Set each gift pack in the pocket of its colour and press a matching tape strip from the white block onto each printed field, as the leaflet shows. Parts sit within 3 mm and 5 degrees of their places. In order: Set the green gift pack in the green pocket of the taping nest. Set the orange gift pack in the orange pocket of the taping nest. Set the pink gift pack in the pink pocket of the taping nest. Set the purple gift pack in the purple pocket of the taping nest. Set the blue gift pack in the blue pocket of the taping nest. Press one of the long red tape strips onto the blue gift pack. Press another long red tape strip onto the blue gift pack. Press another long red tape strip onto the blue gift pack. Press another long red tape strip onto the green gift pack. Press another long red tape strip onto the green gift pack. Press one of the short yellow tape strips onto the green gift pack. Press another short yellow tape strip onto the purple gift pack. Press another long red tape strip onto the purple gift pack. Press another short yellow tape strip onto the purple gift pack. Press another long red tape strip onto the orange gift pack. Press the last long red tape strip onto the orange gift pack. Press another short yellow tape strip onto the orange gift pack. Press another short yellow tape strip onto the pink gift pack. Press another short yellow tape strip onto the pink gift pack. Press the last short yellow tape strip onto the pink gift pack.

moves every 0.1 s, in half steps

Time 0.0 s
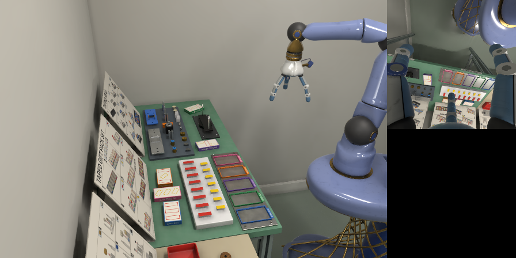C529 R598639568499600500491500400142t500418647i571541647m429541647e676577543

hold
B502497502
B507491506
B513482511
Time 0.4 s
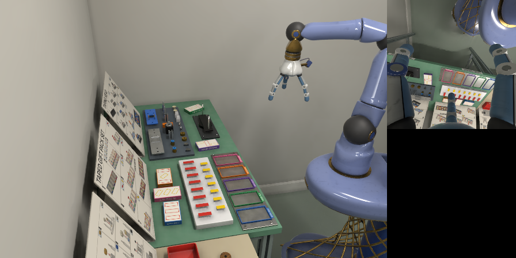C529 R596639569499600501492501400142t500418647i571541647m429541647e675577544

B520473516
B526465522
B532459527
B537453530
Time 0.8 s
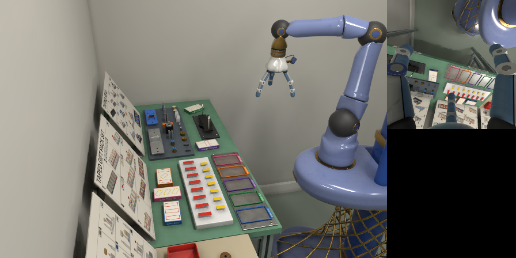C529 R583639580499600501499501400142t500418647i571541647m429541647e665577559

B541448532
B542446534
B543445535
B542446535
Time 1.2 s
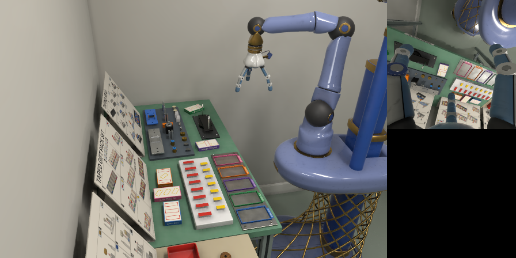C529 R562639595499600500508500400142t500418647i571541647m429541647e645577581

B540448533
B537452530
B533457526
B527465522
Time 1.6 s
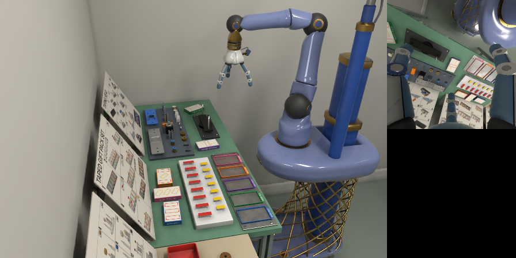C529 R543639606500600500517500401142t500418647i571541647m429541647e626577600

B520473517
B513482512
B506491505
hold
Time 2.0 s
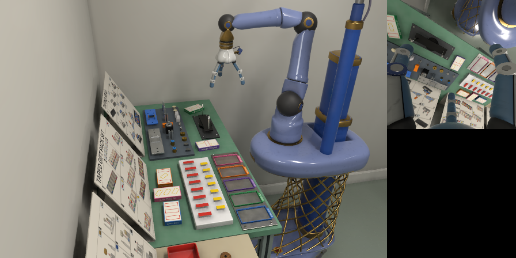C529 R536639609500600500520500402142t500418647i571541647m429541647e618577607

hold
hold
hold
hold
R498496502502506500500
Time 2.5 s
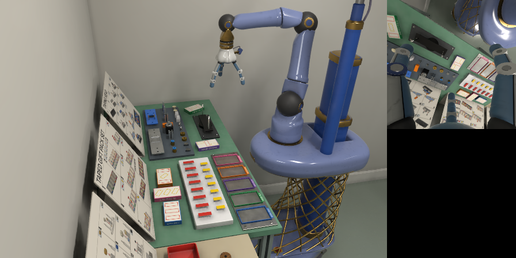C529 R536639609499600500519500402142t500418647i571541647m429541647e618577607

R492488506504516502500
R484480510506528504500e491490468
R474474515510540506500e483486452
R466470519512554508500e473486445
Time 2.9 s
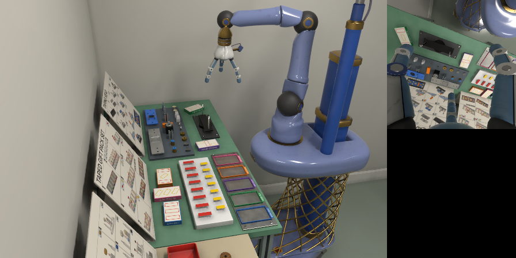C529 R533634611497600506496506400142t500418647i571541647m429541647e616575601

R458470523514564510500e463486441
R451472529514572512500e447488439
R441480533514578512500e431492441
R433492541514584512500
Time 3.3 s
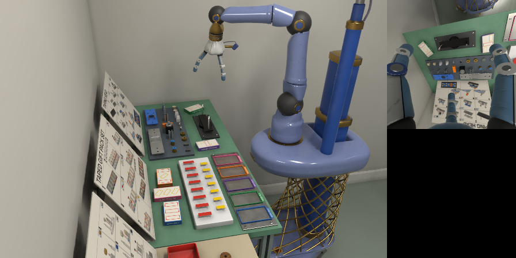C529 R522629618496598518445513418142t500418647i571541647m429541647e605573588

R427508553512588512500
R423524566508590514500e392516486
R424540578504590514500e392526514
R432558589500590514500e397534538
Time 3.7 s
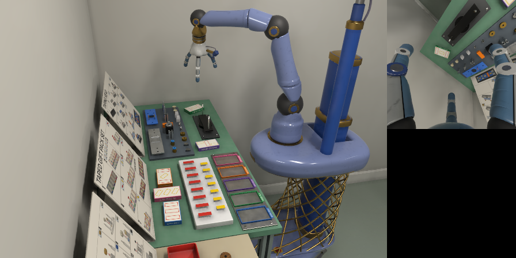C529 R506635632502597523405509470142t500418647i571541647m429541647e583576585

R438574599498590514500e403542556
R452582605494588514500e417546572
R466586611490586514500e434550583
R480588610488582514500e450552589
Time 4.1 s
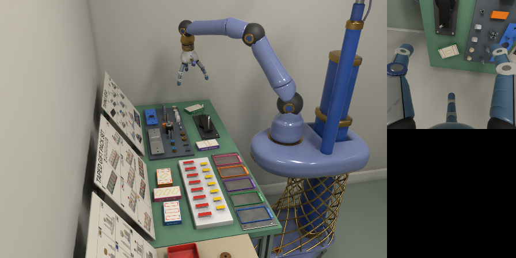C529 R497652654506599514405501533142t500418647i571541647m429541647e563586599

R492586602488576514500e468552589
R500578592488568514500e484548584
R506566580490558512500e496542576
R509552566490546508500e501536562
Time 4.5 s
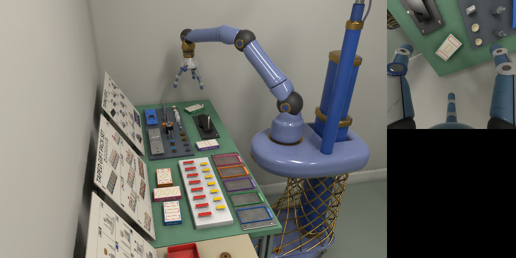C529 R497668672503600503431499572142t500418647i571541647m429541647e558597617

R511538548492534508500e505526544
R509524530496522506500e505514526
R504510514498510502500e504506512
hold
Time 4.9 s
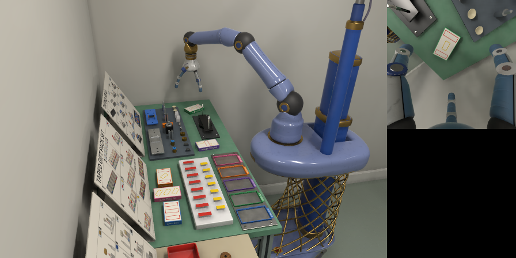C529 R498673678500600500442501581142t500418647i571541647m429541647e558602624

R500500500500500500500
hold
hold
R500504500t500506500i495497500m505497500
R500510500502500502500t500512500i490494500m510494500
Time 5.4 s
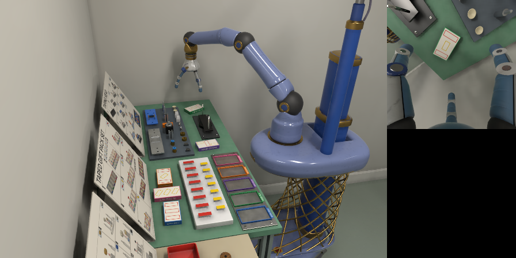C529 R498673678500600500442500581142t500419647i570540647m430540647e558602624

R500522500i490494500m510494500
R500534498t500509499i491495499m509495499
R500544498t500506500i491495500m509495500
R500548500t500506500i490495500m510495500
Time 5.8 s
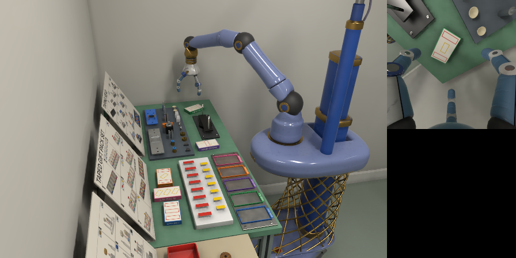C529 R498680677500600500442499581117t500433646i557533647m443533647e558602624

R500548500t500506500i490495500m510494500
R500548500t500507500i496498500m504498500
R500544498t500507500i496498500m504498500
R500540498t500501500i499499500m501499500
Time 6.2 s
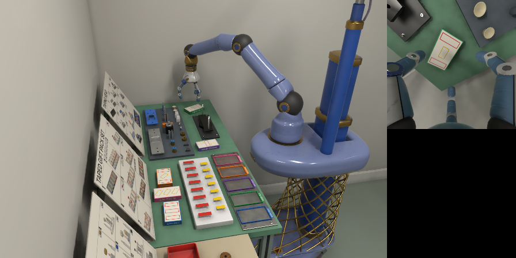C529 R498690677500600500442500581100t500440647i549529647m451529647e556604625

R500530500500500500500t500504500i487492499m513492499
R500520500t500499500i499499500m501499500
R500510500t500502500i499499500m501500500
R500504500t500503500i505503500m495503500
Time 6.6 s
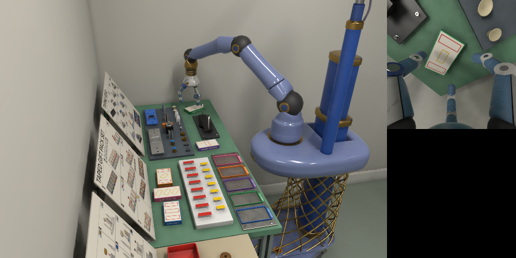C529 R498694677500600500442500581091t500442647i544526647m456526647e555606626

Rt500503500m497502500
hold
hold
R504504494
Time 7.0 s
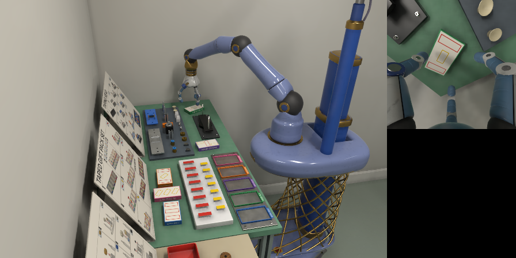C529 R498695677500600500442500581093t500445647i547527646m453527647e555606626

R510512486
R510522486
R506530492
R502532498
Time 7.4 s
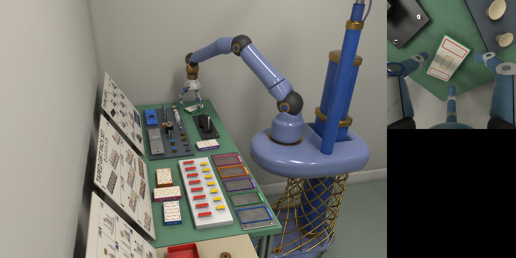C529 R499700675500600500442500581093t500445647i547527646m453527647e556605625

R500526500
R500518500
R500512500
hold
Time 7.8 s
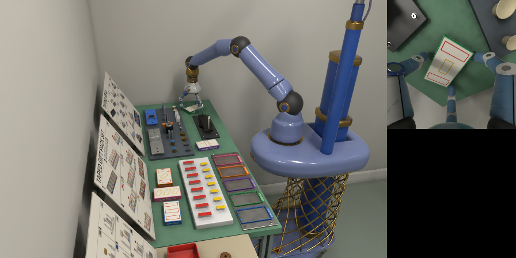C529 R499704675500600500441500581093t500445647i547527646m453527647e555606626

hold
Ri499499500
Rt500505500i495497500m504497500
hold
hold
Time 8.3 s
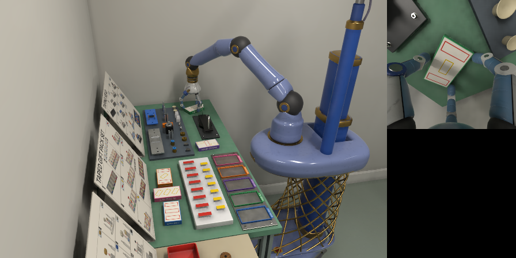C529 R499704675500600500441500581085t500449647i543525646m456525647e555607626

Rt500504500i496497500m504498500
R500500500t500504500i496497500m504498500
Rt500505500i496497500m504498500
Rt500500499i499500500m504498500
Rt500499500m504497500
Ri501500500m504497500
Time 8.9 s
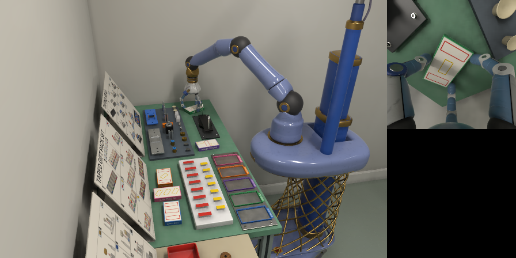C529 R499704675500600500441500581078t500450646i540524647m461523647e555607626

Rm500499500
Rt500505499i495497499m503498499
Rt500509499i491495499m507496499
R500490500i491495499m508495498
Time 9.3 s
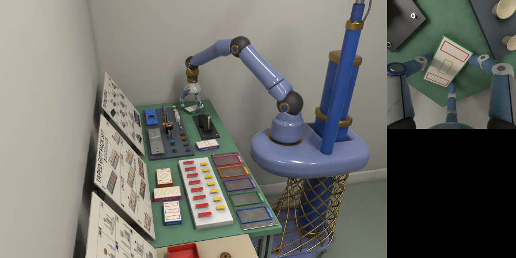C529 R499704675500600500441500581073t500452646i536522646m464522646e555607626

R500474500t500509499i493494499m508494498
R500444500t500509499m505494499
R500414500i496493499
R500394500m502495500
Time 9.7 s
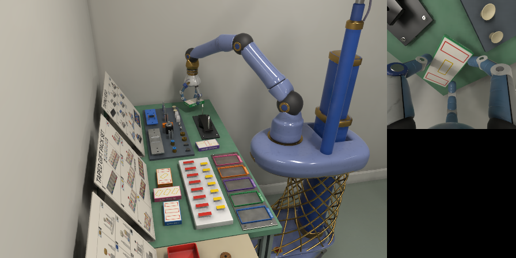C529 R499690675499600501441499581069t500452646i535522646m467521646e557603624

R500388500
R500392500i497492499m501494499
R500402500
R500426500
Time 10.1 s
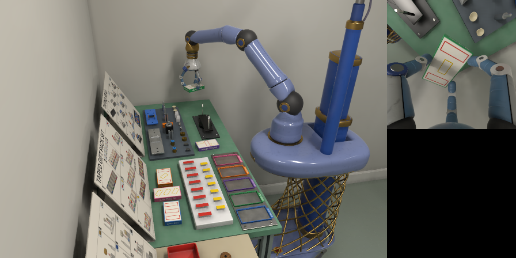C529 R499668675499600501442499581069t500452646i535522646m467520646e560598621

R498450500
R498474500
R500490500i498492499m500494500
hold
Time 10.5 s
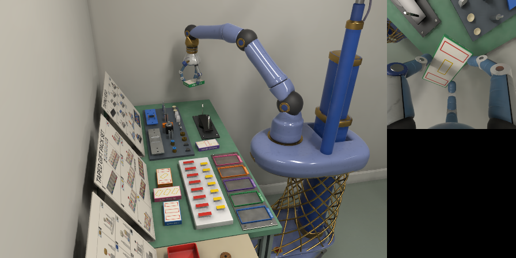C529 R499663675500600500442499581069t500452646i535521646m467520646e560598621

hold
hold
B500503500
B500511500
B499523501
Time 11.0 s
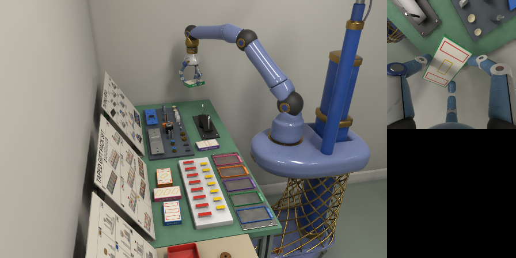C529 R499664674500600500442500581070t500452646i535521646m467520646e561598619

B498534501
B498543501
B498550500
B498553500
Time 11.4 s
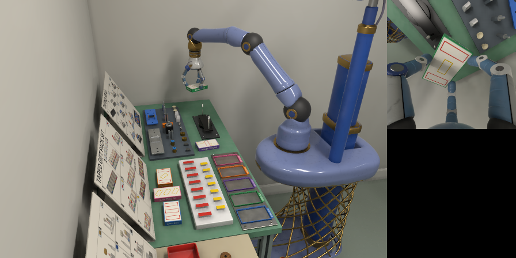C529 R503664657500600500441500581070t500452646i535521646m467520646e565598603

B498553501
B498550501
B498546501
B498537500
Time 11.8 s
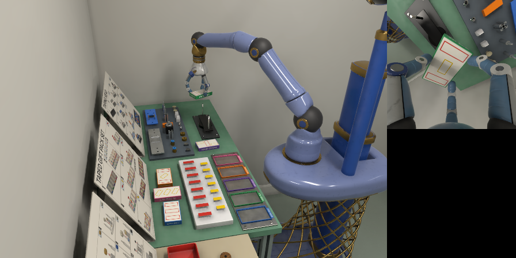C529 R508663636500600501441499581070t500452646i535521646m467520646e569598582

B499527500
B499515500
hold
hold
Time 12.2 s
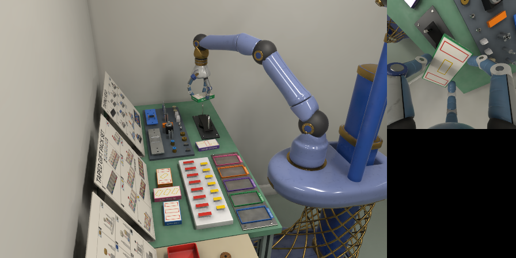C529 R510664629500600501441499581070t500452646i535521646m467520646e571598575

hold
hold
hold
hold
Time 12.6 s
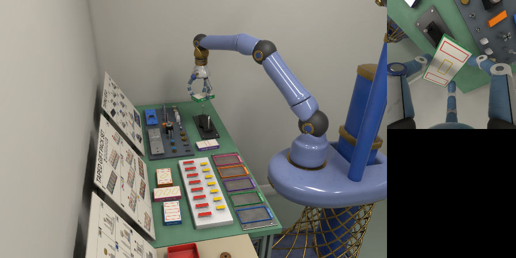C529 R510664629500600500441500581070t500452646i535521646m467520646e571598575

R506500482
R511500462
R521498428498502500500
R528496401498504498500
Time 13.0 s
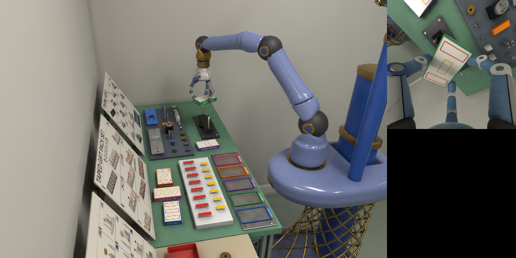C529 R513664618500600500442500581070t500452646i535521646m467520646e575592570

R532496383500506498500
R533498375500508500500
R535498375498510500500
R535498375498510498500
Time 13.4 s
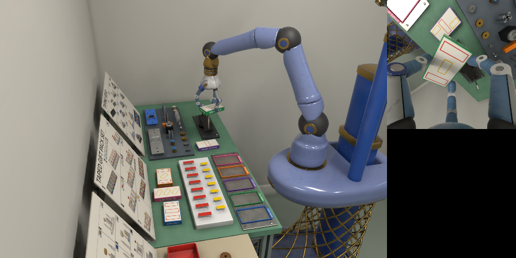C529 R520664593499600500447499585070t500452646i535521646m467520646e587580555

R535498375498510498500
R534498377498510498500
R535498373498512498500
R533498375498512498500
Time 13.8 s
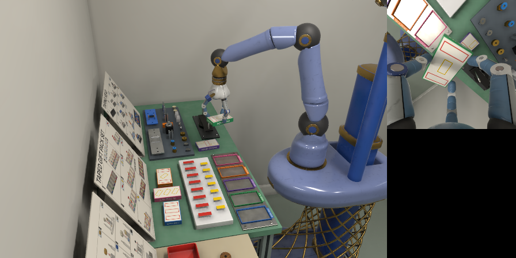C529 R528664567500600500454499589070t500452646i535521646m467520646e599575544

R533498375498512498500
R533498375498512498500
R533498375498512498500
R533498375498512500500
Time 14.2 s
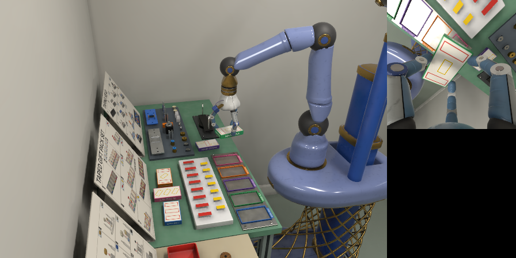C529 R535664541500600500462500592070t500452646i535521646m467520646e610573537

R533498375498512500500
R533500375498510498500
R533502373500510498500
R531508375500512498500
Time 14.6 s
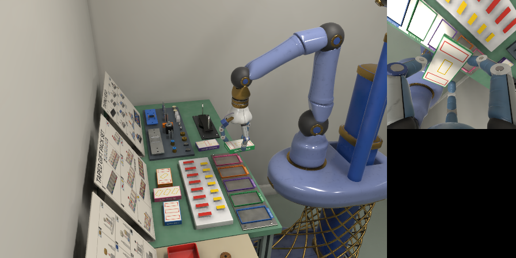C529 R542664515500600501469499595070t500452646i535521646m467520646e616573534

R532524379498512500500
R530546387498510500500
R522574414498508500500
R515598440496510498500
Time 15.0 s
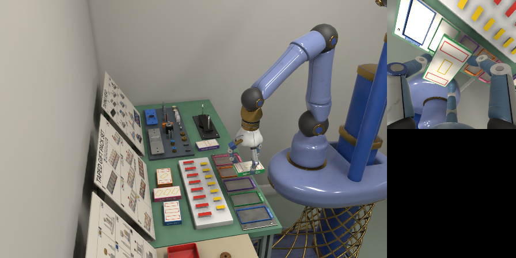C529 R548676494500600501476499597070t500452646i535521646m467520646e609573532

R507604470496508500500
R502596488498506500500
R500570498498504500500
R498542500
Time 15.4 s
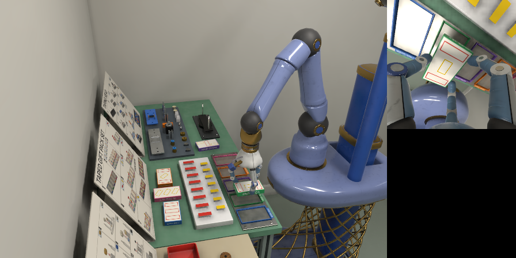C529 R549694492501600500480500598070t500452646i535521646m467520646e596576529

R500520500498502502500
hold
hold
hold
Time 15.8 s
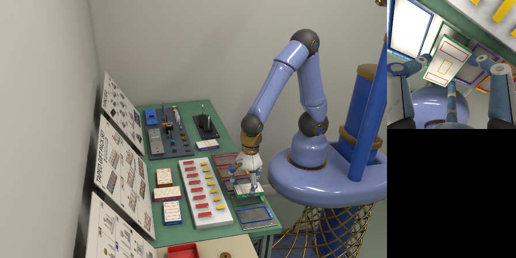C529 R549696492500600500481500598070t500452646i535521646m467520646e594576529

R494500494500498500500e488504504
R490500490
R486500490500498500500
R490502490500496500500
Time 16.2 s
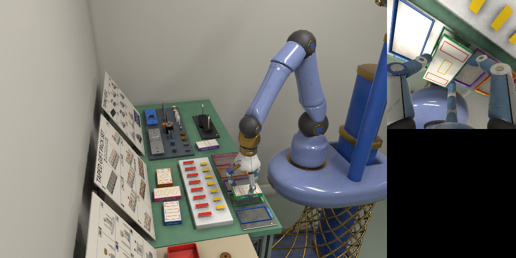C529 R547696490500600500479500598070t500452646i535521646m467520646e591577529

R494512494
R498524498
R500524500
R500518500
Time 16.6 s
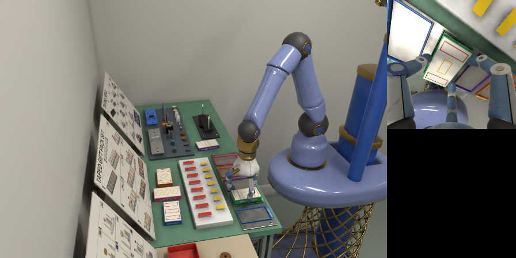C529 R546700489500600500478500598070t500452646i535521646m467520646e587579528

R500512500
R500510500
hold
R500502500
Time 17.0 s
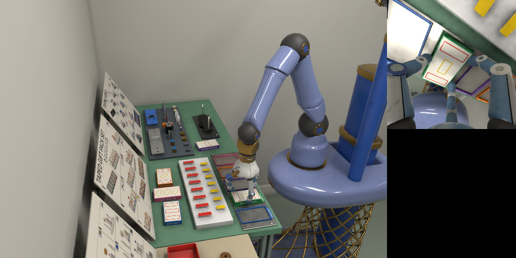C529 R546702489500600500478500598069t500451646i535521646m467520646e586579527

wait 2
Rt500505500i499497500m500497500
Rt500501500i500500501m501500500
Rt500499500i501500500m499501500
Rt500498500i502500500m498501500
Rt500498500i503501500m497501500
Rt500498500i503501500m497501500
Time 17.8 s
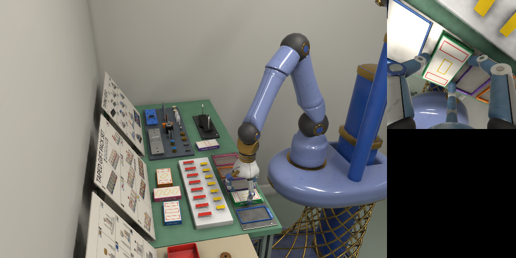C529 R546702489500600500478500598074t500449647i536522646m465521646e586579528

Rt500493500i511505500m489505500
Rt500495500i509504500m489505500
Rt500498500
Rt500502500
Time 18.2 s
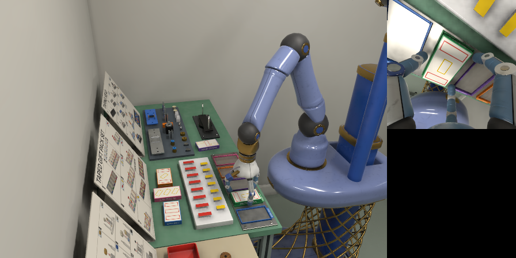C529 R546702489500600500478500598091t500443647i545526647m455526647e586579528

R500490500t500503500
R500474500
R500446500
R500412500
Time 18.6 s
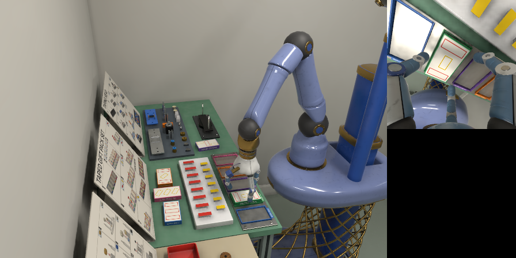C529 R546696489500600500478500598091t500446647i546527647m454526646e590578529

R500396500
R500396500
R500416500
R500444500
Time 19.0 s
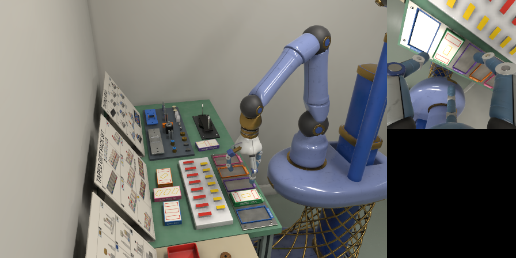C529 R546676489499600500478500598091t500446647i546527646m454527646e605574531

R500470500
R498488500
hold
R500500500
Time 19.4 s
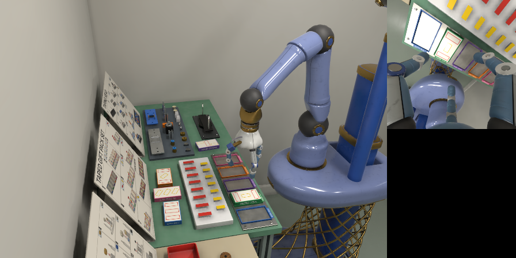C529 R546672489500600500478500598091t500446647i546527646m454527646e606574531

hold
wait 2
R494496500498498500500
R478492496496490500500
R456486493494482498500
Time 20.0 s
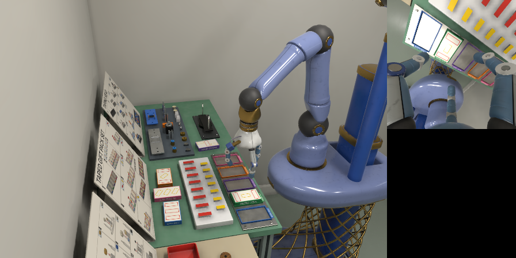C529 R545671489500600499476501597091t500446647i546527646m454526646e605574531

R432480493494472498500
R412478498492462498500
R392476504490454500500e422522498
R374480513488446502500e414530496
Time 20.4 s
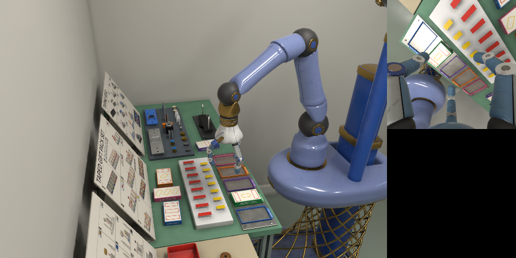C529 R527666488503600494451507587091t500446647i546527646m454526646e591577531

R364486525490442506500e408538494
R357494541492438508500e404548496
R359502553496434510500e404556494
R367510561498432510500e408562494
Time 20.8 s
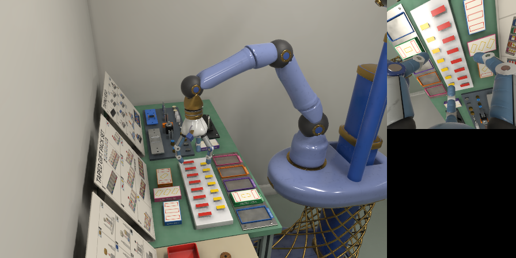C529 R498665495503599490419509557091t500446647i546527646m454526646e571587530

R379516566502434510500e416566494
R395520566504436510500e426568494
R413522560508440510500e438564493
R429520553508446508500e448560493
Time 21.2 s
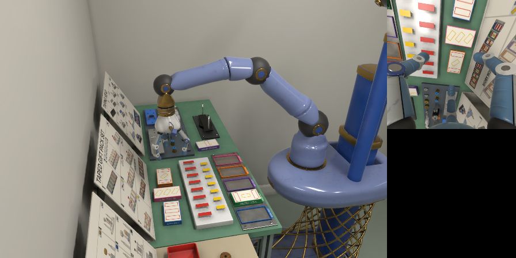C529 R476668509502600494401503514091t500446647i546527646m454526646e554602529

R447518543508454506500e460550493
R461516533508462504500e474542495
R474510521506474504500
R486506510504486502500
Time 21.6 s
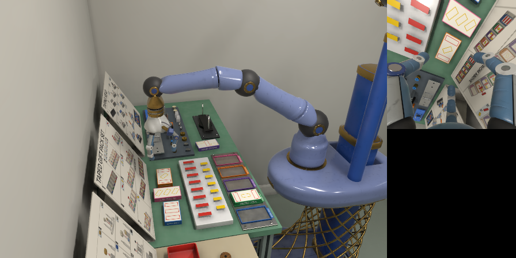C529 R467672516501600499401501487091t500446647i546527646m454526646e547611528

hold
R500500500
hold
hold
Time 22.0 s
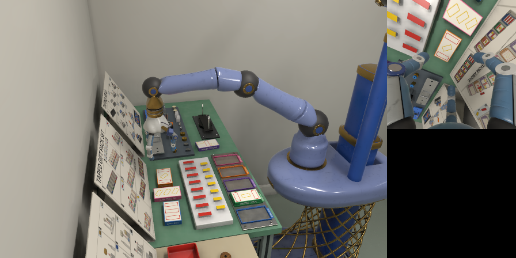C529 R467672517500600500401500484091t500446647i546527646m454526646e547612528

R500512500t500499500i502501500m499501500
R500530500500500502500
R500556500
R502576500
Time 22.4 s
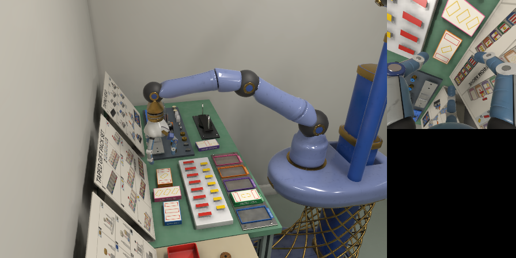C529 R466678517500600500401500484093t500446647i547527647m453527646e547611528

R502580500
R500572500
R500552500
R500532500
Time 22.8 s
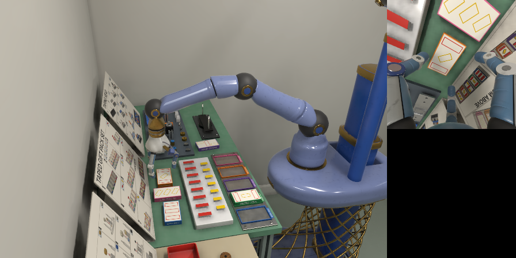C529 R466693517500600500401500484093t500445647i548528647m453527646e545614528

R502514502
hold
hold
hold
hold
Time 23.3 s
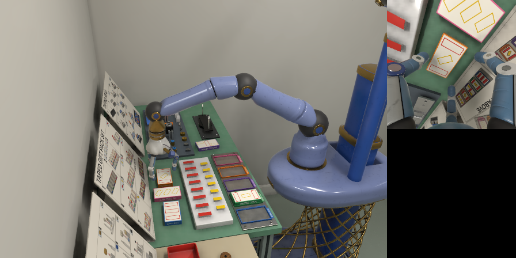C529 R467695517499600500401499484093t500445647i548528647m453527646e545614528

R502508502
R504516504
R504524504
R502528502
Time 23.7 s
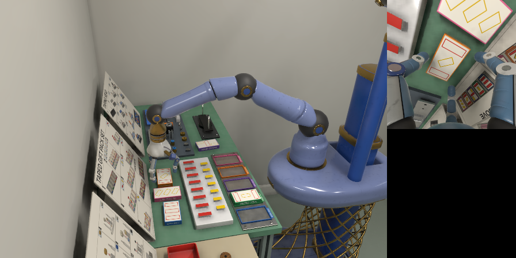C529 R467699517500600500401500484093t500445647i548528647m453527646e545614528

R500528500
R500524500
R500516500
R500508500t500503500i497498500m503498500
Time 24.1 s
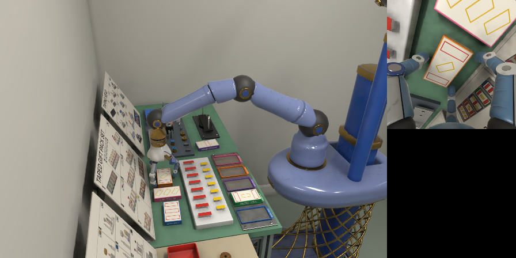C529 R467703517500600500401500484093t500445647i548528647m453527646e544616528

R500504500t500505500i496497500m504497500
Ri496497500m504497500
Rt500505500i495498500m504497500
Rt500505500i495498500m505498500
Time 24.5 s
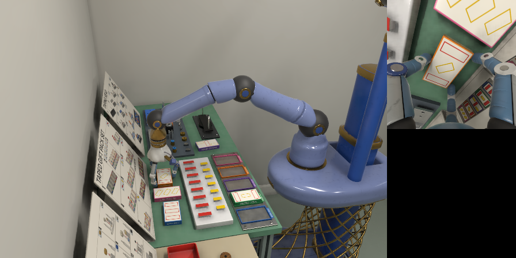C529 R467704517499600500401499484082t500451647i543525646m457524646e544616528

Ri495498500m505498500
Rt500499500i496497500m505498500
Rt500499500i496497500m499500500
Ri496497500
Ri496497500
Rt500502500i499499500m502498500
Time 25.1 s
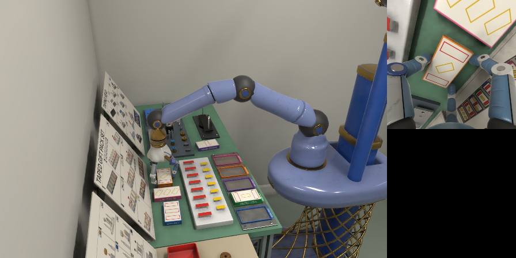C529 R467704517499600500401499484078t500451647i538522647m459524646e544616528

Rt500506499i495496499m507496499
R500496500t500508499i493495499m511494499
R500480500i493495498m508495499
R504462500500498500500t500509499i492494498m506495499
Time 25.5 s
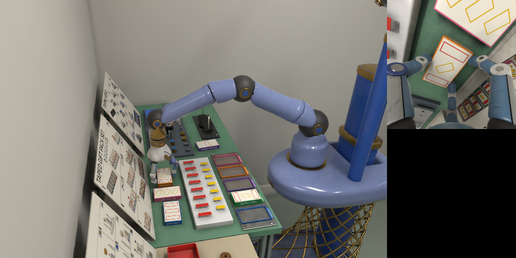C529 R467702517499600500401499484070t500452647i534521646m466522646e544616528

R524442502500484500500t500510499i495494499m503495499
R550432505500466500500t500509499i497494499m502494499
R580450508500450500500i499494500m502493499
R602478510500438498500
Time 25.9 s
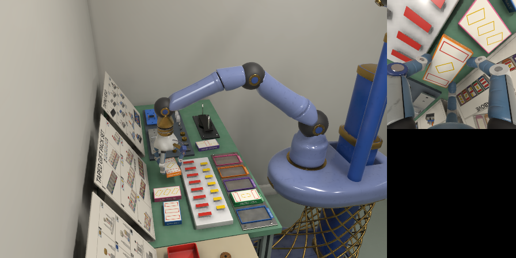C529 R477691518499600500407499464068t500452647i532521646m466522646e553602530

R608496508500434498500
R608498508500430498500
R606498508500430498500i499493499m501493499
R604498510500430498500
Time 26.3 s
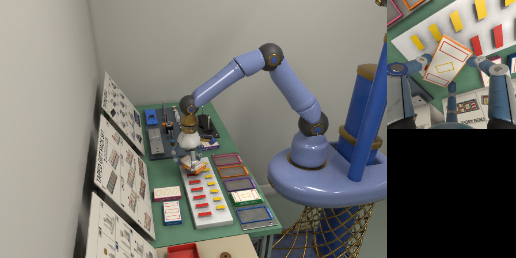C529 R498691520498600500435499424069t500452647i532521646m466521646e569588535

R604498510500430498500
R604498510500430498500
R604500508500432498500
R606502508502434498500
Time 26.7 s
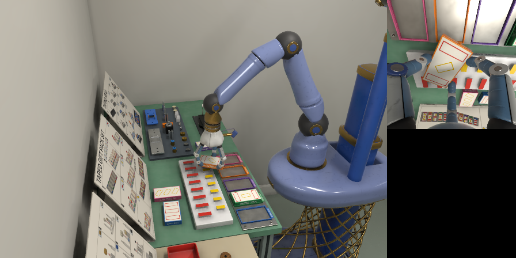C529 R520691522498600499479499402069t500451647i532520646m466521646e584579538

R602504508502440498500
R588510508500450496500
R558518505500466496500
R528522503500480498500
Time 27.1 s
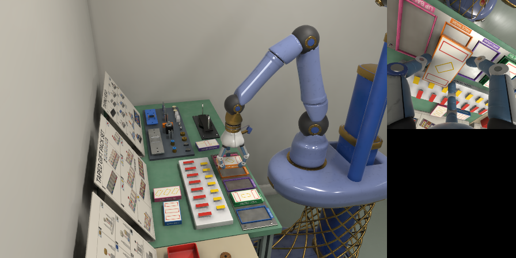C529 R538693524499600500515500401069t500451647i532520646m466521646e597575537

R510514500500490498500
hold
hold
hold
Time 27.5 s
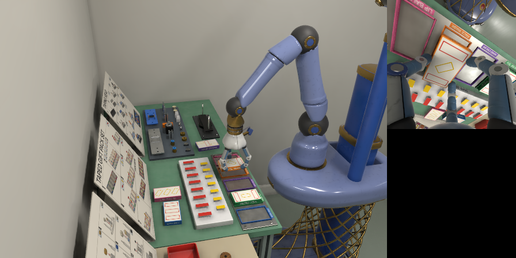C529 R539695523500600499520500402069t500451647i532520646m466521646e596575538

R504508502500502500500
R508516504500504500500
R506522502
R504526500
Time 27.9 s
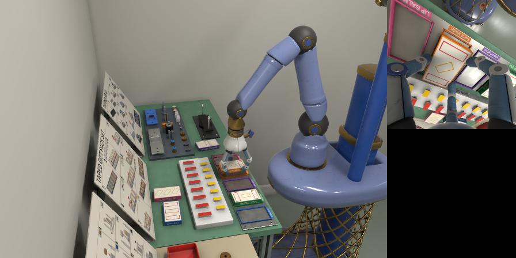C529 R540698524500600499518499402069t500451647i532520646m466521646e594576538

R500524500
R500518500
R500512500
R500508500
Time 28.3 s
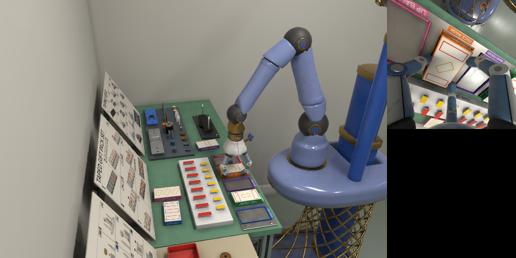C529 R540702524500600499518499402069t500451647i533520646m466521646e591577538

R500504500
R500502500
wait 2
Rt500505500i500497500m500497500
Rt500499500i500500501m500500501
Ri501500500m499500500
Rt500499500i502501500m498501500
Rt500498500i503501500m497501500
Rt500497500i503501500m497501500
Rt500492500i512506500m488505500
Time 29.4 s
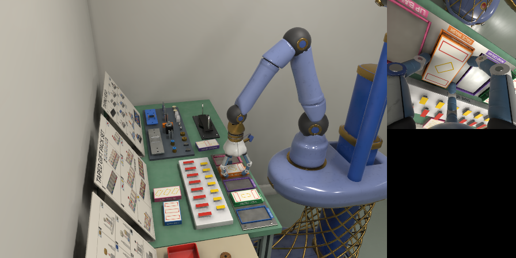C529 R540703524500600499518500402075t500448647i535522646m464523646e590577538

Rt500495500m490505500
Rt500498500m492504500
Rt500503500
R500490500t500502500i503501500m498501500
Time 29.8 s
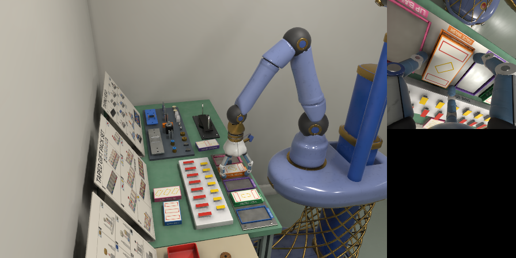C529 R540703524500600499518499402092t500444647i545527646m454527646e590577538

R500474500
R482462492
R452454477
R421464460
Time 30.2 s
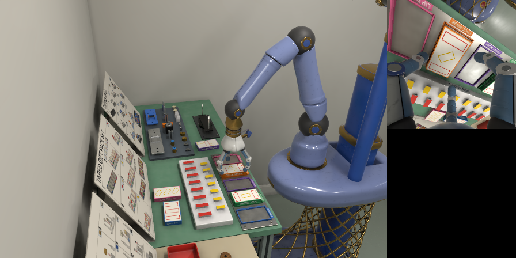C529 R536695522500600499518500402093t500445647i547527646m453527646e592576538

R403482450
R393496446500502500500
R389502444
R389502442
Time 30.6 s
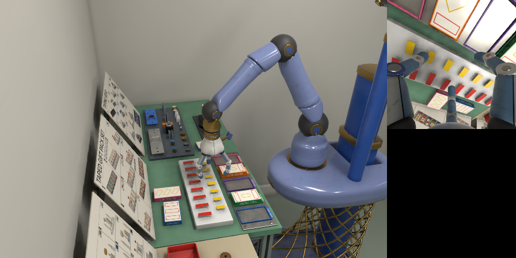C529 R514693511501600500517500401093t500445647i547527646m453528646e576584536

R389502442
R389502442
R387502442
R395502448500502504500
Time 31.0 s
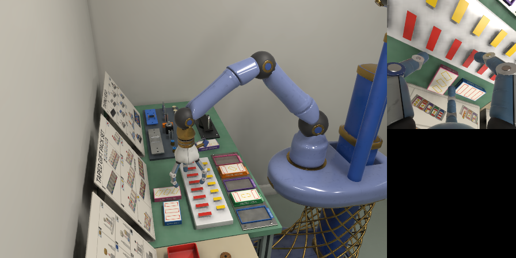C529 R491693498501600500517500401093t500445647i547527646m453528646e558597530

R405504454
R429508463
R456514477498500502500
R478514488
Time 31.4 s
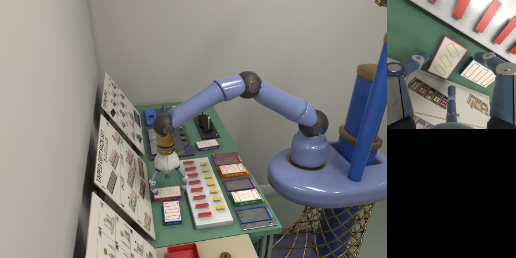C529 R476695491501600500516500401093t500445647i547527646m453528646e548612523

hold
hold
hold
hold
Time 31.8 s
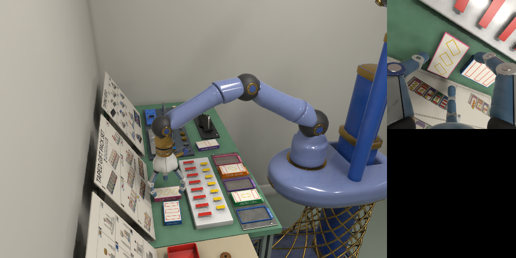C529 R475696490500600499516499401093t500445647i547527646m453528646e547613523

hold
R498498498
hold
hold
hold
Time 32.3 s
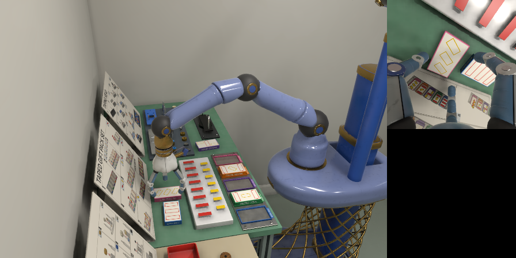C529 R475696490500600499516499401093t500445647i547527646m453528646e547613523

R502506502
R504516504
R504522504
R504526502
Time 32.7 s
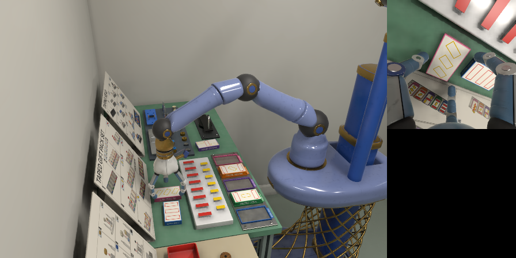C529 R476699490500600499516499401093t500445647i547527646m453528646e547613523

R500526500
R500522500
R500516500
R500508500t500503500i497498500m503498500
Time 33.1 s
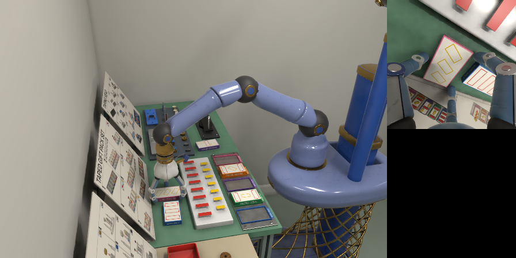C529 R476703490500600499516499401093t500445647i547527646m453528646e546615523

R500504500t500505500i495497500m504497500
Rm504497500
Rt500505500i496497500m504497500
Rt500505500i496497500m505497500
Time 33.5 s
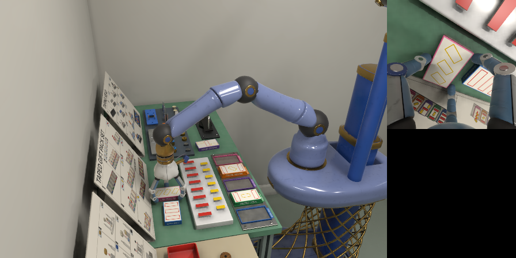C529 R476704490500600499516499401082t500451647i542524646m458524646e546615523

Ri496497500
Rt500499500i496498500m504498500
Rt500499500i496498500m499500500
Ri496497500m499500500
Rt500502500i498499500m502498500
Rt500507499i495497499m507496499
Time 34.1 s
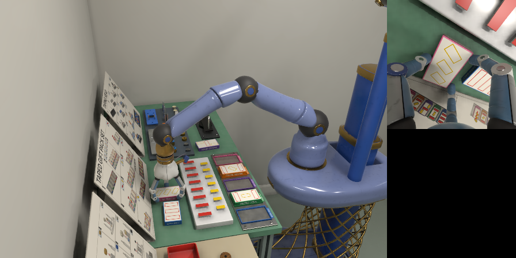C529 R476704490500600499516499401077t500451647i538522647m460523646e546615523

Rt500509499i493495499m510494499
R500496500m508495499
R500482500t500509499i493493499m506495499
R502464504t500510499i496494499m504494499
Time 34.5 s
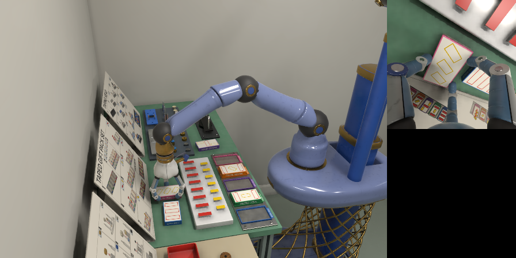C529 R476701490500600499516499401069t500452647i533521646m466522646e546614523

R516444516t500509499m503493499
R537436531i498495499
R561452555
R581480572
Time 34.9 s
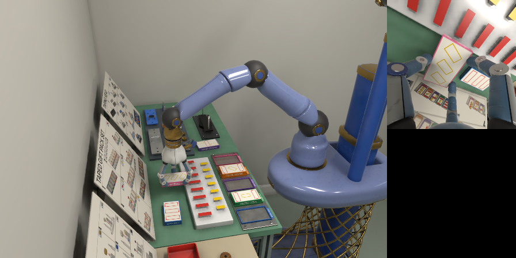C529 R485691499499600499516499401069t500452647i533521646m465522646e554603528

R590496580500498498500i499494499m502492499
R592498582
R592498582
R592498582500498498500
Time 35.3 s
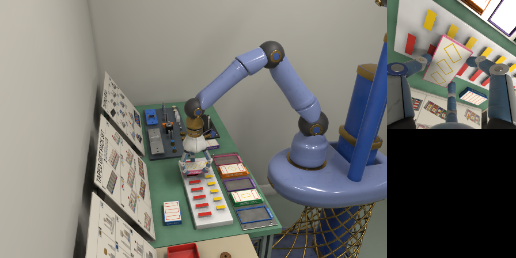C529 R503691516499600499517499401069t500452647i533520646m465521646e568588537

R594500582
R592500582502498498500
R592500580502498498500i501494499m502493499
R590500580
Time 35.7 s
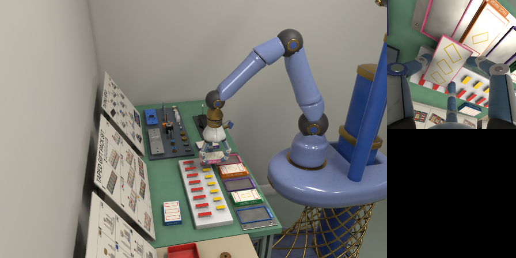C529 R522691533499600499519500402069t500452647i533520646m465521646e585579542

R581504572500498498500
R569510561
R545516539
R522520520
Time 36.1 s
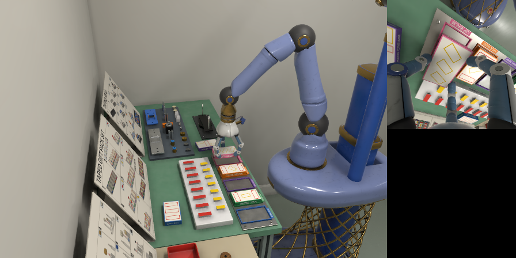C529 R534694544499600499519499402070t500451647i534520646m465521646e595576543

R508514508
hold
hold
hold
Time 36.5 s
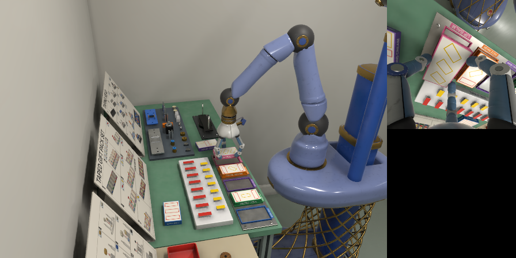C529 R535695545500600499519499402070t500451647i534520646m465521646e594576544

R502508500
R506516500500502500500
R506522500
R502522500
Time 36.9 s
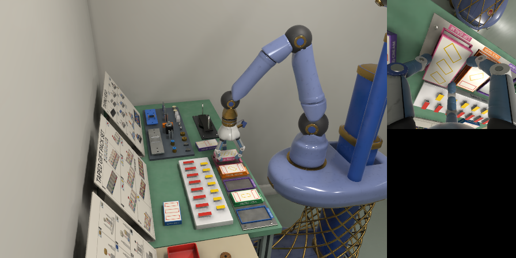C529 R536698545500600499519499402070t500451647i534520646m465521646e593577544

R500522500
R500518500
R500514500
R500510500
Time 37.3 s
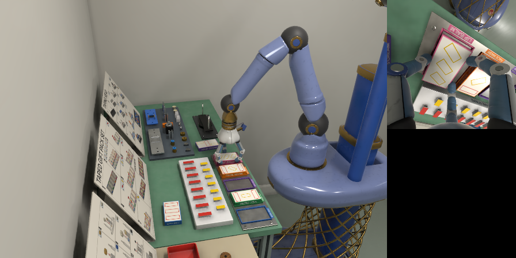C529 R536702544500600499519499402069t500451647i534519645m466521646e590578545

Ri495497499m506496499
hold
hold
R500488500
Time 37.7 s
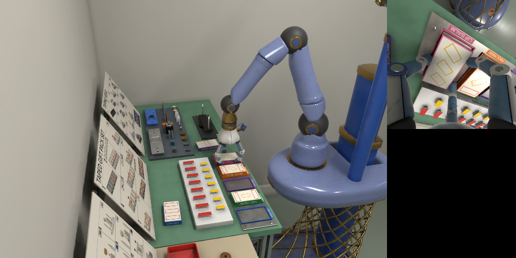C529 R536702545500600500519500402067t500452646i532521645m468522646e589578545

R500470500i497495500m503494499
R496452500
R492450498500498500500
R492476498
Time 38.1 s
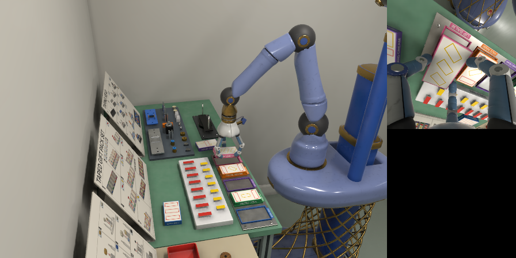C529 R535693544499600500519500402067t500452646i532521646m468522646e595576543

R494506498i498494499m502494499
R498514500
hold
hold
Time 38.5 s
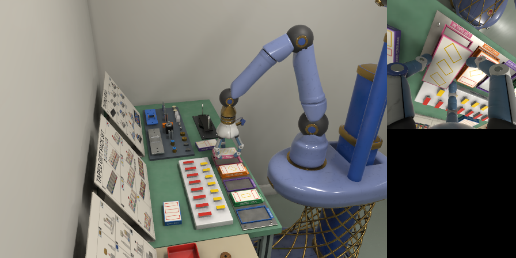C529 R534695544500600500519500402067t500452646i532521646m468522646e594576544

R500500500
hold
hold
R504506502502500490500
R508516504504502484500i499493499m501493499
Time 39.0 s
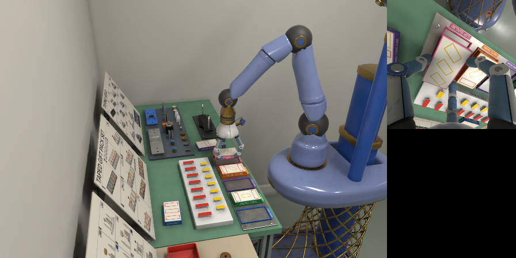C529 R535696544504600500519500402067t500452646i532521646m468521646e592577544

R506524504502502486500
R504526502
R502522500
R500518500
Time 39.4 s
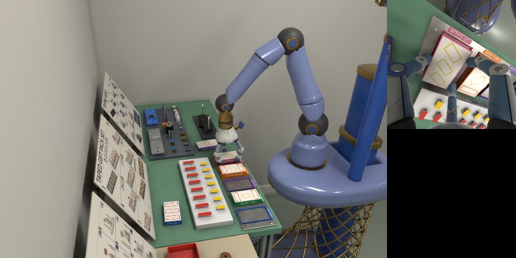C529 R536701545508600501518499402068t500451647i532520646m467521646e587579546

R500514500
R502510500
R500506500i496497499m504496499
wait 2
R500500500
hold
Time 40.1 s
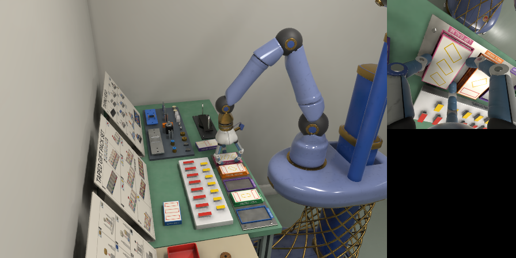C529 R536702545508600501518499402067t500452647i531520645m468522645e585580546

hold
hold
R500500500
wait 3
Ri498497500m503495500
Rt500505500i502499501m498498501
Rt500499500i510504501m491502501
Rt500495500i514506501m486505501
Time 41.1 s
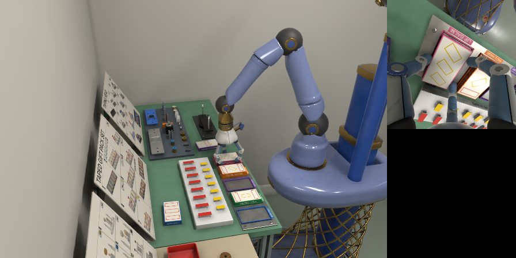C529 R536702545508600501518499402072t500451647i535522646m466522646e585579546

Rt500495500i515506501m485505501
Rt500495500m485505501
Rt500498500i504502500m487505500
Rm498501500
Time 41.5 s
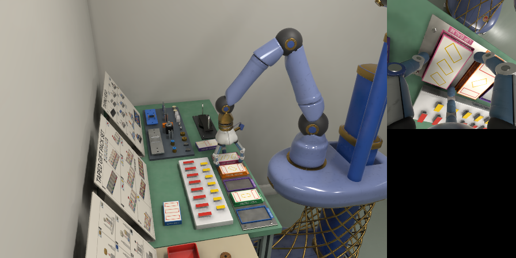C529 R536702545508600501518499402094t500446647i547527647m450528647e585580546

R500496500500500502500t500499500i501501500m501500500
R502482500498500510500
R498468506498500516500
R479458534498496512500
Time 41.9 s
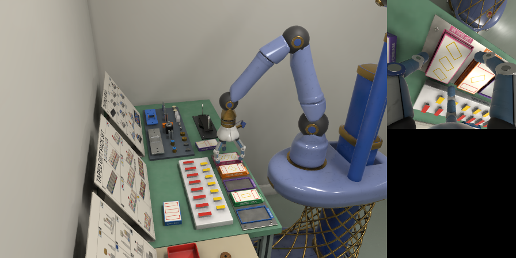C529 R535698546501600500519500402094t500445647i548528647m452527647e591577545

R455460567498494504500
R440474593500492500500
R436490601500490500500
R438502595500490500500
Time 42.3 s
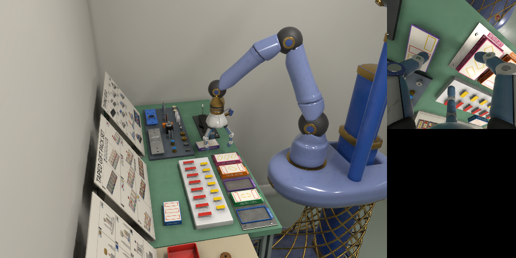C529 R523693565500600499525499403094t500445647i548528647m452527647e587580551

R448506583
R465510557502496502500
R481512530
R492510512
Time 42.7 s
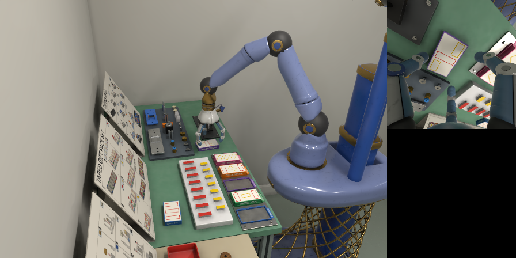C529 R516695575500600499528499404094t500445647i548528647m452527647e580585558

hold
R500500500
hold
R500500500
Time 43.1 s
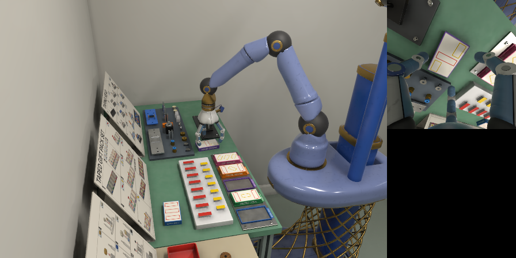C529 R516696575500600500528500404094t500445647i548528647m452527647e580585559

R502508500
R502516500
R502524500
R502528500
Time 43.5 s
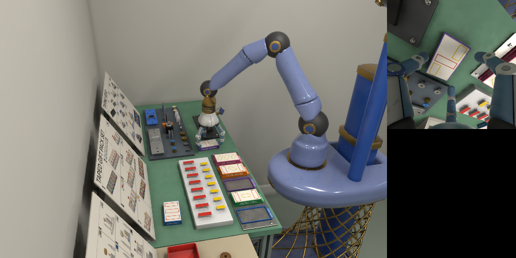C529 R516699575500600500528500404094t500445647i548528647m452527647e578586559

R502526500
R500520500
R500514500
R500510498t500503500i498498500m503499500
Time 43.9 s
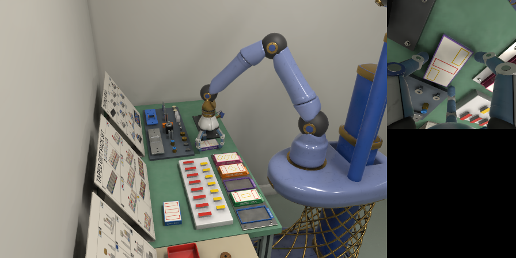C529 R517703575500600500528500404094t500445647i548528647m452527647e576587560

Rt500505500i496498500m504498500
R500500500m504498500
Rt500504500i496498500m504498500
Rt500504500i496498500m504498500
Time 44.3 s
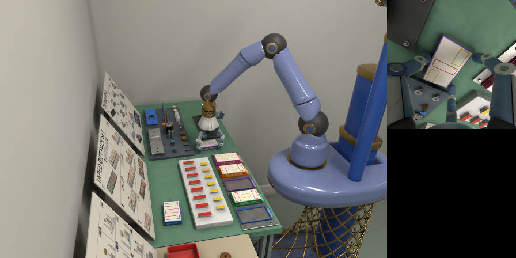C529 R517704575500600500528500404084t500450647i544525647m456525647e576587560

Rt500504500i496497500m504498500
Rt500505500i496497500m504497500
Rt500499500i496497500m504497500
Rt500499500i500500499m504497500
Ri501500500m504497500
Rm504497500
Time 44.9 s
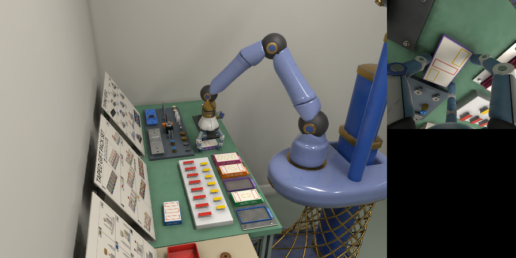C529 R517704575500600500528500404078t500451647i541524647m461523647e576587560

Rm504497500
Rt500503499i496498499m503498499
Rt500507499i491495499m507496498
R500496500t500509499i490494498m507495498
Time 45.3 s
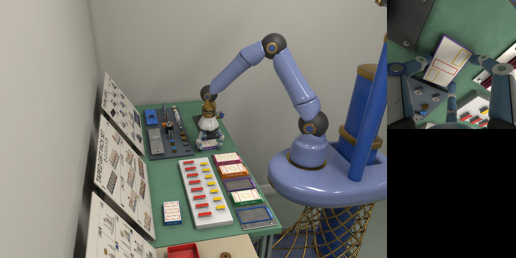C529 R517704575500600500528500404073t500452646i537522646m465522646e576587560

R500480500t500509499m507494498
R502460494t500510499i495495499m506493499
R511442470t500509499i498495500m504493499
R523438440i498494500m502494499
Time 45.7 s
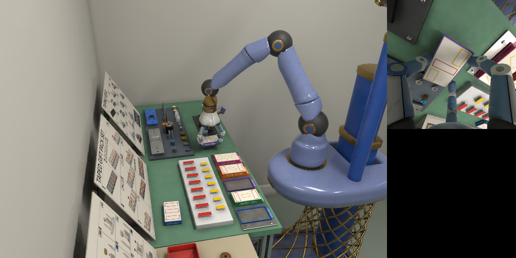C529 R518695571499600500527500404069t500452646i534522646m468521646e580584558

R534458405500502498500
R542486383500504498500i498493499m502493499
R545498373500504498500
R547500371500504500500
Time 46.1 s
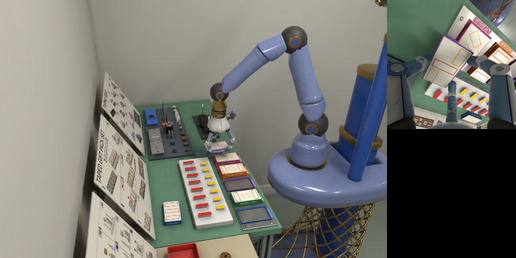C529 R527691547500600500525501403069t500452646i534521646m468520646e589578547

R547500373498506500500i499494499m501493499
R545500375498506498500
R547500373
R545500375498504498500i500493500m501493500
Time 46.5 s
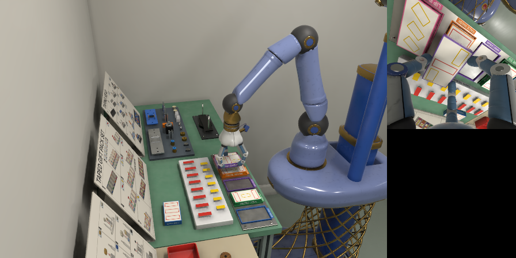C529 R537691521500600500522501402069t500451646i535521646m467520646e596576538

R540504385
R534510405
R521520440498502500500
R509522472
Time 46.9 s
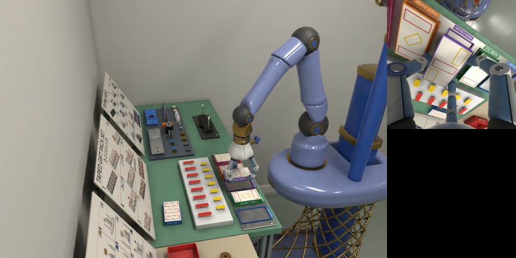C529 R543694504499600500520500402069t500451646i535520646m468520646e595576534

R504516490
hold
hold
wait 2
R500500500
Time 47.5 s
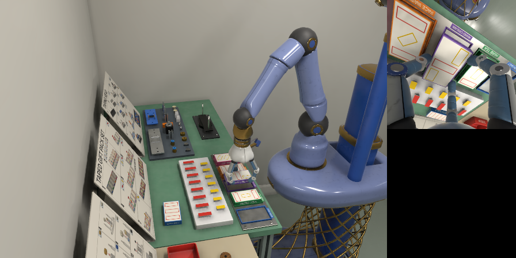C529 R543696503499600499520499402069t500451646i535520646m468520646e594576533

R504506500
R506514500500498498500
R504520500
R502522500
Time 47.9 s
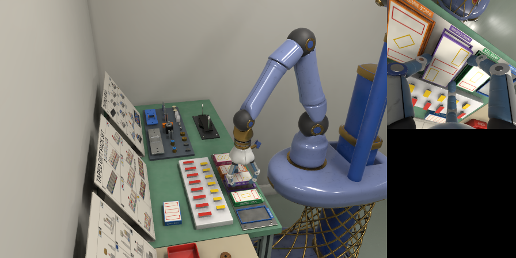C529 R544698503500600499520499402069t500451646i535520646m468520646e592577533

R500518500
R500516500
R500512500
R500510500
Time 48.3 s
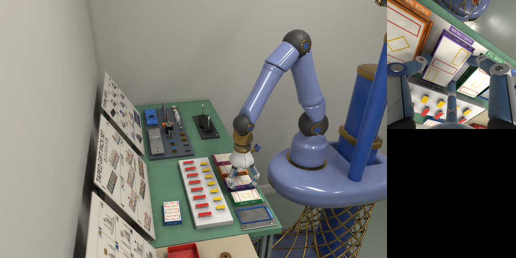C529 R544702503501600499520499402069t500451646i535520646m468520646e588578533

R500504500500500502500
hold
hold
R500502500t500507499i499496499m501496499
Rt500502500i500499500m500498500
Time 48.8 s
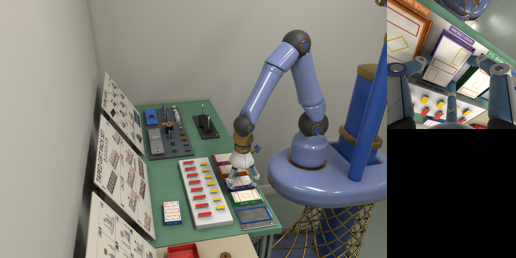C529 R544702503500600499520499402070t500450646i535521646m468520646e588578533

Rt500499500i501500500m499500500
Rt500499500i502501500m498501500
Rt500498500
Rt500498500i503501500m497501500
Rt500495500i507503500m493503500
Rt500494500i512506500m487506500
Rt500496500i509505500
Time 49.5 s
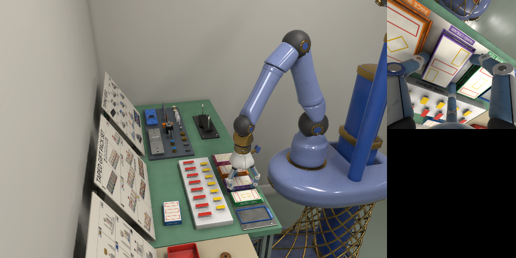C529 R544703503500600499520499402083t500445646i542524646m461524646e588578533

Rt500501500i505503500
R500496500t500501500i502501500m496502500
R500482500t500502500
R494468498500504500500
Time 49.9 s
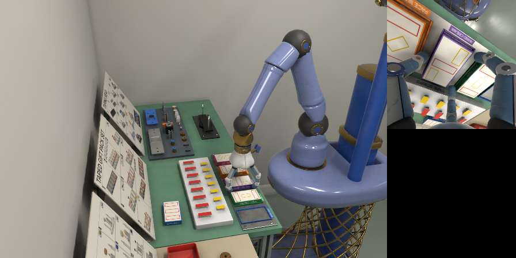C529 R544701503500600499521499402093t500445646i547527646m453528646e589578533

R470456487500522500500
R441456471500542500500
R419472458500556500500
R409490452500562500500
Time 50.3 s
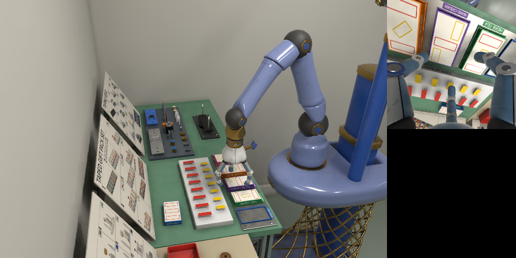C529 R534693498500600499495499400093t500445646i547527646m453528646e587579531

R403500450500566500500
R405500452500568500500
R407500452500570502500
R407502452500572502500
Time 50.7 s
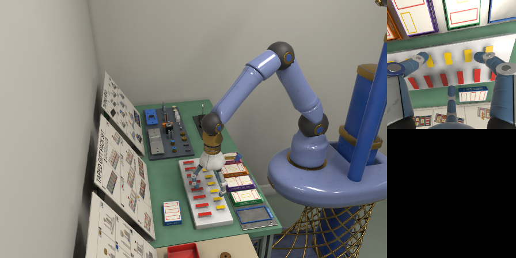C529 R514693487500600500448500415093t500445646i547527646m453528646e572587524

R407502452500570502500
R405500452500568502500
R405500450500566502500
R403502450500566502500
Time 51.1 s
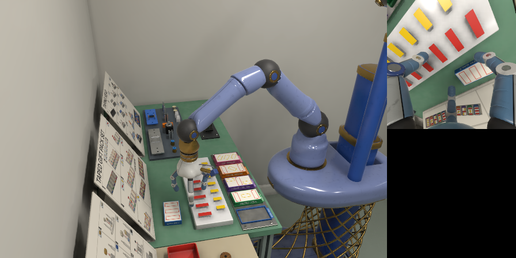C529 R495693477501600500413501450093t500445646i547527646m453528646e560600514

R409504454500558504500
R421506460500546504500
R447510471500530504500
R470516485500518502500
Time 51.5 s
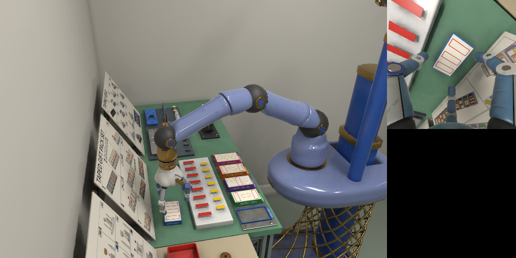C529 R479694469500600501402501482093t500445646i547527646m453528646e550617506

R486512494498508502500
hold
hold
hold
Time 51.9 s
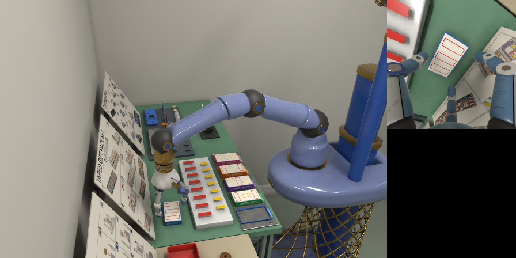C529 R477696468500600500401500486093t500445646i547527646m453528646e549620505

R502506500
R504514500500502500500
R504524500
R502528500
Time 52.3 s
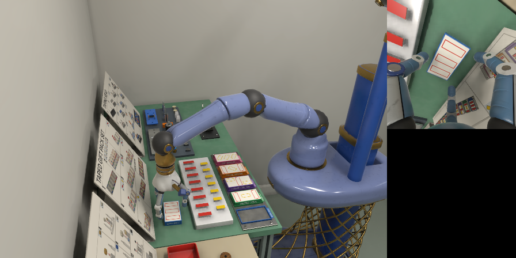C529 R478698468500600500401500487093t500445646i547527646m453528646e549620505

R500526500
R500522500
R500516500
R500510500t500503500i497499500m502498500
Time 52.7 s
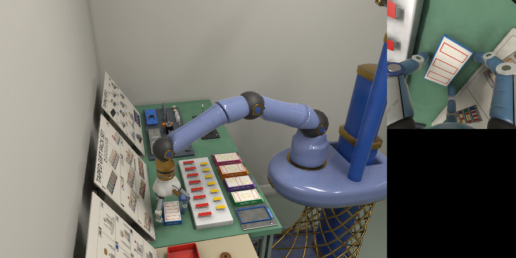C529 R478703468500600500401500487093t500445646i547527646m453528646e548622505

Rt500505500i495497500m504497500
hold
Rt500505500i496497500m505497500
Rt500505500i496497500m504498500
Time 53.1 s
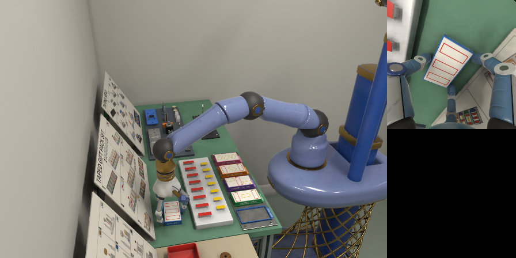C529 R478704468500600500401500487083t500450646i543525646m457525646e548622505

Rt500505500i496498500m504498500
Rt500499500i496498500m504498500
Rt500499500i500501500m504497500
Ri501500500m504497500
Rm504497500
Rt500503500i497498500m502498500
Rt500507499i492495499m506496499
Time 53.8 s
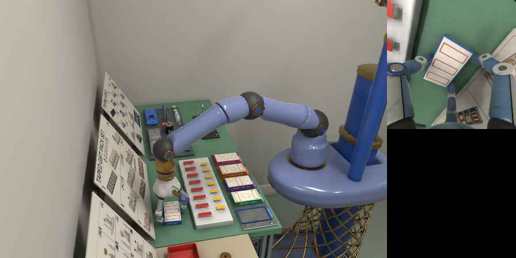C529 R478704468500600500401500487077t500451647i541524647m462522647e548622505

R500498500t500508499i490494498m507495498
R500482500i493495499
R504462500500496500500t500510499i495495499m507494498
R526440497500482500500m504494500
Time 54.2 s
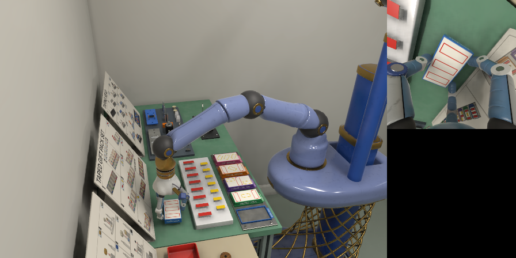C529 R478700468500600500401500486070t500452646i534522646m467521645e549620505

R552434495500466500500t500509499i497494500
R584452494500450500500
R602482494500438500500i498493499m502493499
R610496492500432498500
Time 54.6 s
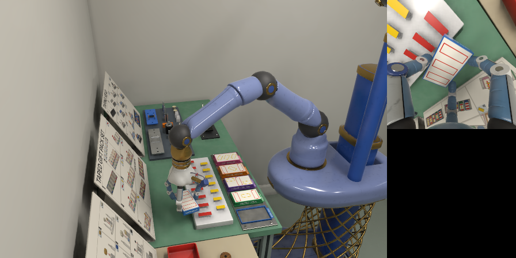C529 R493691467499600499411499454069t500452646i535522646m467521646e559603509

R608498490502430498500
R606498490502430498500
R604498492500430498500
R604498492500430498500
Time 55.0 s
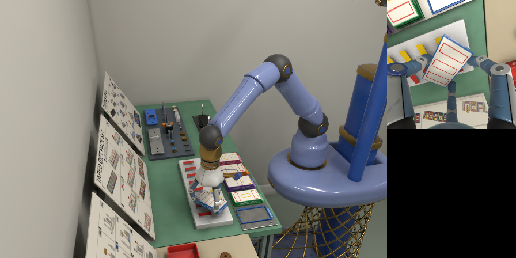C529 R515691465499600500444499417069t500452646i535521646m467520646e570591513

R604500492500430498500i499493499m501493499
R608500490500430498500
R608500490500432498500
R602502492502440498500
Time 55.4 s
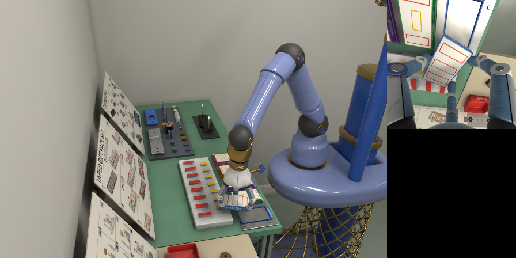C529 R538691463499600499492499400069t500451646i535521646m467520646e581584517

R588508492502452498500
R558516495500466498500
R530520497500480498500e492504502
R510516500e486506500
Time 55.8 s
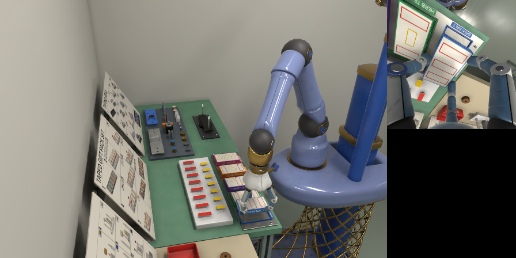C529 R551694462499600500519500402069t500451646i535521646m467520646e584582518

R502506500500498498500
hold
R500498500
R500500500
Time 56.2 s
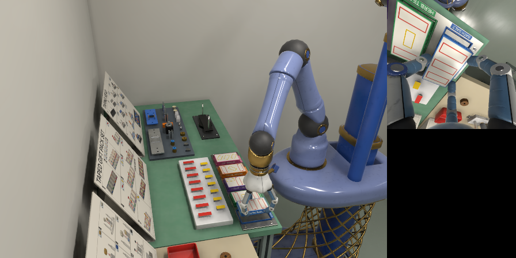C529 R551695462500600500519500402069t500451646i535521646m467520646e583582518

R504506498500498500500
R508514498
R508522498500498500500
R504524500
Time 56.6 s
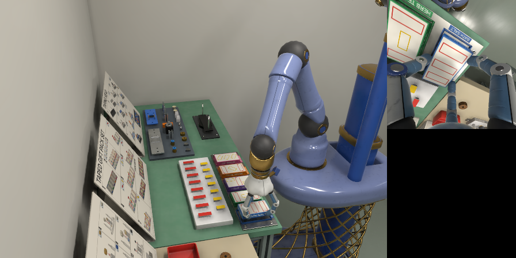C529 R552698461500600500521500402069t500451646i535521646m467520646e582583517

R500522502
R500516502
R500512500
R500510500
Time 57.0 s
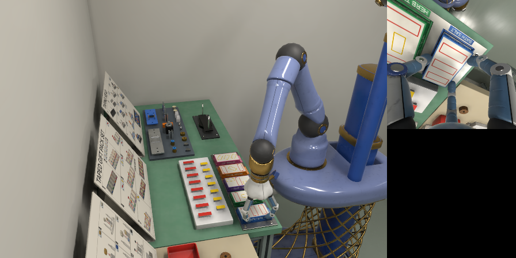C529 R552702461500600500521500402069t500451646i535521646m467520646e580584515

hold
hold
hold
R500500500
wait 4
R500502502t500505500i500497500m500497500
Rt500501500i499500500m501500500
Rt500499500i501500500m499500500
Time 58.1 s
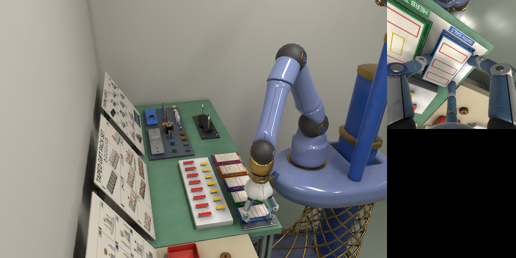C529 R552702462500600500521500402071t500450647i535522646m467521646e580584515

R500500500t500498500i502500500m498500500
Rt500498500i503500500m497500500
Rt500497500i503501500m496501500
Rt500493500i511505500m488506500
Rt500494500i511505500m488506500
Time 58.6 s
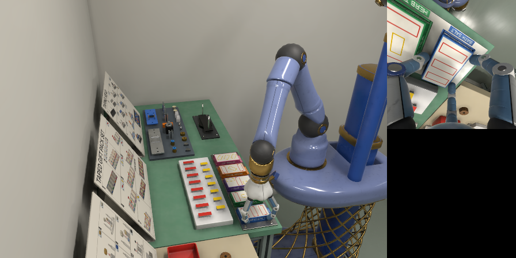C529 R552702462500600500521500402084t500445647i541524646m460524646e580585515

Rt500498500i508504500m491504500
Rt500502500
R500494500t500504500
R500484500
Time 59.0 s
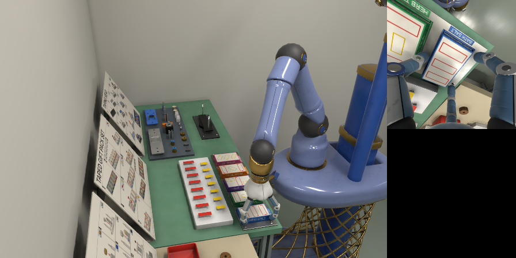C529 R552702462500600499521500402091t500446647i547527646m454526646e580584515

R494470500500508500500t500505500i494497500m505497500
R482460500500520500500t500510500i490494500m510494500
R468466501500534500500t500512500i489494500m511494500
R456482499500546500500t500512500i489494500m511494500
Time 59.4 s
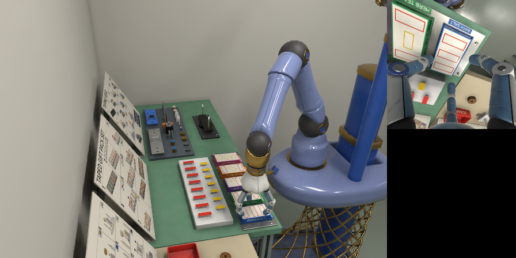C529 R548695462500600499503499400071t500456647i538522646m463521646e583583517

R450494499500554500500t500512500i490494500m510494500
R450498499500558500500t500512500i490494500m510494500
R452500499500558500500t500512500i490494500m510494500
R452502499502558500500t500512500i490494500m510494500
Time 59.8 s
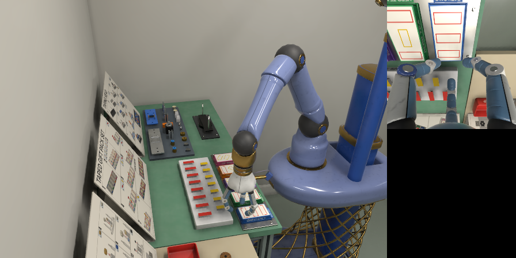C529 R537694461500600500462500407044t500471647i526515646m474515646e579585515

R452500501502558500500t500505500i496498500m504498500
R454500501500558502500t500504499i495497499m505497499
R454500501500558502500t500502500i499499500m501499500
R454500499500556502500t500504500i496498500m504498500
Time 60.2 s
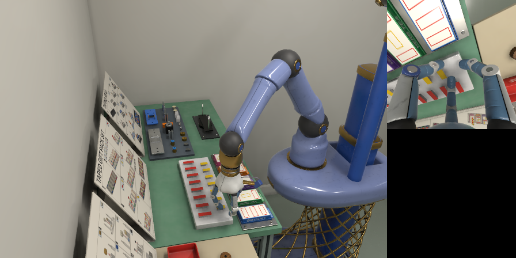C529 R528695461500600500428500431032t500476646i521512646m479512646e575588512

R452500499500558502500t500501500i499500500m501500500
R450500501500558500500t500504498i495497498m506497498
R450500501500552500500t500501500i501500500m500501500
R454500501500546502500t500503499i497498499m503498499
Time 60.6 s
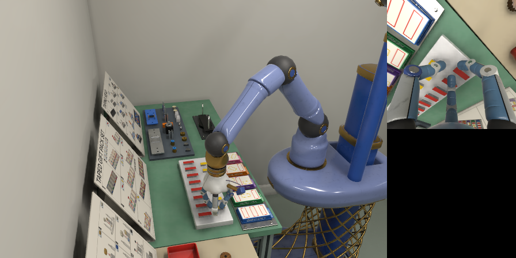C529 R517695461500600500406501465026t500479646i519511645m482511645e571592508

R462500499500536502500t500505499i494496498m506496498
R474500499500524502500t500499501i500500501m500500501
R486500498500512502500t500500501i500500501m501500500
R494500500t500496501i503502502m496502502
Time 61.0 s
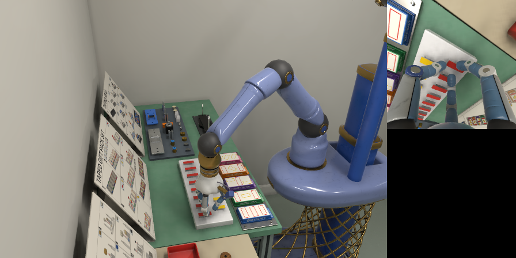C529 R512695461500600501402500480023t500480646i517510646m484510645e569595506

hold
hold
hold
R502510502
R502522502500502500500
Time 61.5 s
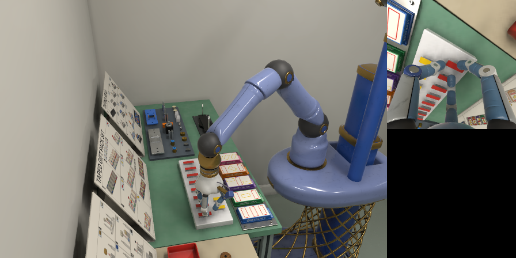C529 R512695461499600500402499480027t500478646i518510646m482510646e569595506

R502524502
R502520500
R502514500
R500510500t500502500i498499500m502499500
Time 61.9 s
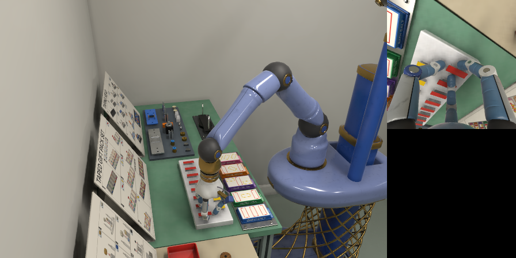C529 R513700461499600501402500481027t500478646i518510646m482510646e568597505

Rt500504500i496498500m504498500
hold
Rt500504500m504498500
Ri497498499m504498499
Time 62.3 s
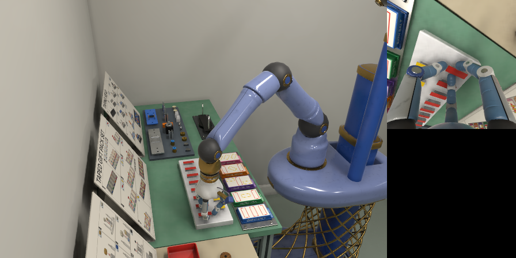C529 R512700461499600500402499481018t500483646i515508646m485508646e568597505

Rt500503499i496498498m504498498
Rt500503499i495498498m504498498
R500500500
R500494500i496498499
R502482500498496500500
R510470502498488500500
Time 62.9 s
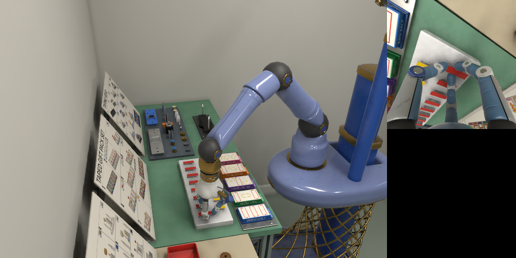C529 R513699461499600500402499480016t500484646i514508646m486508646e568596506

R540470509500464500500
R570480513500438500500
R584490516500422498500
R586498516500414498500
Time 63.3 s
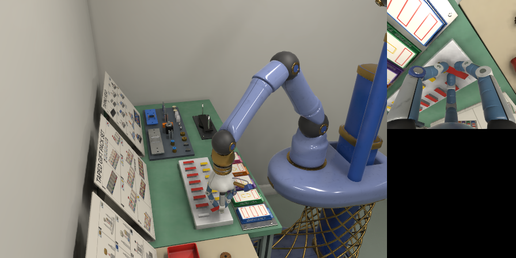C529 R525694464499600499417499444015t500485646i514507646m486507646e575589511

R584500516500412498500
R584500516500410500500
R584498516502410500500
R582500516502414498500
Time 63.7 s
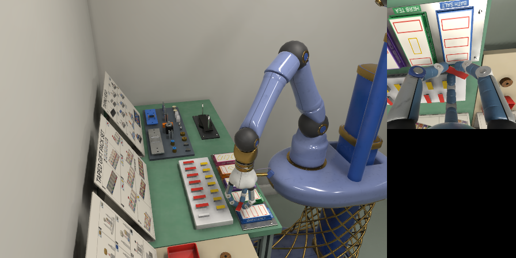C529 R542695467499600499467499406015t500485646i514507646m486507646e583582518

R580500516502422498500
R572500515500434498500
R554502511500454498500
R534504507500474498500
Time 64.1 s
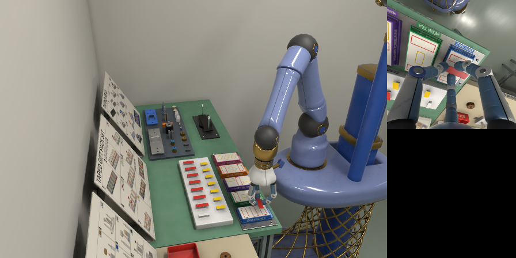C529 R557695470499600499514499401015t500485646i514507646m486507646e591578522

R516502504500488498500
hold
R500500500
hold
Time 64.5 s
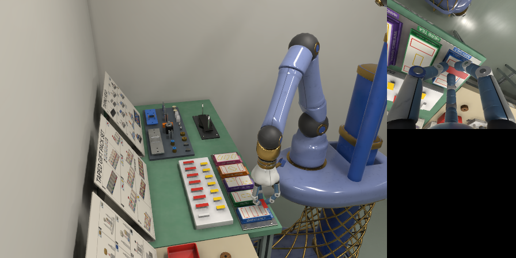C529 R559695470500600499520499402015t500485646i514507646m486507646e592578522

R500502500
R498510498
R498518498i497500499m503499499
R498518498t500501500i499500500m501500500
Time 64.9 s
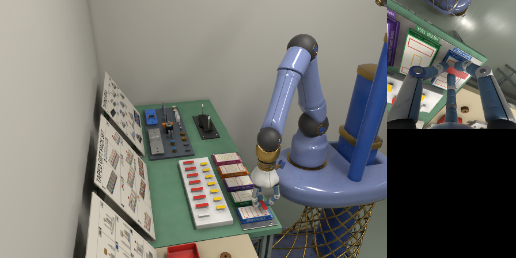C529 R559697470500600499519499402015t500485646i514507646m486507646e590579521

R500514500t500499500i501500500m499500500
R500510500t500498500i501501500m499501500
Rt500497500i502501500m498501500
Rt500497500i502502500m498502500
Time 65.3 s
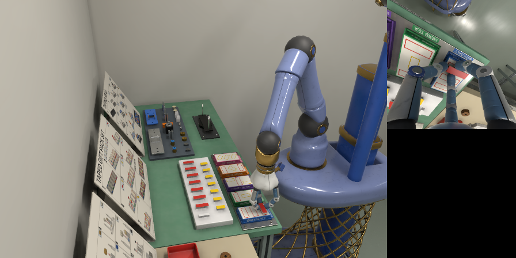C529 R559700470500600499519499402018t500483646i515508646m484508646e588580520

Rt500496500i504502500m496502500
Rt500496500i504503500m497502500
Rm497502500
hold
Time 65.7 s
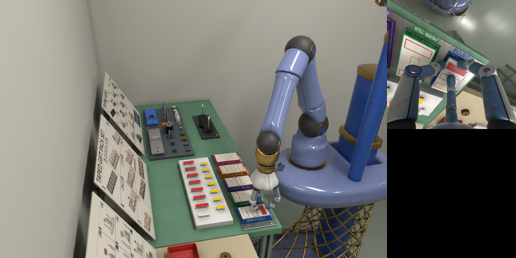C529 R559699470500600499519499402027t500479646i519510646m481510646e588580520

R502494490498500500500t500499500
R506490480496500498500
R507490466492500498500
R507494460490500498500
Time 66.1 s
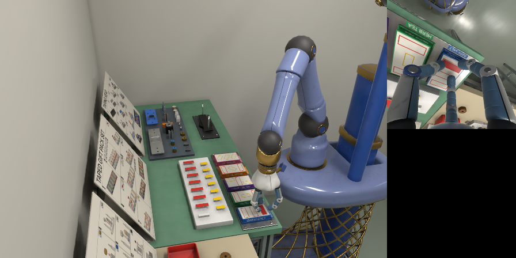C529 R560698466501600496519496402029t500478646i520511646m480511646e588580520

R505500470
R504506484496500500500
R502510494
R500512498
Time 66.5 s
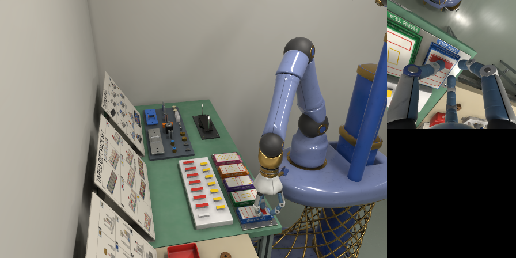C529 R560699461501600493519493402029t500478646i520511646m480511646e587580518

R500510500
Rt500499501
Rt500498502
Rt500497502
R500504500
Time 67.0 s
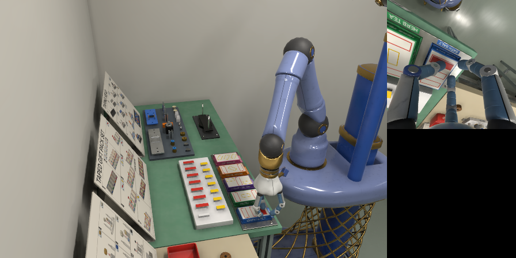C529 R560699462501600493519494402028t500479645i520511646m480511646e587581518

R500494498502500500500t500496502
R498484498506500500500t500499502i499500500m501500500
R492476500508504500500t500502500i496498499m504499499
R482476504508512502500t500504498i495497498m505498498
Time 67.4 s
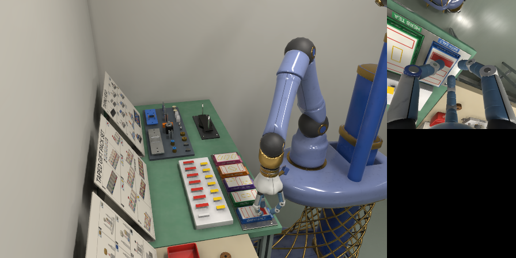C529 R560696461500600497518497402028t500477647i519511646m481511646e588580518

R452484511506536500500t500501499i500500501m500500501
R424494516502560500500i502501501
R408500518500578500500t500499501
R410500520502584500500i501501500
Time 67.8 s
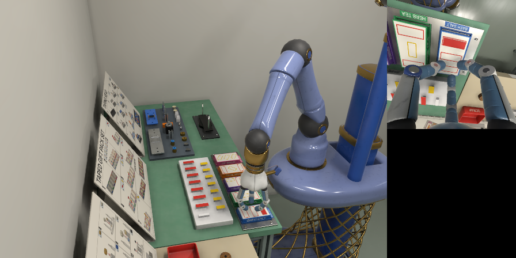C529 R546695464500600499480499402027t500478646i518510647m482511647e584582517

R412500520502588502500
R414500518500590502500
R412500518500590502500
R412500518500584502500
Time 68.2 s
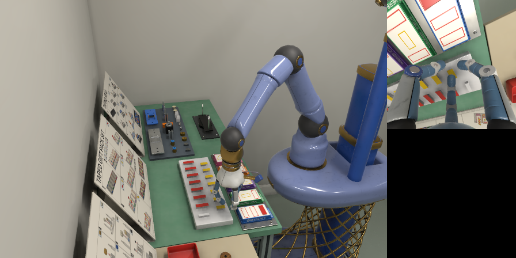C529 R528694468500600500425500434027t500478647i518511646m481511647e577586514

R416500518500578502500
R424500518500566502500
R444500513500544502500
R464502507500526502500
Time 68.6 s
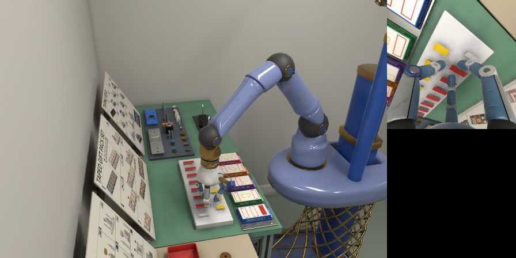C529 R512695471500600500403500475027t500478647i518511646m481511647e570592512

R484500504500512502500
R496500500
hold
hold
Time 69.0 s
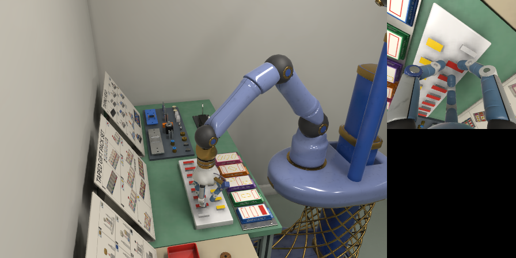C529 R510695472499600500402499480027t500478647i518511646m481511647e570592511

R502512502500500500500
R502522502
R502524502
R500520500
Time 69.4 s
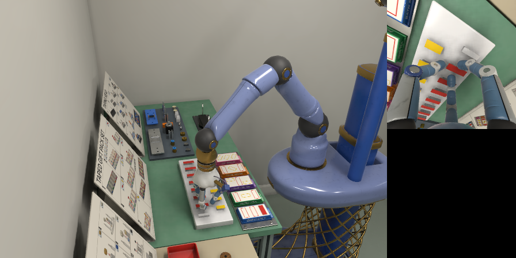C529 R510698472500600500402500480027t500478647i518511646m481511647e569593511

R500514500
R500508500t500503500i498499500m503498500
R500504500t500505500i496497500m505497500
Rt500505500
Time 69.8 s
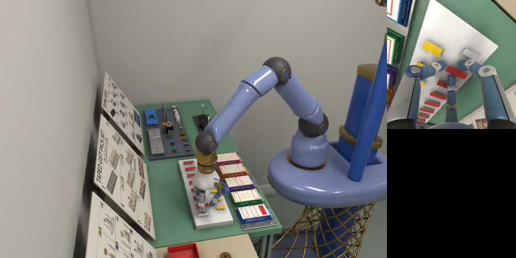C529 R510700472499600500402499480023t500481647i517510647m483510647e568594510

Rt500502499i498499499m503499499
Rt500504499i495497498m505497498
R502500500i496498498
R502496500t500503499
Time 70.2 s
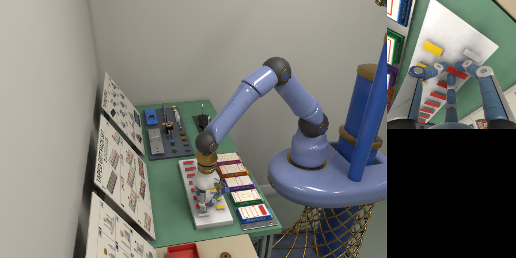C529 R510700472499600500402499480016t500484646i514508646m486508646e568594510

R502484500500498500500
R506472498500490500500
R526472495500464500500
R548480493500436500500
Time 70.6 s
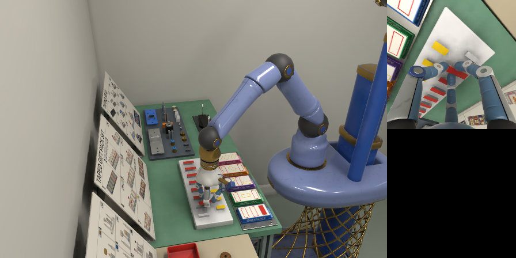C529 R514696471499600500407499463016t500484646i514508646m486508646e570592512

R560490493500420500500
R560496493500416498500
R560498491500412498500
R558500491500414498500
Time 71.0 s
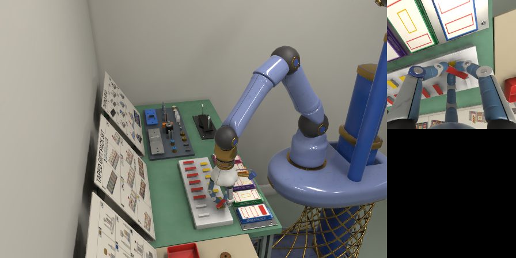C529 R527695470499600500446499416016t500484646i514508646m486508646e576587516

R558500491500414498500
R558500491500416500500
R558500493500422500500
R552500493500434498500
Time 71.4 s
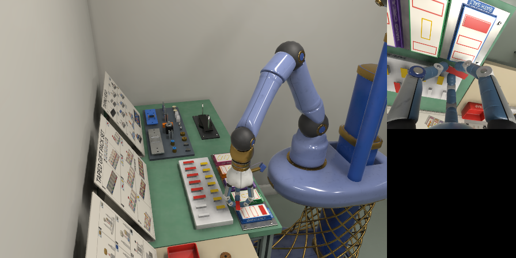C529 R539695468499600499501499400016t500484646i514508646m486508646e580584519

R538502495500452498500
R524502496500470498500
R512502498
Rm505499498
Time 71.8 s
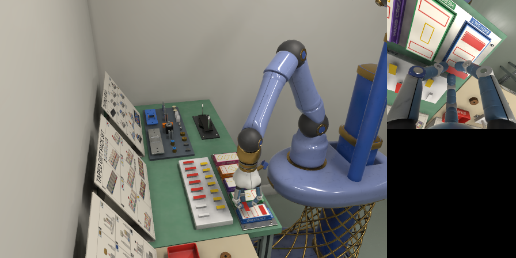C529 R543695467500600500520500402016t500484646i514508646m486508646e581583520

R500500500500500500500
hold
R500500500i497500499m504498498
R498508500
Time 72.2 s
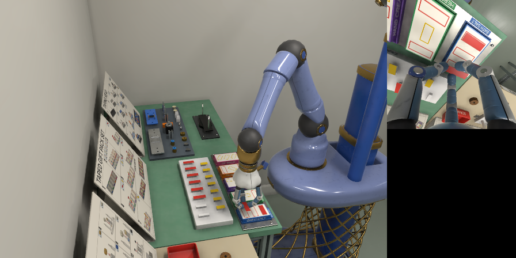C529 R543695467500600500520500402016t500484646i514508646m486508646e581583520

R498518500m503498498
R498520500t500501500i499500500m501500500
R500514500t500499500i501500500m500501500
R502508500t500498500m499501500
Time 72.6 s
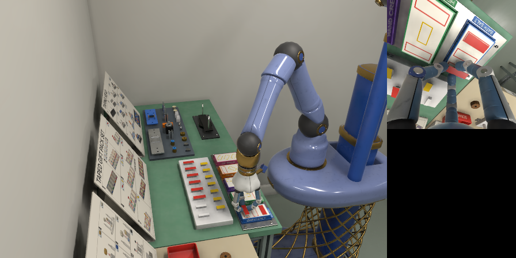C529 R543699467500600500520500402017t500484646i515508646m486509646e579584518

R500504500t500497500i502501500m498501500
Rt500497500i502501500m498501500
R500500500t500496500i504502500m496502500
Rt500496500i503502500
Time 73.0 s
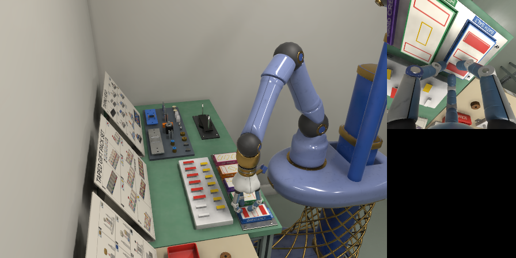C529 R543699467500600500520500402024t500480646i518509646m483510646e579584518

Rm497502500
Rm498501500
R502494490498500500500i501501500
R504490480496500498500
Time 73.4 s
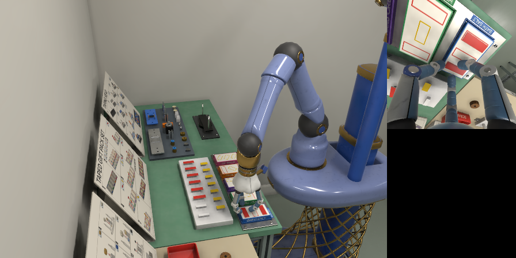C529 R543699466500600499520499402029t500478646i519511646m481512646e579584518

R507490466492500498500
R507494460490500498500
R505500470492500498500
R504506484
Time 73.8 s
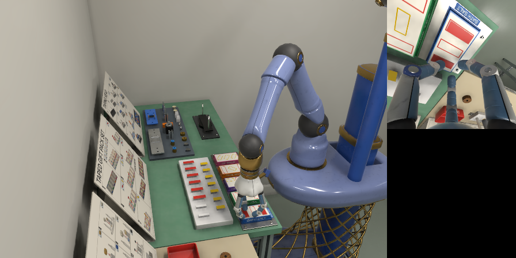C529 R545698459501600493520493402029t500478646i520511646m481512646e578585517

R502510494498500500500
R500512500
R500508502
Rt500498501
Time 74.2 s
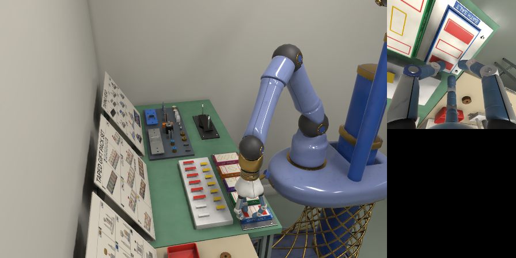C529 R545699459501600493520493402028t500479645i520511646m481512646e577585517

R500506498t500497502
hold
R500504500t500496502
R500494500502500500500t500496502
R498484500506502502500t500499502i499500501m501499501
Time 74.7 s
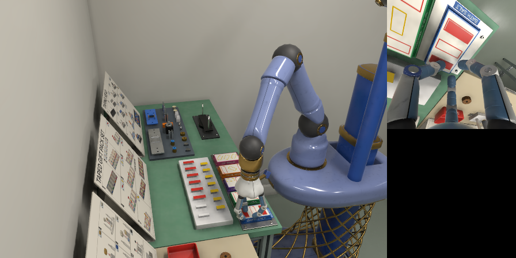C529 R545699459501600494520494402030t500477646i520511646m481512646e578585516

R494476502508504502500t500502499i497499499m503498499
R486476508508510502500t500505498i496498498m505497498
R464486523506536500500t500501499i499500500m500499500
R445494537502562500500m499501501
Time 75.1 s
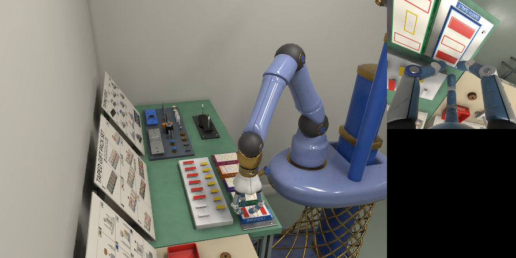C529 R541695461500600499508499400023t500480646i517510645m484509645e579585516

R435500543502578500500t500499501
R433500545502584500500i501500501
R437500541500586500500
R439500541500588502500
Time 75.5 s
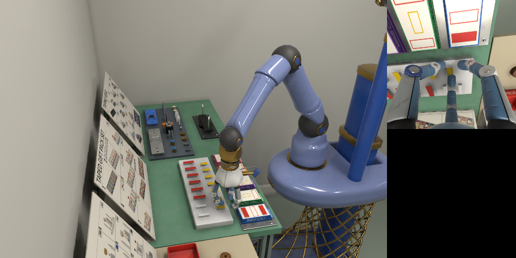C529 R528695470500600500451500413027t500478647i519511647m482511647e576586517

R437500543500588502500
R437500541502586500500
R439500541502578500500
R447500535500564502500
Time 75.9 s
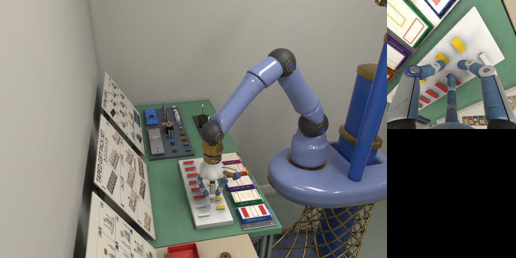C529 R514695478500600500409500457027t500479647i519511647m482511647e572589516

R461500529500546502500
R472500519500528502500
R486500508500512502500
hold
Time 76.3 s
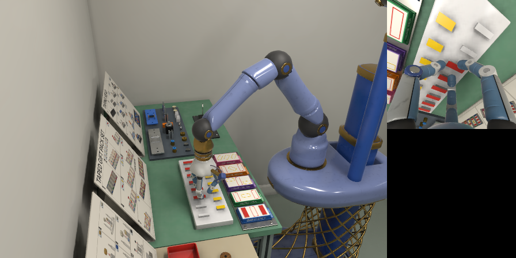C529 R508695482500600500402500480027t500479647i519511647m482511647e570590516

R500500502500500500500
hold
R500502500
R502510500
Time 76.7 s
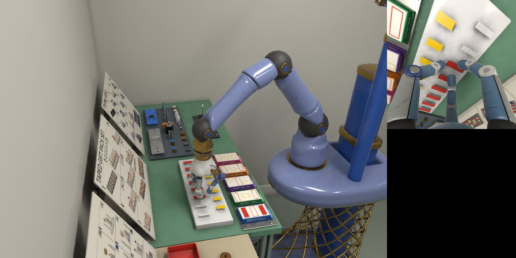C529 R508695483500600500402500480027t500479647i519511647m482511647e570591516

R502522500
R502524502
R500520500
R500514500
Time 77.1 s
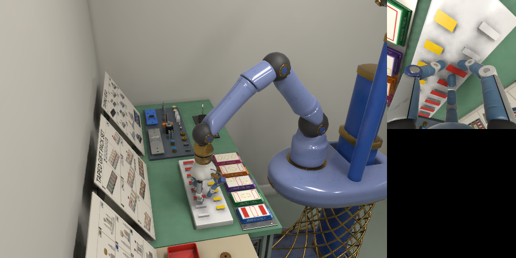C529 R508699483500600500402500480027t500479647i519511647m482511647e568592515

R500510500t500503500i497498500m502498500
Rt500505500i495497500m504497500
Rt500505500
Rt500503499i495498498m505497498
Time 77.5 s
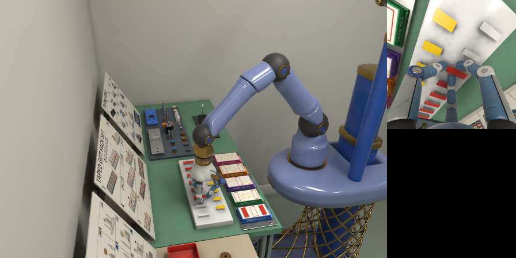C529 R508700483499600500402499480019t500483647i515509647m484509647e568592515

Rt500503499i495498498m505497498
R500500500t500504499i496498498m505497498
R500496500500498500500
R502482500500496500500t500503499
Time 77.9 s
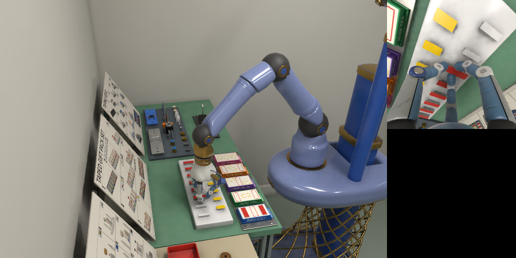C529 R508700483500600500402500479016t500484646i514508646m486508646e568592515

R510470498500488500500
R536470487500464500500
R564480479500438500500
R577490474500422500500
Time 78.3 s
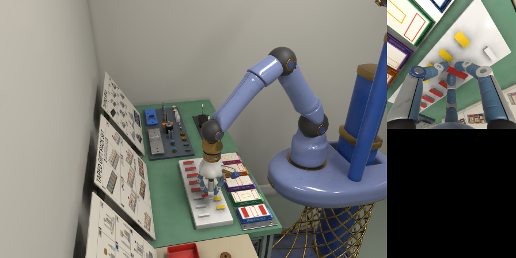C529 R517695480499600500414499450016t500485646i514508646m486508646e573588517

R579496474500414498500
R575500474500414498500
R575500474500414498500
R577500474500412500500
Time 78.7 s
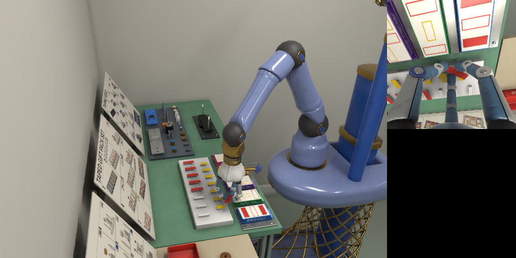C529 R534694474499600500460499408016t500485646i514508646m486508646e580583519

R577500474500414498500
R572500477500424498500
R566500479500434498500
R550502485500454498500
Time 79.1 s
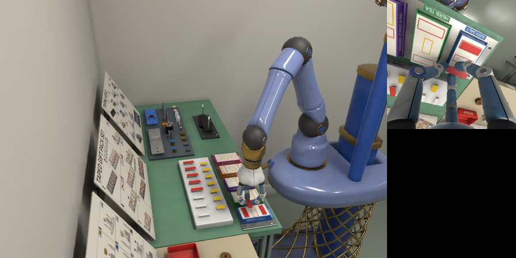C529 R548695470499600500512500401016t500485646i514508646m486508646e586581520

R532504489500474498500
R516504494500488498500
hold
hold
hold
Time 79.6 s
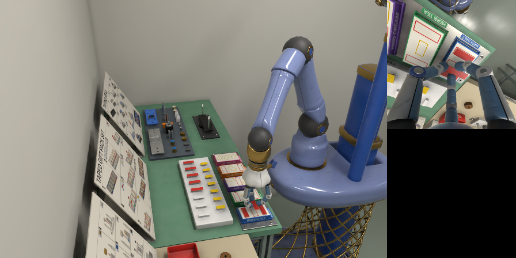C529 R551695469500600500520500402016t500485646i514508646m486508646e586580520

R498508500
R496516500t500502499i498499499m504498498
R498518500t500501500i499500500m501499500
R500514502t500499500i501500500m499500500
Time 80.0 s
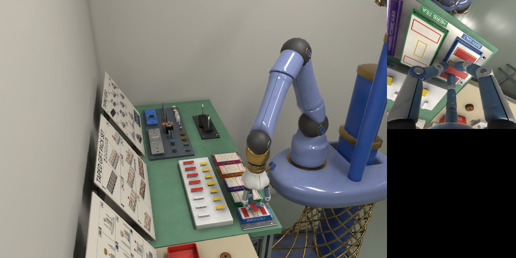C529 R551698469500600500520500402016t500484646i514508646m486508646e585581519

R500508502t500498500i501501500m499501500
R500504500t500498500i502501500m498501500
Rt500497500i502502500m498501500
R500500500t500495500i504503500m496502500
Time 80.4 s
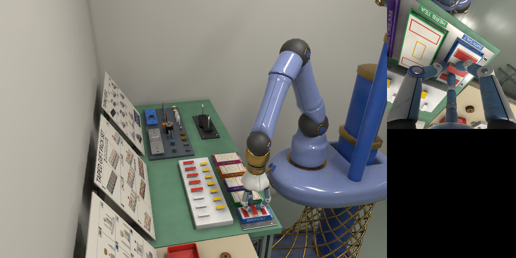C529 R551699469500600500520500402020t500482647i516509646m484509647e584582519

Rm496502500
Ri503502500m497502500
R500498498t500498500
R502496490498500500500t500499500
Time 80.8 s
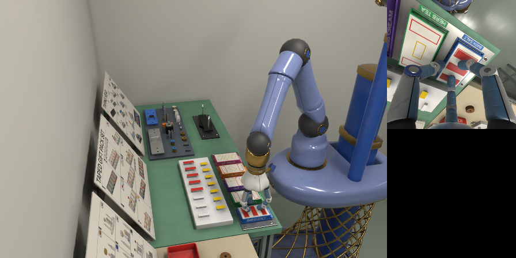C529 R551699469500600500520500402029t500478646i519511646m480511647e584582519

R506492480494500500500
R507492466492500498500
R507494460490500498500
R505500468
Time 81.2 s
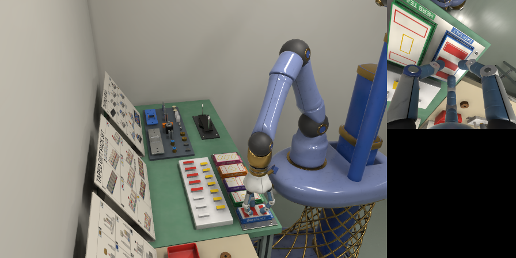C529 R552698462501600495520495402030t500477646i520511646m480511647e584582518

R504506484496500500500
R502510494
R500512500
hold
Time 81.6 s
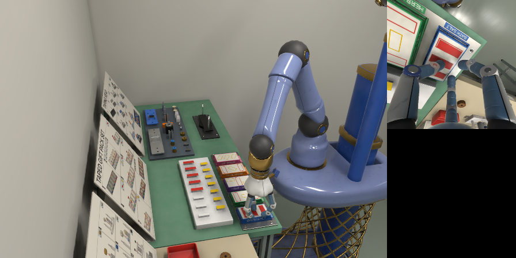C529 R553699460501600493520493402029t500478646i520511646m480511647e583583517

R500508500
hold
Rt500498502
R500506498
R500496498502500500500t500497502
R500484500506502500500t500499501i499499500m501499500
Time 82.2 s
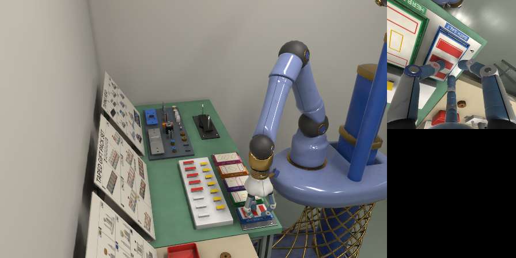C529 R553699460501600495520494402029t500477647i520511646m480511647e583583517

R494476504508504502500t500503499i496498499m505497498
R482476512508512502500t500505498i496497498
R455486531506534500500t500501499i500500501m501500500
R429494549502560500500t500499500m498501501
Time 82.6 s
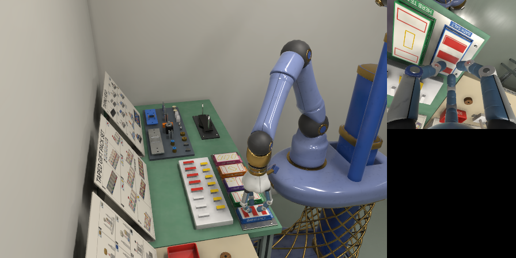C529 R548695463500600500508500400022t500480646i517509645m484509645e584582517

R417498560500578500500t500498501
R417500562500586500500
R419500560500588500500
R419500560502590502500
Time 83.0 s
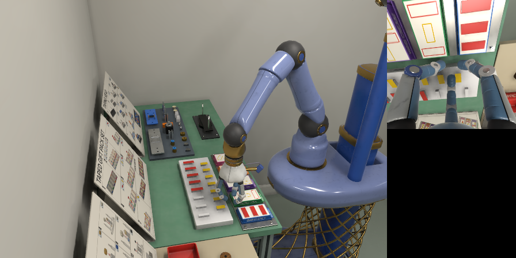C529 R531695476500600499451500413027t500478647i519511647m482510646e580584519

R417500560502590502500
R419500558500588502500
R423500556500576502500
R431500549502564502500
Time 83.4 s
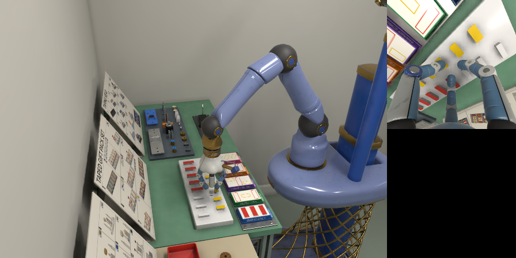C529 R514695488500600500409500458027t500478647i519511647m482510646e574587520

R449500537502544500500
R468500525500526500500
R486500512500512502500
hold
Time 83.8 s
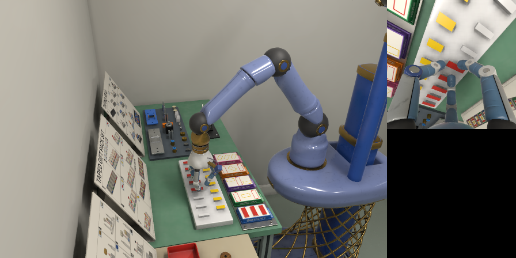C529 R506695493500600500402500481027t500478647i519511647m482510646e570589520

hold
hold
R502512500
R502522502500498500500
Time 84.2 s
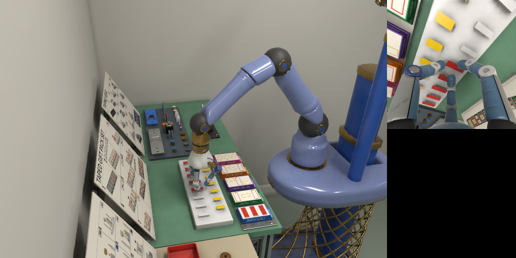C529 R506695493499600500402500481027t500478647i519511647m482510646e570589520

R500524502
R500520500
R502516500
R502510500t500503500i497498499m502499500
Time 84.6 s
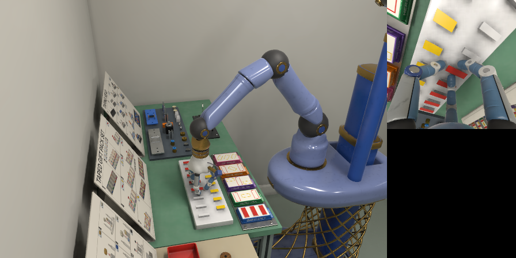C529 R506700493500600500402500480027t500478647i519511647m482510646e568591519

Rt500505500i495497499m504498500
Rt500505500
Rt500502499i497498499m503499499
Rt500503498i496498498m504498498
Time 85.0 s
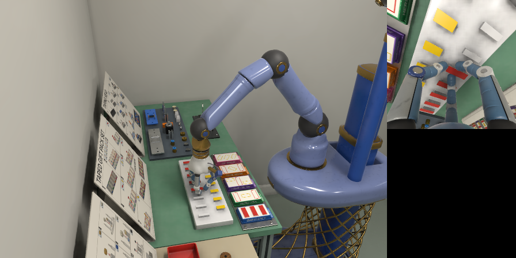C529 R506700494499600500402499480018t500483646i514508646m485509646e568591519

R500500500t500503499m505497498
R500494500
R500482500500498500500
R506472498500490500500m503499499
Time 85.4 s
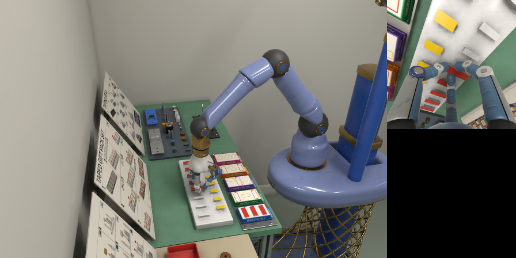C529 R506698494499600500402499479014t500485646i513507645m487507645e569590520

R526472495500464500500m503499499
R548480491500436500500i498499500
R560490489500420500500i498499500
R560496489500416498500
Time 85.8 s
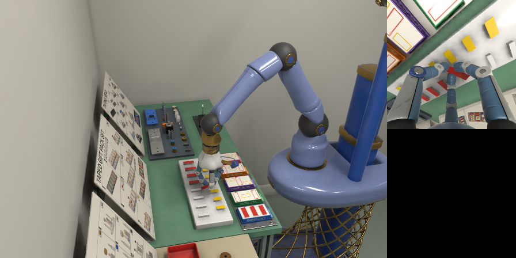C529 R516695492499600500422499437012t500486646i512507645m488507645e575586523

R558498489500414498500m502499499
R556498489500414498500t500501499i498499499
R558500489500412498500
R558500489500414498500t500501500
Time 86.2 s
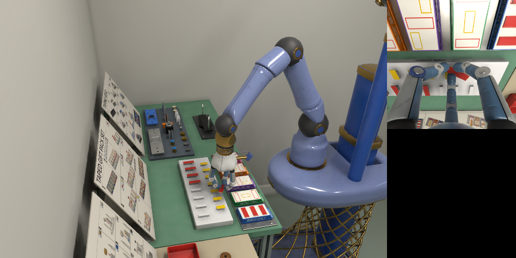C529 R528695489499600500475500403011t500486645i511506645m489506645e580582526

R556500489498422498500
R552502491500434498500
R538504493500454500500
R524504496500472500500
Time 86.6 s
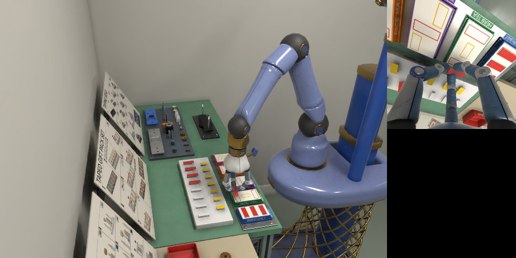C529 R538695488499600500516500401010t500486646i511506645m488506645e585580527

R512502498500486498500i499500500m501500500
hold
hold
Ri499500500m501500500
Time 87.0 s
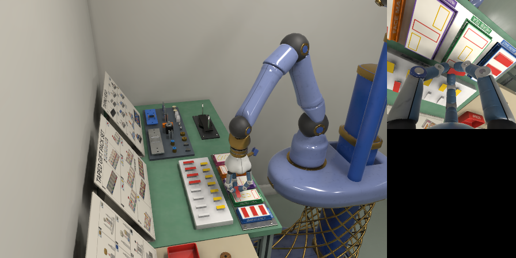C529 R539695488500600500520500402012t500486645i513506646m487507646e585579528

Rt500499500i499500500
R500508502m501501500
R498518504i499501500
R498520502t500497501i500502500m500501500
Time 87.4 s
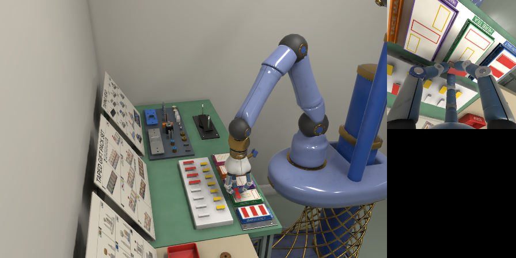C529 R538698488500600500520500402015t500486646i514507647m486507646e584580527

R500514500t500494501i504503500m497503500
R502508500t500492501i505504500m495504500
R500504502i505504500m495504500
hold
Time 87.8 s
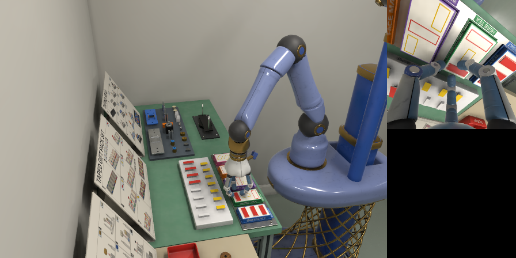C529 R538699488500600500520500402028t500478647i519511647m481511646e583581527

Ri502501500m498501500
hold
hold
R502494488498500500500
R504490476494500500500
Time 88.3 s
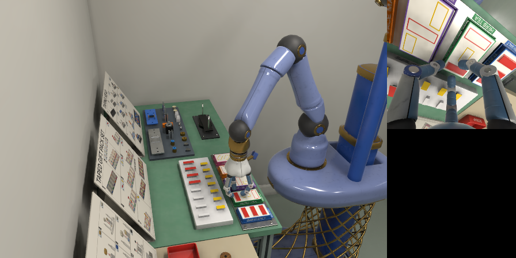C529 R539699486500600499520499402030t500477647i520511647m480512646e583581527

R507490464492500498500
R507494460490502498500
R505500468492500498500
R504506482
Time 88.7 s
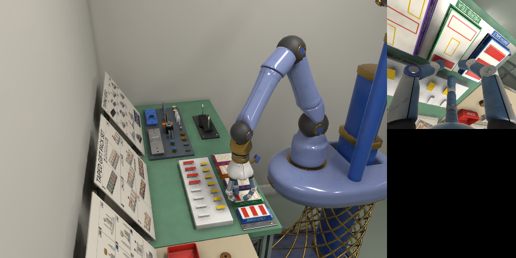C529 R540698479501600493520493402030t500477647i520511647m480512646e583581526

R502510494
R500512500
R500510500
hold
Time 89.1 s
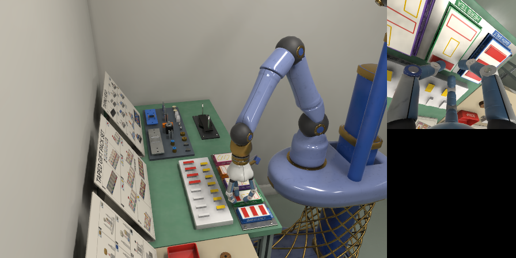C529 R540699479501600493520493402029t500479646i520511647m480512646e581581526

Rt500498501
Rt500498501
R500506500t500497502
R500496500502500500500
R500484500506502502500t500499501i499499500m501499500
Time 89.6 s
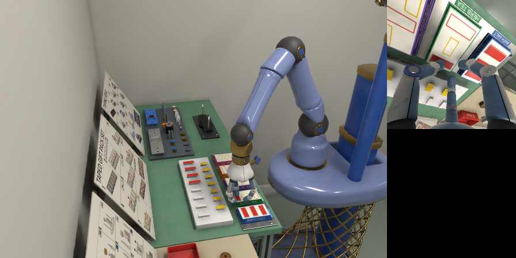C529 R540698479501600495520495402030t500476647i520511647m480512646e582581525

R494476502508504502500t500502499i496498499m504498499
R486476508508510502500t500504498i495497498m505497498
R464486525506536500500t500501500i499500500m501500500
R445494539502562500500i501501501m499501501
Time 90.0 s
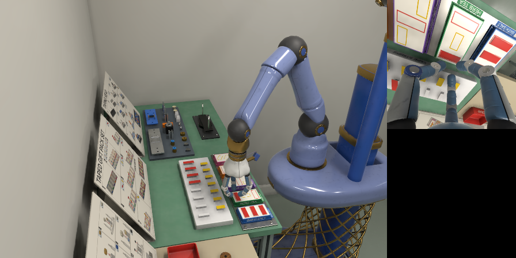C529 R535695482500600500502500400024t500479646i517510646m483510645e583581525

R435498545500578500500t500499501
R437500547500584500500
R437502545500588500500
R439500543502588500500
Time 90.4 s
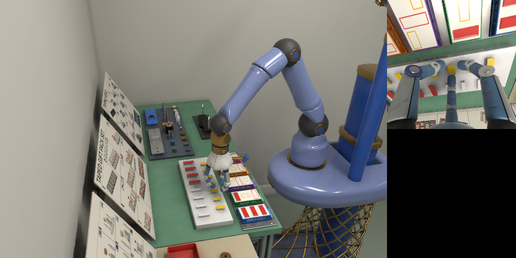C529 R521695492500600499444500417026t500478647i518511647m482511647e578583525

R439500543502588500500
R439500545502586502500e474516505
R441500545500578502500
R445500541500566502500
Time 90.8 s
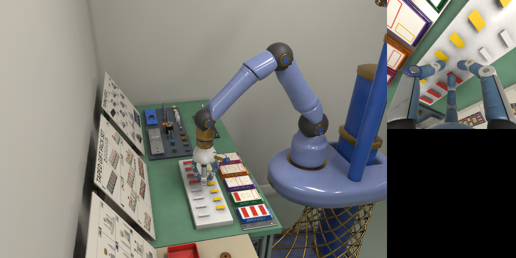C529 R509695501500600500407500463026t500478647i518511647m482511647e573587526

R459500529500546502500
R474500519502528500500
R488500508502512500500
R496500502500504502500
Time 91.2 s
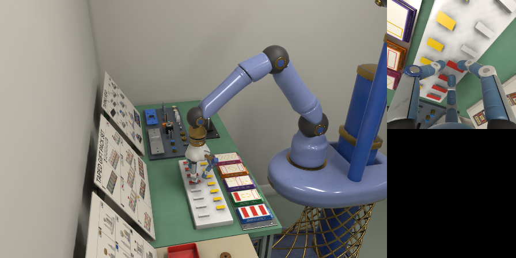C529 R504695504500600500402500480026t500478647i518511647m482511647e569589525

hold
hold
R500512500
R502522500
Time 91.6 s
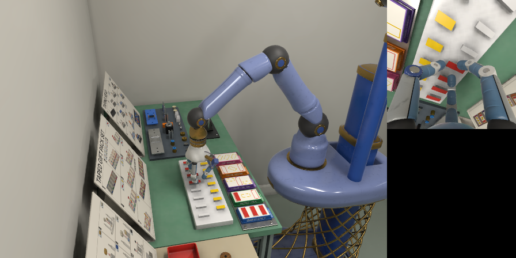C529 R504696504499600500402499481026t500478647i518511647m482511647e569589525

R502524500
R502518500
R500514500
R500510500t500503500i497498500m502498500
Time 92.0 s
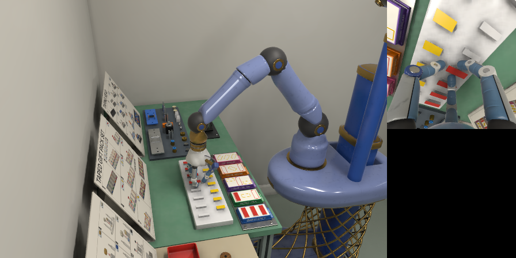C529 R504700504499600500402499480026t500478647i518511647m482511647e568590525

Rt500505500i496497500m504497500
Rt500505500
Rt500503499i496498498m504498498
Rt500503499i495497498m505497498
R500500500t500504499m505497498
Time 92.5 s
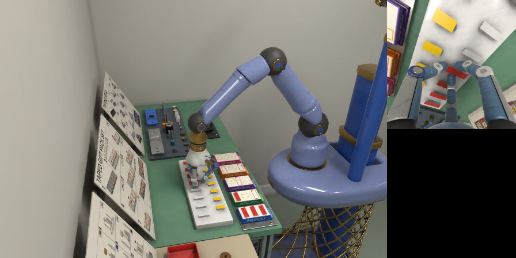C529 R504700504499600500402499480017t500483646i514508646m485508646e567590525

R500494500t500503499
R504480500500496500500
R512468498500488500500i496498498
R544472489500464500500
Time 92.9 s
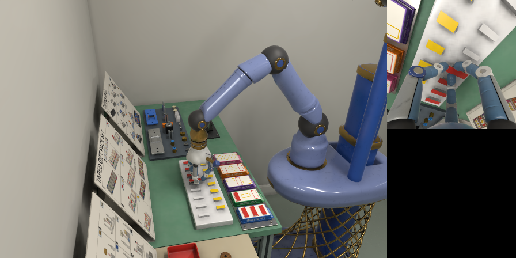C529 R505697504499600500403499477016t500484646i514507646m486508646e570589525

R576482478500440500500
R593492474500422500500
R596496476500414498500
R594498476500412498500
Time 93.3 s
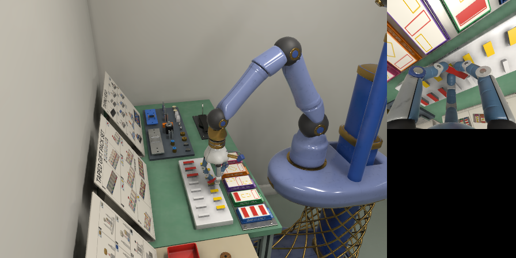C529 R522695500499600500427499432015t500484646i513507646m486508646e581582528

R594500476500410498500
R594500476500412498500
R592500476500414498500
R588500476500422498500i496499499m505499498
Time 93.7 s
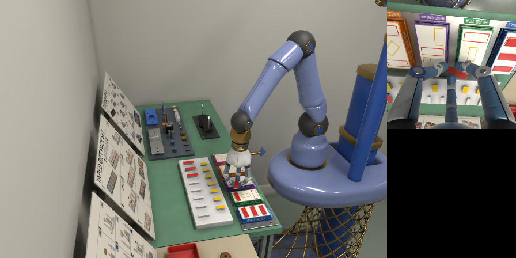C529 R542695495499600500483499401015t500484646i513507646m486508646e592577529

R578500478500436498500
R558502485500456498500
R538504491500474498500
R518504496500488498500
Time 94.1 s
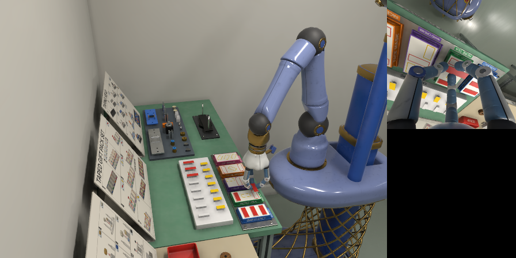C529 R555695491499600500518500402016t500484646i514507646m486508646e599575529

hold
R500500500500500498500i495499498m504497498
hold
hold
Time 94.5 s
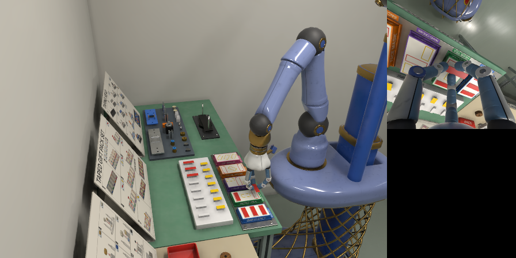C529 R556695491500600500520500402015t500484646i513508646m486508646e599575529

R498508498
R496518496t500501500i496499499m504499499
R496520498i499500500m501500500
R500516500t500499500i501500500m499500500
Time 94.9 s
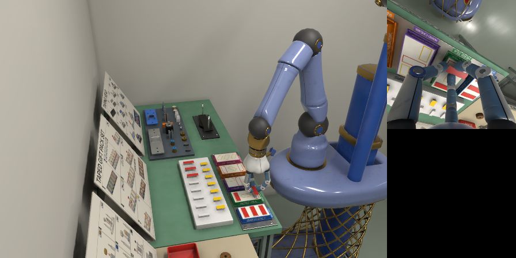C529 R555698491500600500519500402016t500484646i513508647m485508647e596576529

Rt500499500i501501500m499500500
R500504500t500498500i502501500m498501500
Rt500497500i502502500
Rt500495500i505503500m496503500
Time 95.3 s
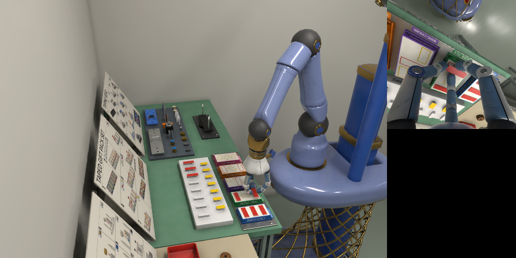C529 R555700491500600500519500402020t500482646i515509647m484509647e595576528

hold
Rt500497500
Rt500498500
R502494490498500500500
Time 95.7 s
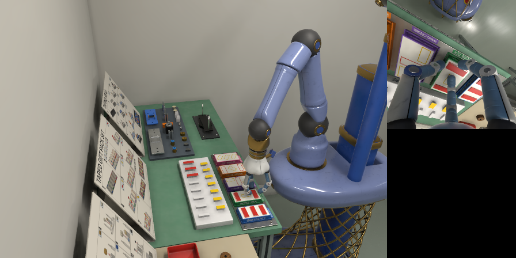C529 R555699491500600500519500402029t500478646i519511647m480511647e595576528

R504490480494500500500
R507490466492500498500
R507494460490500498500
R505500470492500498500
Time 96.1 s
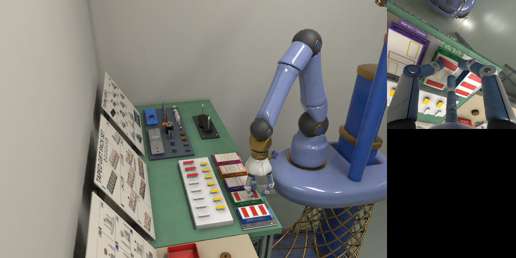C529 R556698484501600495519495402030t500477646i520511647m480511647e595576528

R504506484
R502510494
R500512498
R500510502
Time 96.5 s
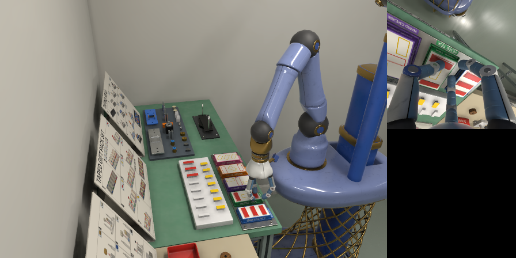C529 R557699482501600493519493402029t500478646i520511647m480511647e594577527

Rt500499501
hold
hold
R500494498502500500500t500497502
R500484498506502500500t500499502i499499500m501500500
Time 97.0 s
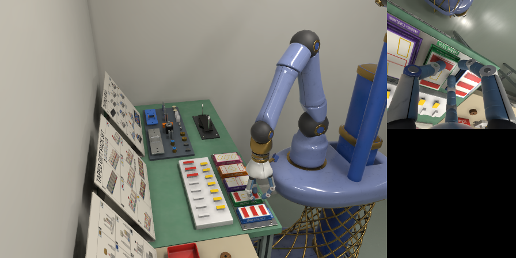C529 R557699482501600494519494402029t500478646i520511647m480511647e594577527

R496476496508504502500t500502499i495497498m505497498
R488476494508510502500t500504499i494497498m506497498
R466484487506536500500t500501500i500501500m501500500
R448494479502562500500i502501501m498501501
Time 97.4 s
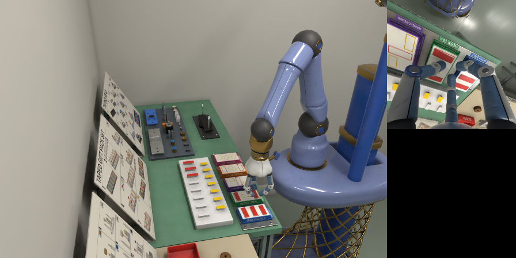C529 R554694481500600500508500400021t500480646i515509645m485509645e594577526

R440500477500580500500
R444502477500584500500
R446500477500586500500
R446500477500586502500
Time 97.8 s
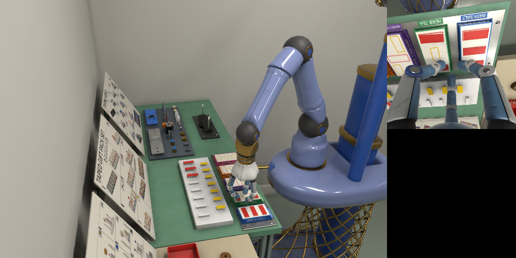C529 R542695476500600500451500413026t500479647i518510646m482510646e586581521

R444500479500588502500
R444500479500584502500
R446500479500578502500
R452500481500566502500
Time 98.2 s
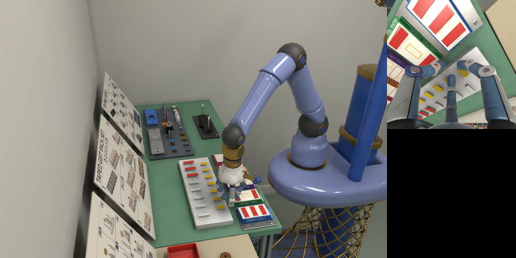C529 R530695471500600500410500457026t500479647i518510646m482510647e580585515

R464500485500548502500
R476502490500528502500
R488502496500512500500
R496500500500504500500
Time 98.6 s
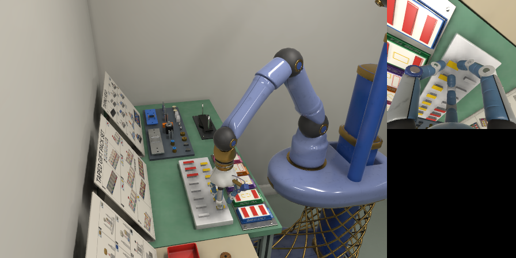C529 R524695469500600500402500480026t500479647i518510646m482510647e577587512

hold
hold
R502512500
R502522500500498500500
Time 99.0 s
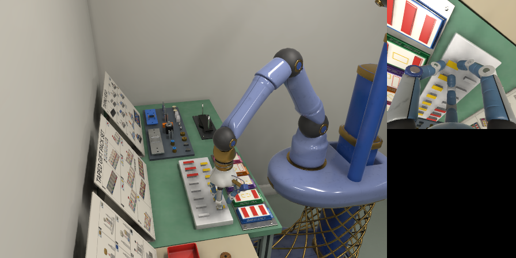C529 R524696469500600500402500480026t500479647i518510646m482510647e577588512

R502524500
R500518500
R500514500
R500510500t500503500i498499500m502499500
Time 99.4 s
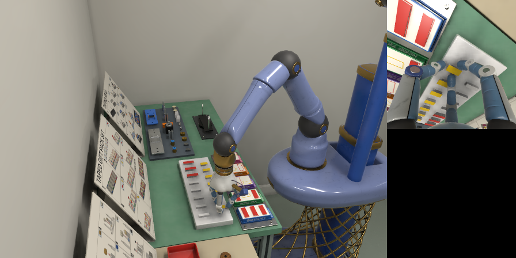C529 R525700469500600501402500479026t500479647i518510646m482510647e575589511

Rt500502499i498499499m502499499
R500502500t500504498i496498498m505497498
Rt500504498i496498498
R500494500t500503499
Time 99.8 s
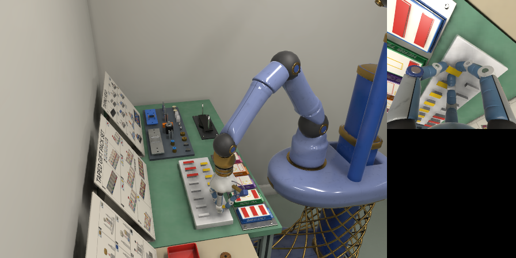C529 R525700469500600501402500479018t500483645i515508645m485508645e575589511

R504478502t500501500i498499500
R514466510
R551472535
R585484558t500501500m501500500
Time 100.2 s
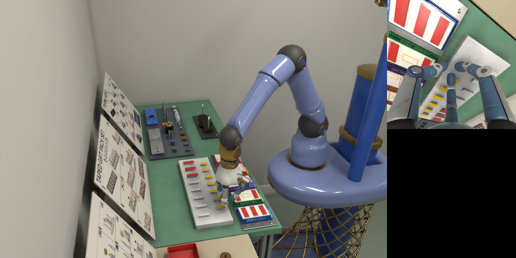C529 R531695474499600500402499479015t500483645i513508645m487507645e580585514

R581492556t500499502i503501502m498502502
R543498529t500501500i499499500m501500500
Rt500498501i502501501m497501501
R500500500t500501500i499500500m500499500
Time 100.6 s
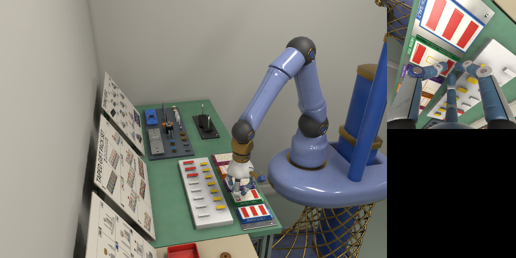C529 R539695479499600500402500479017t500483646i514508646m486508646e588580519

Rt500502499i497499499m503498499
Rt500503499
R500498500t500501499i498499499m502499499
R500494500t500497501i503501501m497502501
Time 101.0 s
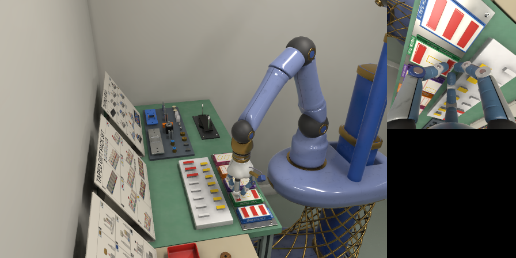C529 R539694480500600500402500479012t500485645i512507645m488506645e588580519

R500486500t500494501i506503501m494504501
R500480500i507504502m494504502
R500478500t500496501i505503501
R500478500
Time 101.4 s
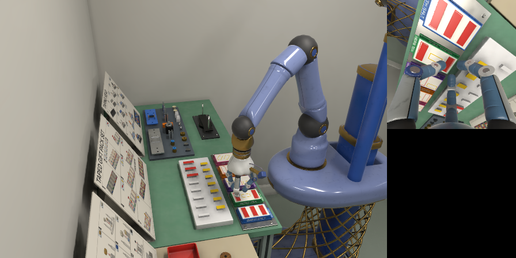C529 R539690479500600500402500479025t500479646i518510647m482510646e590579520

R500482500
R500490500
R500496500
hold
hold
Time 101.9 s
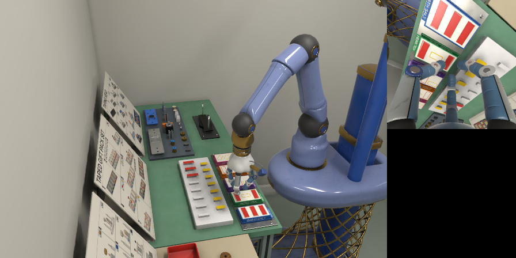C529 R540688479500600500402500479027t500479647i519511647m482510647e591579521

R484506490
R468514477
R445522461
R433528453498502500500
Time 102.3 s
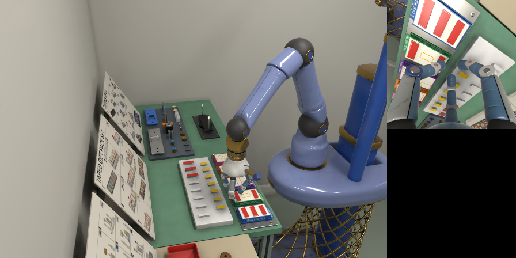C529 R533691475500600501402500479027t500479647i519511647m482510647e585582517

R443524459
R463518475
R484508488
hold
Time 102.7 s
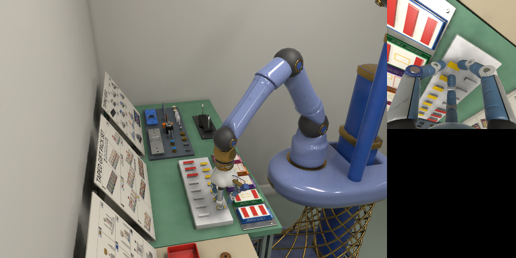C529 R525695469500600500402500480027t500479647i519511647m482511647e577587512

hold
hold
hold
R500510502500498500500
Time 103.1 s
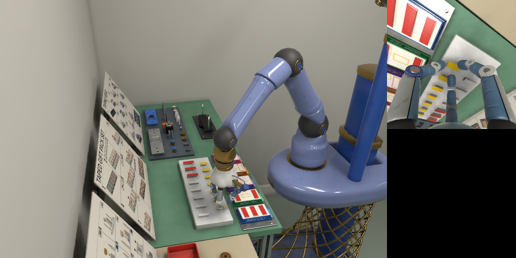C529 R525695469500600500402500480027t500479647i519511647m482511647e577587512

R500520504
R498522502
R498518500
R500514500
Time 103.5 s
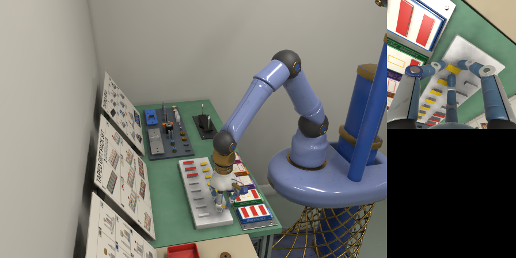C529 R524699469500600500402500479027t500479647i519511647m482511647e575589511

R500510500t500503500i497499500m502498500
R500504500t500505500i495497500m504497500
Rm504498500
Rt500503499i497498499m503498499
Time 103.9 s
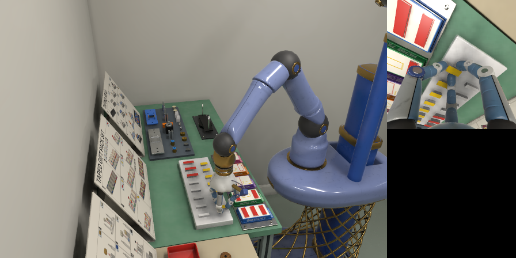C529 R525700469500600500402500479019t500483647i515509647m485509647e575589511

Rt500504498i496497498m505497498
R500500500t500504498i496498498m505497498
R502494500
R504480502
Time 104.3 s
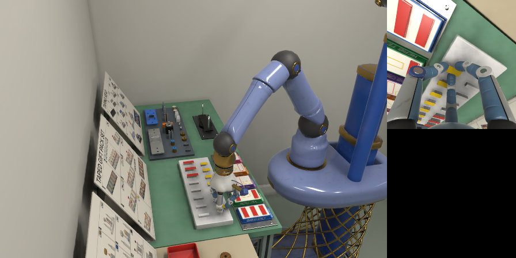C529 R525699469500600500402500479016t500485646i514508646m486507646e575589511

R514466510
R549472535
R585484560
R599492568
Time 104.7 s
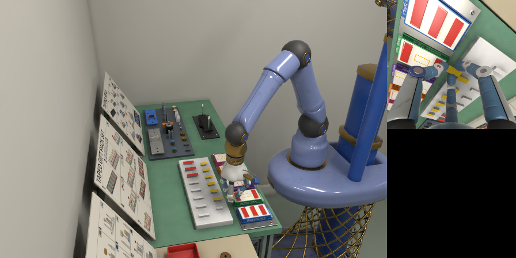C529 R537695478499600499402499479015t500485646i514508646m486508646e584582517

R591498562
R567502545
R541504527502502498500
R518504514
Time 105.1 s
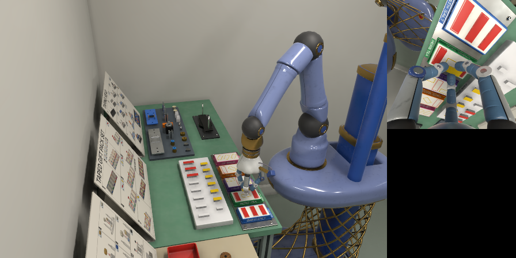C529 R549695486499600500402499480015t500485646i514508646m486508646e595577523

R506502506
hold
hold
R500508498i496499498m505499498
R500516496t500502500i497499499m504499499
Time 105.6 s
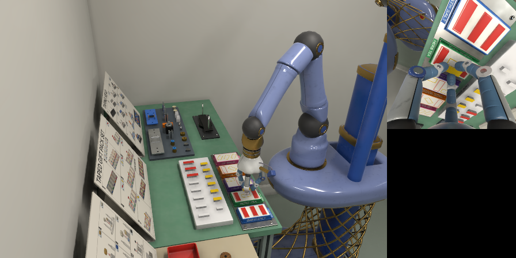C529 R549696486500600500402500480015t500485646i514508646m486508646e595577523

R500518496t500501500i499500500m501500500
R500514500t500499500i501500500m499500500
R500510500t500498500i501501500m499500500
Rt500497500i502501500m498501500
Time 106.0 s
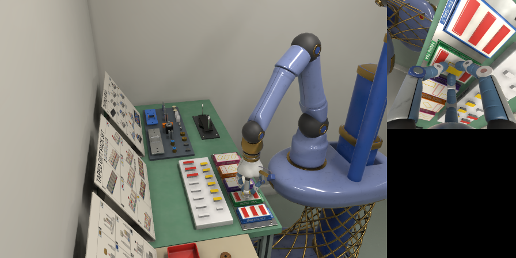C529 R549699486500600500402500480018t500484646i515508646m485508647e593578522

Rt500497500i502501500m498501500
Rt500496500i504502500m496502500
Rt500496500m496502500
Ri503502500m497502500
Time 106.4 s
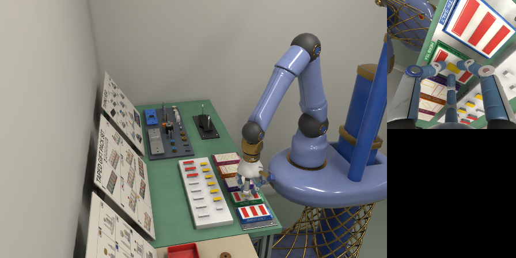C529 R549699486500600500402500480025t500479646i518510646m482510647e593578522

Rt500498500
R492496500500500502500
R484492498498500506500
R474492497498500508500
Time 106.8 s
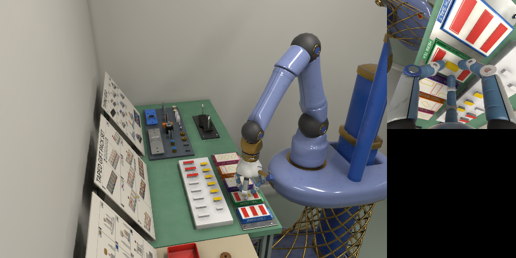C529 R547698485498600500402498480029t500478646i520511646m480511647e593578522

R470494495498500510500
R476500494
R486506496498500504500
R494510500
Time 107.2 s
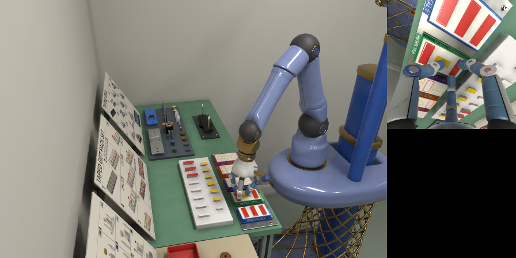C529 R542698484494600499402494480029t500477646i520511646m480511647e592578521

R500512502
R500508500
R500508500t500499501
Rt500498502
hold
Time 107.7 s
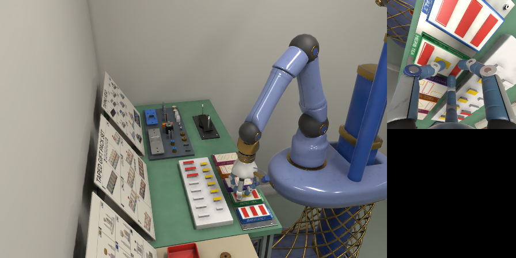C529 R543699485494600498402494480028t500479645i520511646m480511647e591579521

R498504500t500497502
R498496500502500498500t500496502
R496484500502500494500t500499501i499500500m501500500
R494476498502500492500t500503499i496498499m505497498
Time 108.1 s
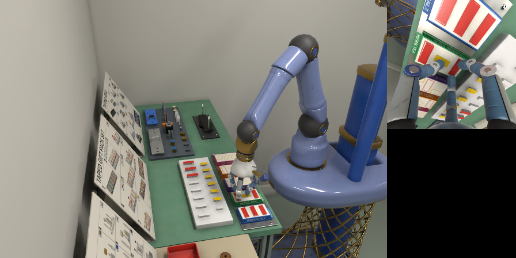C529 R542697485497600499402497480029t500477647i519511646m481511647e591579521

R488476496502500492500t500505498
R460486491t500501499i500500501m500500501
R432496483t500499501i501501501m498501501
R422500480t500498501
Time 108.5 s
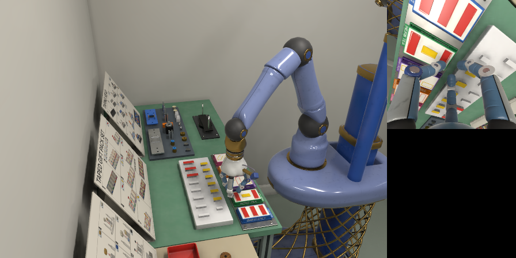C529 R532695482500600500402500480025t500479646i518510647m482510647e586581520

R428502481
R448502489
R468502493
R486502496
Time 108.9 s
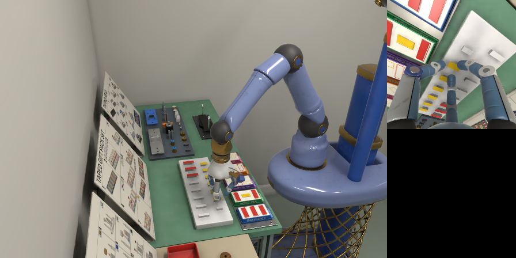C529 R523695479500600500402500480026t500478647i518511647m482510647e578585517

hold
hold
hold
R500508502500498500500
R500518504
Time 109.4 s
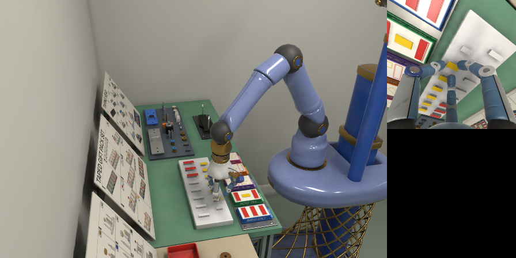C529 R522696480500600500402500480026t500478647i518511647m482510647e578586516

R500522504500498500500
R500518500
R500514500
R500508500
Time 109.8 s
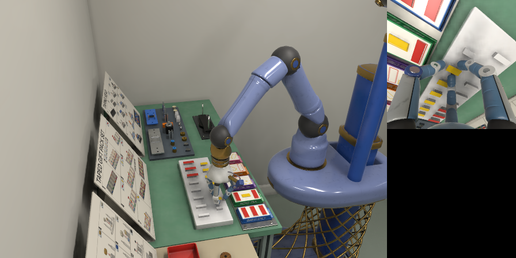C529 R522700480500600500402500479026t500478647i518511647m482510647e576587516

R500504500
hold
Rt500505500i496497500m504498500
hold
Rt500501500i500499500m501500500
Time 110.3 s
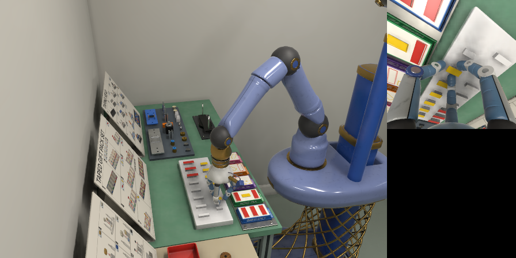C529 R523700480500600500402500479022t500480647i516509647m484509647e576587516

Rt500503498i497498498m503498498
R498500500i498499498
R500498500
R500490500t500503499i498499499m503499499
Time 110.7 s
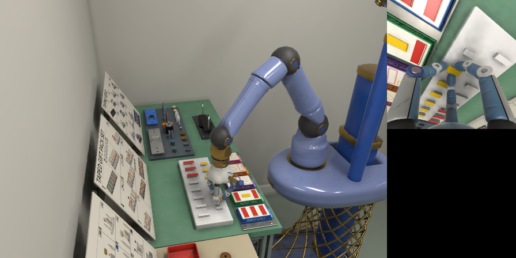C529 R523700480500600500402500479018t500482646i514508645m485508646e576587516

R500476502m503499499
R510470520
R527476551t500501500
R542486579i499500500
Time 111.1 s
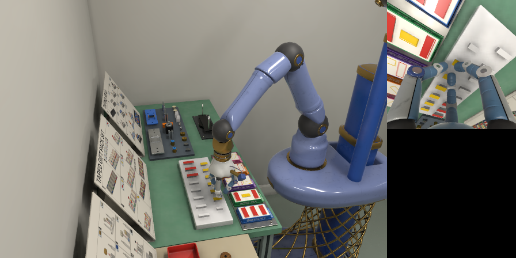C529 R525695485499600500402499479014t500484645i513507645m488507645e580583519

R546492591500502498500t500497501i503502501m497501501
R546498589t500501500i499500500m501499500
R542500581t500501500i499499500
R533502563
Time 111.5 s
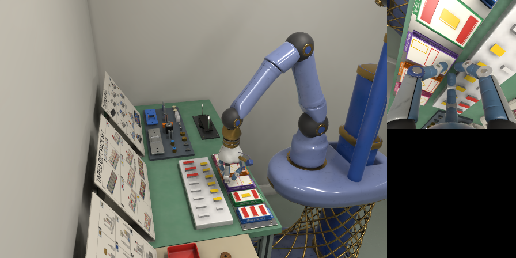C529 R534695503500600500402500480014t500484645i513507645m487507645e590578528

R521504542t500500501i502501502m499501502
R512504522t500500501i500500501m500500501
R504502508t500502499i498499499m502499499
Rt500500501i501501500m499501500
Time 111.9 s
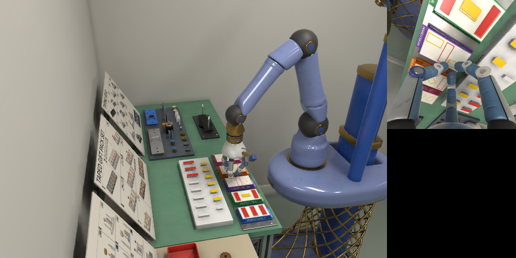C529 R537695509500600500402500480013t500485646i513507646m488507646e593577530

Ri501501501
hold
R496498494t500494500i506503501m494503501
R490496480
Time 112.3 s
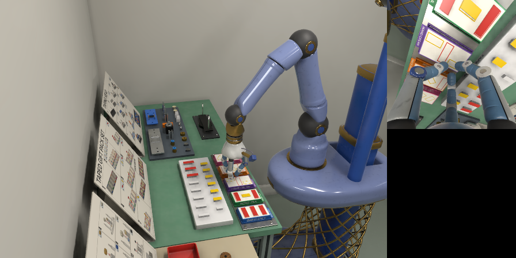C529 R537695508500600500402500480017t500483647i514508647m486508646e592577529

R475494451
R456496415
R446500397
R446502397
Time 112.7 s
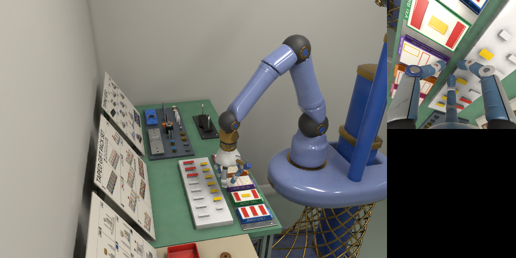C529 R529694493501600501402501480026t500479647i519510647m482510647e584581523

R456500417
R471502443
R485502468
R494500488
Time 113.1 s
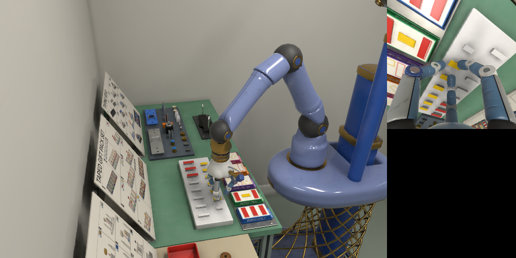C529 R523695480501600501402501480027t500479647i519510647m482510647e578585517

hold
hold
hold
R500510502
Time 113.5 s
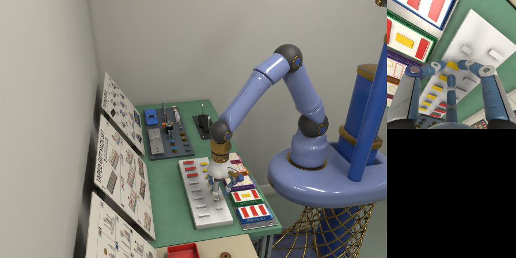C529 R522695480500600500402500480027t500479647i519510647m482510647e578585517

R500520502500496500500
R500524502
R500520500
R500514500
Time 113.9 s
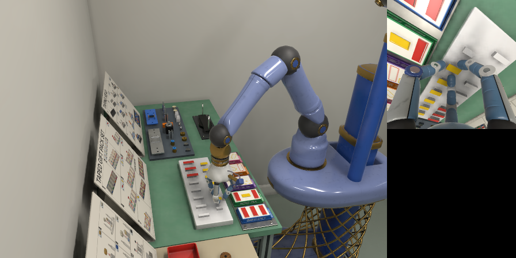C529 R522699480500600500402500478027t500479647i519510647m482510647e576587516

R500508500
R500504500
hold
Rt500503500i498499500m502499500
Rt500505500i496498500m504498500
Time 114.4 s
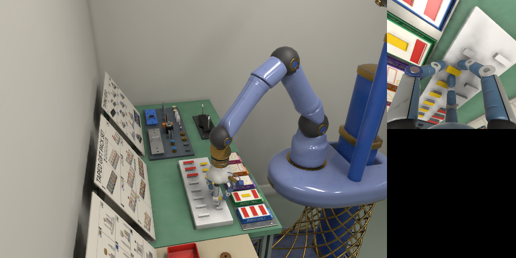C529 R522700480500600500402500478026t500479647i519510646m482510647e575587516

hold
Rt500501499i498499499m502499499
Rt500504498i495498498m505497498
Ri496498498
Rt500503499m504498499
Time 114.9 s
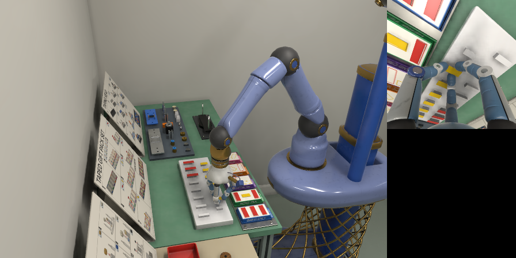C529 R522700480500600500402500478016t500484646i514508645m486508646e575587516

R500498500
R500494500
R500482502
R504472508
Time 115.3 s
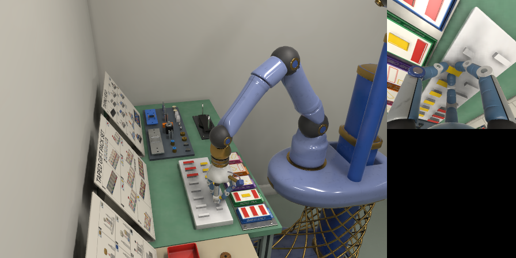C529 R522699480500600500402500478016t500484646i514508645m486508646e576587516

R519472536
R535480567500502500500
R544490587
R548496591500502500500
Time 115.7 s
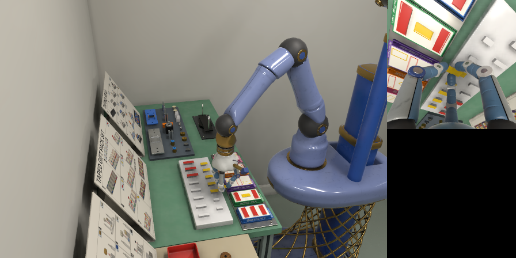C529 R528695492499600500402499479016t500484646i514508645m486508646e584581523

R546500585
R538500573500502498500m504498498
R527504553
R517504532
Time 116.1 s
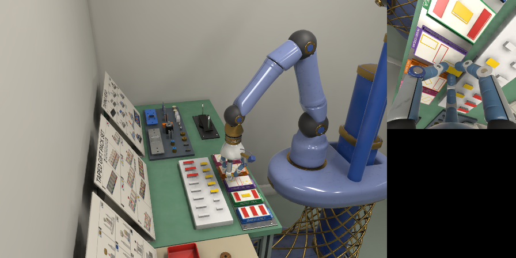C529 R536695507500600499402499480016t500484646i514508645m486508646e592577529

R508504514i497499499
R502502504
Rm503499499
hold
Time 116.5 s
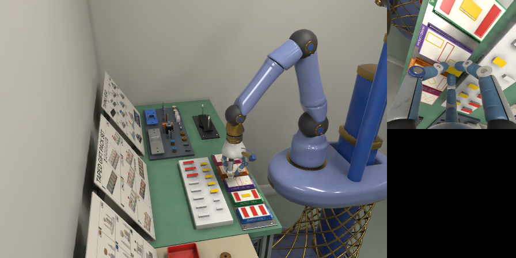C529 R537695509500600499402500480016t500484646i514508646m486508646e593577530

R500500500
R500508500
R500516500500502500500
R500518500t500501500i499500500m501500500
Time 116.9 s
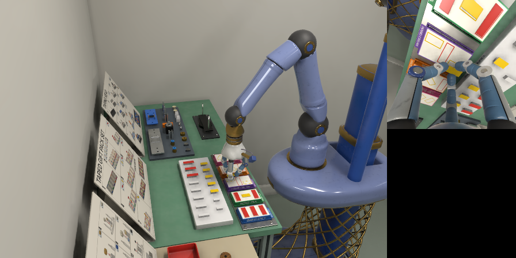C529 R537697509500600500402500480016t500484646i514508646m486508646e591577529

R500514500t500499500i501500500m499500500
R498508500t500498500i501501500m499501500
R500504500t500497500i502501500m498501500
R500502500t500497500i502502500m498501500
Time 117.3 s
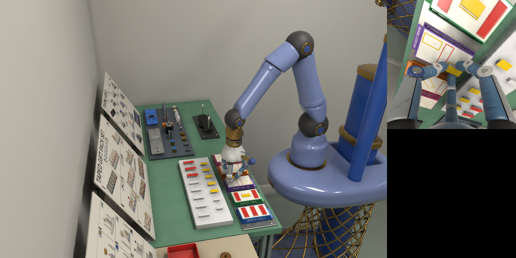C529 R537699509500600500402500481019t500483646i516508646m485509646e590578529

Rt500497500i503502500m497502500
Rt500497500i503502500m497502500
Rt500497500m497502500
R498498500t500498501i502501501
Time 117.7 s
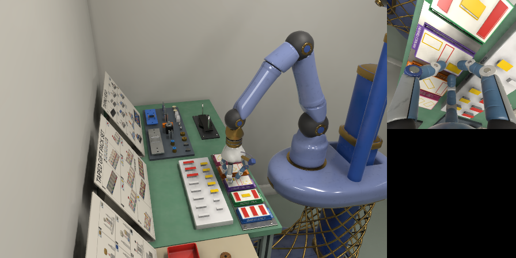C529 R537699509500600500402500481026t500479646i519511646m482511646e590578529

R492494498500500502500t500498501
R484490496500500506500
R474490495498500508500
R468494495498500510500
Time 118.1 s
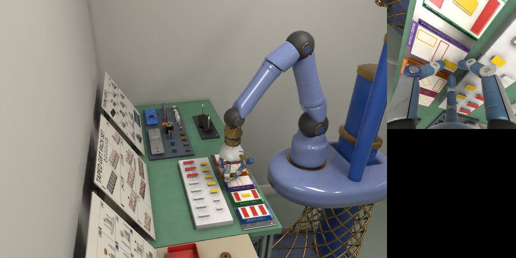C529 R534698508497600499402497481029t500477647i520511647m481511646e590578529

R476502496
R488506496500500504500
R496510498
R500512500
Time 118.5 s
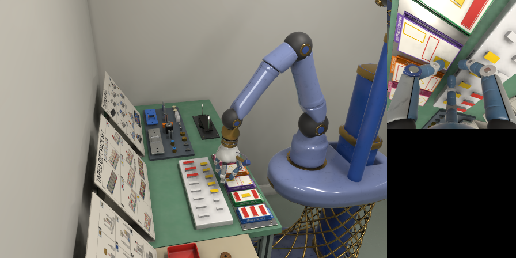C529 R530699507494600499402493481029t500477647i520511647m481511646e588579528

hold
R498508500
hold
Rt500498501
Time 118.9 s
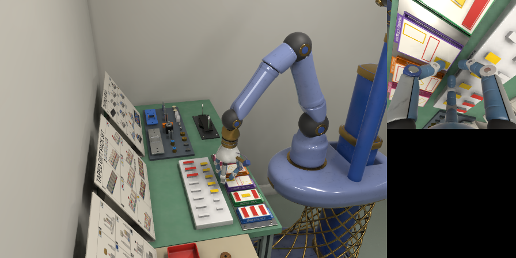C529 R530699507494600499402494481029t500478646i520511647m481511646e587579528

R498504500
R498496500500500498500
R496484502500500494500t500500501i499499500m501499500
R490476504502500492500t500502499i496498498m503498499
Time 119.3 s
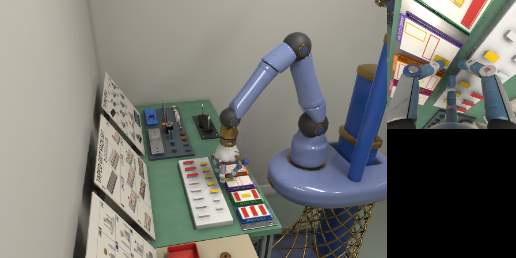C529 R530697508497600499402497481029t500477647i519511647m481511646e587579528

R476476506502500492500t500504499i495497498m504497499
R440486515t500501500i499500500m500500501
R404496524500500498500i502501501m499501501
R391500530
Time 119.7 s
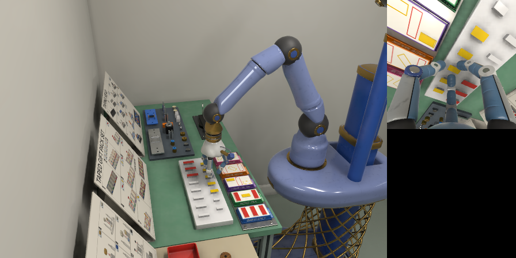C529 R515695511501600500402501481026t500479646i518510646m482510647e580582528

R403502528
R428502521
R454504513
R480502504
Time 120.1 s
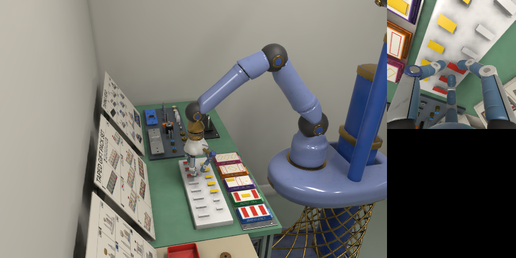C529 R502695515501600500402501481027t500478647i519511646m482511647e569588529

R494500502
hold
hold
R500508500
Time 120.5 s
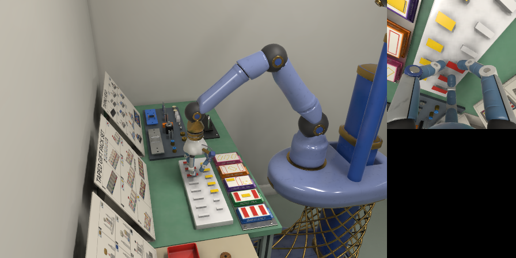C529 R502695515500600500402500481027t500478647i519511646m482511647e569589529

R502518500500498500500
R502522502
R500520502
R500514500
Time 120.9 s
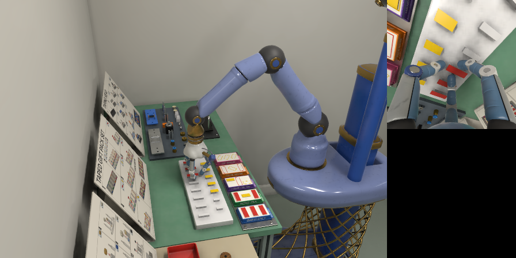C529 R502700515500600500402500480027t500478647i519511646m482511647e567590529

R500508500t500503500i498499500m503498500
R502504500t500505500i496498500m504497500
Rt500505500
Rt500501500i499500500m501499500
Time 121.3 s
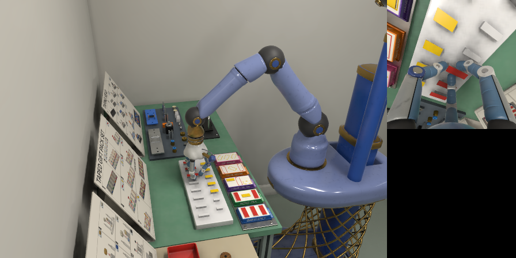C529 R502700515500600500402500480019t500483647i516509646m485509647e567590529

Rt500504499i495498498m505497498
Ri496498498
hold
R500498500t500502499
R500494498
R502482498500504500500
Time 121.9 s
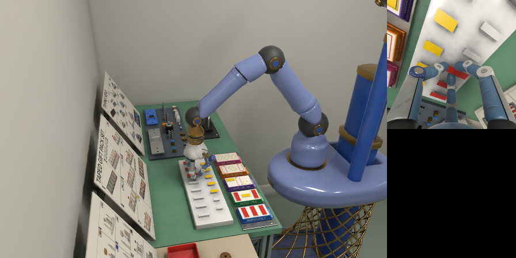C529 R502700515500600500402500480016t500485646i514508646m486508646e567590529

R508470498500512500500
R534472491500536500500i497499499
R564482483500562500500
R578490478500580500500
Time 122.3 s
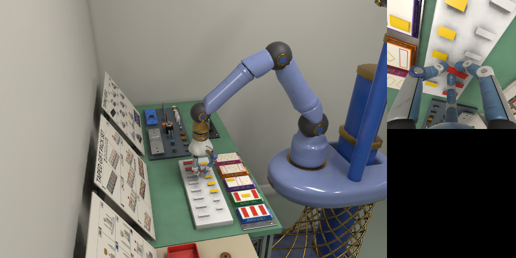C529 R509695513500600500400500504016t500485646i514508646m486508646e574585527

R580496478500586500500
R576498478502588498500
R576498478502588498500
R576500478500588498500
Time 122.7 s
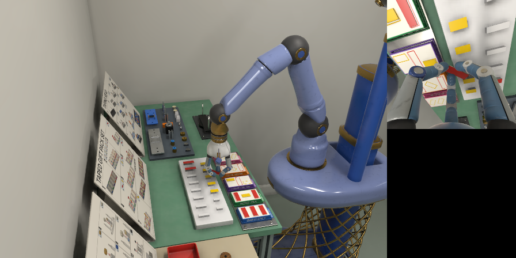C529 R525694509500600500422500562016t500485646i514508646m486508646e586580525

R576500478500588500500
R572500481500580498500
R566500483500566498500
R550502487500548498500
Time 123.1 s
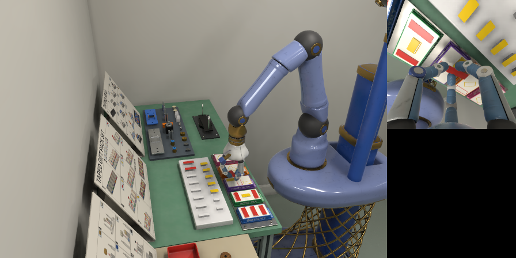C529 R540695505500600500468500595016t500485646i514508646m486508646e596576525

R532504489500528500500
R514504496500512500500
R504500500500504498500
hold
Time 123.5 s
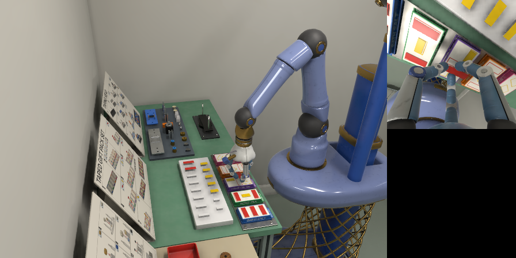C529 R545695504500600500481500598016t500485646i514508646m486508646e599576526

hold
R500510498
R498518498m503499499
R498520500t500501500i499500500m501500500
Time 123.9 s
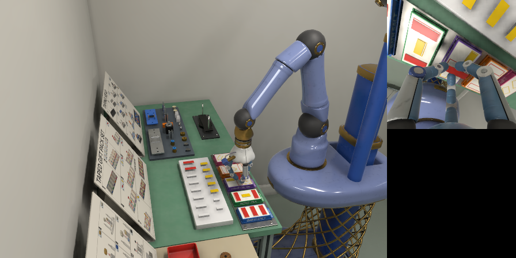C529 R544697503500600500481500598016t500485646i514508646m486508646e597576525

R498516500t500499500i501500500m499500500
R500510500t500498500i501501500m499501500
Rt500498500i502501500m498501500
Rt500497500i502502500m498501500
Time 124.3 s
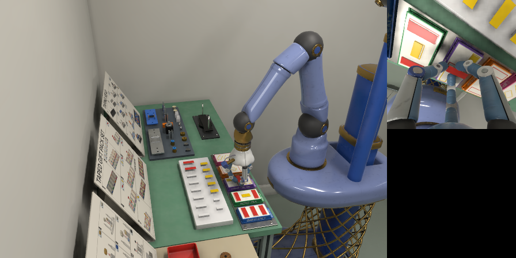C529 R544699503500600500481500598019t500483646i516509646m485509646e595577523

Rt500496500i504502500m496502500
Rt500495500i503502500
Rm497502500
R500498502
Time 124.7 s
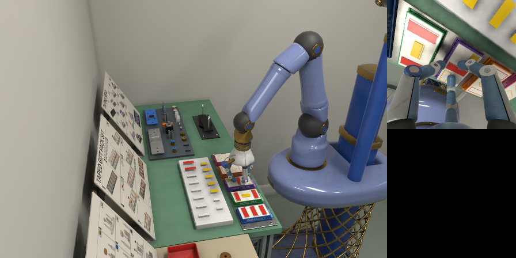C529 R544699503500600500481500598027t500478646i519511646m481511646e595577523

R498494510502502502500
R496490520506502502500
R495490532508500502500i501500500
R491494540510500502500
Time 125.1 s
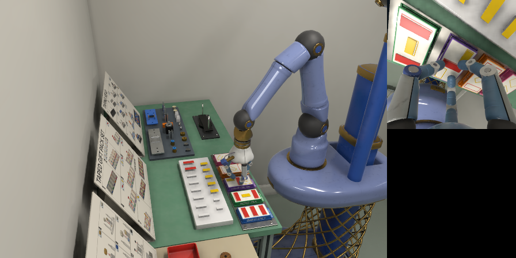C529 R543698507499600503481497598029t500477646i519511646m480511646e597576525

R493500532508500500500
R496506516
R500510506502500500500
R500512502
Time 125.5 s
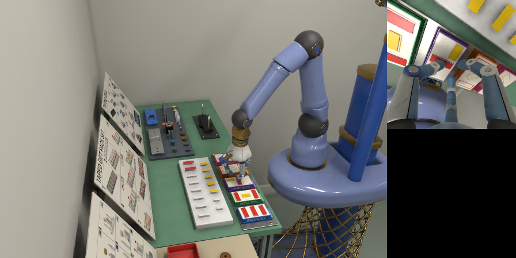C529 R542699512499600506481493598029t500477646i520511646m480511646e596577524

R500510500
Rt500499501
hold
Rt500498502
R500504502
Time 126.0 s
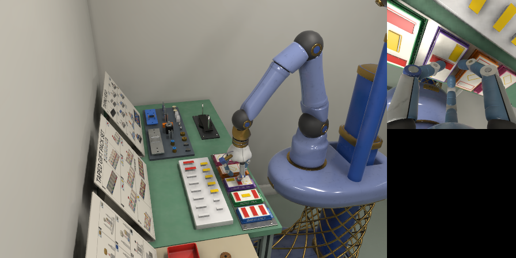C529 R542699512499600506481494598028t500479646i520511646m480511646e595577524

R500494502498500500500t500497502
R500484500494500500500t500499501i499500500m501499500
R496476496492496498500t500503499i497499499m504498499
R490476492492488498500t500505498i496498499m505497498
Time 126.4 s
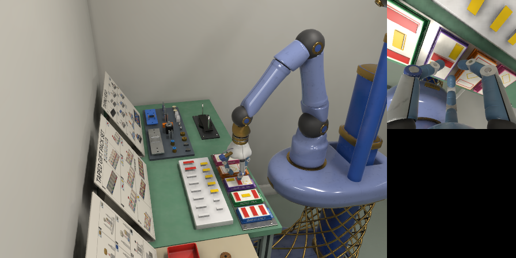C529 R542696512499600502480498598028t500477647i519511646m481511646e597576527

R476486478494464498500t500501500i499500501m500500501
R465496467498438498500m498501501
R459500463500422500500
R461500463500416500500
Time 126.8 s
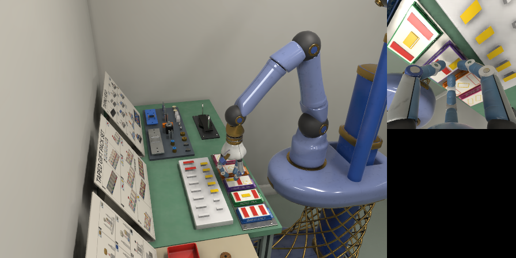C529 R536695506500600500445500583026t500479647i518511647m482510647e593577524

R461500465498412500500
R461500465498412500500
R463500465498412500500
R463500465498414502500
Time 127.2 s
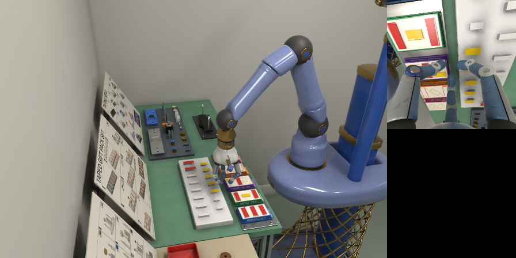C529 R528695498501600500406500534027t500479647i518511647m481511647e586580522

R463500465498422502500
R465500469500432500500
R474500477500452500500
R484502484498472500500
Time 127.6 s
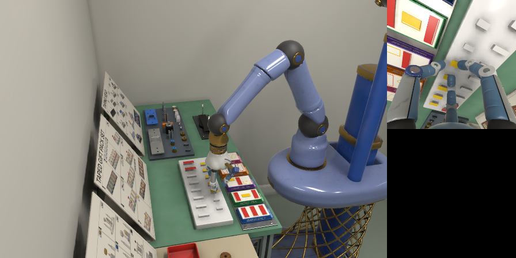C529 R521695492500600501401501486027t500479647i518511647m481511647e580584520

R492500492498486502500
hold
R500500500
hold
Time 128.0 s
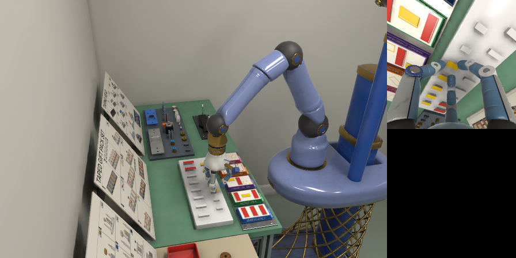C529 R520695490500600500402500480027t500479647i518511647m481511647e579584520

R500502500
R502510502
R502520502500498500500
R502524502
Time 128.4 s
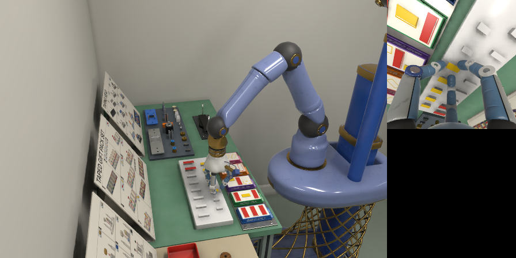C529 R520698491500600500402500479027t500479647i518511647m481511647e578585520

R500520502
R500514500
R500508500
R500504500
Rt500503500i497498500m503499500
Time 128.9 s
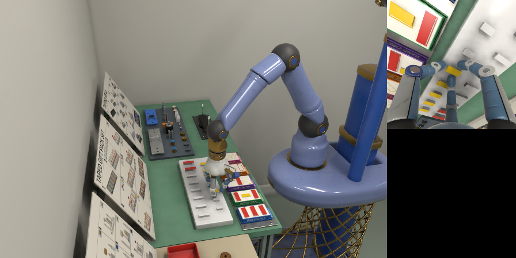C529 R520700491500600500402499479027t500479647i518511647m481511647e576586519

Rt500505500i496497500m505498500
hold
Rt500504498i495497498m505497498
Rt500504498i495497498m505497498
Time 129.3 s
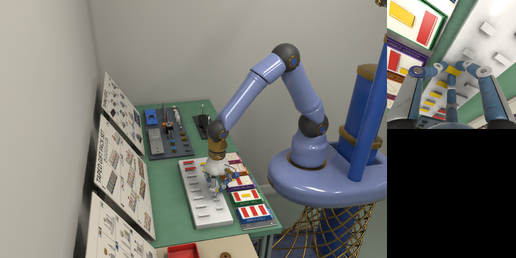C529 R520700491500600500402500479017t500483646i514508646m485509646e576586519

R500500500
R500496500
R502482500
R510470504
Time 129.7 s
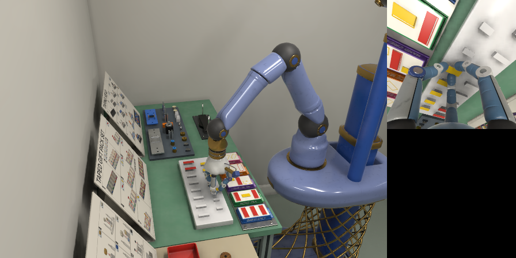C529 R521698491499600500402499479016t500484646i514507646m486508646e577585520

R542470517
R577482532
R599490544
R605496546500502498500
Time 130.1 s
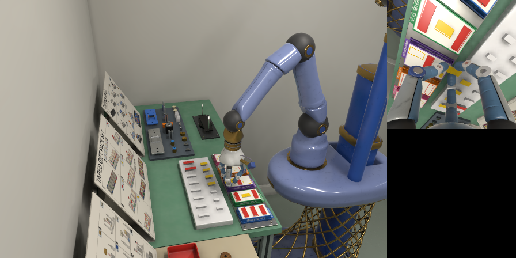C529 R536695498499600499402499479016t500484646i514507646m486508646e589579525

R599500542
R585502536
R561504525
R536504515
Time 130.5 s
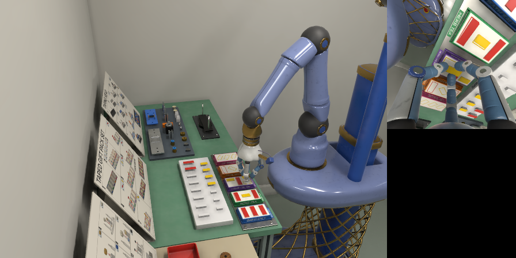C529 R552695505499600499402499480016t500484646i514507646m486508646e603574530

R518502508
hold
hold
hold
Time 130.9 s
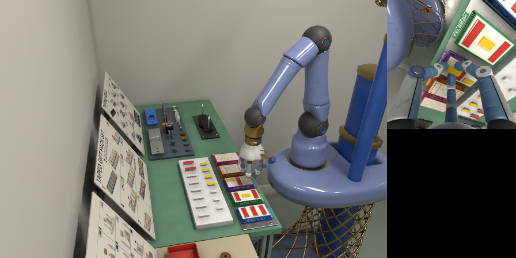C529 R553695505500600500402500480016t500484646i514507646m486508646e604574531

R498510498
R496518498t500502500i497499499m503499499
R498520498t500501500i499500500m501500500
R500514500t500499500i501500500m499500500
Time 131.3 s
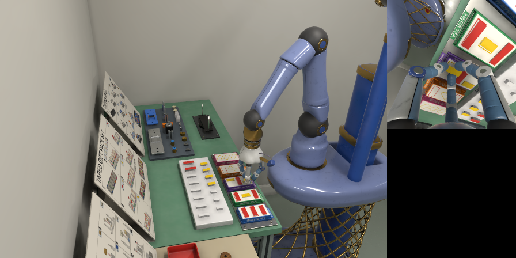C529 R553699505500600500402500480016t500484646i514508647m485509647e601575529

R500510500t500498500i501501500m499501500
Rt500498500i502501500m498501500
Rt500497500i502501500m498501500
Rt500497500i504502500m496502500
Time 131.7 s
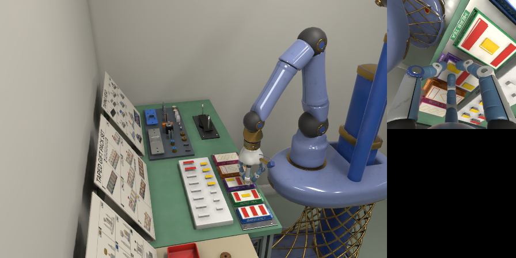C529 R553700505500600500402500480021t500481646i516509647m484509647e600575529

Rt500496500i504502500
Rt500497500i503502500
hold
R494494498500502502500t500499500i501501500
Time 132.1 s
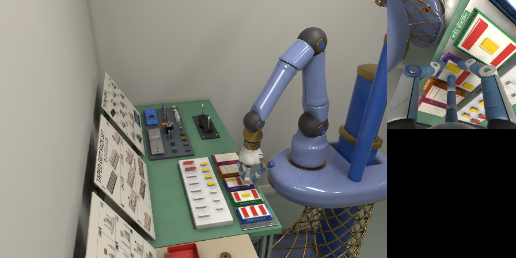C529 R553699505500600500402500480028t500478646i519511647m481511647e600575529

R484490496500502506500
R474490495498500508500
R470494495498500510500t500499500
R476500496
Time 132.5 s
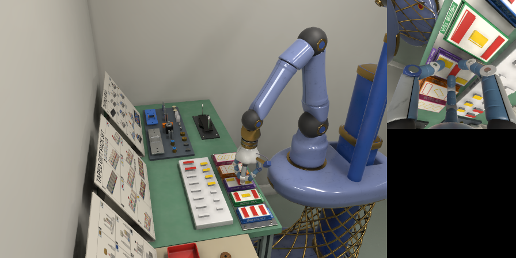C529 R547698504494600499402494481029t500477646i520511647m481511647e600575529

R486506496500500504500
R494510500
R500512500
hold
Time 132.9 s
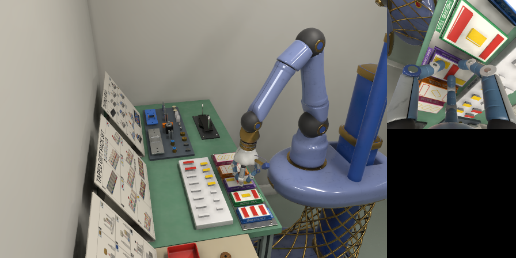C529 R546699503494600499402493481029t500478645i520511647m481511647e598575528

R500508500t500499501
hold
R498506500t500498502
R498504500
R498494500500500498500t500497502
R496484500500500494500t500499502i499500500m501500500
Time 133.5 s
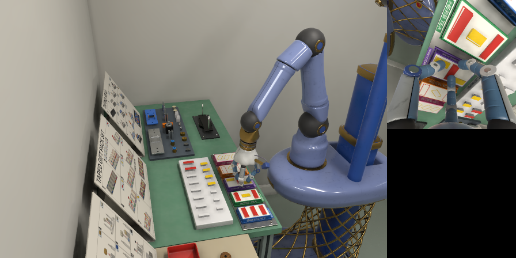C529 R546699503495600499402494481029t500477647i520511647m481511647e598576528

R492478504502500492500t500503499i496498498m504498498
R482478508502500492500t500505498i495497498m505497498
R450486523t500501499i499500500m500500501
R417494540500500498500m498501501
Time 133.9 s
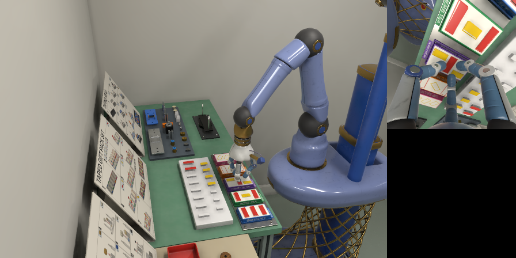C529 R541695506499600500402499481022t500480646i516509645m484509645e596576529

R397500550
R391500552
R391500552
R393500552
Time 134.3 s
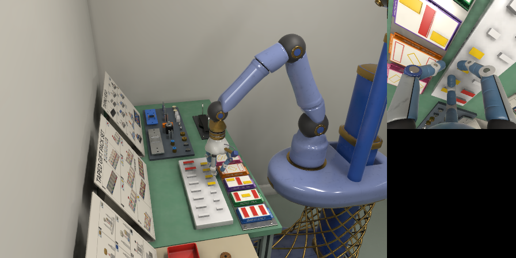C529 R519695516501600500402501481026t500478646i518511646m482511646e581581529

R401502548
R417502542
R441502529
R464502517
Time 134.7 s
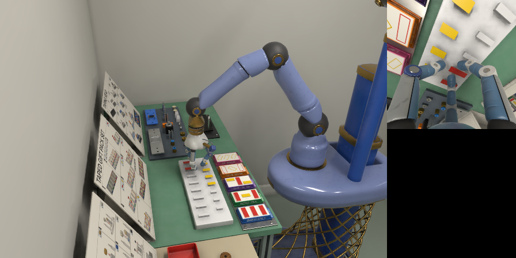C529 R502695525501600500402501481026t500478646i518511646m481511646e570588531

R482500508
hold
R500500500
hold
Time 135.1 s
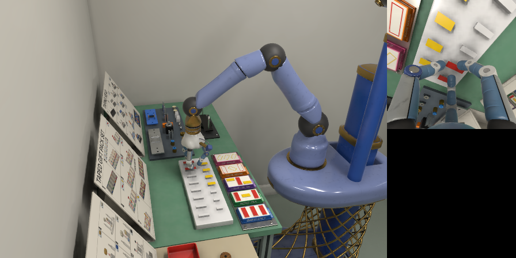C529 R500695526500600500402500481026t500478646i518511646m481511646e568589532

R500502500
R502510502500498500500
R502518502
R502522502500498500500
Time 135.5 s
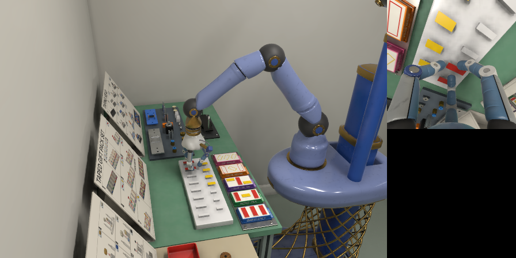C529 R500697526500600500402500480026t500478646i518511646m481511646e567589532

R500518502
R500512500
R500508500t500502500i499499500m502499500
Rt500504500i497498500m504498500
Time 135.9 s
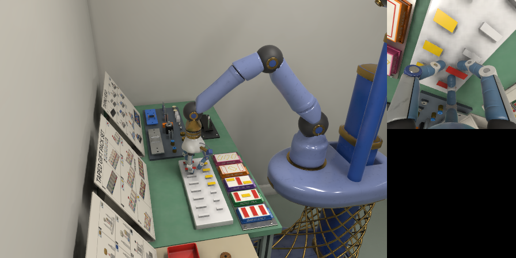C529 R500700526500600500402500479026t500479646i518511646m482511646e566590532

R500502500
Rt500504500i497498500m504498500
Rt500502499i497498498m504498498
Rt500502499i496498498m504498498
Rt500503499i496498498m504498498
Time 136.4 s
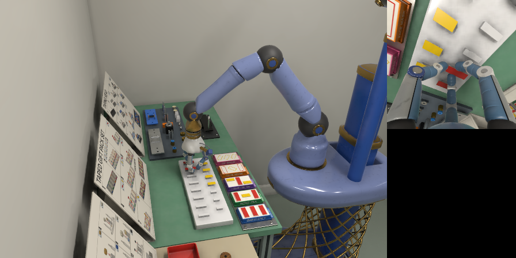C529 R500700526500600500402500479017t500483646i514508645m485508646e566590532

Ri497498499
R502494500
R502482500500496500500
R506472500500488500500
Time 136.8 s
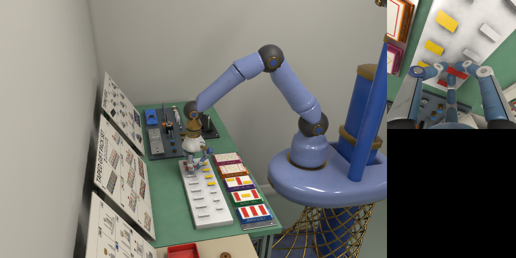C529 R500698526500600500403500477016t500484646i514508645m486508646e567590532

R524472502500464500500t500501499i497499499m503498499
R544480505500438500500
R554488505498422500500
R556494505498416498500
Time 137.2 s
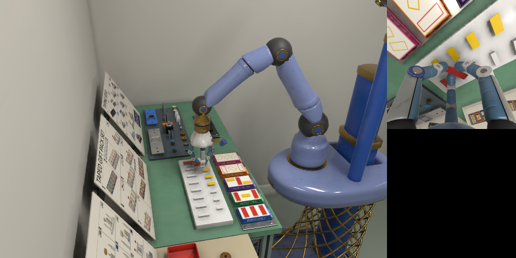C529 R509694527499600500423499437016t500484645i514508645m486508646e574585535

R556498505500414498500
R554500505500414500500
R556500505500414500500
R554500505500418498500
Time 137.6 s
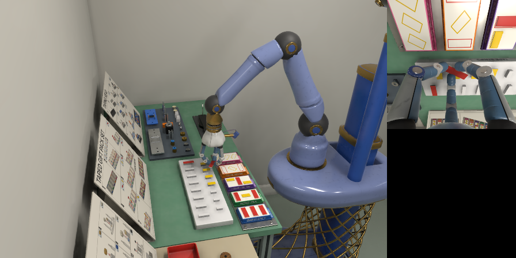C529 R521695528499600500474500403016t500484645i514508645m486508646e582581538

R552500503500422498500m504499499
R548500503500434498500
R538502503500454500500
R524504504500472500500
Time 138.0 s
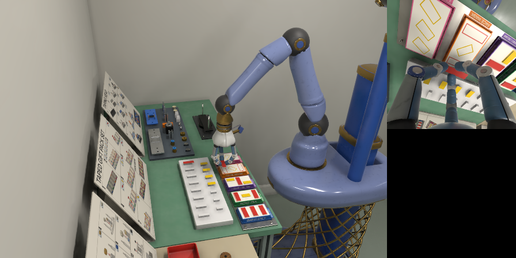C529 R530695529499600500515500401016t500484645i514508646m486508646e589578539

R510504502500486498500i497500499
hold
R500500500
Rt500501500i497499499
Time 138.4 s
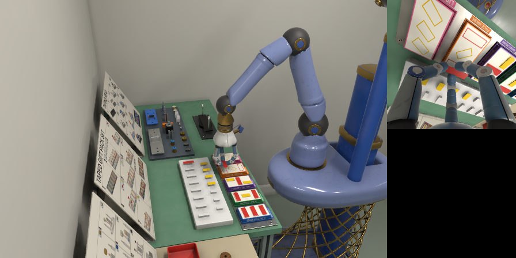C529 R531695529500600500519500402016t500484645i514508646m486508646e589578540

R500500500
R498508500
R498518500i498499500m502499499
R500520500t500501500i499500500m501500500
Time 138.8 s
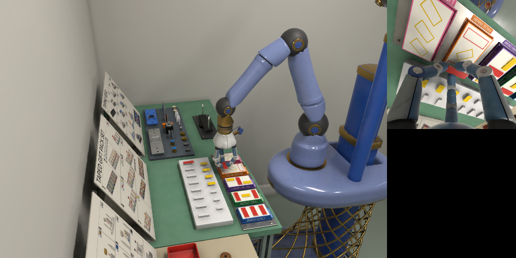C529 R530698529501600500519500402017t500484646i514508646m486508646e588578540

R500514500t500499500i500501500m499500500
R500508500t500498500i501501500m499501500
R500504500t500497500i502501500m498501500
Rt500497500i503501500m498501500
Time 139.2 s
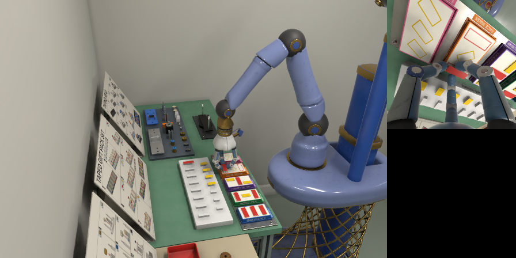C529 R530699529501600500519500402020t500481646i515509646m484509646e586579540

Rt500497500i503502500m497502500
Rt500497500i503502500m497502500
Ri503502500m497502500
R500498498t500498500
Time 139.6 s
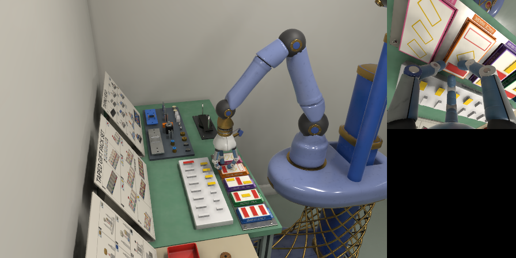C529 R530699529500600500519500402028t500478646i519511646m481511646e586579540

R502494490498500500500
R504490480494500500500
R505492468492500498500
R507496462490500498500
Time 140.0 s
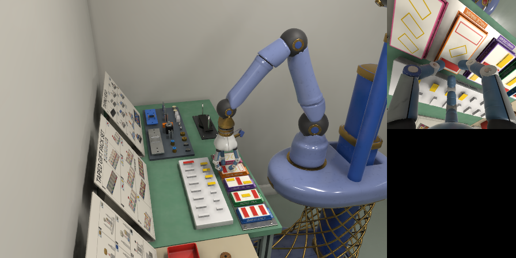C529 R531698524501600496519496402030t500477646i520511646m480512647e587578540

R505500468
R502504484496500500500
R500510494
R500514500
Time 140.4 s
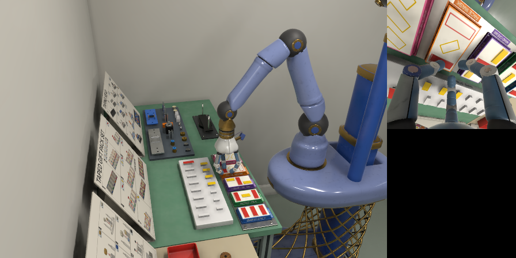C529 R532699520501600493519493402029t500478646i520511646m480512647e587579539

hold
Rt500499501
Rt500498502
hold
Rt500497502
R502496498502500500500t500497502
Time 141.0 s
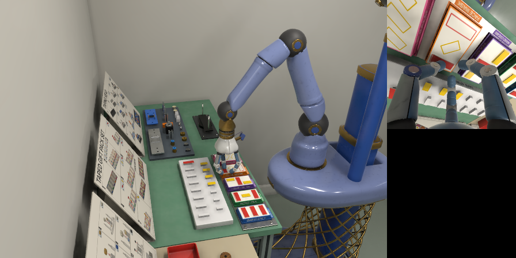C529 R532699521501600494519494402029t500479646i520511646m480512647e586579539

R500484498506500500500t500499502i499499500m501499500
R494476502508504500500t500502499i496498498m504497498
R484476506508512500500t500505498i495497498m505497498
R464486517506536500500t500501499i500500501m501500500
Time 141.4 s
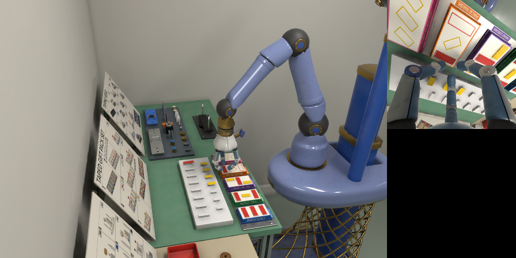C529 R530695521500600499513499401022t500480646i516509645m484509645e588578538

R447496525502562500500m498501501
R439500531502578500500
R439500531502584500500t500499501
R443500529500588502500
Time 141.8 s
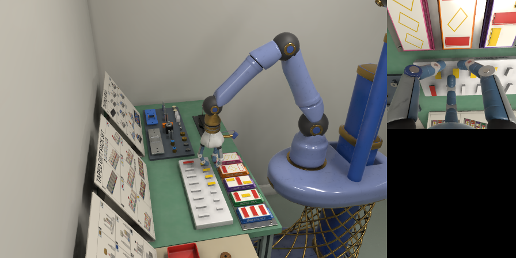C529 R517695528501600500458500409027t500478646i518511647m481510646e581581538

R443500527500586502500
R443500529502586502500
R443500527502584500500
R443500527500578502500
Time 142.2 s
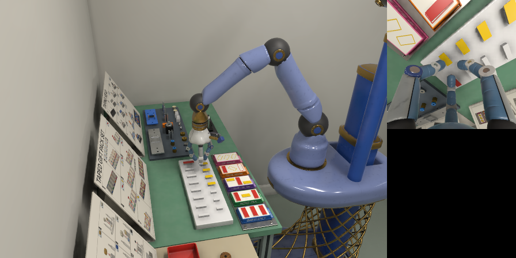C529 R505695533501600500413501451027t500478647i518511647m481510646e573586537

R449500525500566502500
R462500519500546502500
R474500513500528500500
R488500506500514500500
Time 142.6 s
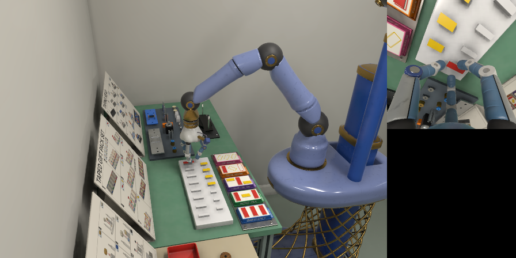C529 R498695537501600500402501480027t500478647i518511647m481510646e567590536

R496500502
hold
hold
R502510500500498500500
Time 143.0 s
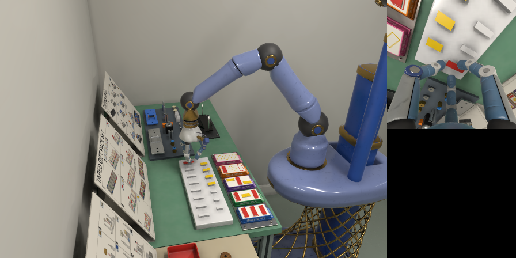C529 R497695537500600500402500481027t500478647i518511647m481510646e567590536

R504520500500496500500
R502524502
R500520500
R500514500
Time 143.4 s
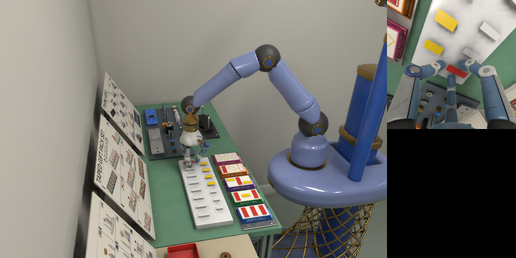C529 R498700537500600500402500479027t500478647i518511647m481510646e565591536

R500508500t500503500i497498500m502499501
R500504500t500506500i495497500m504498501
Rm504498500
Rt500502499i497498499m503499499
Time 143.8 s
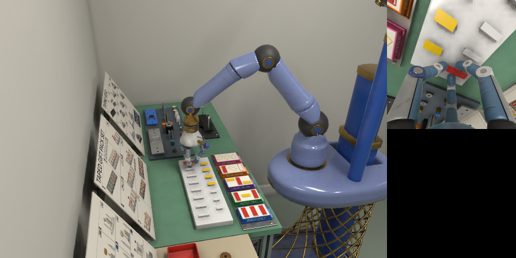C529 R498700537500600500402500479018t500483647i515508647m484509647e565591536

Rt500504498i495497497m506497497
R500500500t500501500i499500500m502499500
R500494500i499500500m501500500
R502480500500496500500t500502499i496498499m503498499
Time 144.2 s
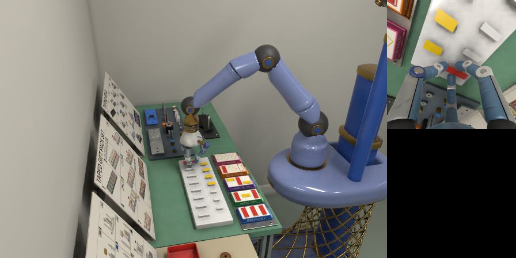C529 R498699537500600500402500479017t500484647i514508647m485509647e565591536

R512470500500490500500i495497498m504498498
R542472495500466500500t500503498
R574482492500440500500m504498498
R592490492500422500500m505498498
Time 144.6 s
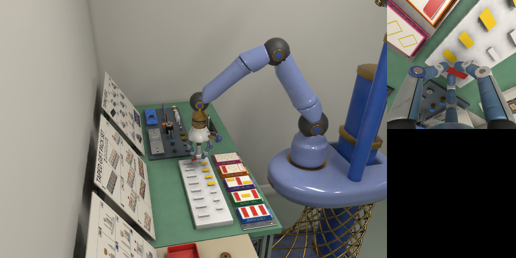C529 R508695536500600500413500450015t500485646i513507646m485508646e573586537

R594496492500414500500
R590500492500412498500i495498498
R588500492500412498500
R590500490500412498500
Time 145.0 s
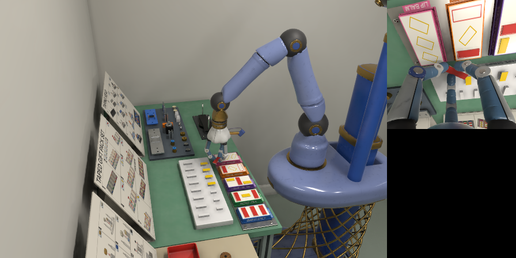C529 R527695535499600500460500408015t500485646i513507646m486508646e587579539

R590498490500414498500
R586500492500422498500
R578500494500436498500t500501500
R558502495500456498500t500502500i498499499
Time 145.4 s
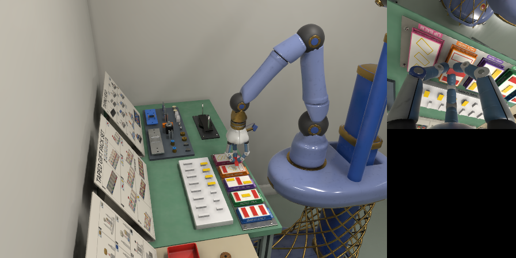C529 R545695533499600500511501401010t500486645i511506645m488507645e601574538

R536504495500474498500m501499500
R516504498498488498500t500501500i499500499m501500500
Rt500499500i499501500m501500500
Ri500501500m501501500
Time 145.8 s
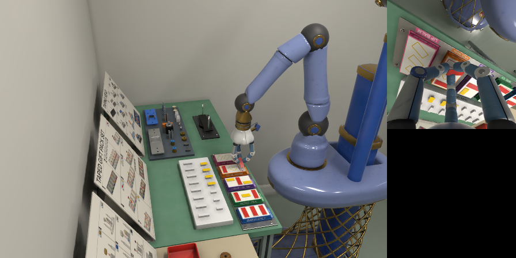C529 R548695533500600500520500402011t500487645i512506646m487506646e604574537

Rt500498501m500501500
R500502500i500501500
R498510502
R496518504t500499500
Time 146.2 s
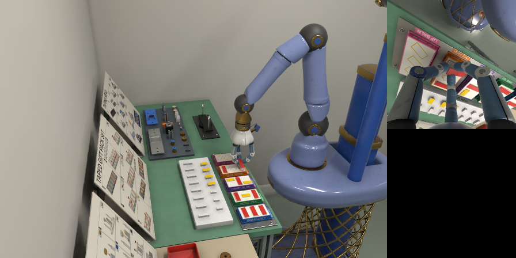C529 R548697533500600500520500402014t500485646i512507646m486507646e603574537

R496518504t500498500i502501500m499501500
R498514502t500494500i505503500m496503500
R500508500t500493501i507504501m494504501
R500504500i506504501
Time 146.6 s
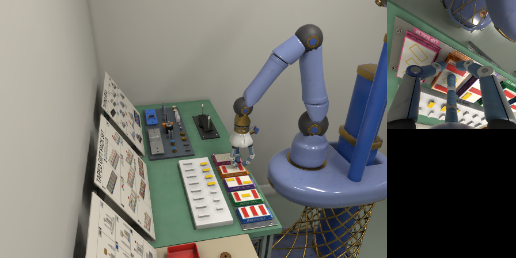C529 R547699533500600500520500402024t500479647i517510646m482510647e600575538

Rt500497500m497502500
R500500500
hold
Rt500499500
hold
R500496500
R500492500
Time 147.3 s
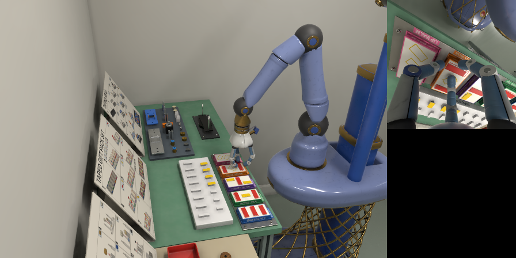C529 R547699533500600500519500402030t500477647i520511647m480511646e600575538

R498494502500498500500
R496498504500496500500
hold
hold
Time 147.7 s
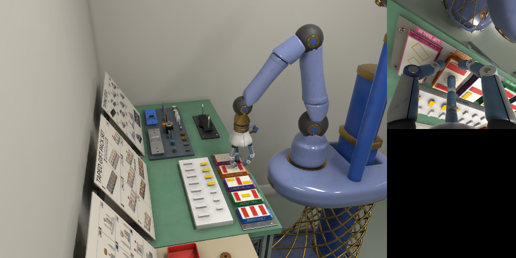C529 R547699534500600500521500402030t500477647i520511647m480511646e600575538

hold
R500502500t500502500i499499500m501499500
R500504500t500503499i496498498m503499499
R500504500t500502500i498499500m501499500
R500506500i498499499m501499500
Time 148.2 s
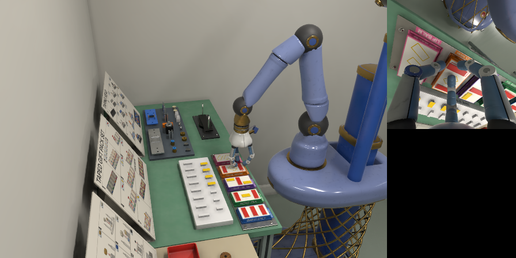C529 R547699534500600500521500402025t500479646i517510646m482511646e599575538

Rt500501500i498499500m502499500
R500502500t500500501i500499500m500501500
Rt500502499i498499499m502499499
Rt500502500i499500500m501500500
Rt500505500i497498501m503498501
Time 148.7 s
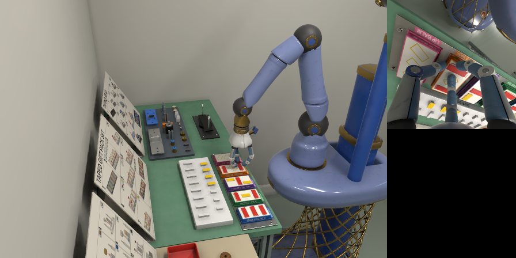C529 R547700534500600500521500402022t500481646i516509646m483510646e599575539

hold
Rt500504500i497498500m503498500
R500502502t500505500i495497500m504497500
Rt500505500i495497500m505497500
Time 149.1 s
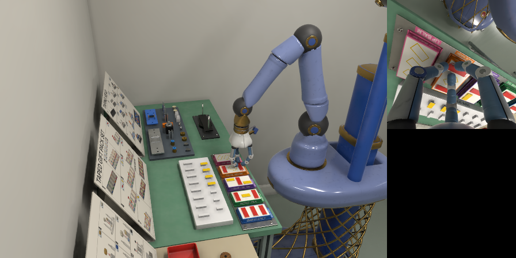C529 R547700534500600500521500402014t500486646i513507647m486508646e599575539

Rt500505500
Rt500505500i495498500m504498500
R500502500t500505500i499500500m501500500
Rt500505500m500500499
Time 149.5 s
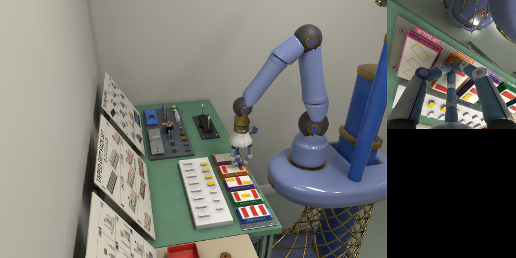C529 R547700534500600500521500402006t500492647i510505648m488506647e599575539

Rt500501499i496498498m504498498
Rt500501499i495497498m505497498
hold
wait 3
R500498500
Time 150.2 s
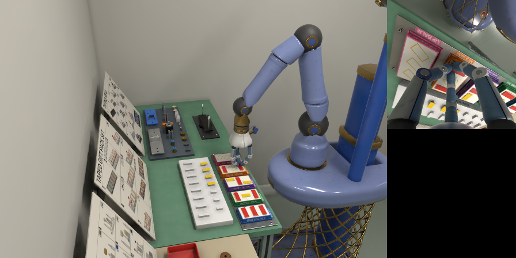C529 R547700534500600499521499402005t500492647i510505647m488506647e599575539

R500494500
R502494496502502500500
R504498494
R502502496500502500500
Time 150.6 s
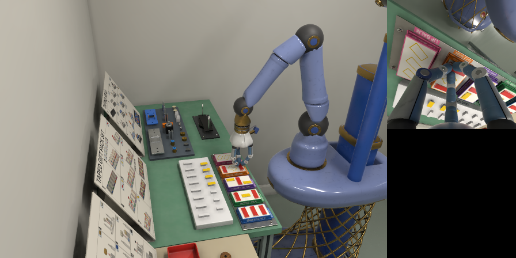C529 R547699533500600500520500402005t500492647i510505648m488506647e600575538

R500504498
hold
R502502500t500501499i495498497
Rt500497499i498500498m502500498
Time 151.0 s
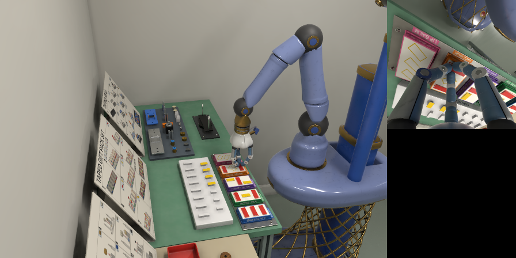C529 R547699533500600500520500402005t500492647i510505647m488505647e600575538

Rt500490500i505504499m496504499
Rt500486500i509507499m492506499
Rt500488501i510507500m491506500
Ri507504500m494504500
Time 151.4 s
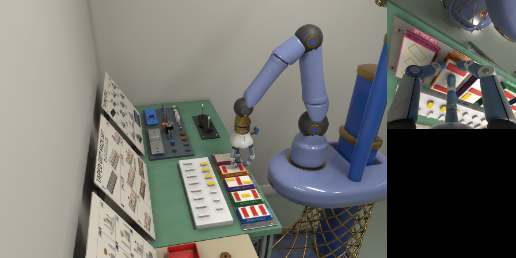C529 R547700533500600500520500402026t500479647i518511646m481511646e600575538

Rt500497500
hold
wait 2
R502494490498500500500
R504490478494500500500
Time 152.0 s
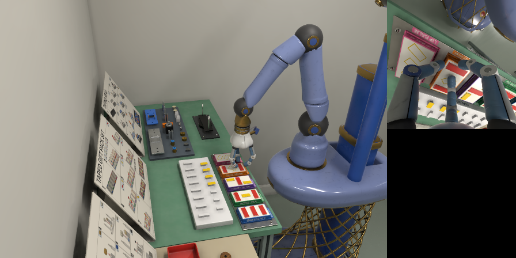C529 R547699532500600500520499402030t500477646i520511646m480512646e600575538

R505490466492500498500
R507494460490500498500
R505500468492500498500
R504504482
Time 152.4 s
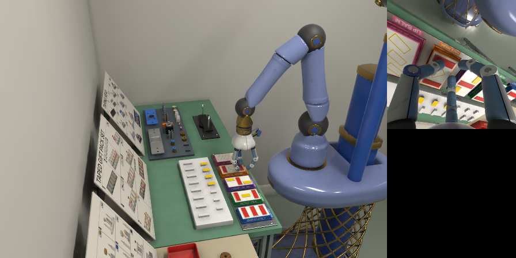C529 R549698525501600494520494402030t500477646i520511646m480512646e601574537

R500510494
R500512498
R500508500
hold
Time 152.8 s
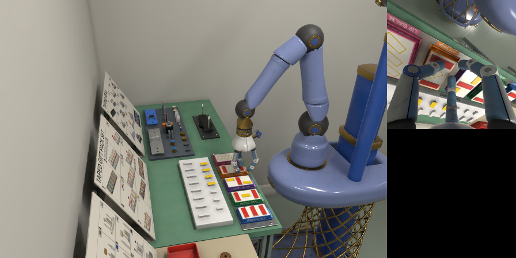C529 R549699524501600494520494402030t500478646i520511646m480512646e600575537

Rt500499501
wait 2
R500496500502500500500t500498502
R500484498506500500500t500500501i499499500m501499500
R496476496508504502500t500502499i497498499m503498499
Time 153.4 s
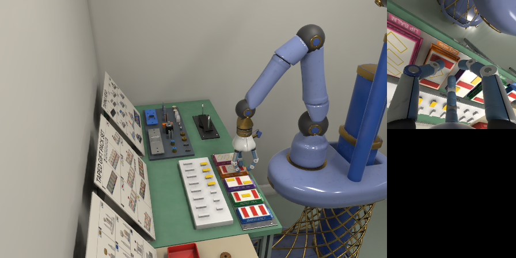C529 R549698524501600496520496402030t500477647i520511646m480512646e601574537

R488476490508512502500i496498499
R468486477506536500500t500501500i499500501m500500501
R451496465502562500500t500501500i499500500m501499500
R443500461500578500500t500501500
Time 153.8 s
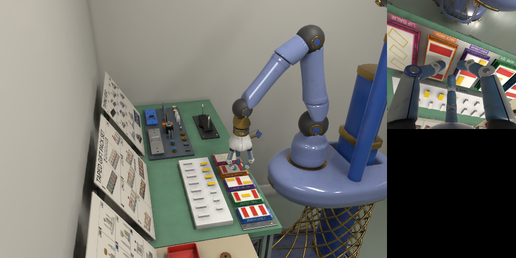C529 R543695520500600500495500400026t500479646i518510646m482511646e599575535

R445500461500584500500t500500501i501500500m500500501
R445500463500588500500t500499501m499501501
R447500463500588502500
R447500463500588502500
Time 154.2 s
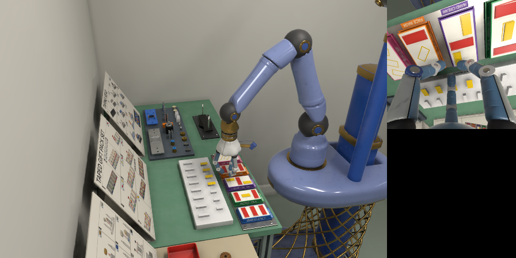C529 R532695512500600500438500422026t500479647i518510646m482511647e588578533

R447500463500586502500
R449500465500578500500
R453500467500566500500
R465502475500546502500
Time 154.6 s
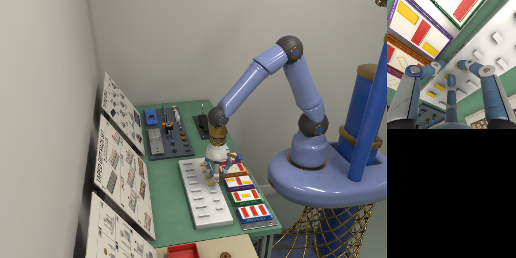C529 R521695504501600500406501467027t500478647i518510646m481511647e580582528

R478502484500528502500
R490500492500514502500
hold
hold
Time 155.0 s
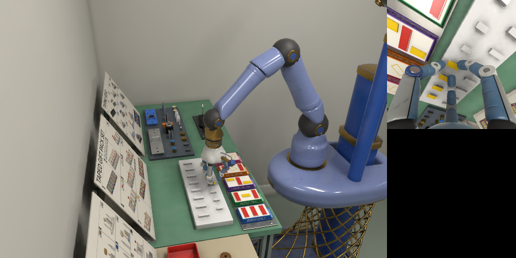C529 R518695502500600500402500480027t500478647i518510646m481511647e578583526

hold
R500510500498498500500
R502520500
R500524500500498500500
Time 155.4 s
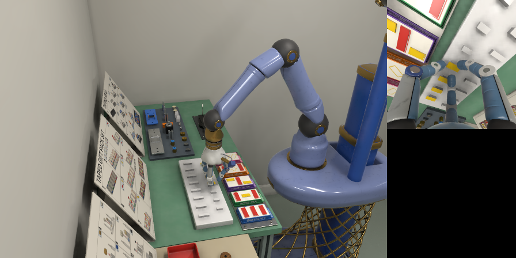C529 R518697502500600500402500480027t500478647i518510646m481511647e577584526

R500520500
R500514500
R500508500t500504500i498499501m503498500
Rt500506500i496498501m505497500
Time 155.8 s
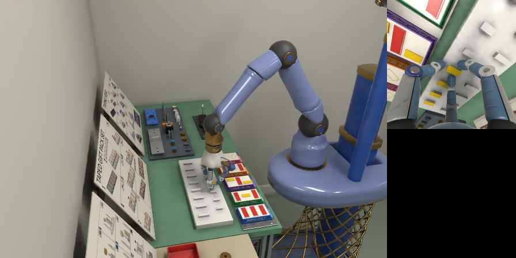C529 R518700502500600500402500479026t500479647i518510647m482511647e575585525

Ri496498500
Rt500504498i495497498m505497498
Rt500504498i495497498m505497498
hold
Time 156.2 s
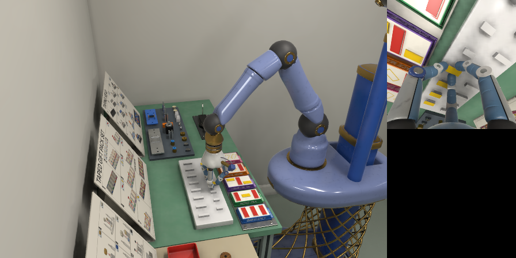C529 R518700502500600500402500479017t500484646i514508646m486508646e575585525

R502496500t500504499i496498499
R502482502500502500500
R506468508500508500500m504497498
R529470533500530500500
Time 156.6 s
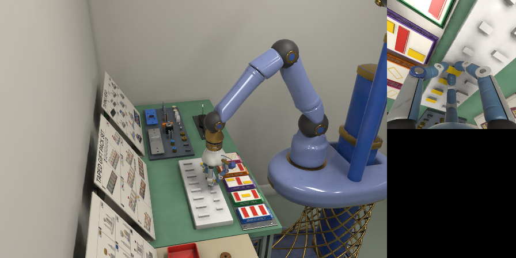C529 R519697502500600500402500481015t500485646i514507647m486508647e578583526

R555480559500554500500t500502500i497499499m503498499
R570490575500570500500t500501500i498500499m502499499
R570498575500574498500
R565500571500568498500i499500499m502499499
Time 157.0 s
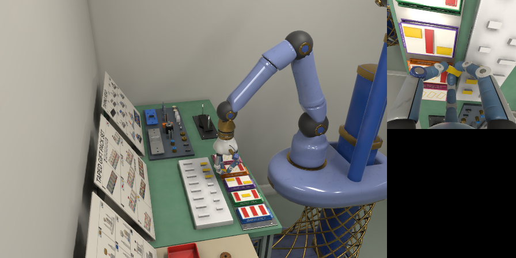C529 R531694516499600499404499526016t500484647i514508647m485508647e591577531

R557500561502558498500t500501499
R541502543502540498500m501499499
R525506528502524498500
R512504514
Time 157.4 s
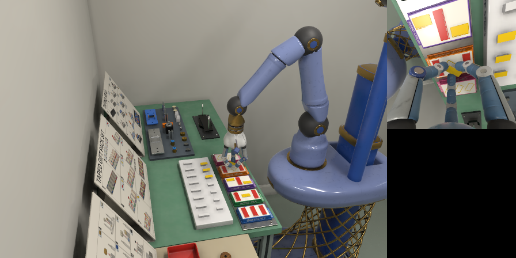C529 R540695526500600500416500555017t500484647i514508646m485509646e598575533

Rt500502499i497498499m504498499
Rt500503498i496498498m505497498
Rt500503499
R500502500
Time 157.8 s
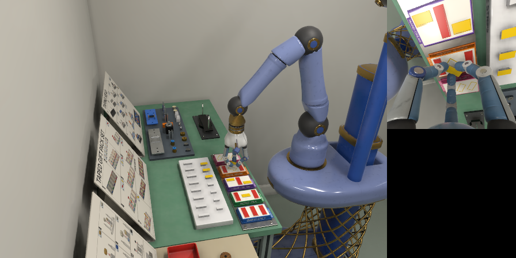C529 R541695527500600500417500555015t500485646i514508646m486508646e598575534

R500510498
R498516498t500502499i497499499m504498499
R498518498t500501500i499500500m501499500
R500516500t500499500i501500500m499500500
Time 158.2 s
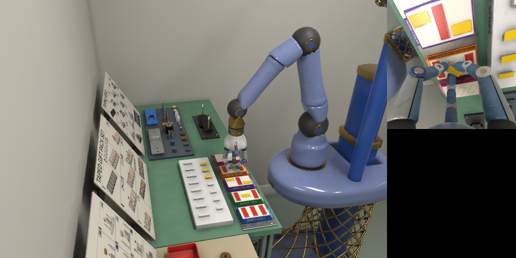C529 R541698526500600500417500555016t500485646i514508646m485508647e595576533

Rt500498500i501501500m499501500
R500504500t500498500i502501500m498501500
Rt500497500i502501500m498502500
Rt500495500i504503500m496502500
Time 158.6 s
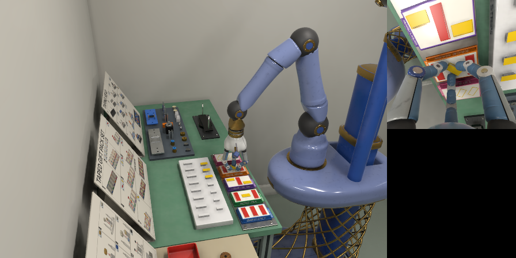C529 R541699526500600500417500555020t500482647i516509646m484509647e594576533

Rt500495500
Ri503502500m497502500
R500498502
R494494506500500502500t500499500
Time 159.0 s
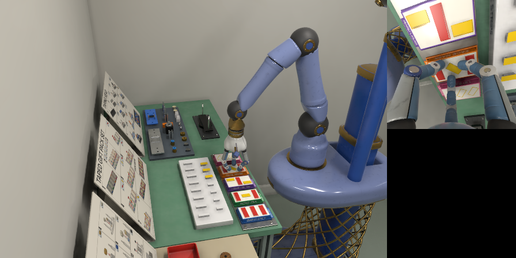C529 R541699526500600500417500555029t500478647i519511646m480511647e595576533

R486490510502500504500
R476490514504500508500
R472494519506500508500
R480500514504500506500
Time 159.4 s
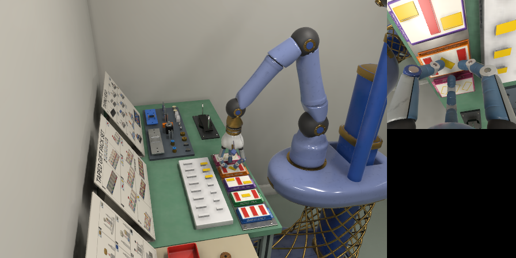C529 R536698529496600503417495555030t500477647i519511646m480512647e595576533

R490506508502500504500
R496510502
R500512500
R500510500
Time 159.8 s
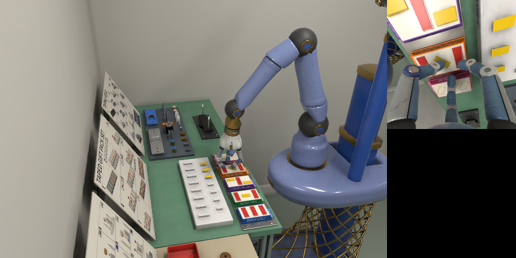C529 R535699530494600503417493555029t500478646i519511646m480512647e593576533

hold
Ri501500500
hold
R498504500t500498502
R498494502500500498500
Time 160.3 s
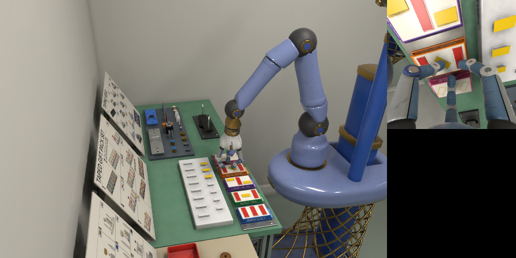C529 R535699530495600503417494555029t500478646i520511646m480512647e593577533

R496484500498500496500t500500501i499500500m502499499
R494478496496498494500t500503499i496498499m505497498
R490476490496492492500t500502500i499499501m501499500
R471484475496472494500t500501500
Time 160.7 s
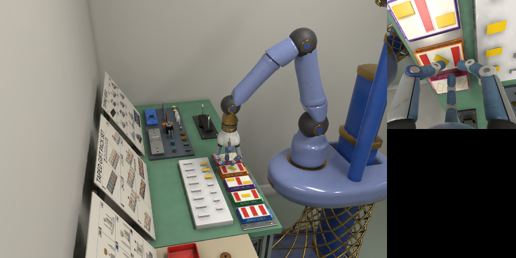C529 R533695529500600500414500552025t500479647i518510646m482510646e593576533

R453494457498448498500
R445500449500432500500
R445502447500428500500
R451502453498434500500
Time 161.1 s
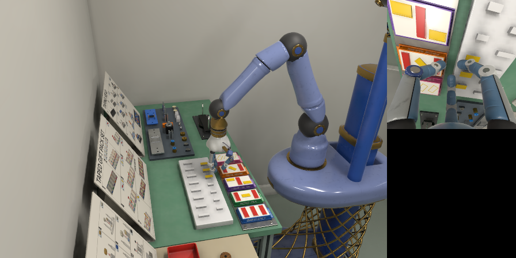C529 R522695518501600500400501506027t500479647i519510647m481510647e585580531

R455500459498444502500
R467500469498460502500
R478502478500476500500
R490504490500490500500
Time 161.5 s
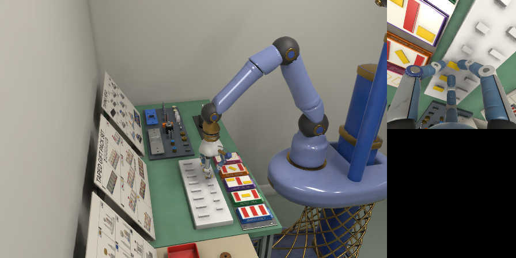C529 R516695512501600500402501481027t500479647i519510647m481510647e578583530

hold
hold
hold
R500510502500498500500
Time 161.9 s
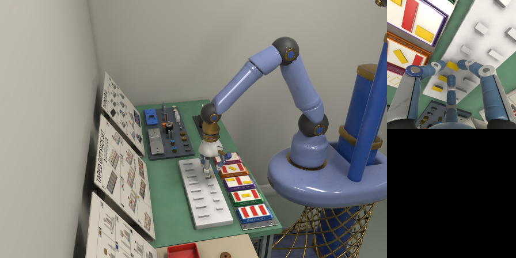C529 R516695512500600500402500480027t500479647i519510647m481510647e578583529

R500518504500496500500
R500522502
R500518500
R500512500
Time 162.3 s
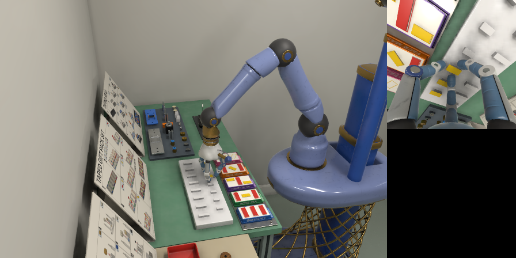C529 R516700512500600500402500479027t500479647i519510647m481510647e576584529

R500508500t500503500i496498500m503499500
Rt500502499i496498498m502499499
Rt500504498i494497497m505497498
Rt500504499i495497498m505497498
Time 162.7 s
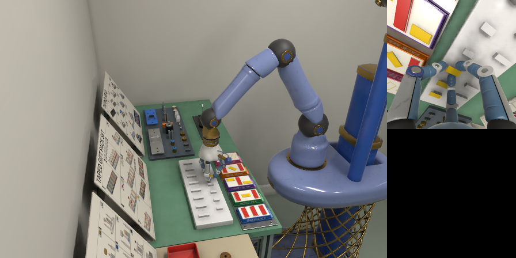C529 R516700512500600500402500479019t500482646i515508645m484509646e575585529

Rt500503499
hold
Ri497499499
hold
R500494502
R502480502500496500500
R508468510500490500500
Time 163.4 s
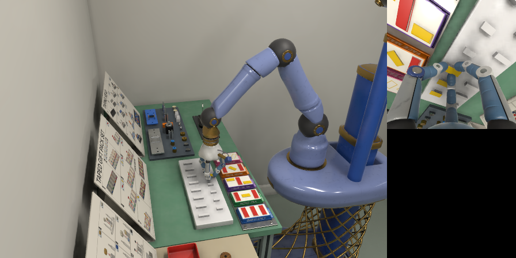C529 R516699513500600500403500478015t500484645i513507645m486508645e576584529

R527472537500472500500t500501500
R549482569500452500500
R562490585498436500500t500501500
R566496587498428500500t500501500
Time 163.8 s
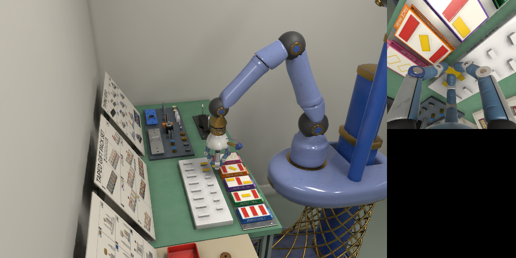C529 R525694525499600500414499449014t500485645i512507645m487507645e586579535

R566500589500424498500
R566500589502426500500
R560500581502436500500t500501500m502499500
R551500571500448498500
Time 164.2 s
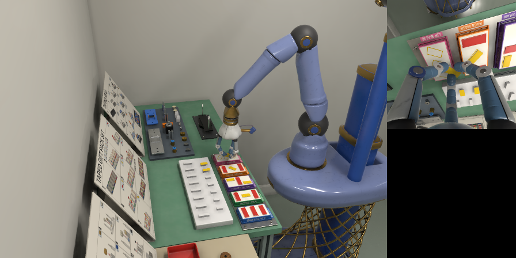C529 R538694543499600500451499413014t500485645i512507645m487507645e597575540

R537504551500464498500
R525506534502478498500i498499500m503499499
R512504516502490498500
Rt500502499i497498499
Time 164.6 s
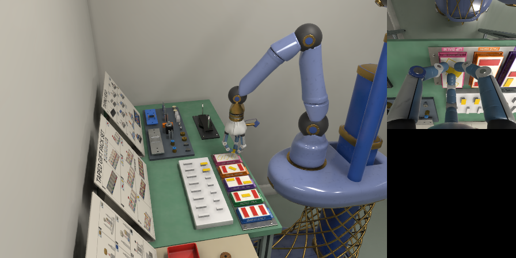C529 R544695551500600500468500405013t500485646i512507646m487507646e600575541

hold
hold
R500508502m502499499
R500516504t500501500i499499500
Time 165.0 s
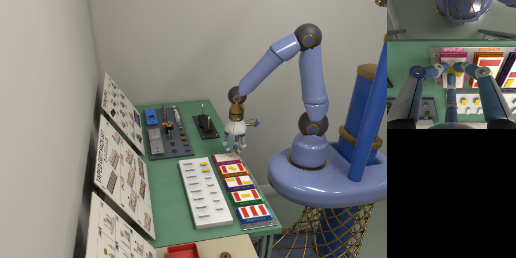C529 R544696551500600500468500405011t500486645i511506645m488507645e599575542

R500520504t500501500i499500500m501500500
R500516502t500499500i501501500m499500500
Rt500498500i502501500m498501500
R500504500t500497500i503501500m497501500
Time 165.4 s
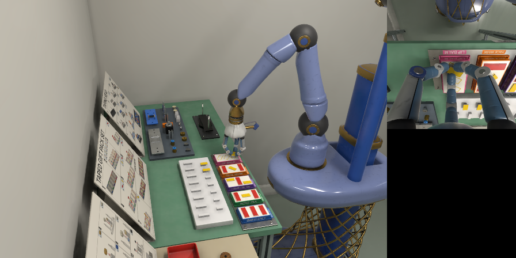C529 R544699552501600500468500405012t500486645i512506645m487507645e597576543

Rt500496500i503502500m497502500
R500500500t500494501i506504501m495503501
Rt500494501i506504501m495503501
Rm496503501
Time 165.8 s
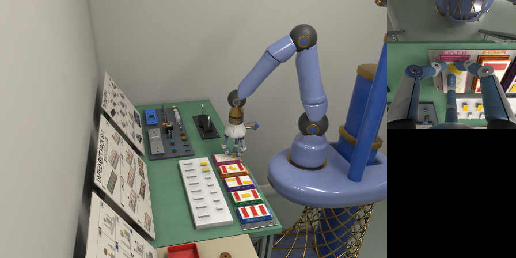C529 R544699552501600500468500405023t500480646i517509646m483510646e596576543

Ri503502501
hold
R498494492498498502500
R494490482496498502500m499500500
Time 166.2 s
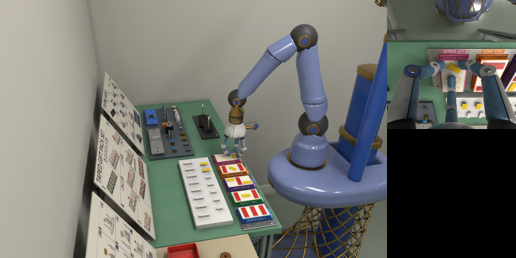C529 R543699550500600499468499405029t500478646i520511647m481511646e597576542

R491490472492500502500t500499500
R487494468490500502500
R492500478492500502500
R496506488496500502500
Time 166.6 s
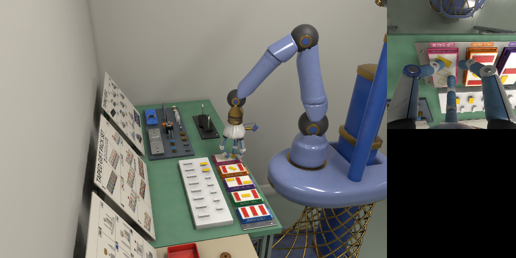C529 R541698545498600494468494405030t500477646i520511647m480511646e597575542

R498512494
R500512498
R500508500
hold
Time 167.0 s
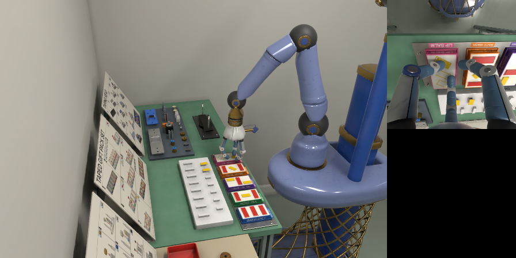C529 R541699545498600494468494405029t500478645i520511647m480511646e596576542

Rt500499502
hold
R498504498
R498496498502500500500t500498502
R498484498506500498500t500499501
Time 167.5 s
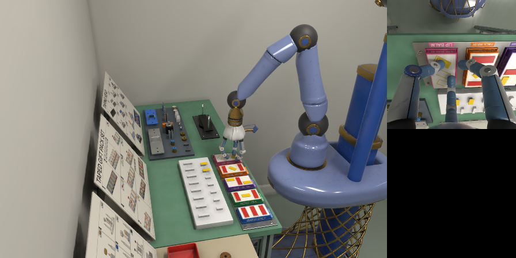C529 R541699545498600496468495405030t500477647i520511647m480511646e596576542

R494478494508502496500t500504498i495497498m505497498
R488476490508508496500t500502499i499499500m501500500
R468486477504528498500
R449494461502552500500m499501501
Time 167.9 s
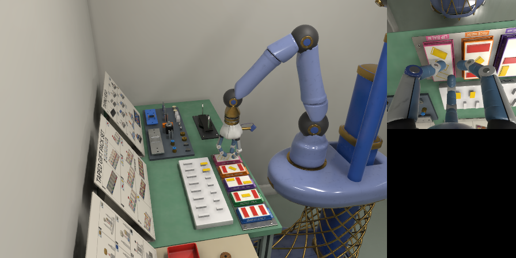C529 R537695541500600500455500411026t500479646i518510646m482511646e597576540

R439500453500566500500
R439500455500572500500
R441500457500574500500
R441500455500574502500
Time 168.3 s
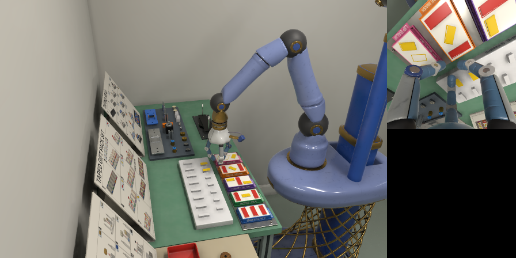C529 R524695531501600500417501445026t500479646i518510646m481511646e586579538

R445502457500566502500
R449502461500556502500
R461502473500540502500
R478502482500522502500
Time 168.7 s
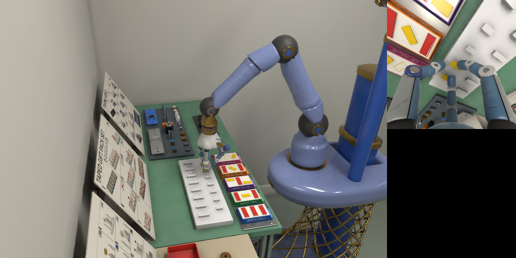C529 R515695524500600500403500478026t500479646i518510646m481511646e579582534

R490500492500510500500
hold
R500500500
hold
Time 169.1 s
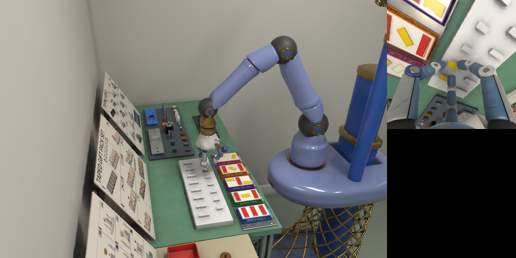C529 R514695523500600500402500480026t500479646i518510646m481511646e578583533

R500502500
R500510500498498500500
R502520500498496500500
R502522500
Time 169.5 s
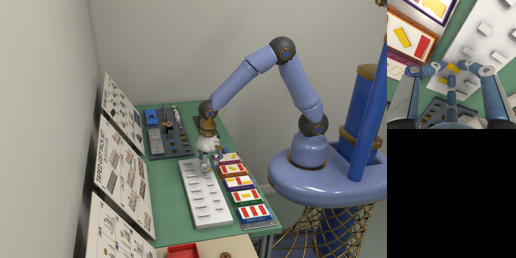C529 R514698523501600499402500478026t500479646i518510646m481511646e576584533

R500518500
R500512500
R500510500t500502500i498499500m502499500
Rt500504500i496498500m504498500
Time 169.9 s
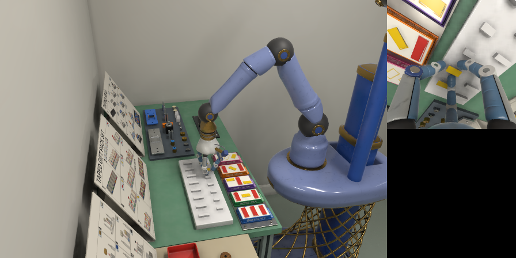C529 R514700523500600500402500478025t500480646i518510646m482510646e575584533

Rt500504500
Rt500504500m504498500
Rt500503499i496498498m504498498
Rt500503499i496498498m504498498
R500502500t500503499i495498498m504497498
R500500500i496498499
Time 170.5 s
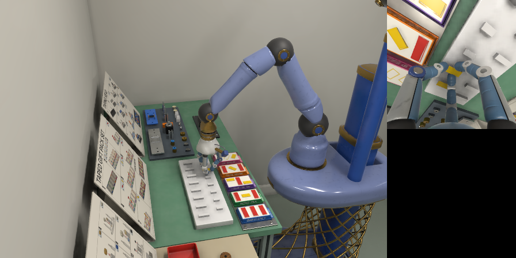C529 R514700523500600500402500478016t500484646i514508646m485508646e575585533

R500494500500498500500
R502480502500496500500m504499499
R508468510500488502500
R531470535500460502500
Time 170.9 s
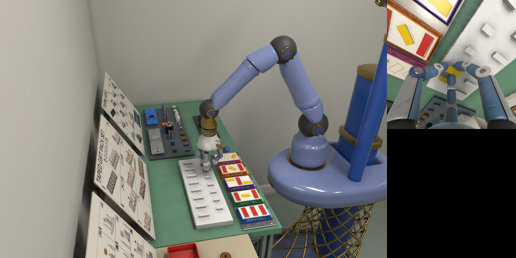C529 R515696525499600500404499471016t500485646i514507646m486508646e577583534

R553482561500432500500
R564492575500416498500
R566498577500408498500
R561500571500416500500
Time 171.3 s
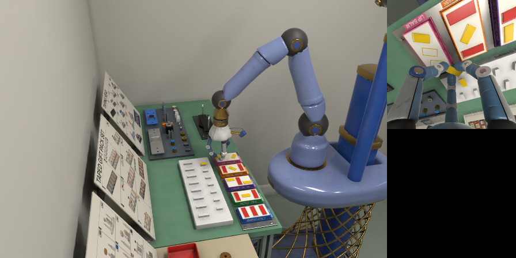C529 R528695540500600499438499421016t500485646i514507646m486509646e588578540

R555502565500428500500
R541502547502450498500
R527504529502470498500
R512504514500486500500
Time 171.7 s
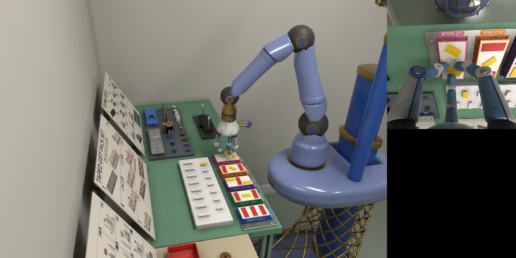C529 R536695549500600500466500406016t500485646i514507646m486509646e594576543

R504502504
hold
R500498500502500498500
R500500500
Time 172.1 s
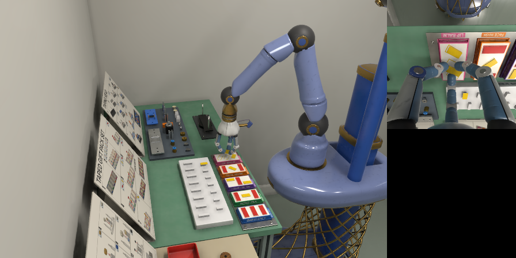C529 R536695550500600500467500406016t500485646i514507646m486509646e594576543

hold
hold
R498508502
R498518502i497500499m502498499
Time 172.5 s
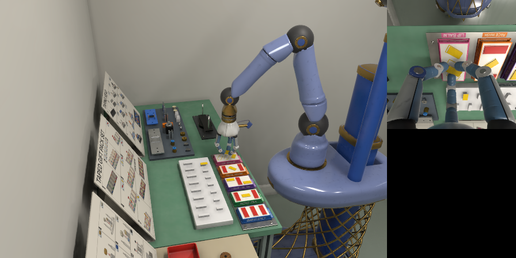C529 R536697550500600500467500406016t500485646i514507646m486508646e594576543

R498520502t500501500i499500500m501499500
R500514500t500499500i501500500m499500500
R500508500t500498500i501500500m499501500
R500504500t500498500i502501500m498502500
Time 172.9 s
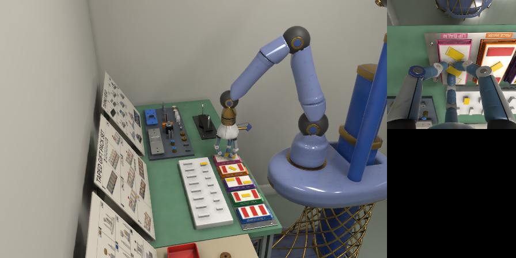C529 R536699550500600500467500406018t500483646i515508646m484509646e591577544

Rt500497500i502502500m498502500
Rt500495500i505503500m496503500
Rm497502500
hold
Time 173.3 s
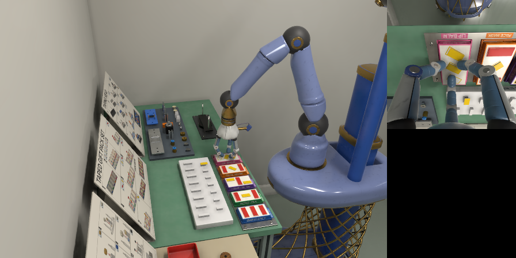C529 R536700550500600500467500406027t500478646i518510646m481511646e591577544

R500498498t500498500i502501500
R498494492498500502500
R496490484494500502500
R491490474492500502500
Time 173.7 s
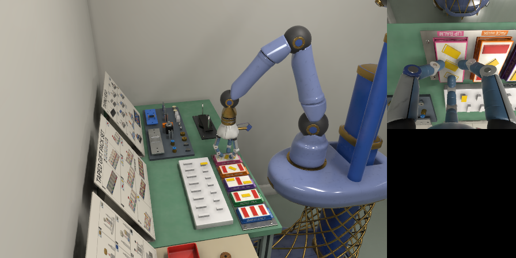C529 R535698547499600498467498406029t500477646i520511646m481512646e592577544

R489494470490500502500
R492500476
R496506488496500502500
R500512496
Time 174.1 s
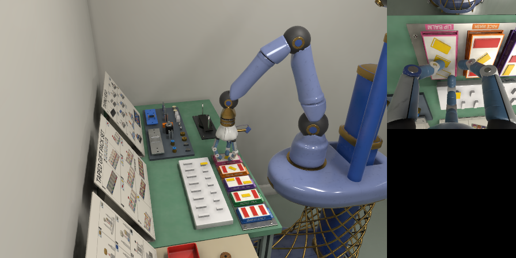C529 R534699543498600494467493406030t500477646i520511646m481512646e591577543

R500512500
R500508500
Rt500499501
hold
Rt500498502
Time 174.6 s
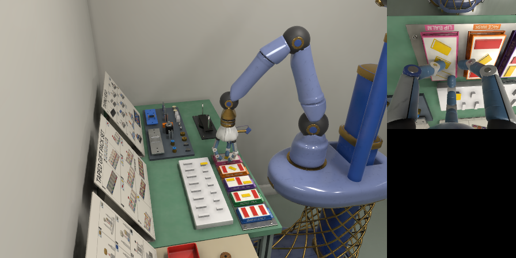C529 R534699543498600494467494406029t500478645i520511646m481512646e591577544

hold
R498496498502500498500
R498484498506500498500t500500501i499500500m501499500
R492476496508504498500t500503499i496498499m504497499
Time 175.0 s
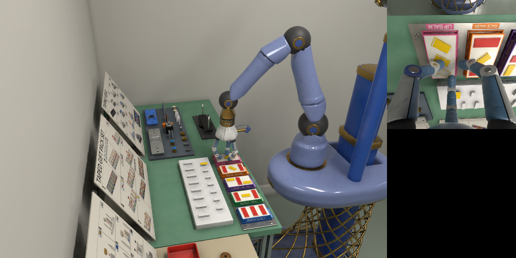C529 R533697543499600497467497406029t500477647i519511646m481511646e591577543

R486476494508514498500t500504498i495497498m505497498
R464488487504540498500t500501499i500500501m500500501
R448496479502568498500t500499501i501501501m498501501
R440500477500586498500
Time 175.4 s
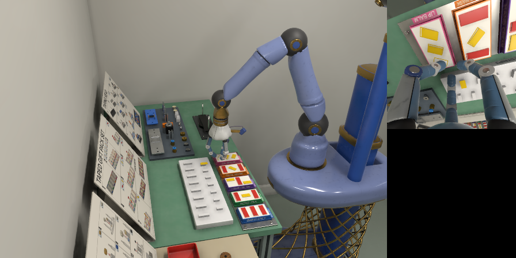C529 R525695540500600500436500423025t500479646i518510646m482510647e588578541

R439500475500592500500i501501500
R444500477500584502500
R450500479500574502500
R462502487500552500500
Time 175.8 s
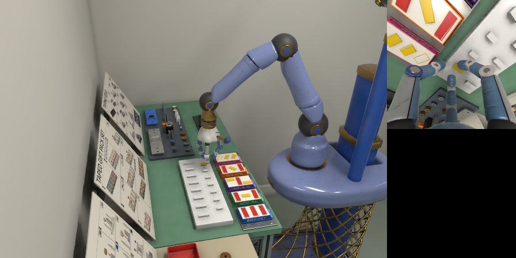C529 R514695535500600500404500470027t500479647i518511646m481511647e579582538

R474502493500532500500
R488502494500516502500
hold
hold
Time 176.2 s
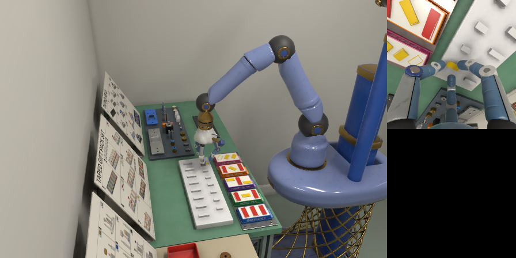C529 R512695534500600500402500481027t500479647i518511646m481511647e577583537

hold
R500508500500498500500
R500518500500496500500
R500522502500496500500
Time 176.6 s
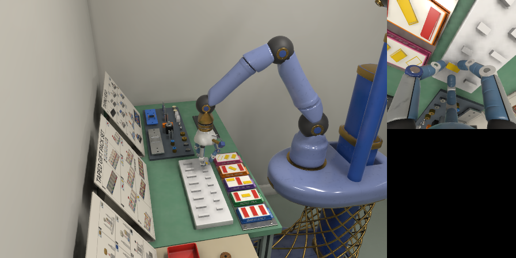C529 R512698534500600500402500479027t500479647i518511646m481511647e576584537

R500518502
R502514500e492504508
R502510500t500504500i498499500m503498500
Rt500505500i496498500m505497500
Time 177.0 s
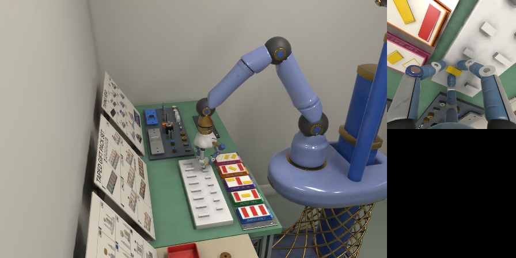C529 R512700534500600500402500478024t500480647i518511646m483510647e574585538

hold
Rt500502499i499499499m501499499
Rt500505498i496497498m505497498
hold
hold
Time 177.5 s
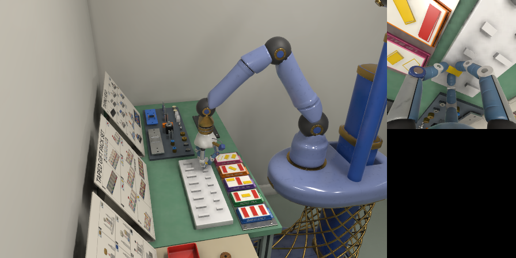C529 R512700534500600500402500478016t500485646i515508645m486508646e574585538

R500498498
R500494500i497499499
R500482500500496500500t500502499
R504470504500486500500
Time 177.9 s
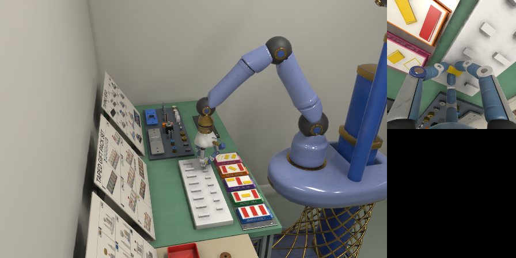C529 R512699534500600500403500477015t500485646i515508646m486507646e575584538

R522472518500458500500
R541480533500432500500
R549490541500414500500
R549496541500410498500
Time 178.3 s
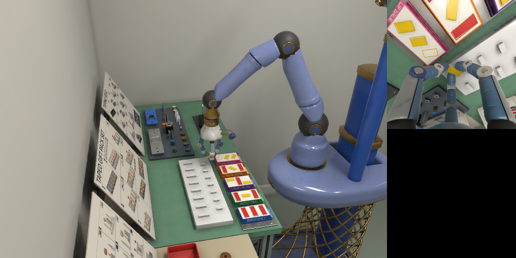C529 R519694540499600500421499438015t500485646i515508646m486507646e583580541

R545500537500416498500
R541502533500428500500
R531504525500448500500
R520504518500468498500
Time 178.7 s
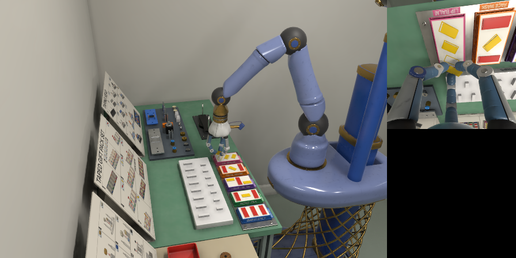C529 R527695547499600500462500408015t500485646i515508646m486507646e588578544

R510502508500484498500
hold
hold
hold
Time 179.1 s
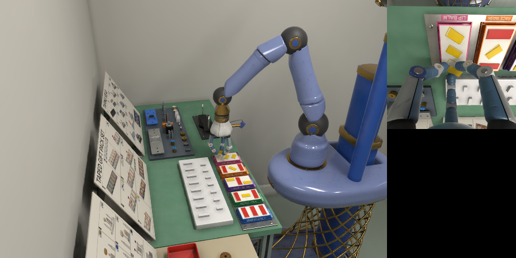C529 R529695548500600500469500405015t500485646i515508646m486507646e589578545

R498510502
R498520502i497499499m503499498
R498520502t500501500i499500500m501500500
R500516500t500499500i501500500m499500500
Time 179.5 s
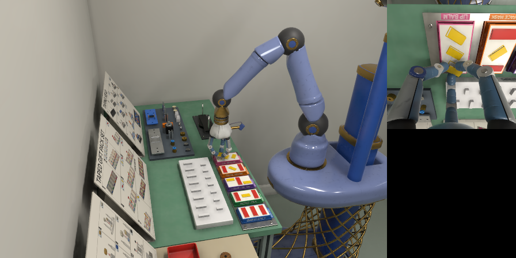C529 R528698549501600500469500405016t500485646i515508646m486508646e587579546

R500508500t500498500i501501500m499501500
R500504500t500498500i502501500m498501500
Rt500497500i502501500m498501500
Rt500495500i504502500m495503500
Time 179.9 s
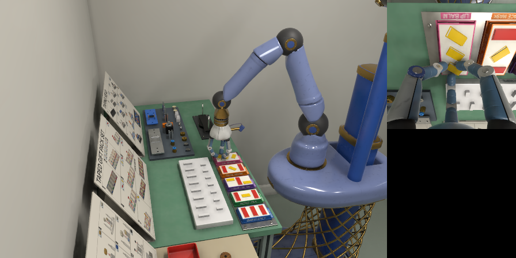C529 R528699549500600500468500405020t500483646i516509646m485509646e586579546

Rt500495500i503502500
R500500500
R500500498
R498494492498500502500t500499500
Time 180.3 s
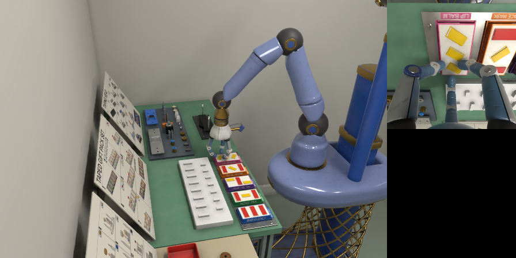C529 R528699548500600500468500405028t500478646i519511646m480511646e586579546

R496490484496500502500i501501501
R491490474492500502500
R489494468490500502500
R492500476492500502500
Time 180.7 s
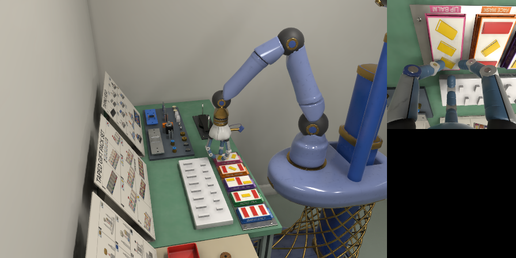C529 R527698543499600495468495405030t500477646i520512647m480511646e586579545

R496506486496500502500
R500510496
R500512498
R500508500
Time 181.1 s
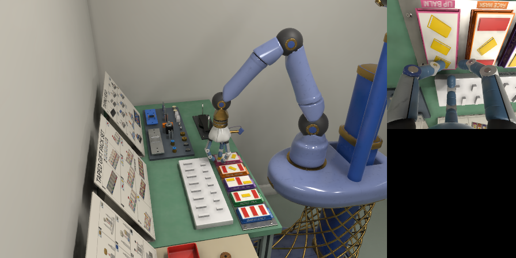C529 R526699542498600494469493405029t500478646i520512647m480511646e585580546

Rt500499501
Rt500498502
hold
hold
R500496498502500498500t500497502
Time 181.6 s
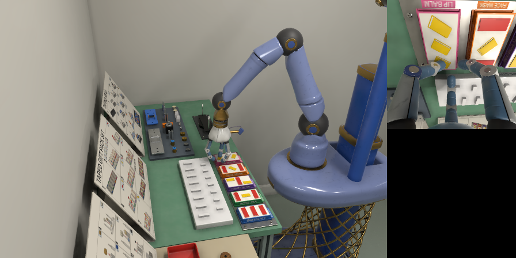C529 R526699542498600494469494405029t500478646i520512647m480511646e585579546

R500484498506500498500t500494502i502501500m497502500
R500476500508500498500t500489501i507504500m492505500
R500468500508500498500t500487499i512507500m488507500
R500454500t500484499i515509500m485509500
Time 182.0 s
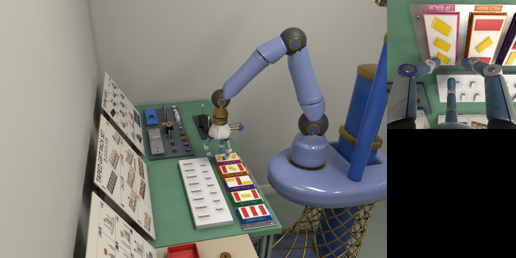C529 R526694542500600500468500405049t500466647i528516647m472516646e588578543

R502436504t500484499i517510500m484509500
R510428512t500483500i517510500m483510500
R518426518t500482500i517510500m483510500
R522436522t500482500i517510500m483510500
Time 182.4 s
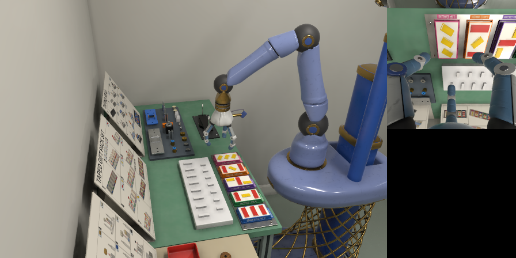C529 R529679544499600500469500405094t500445647i547527647m453527647e598575541

R524448524500500498500t500481500i517509500m483510500
R518466520t500481500i516509500m484509500
R512480514t500482499i516509499m484509499
Rt500489500m489506500
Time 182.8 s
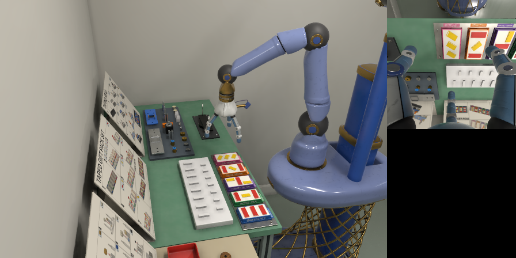C529 R532672548500600500468500405140t500421647i568539647m433539647e605574539

R502498502t500495500
Rt500498500m498501500
hold
hold
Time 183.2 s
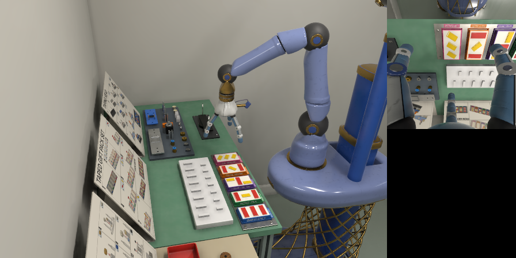C529 R533672548500600500468500405142t500418647i571541646m429541647e605574539

hold
hold
hold
hold
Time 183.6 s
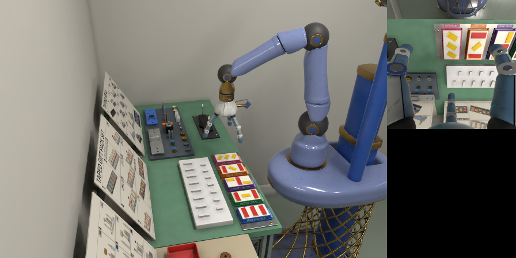C529 R533672548500600500468500405142t500418647i571541646m429541646e605574539

hold
hold
hold
hold
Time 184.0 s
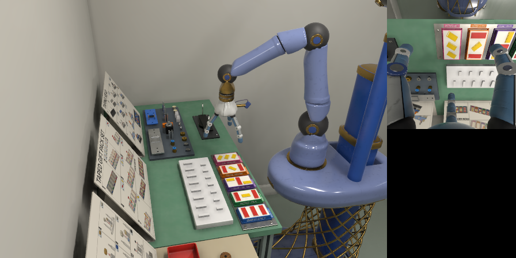C529 R533672548500600500468500405142t500418647i571541646m429541646e605574539

done
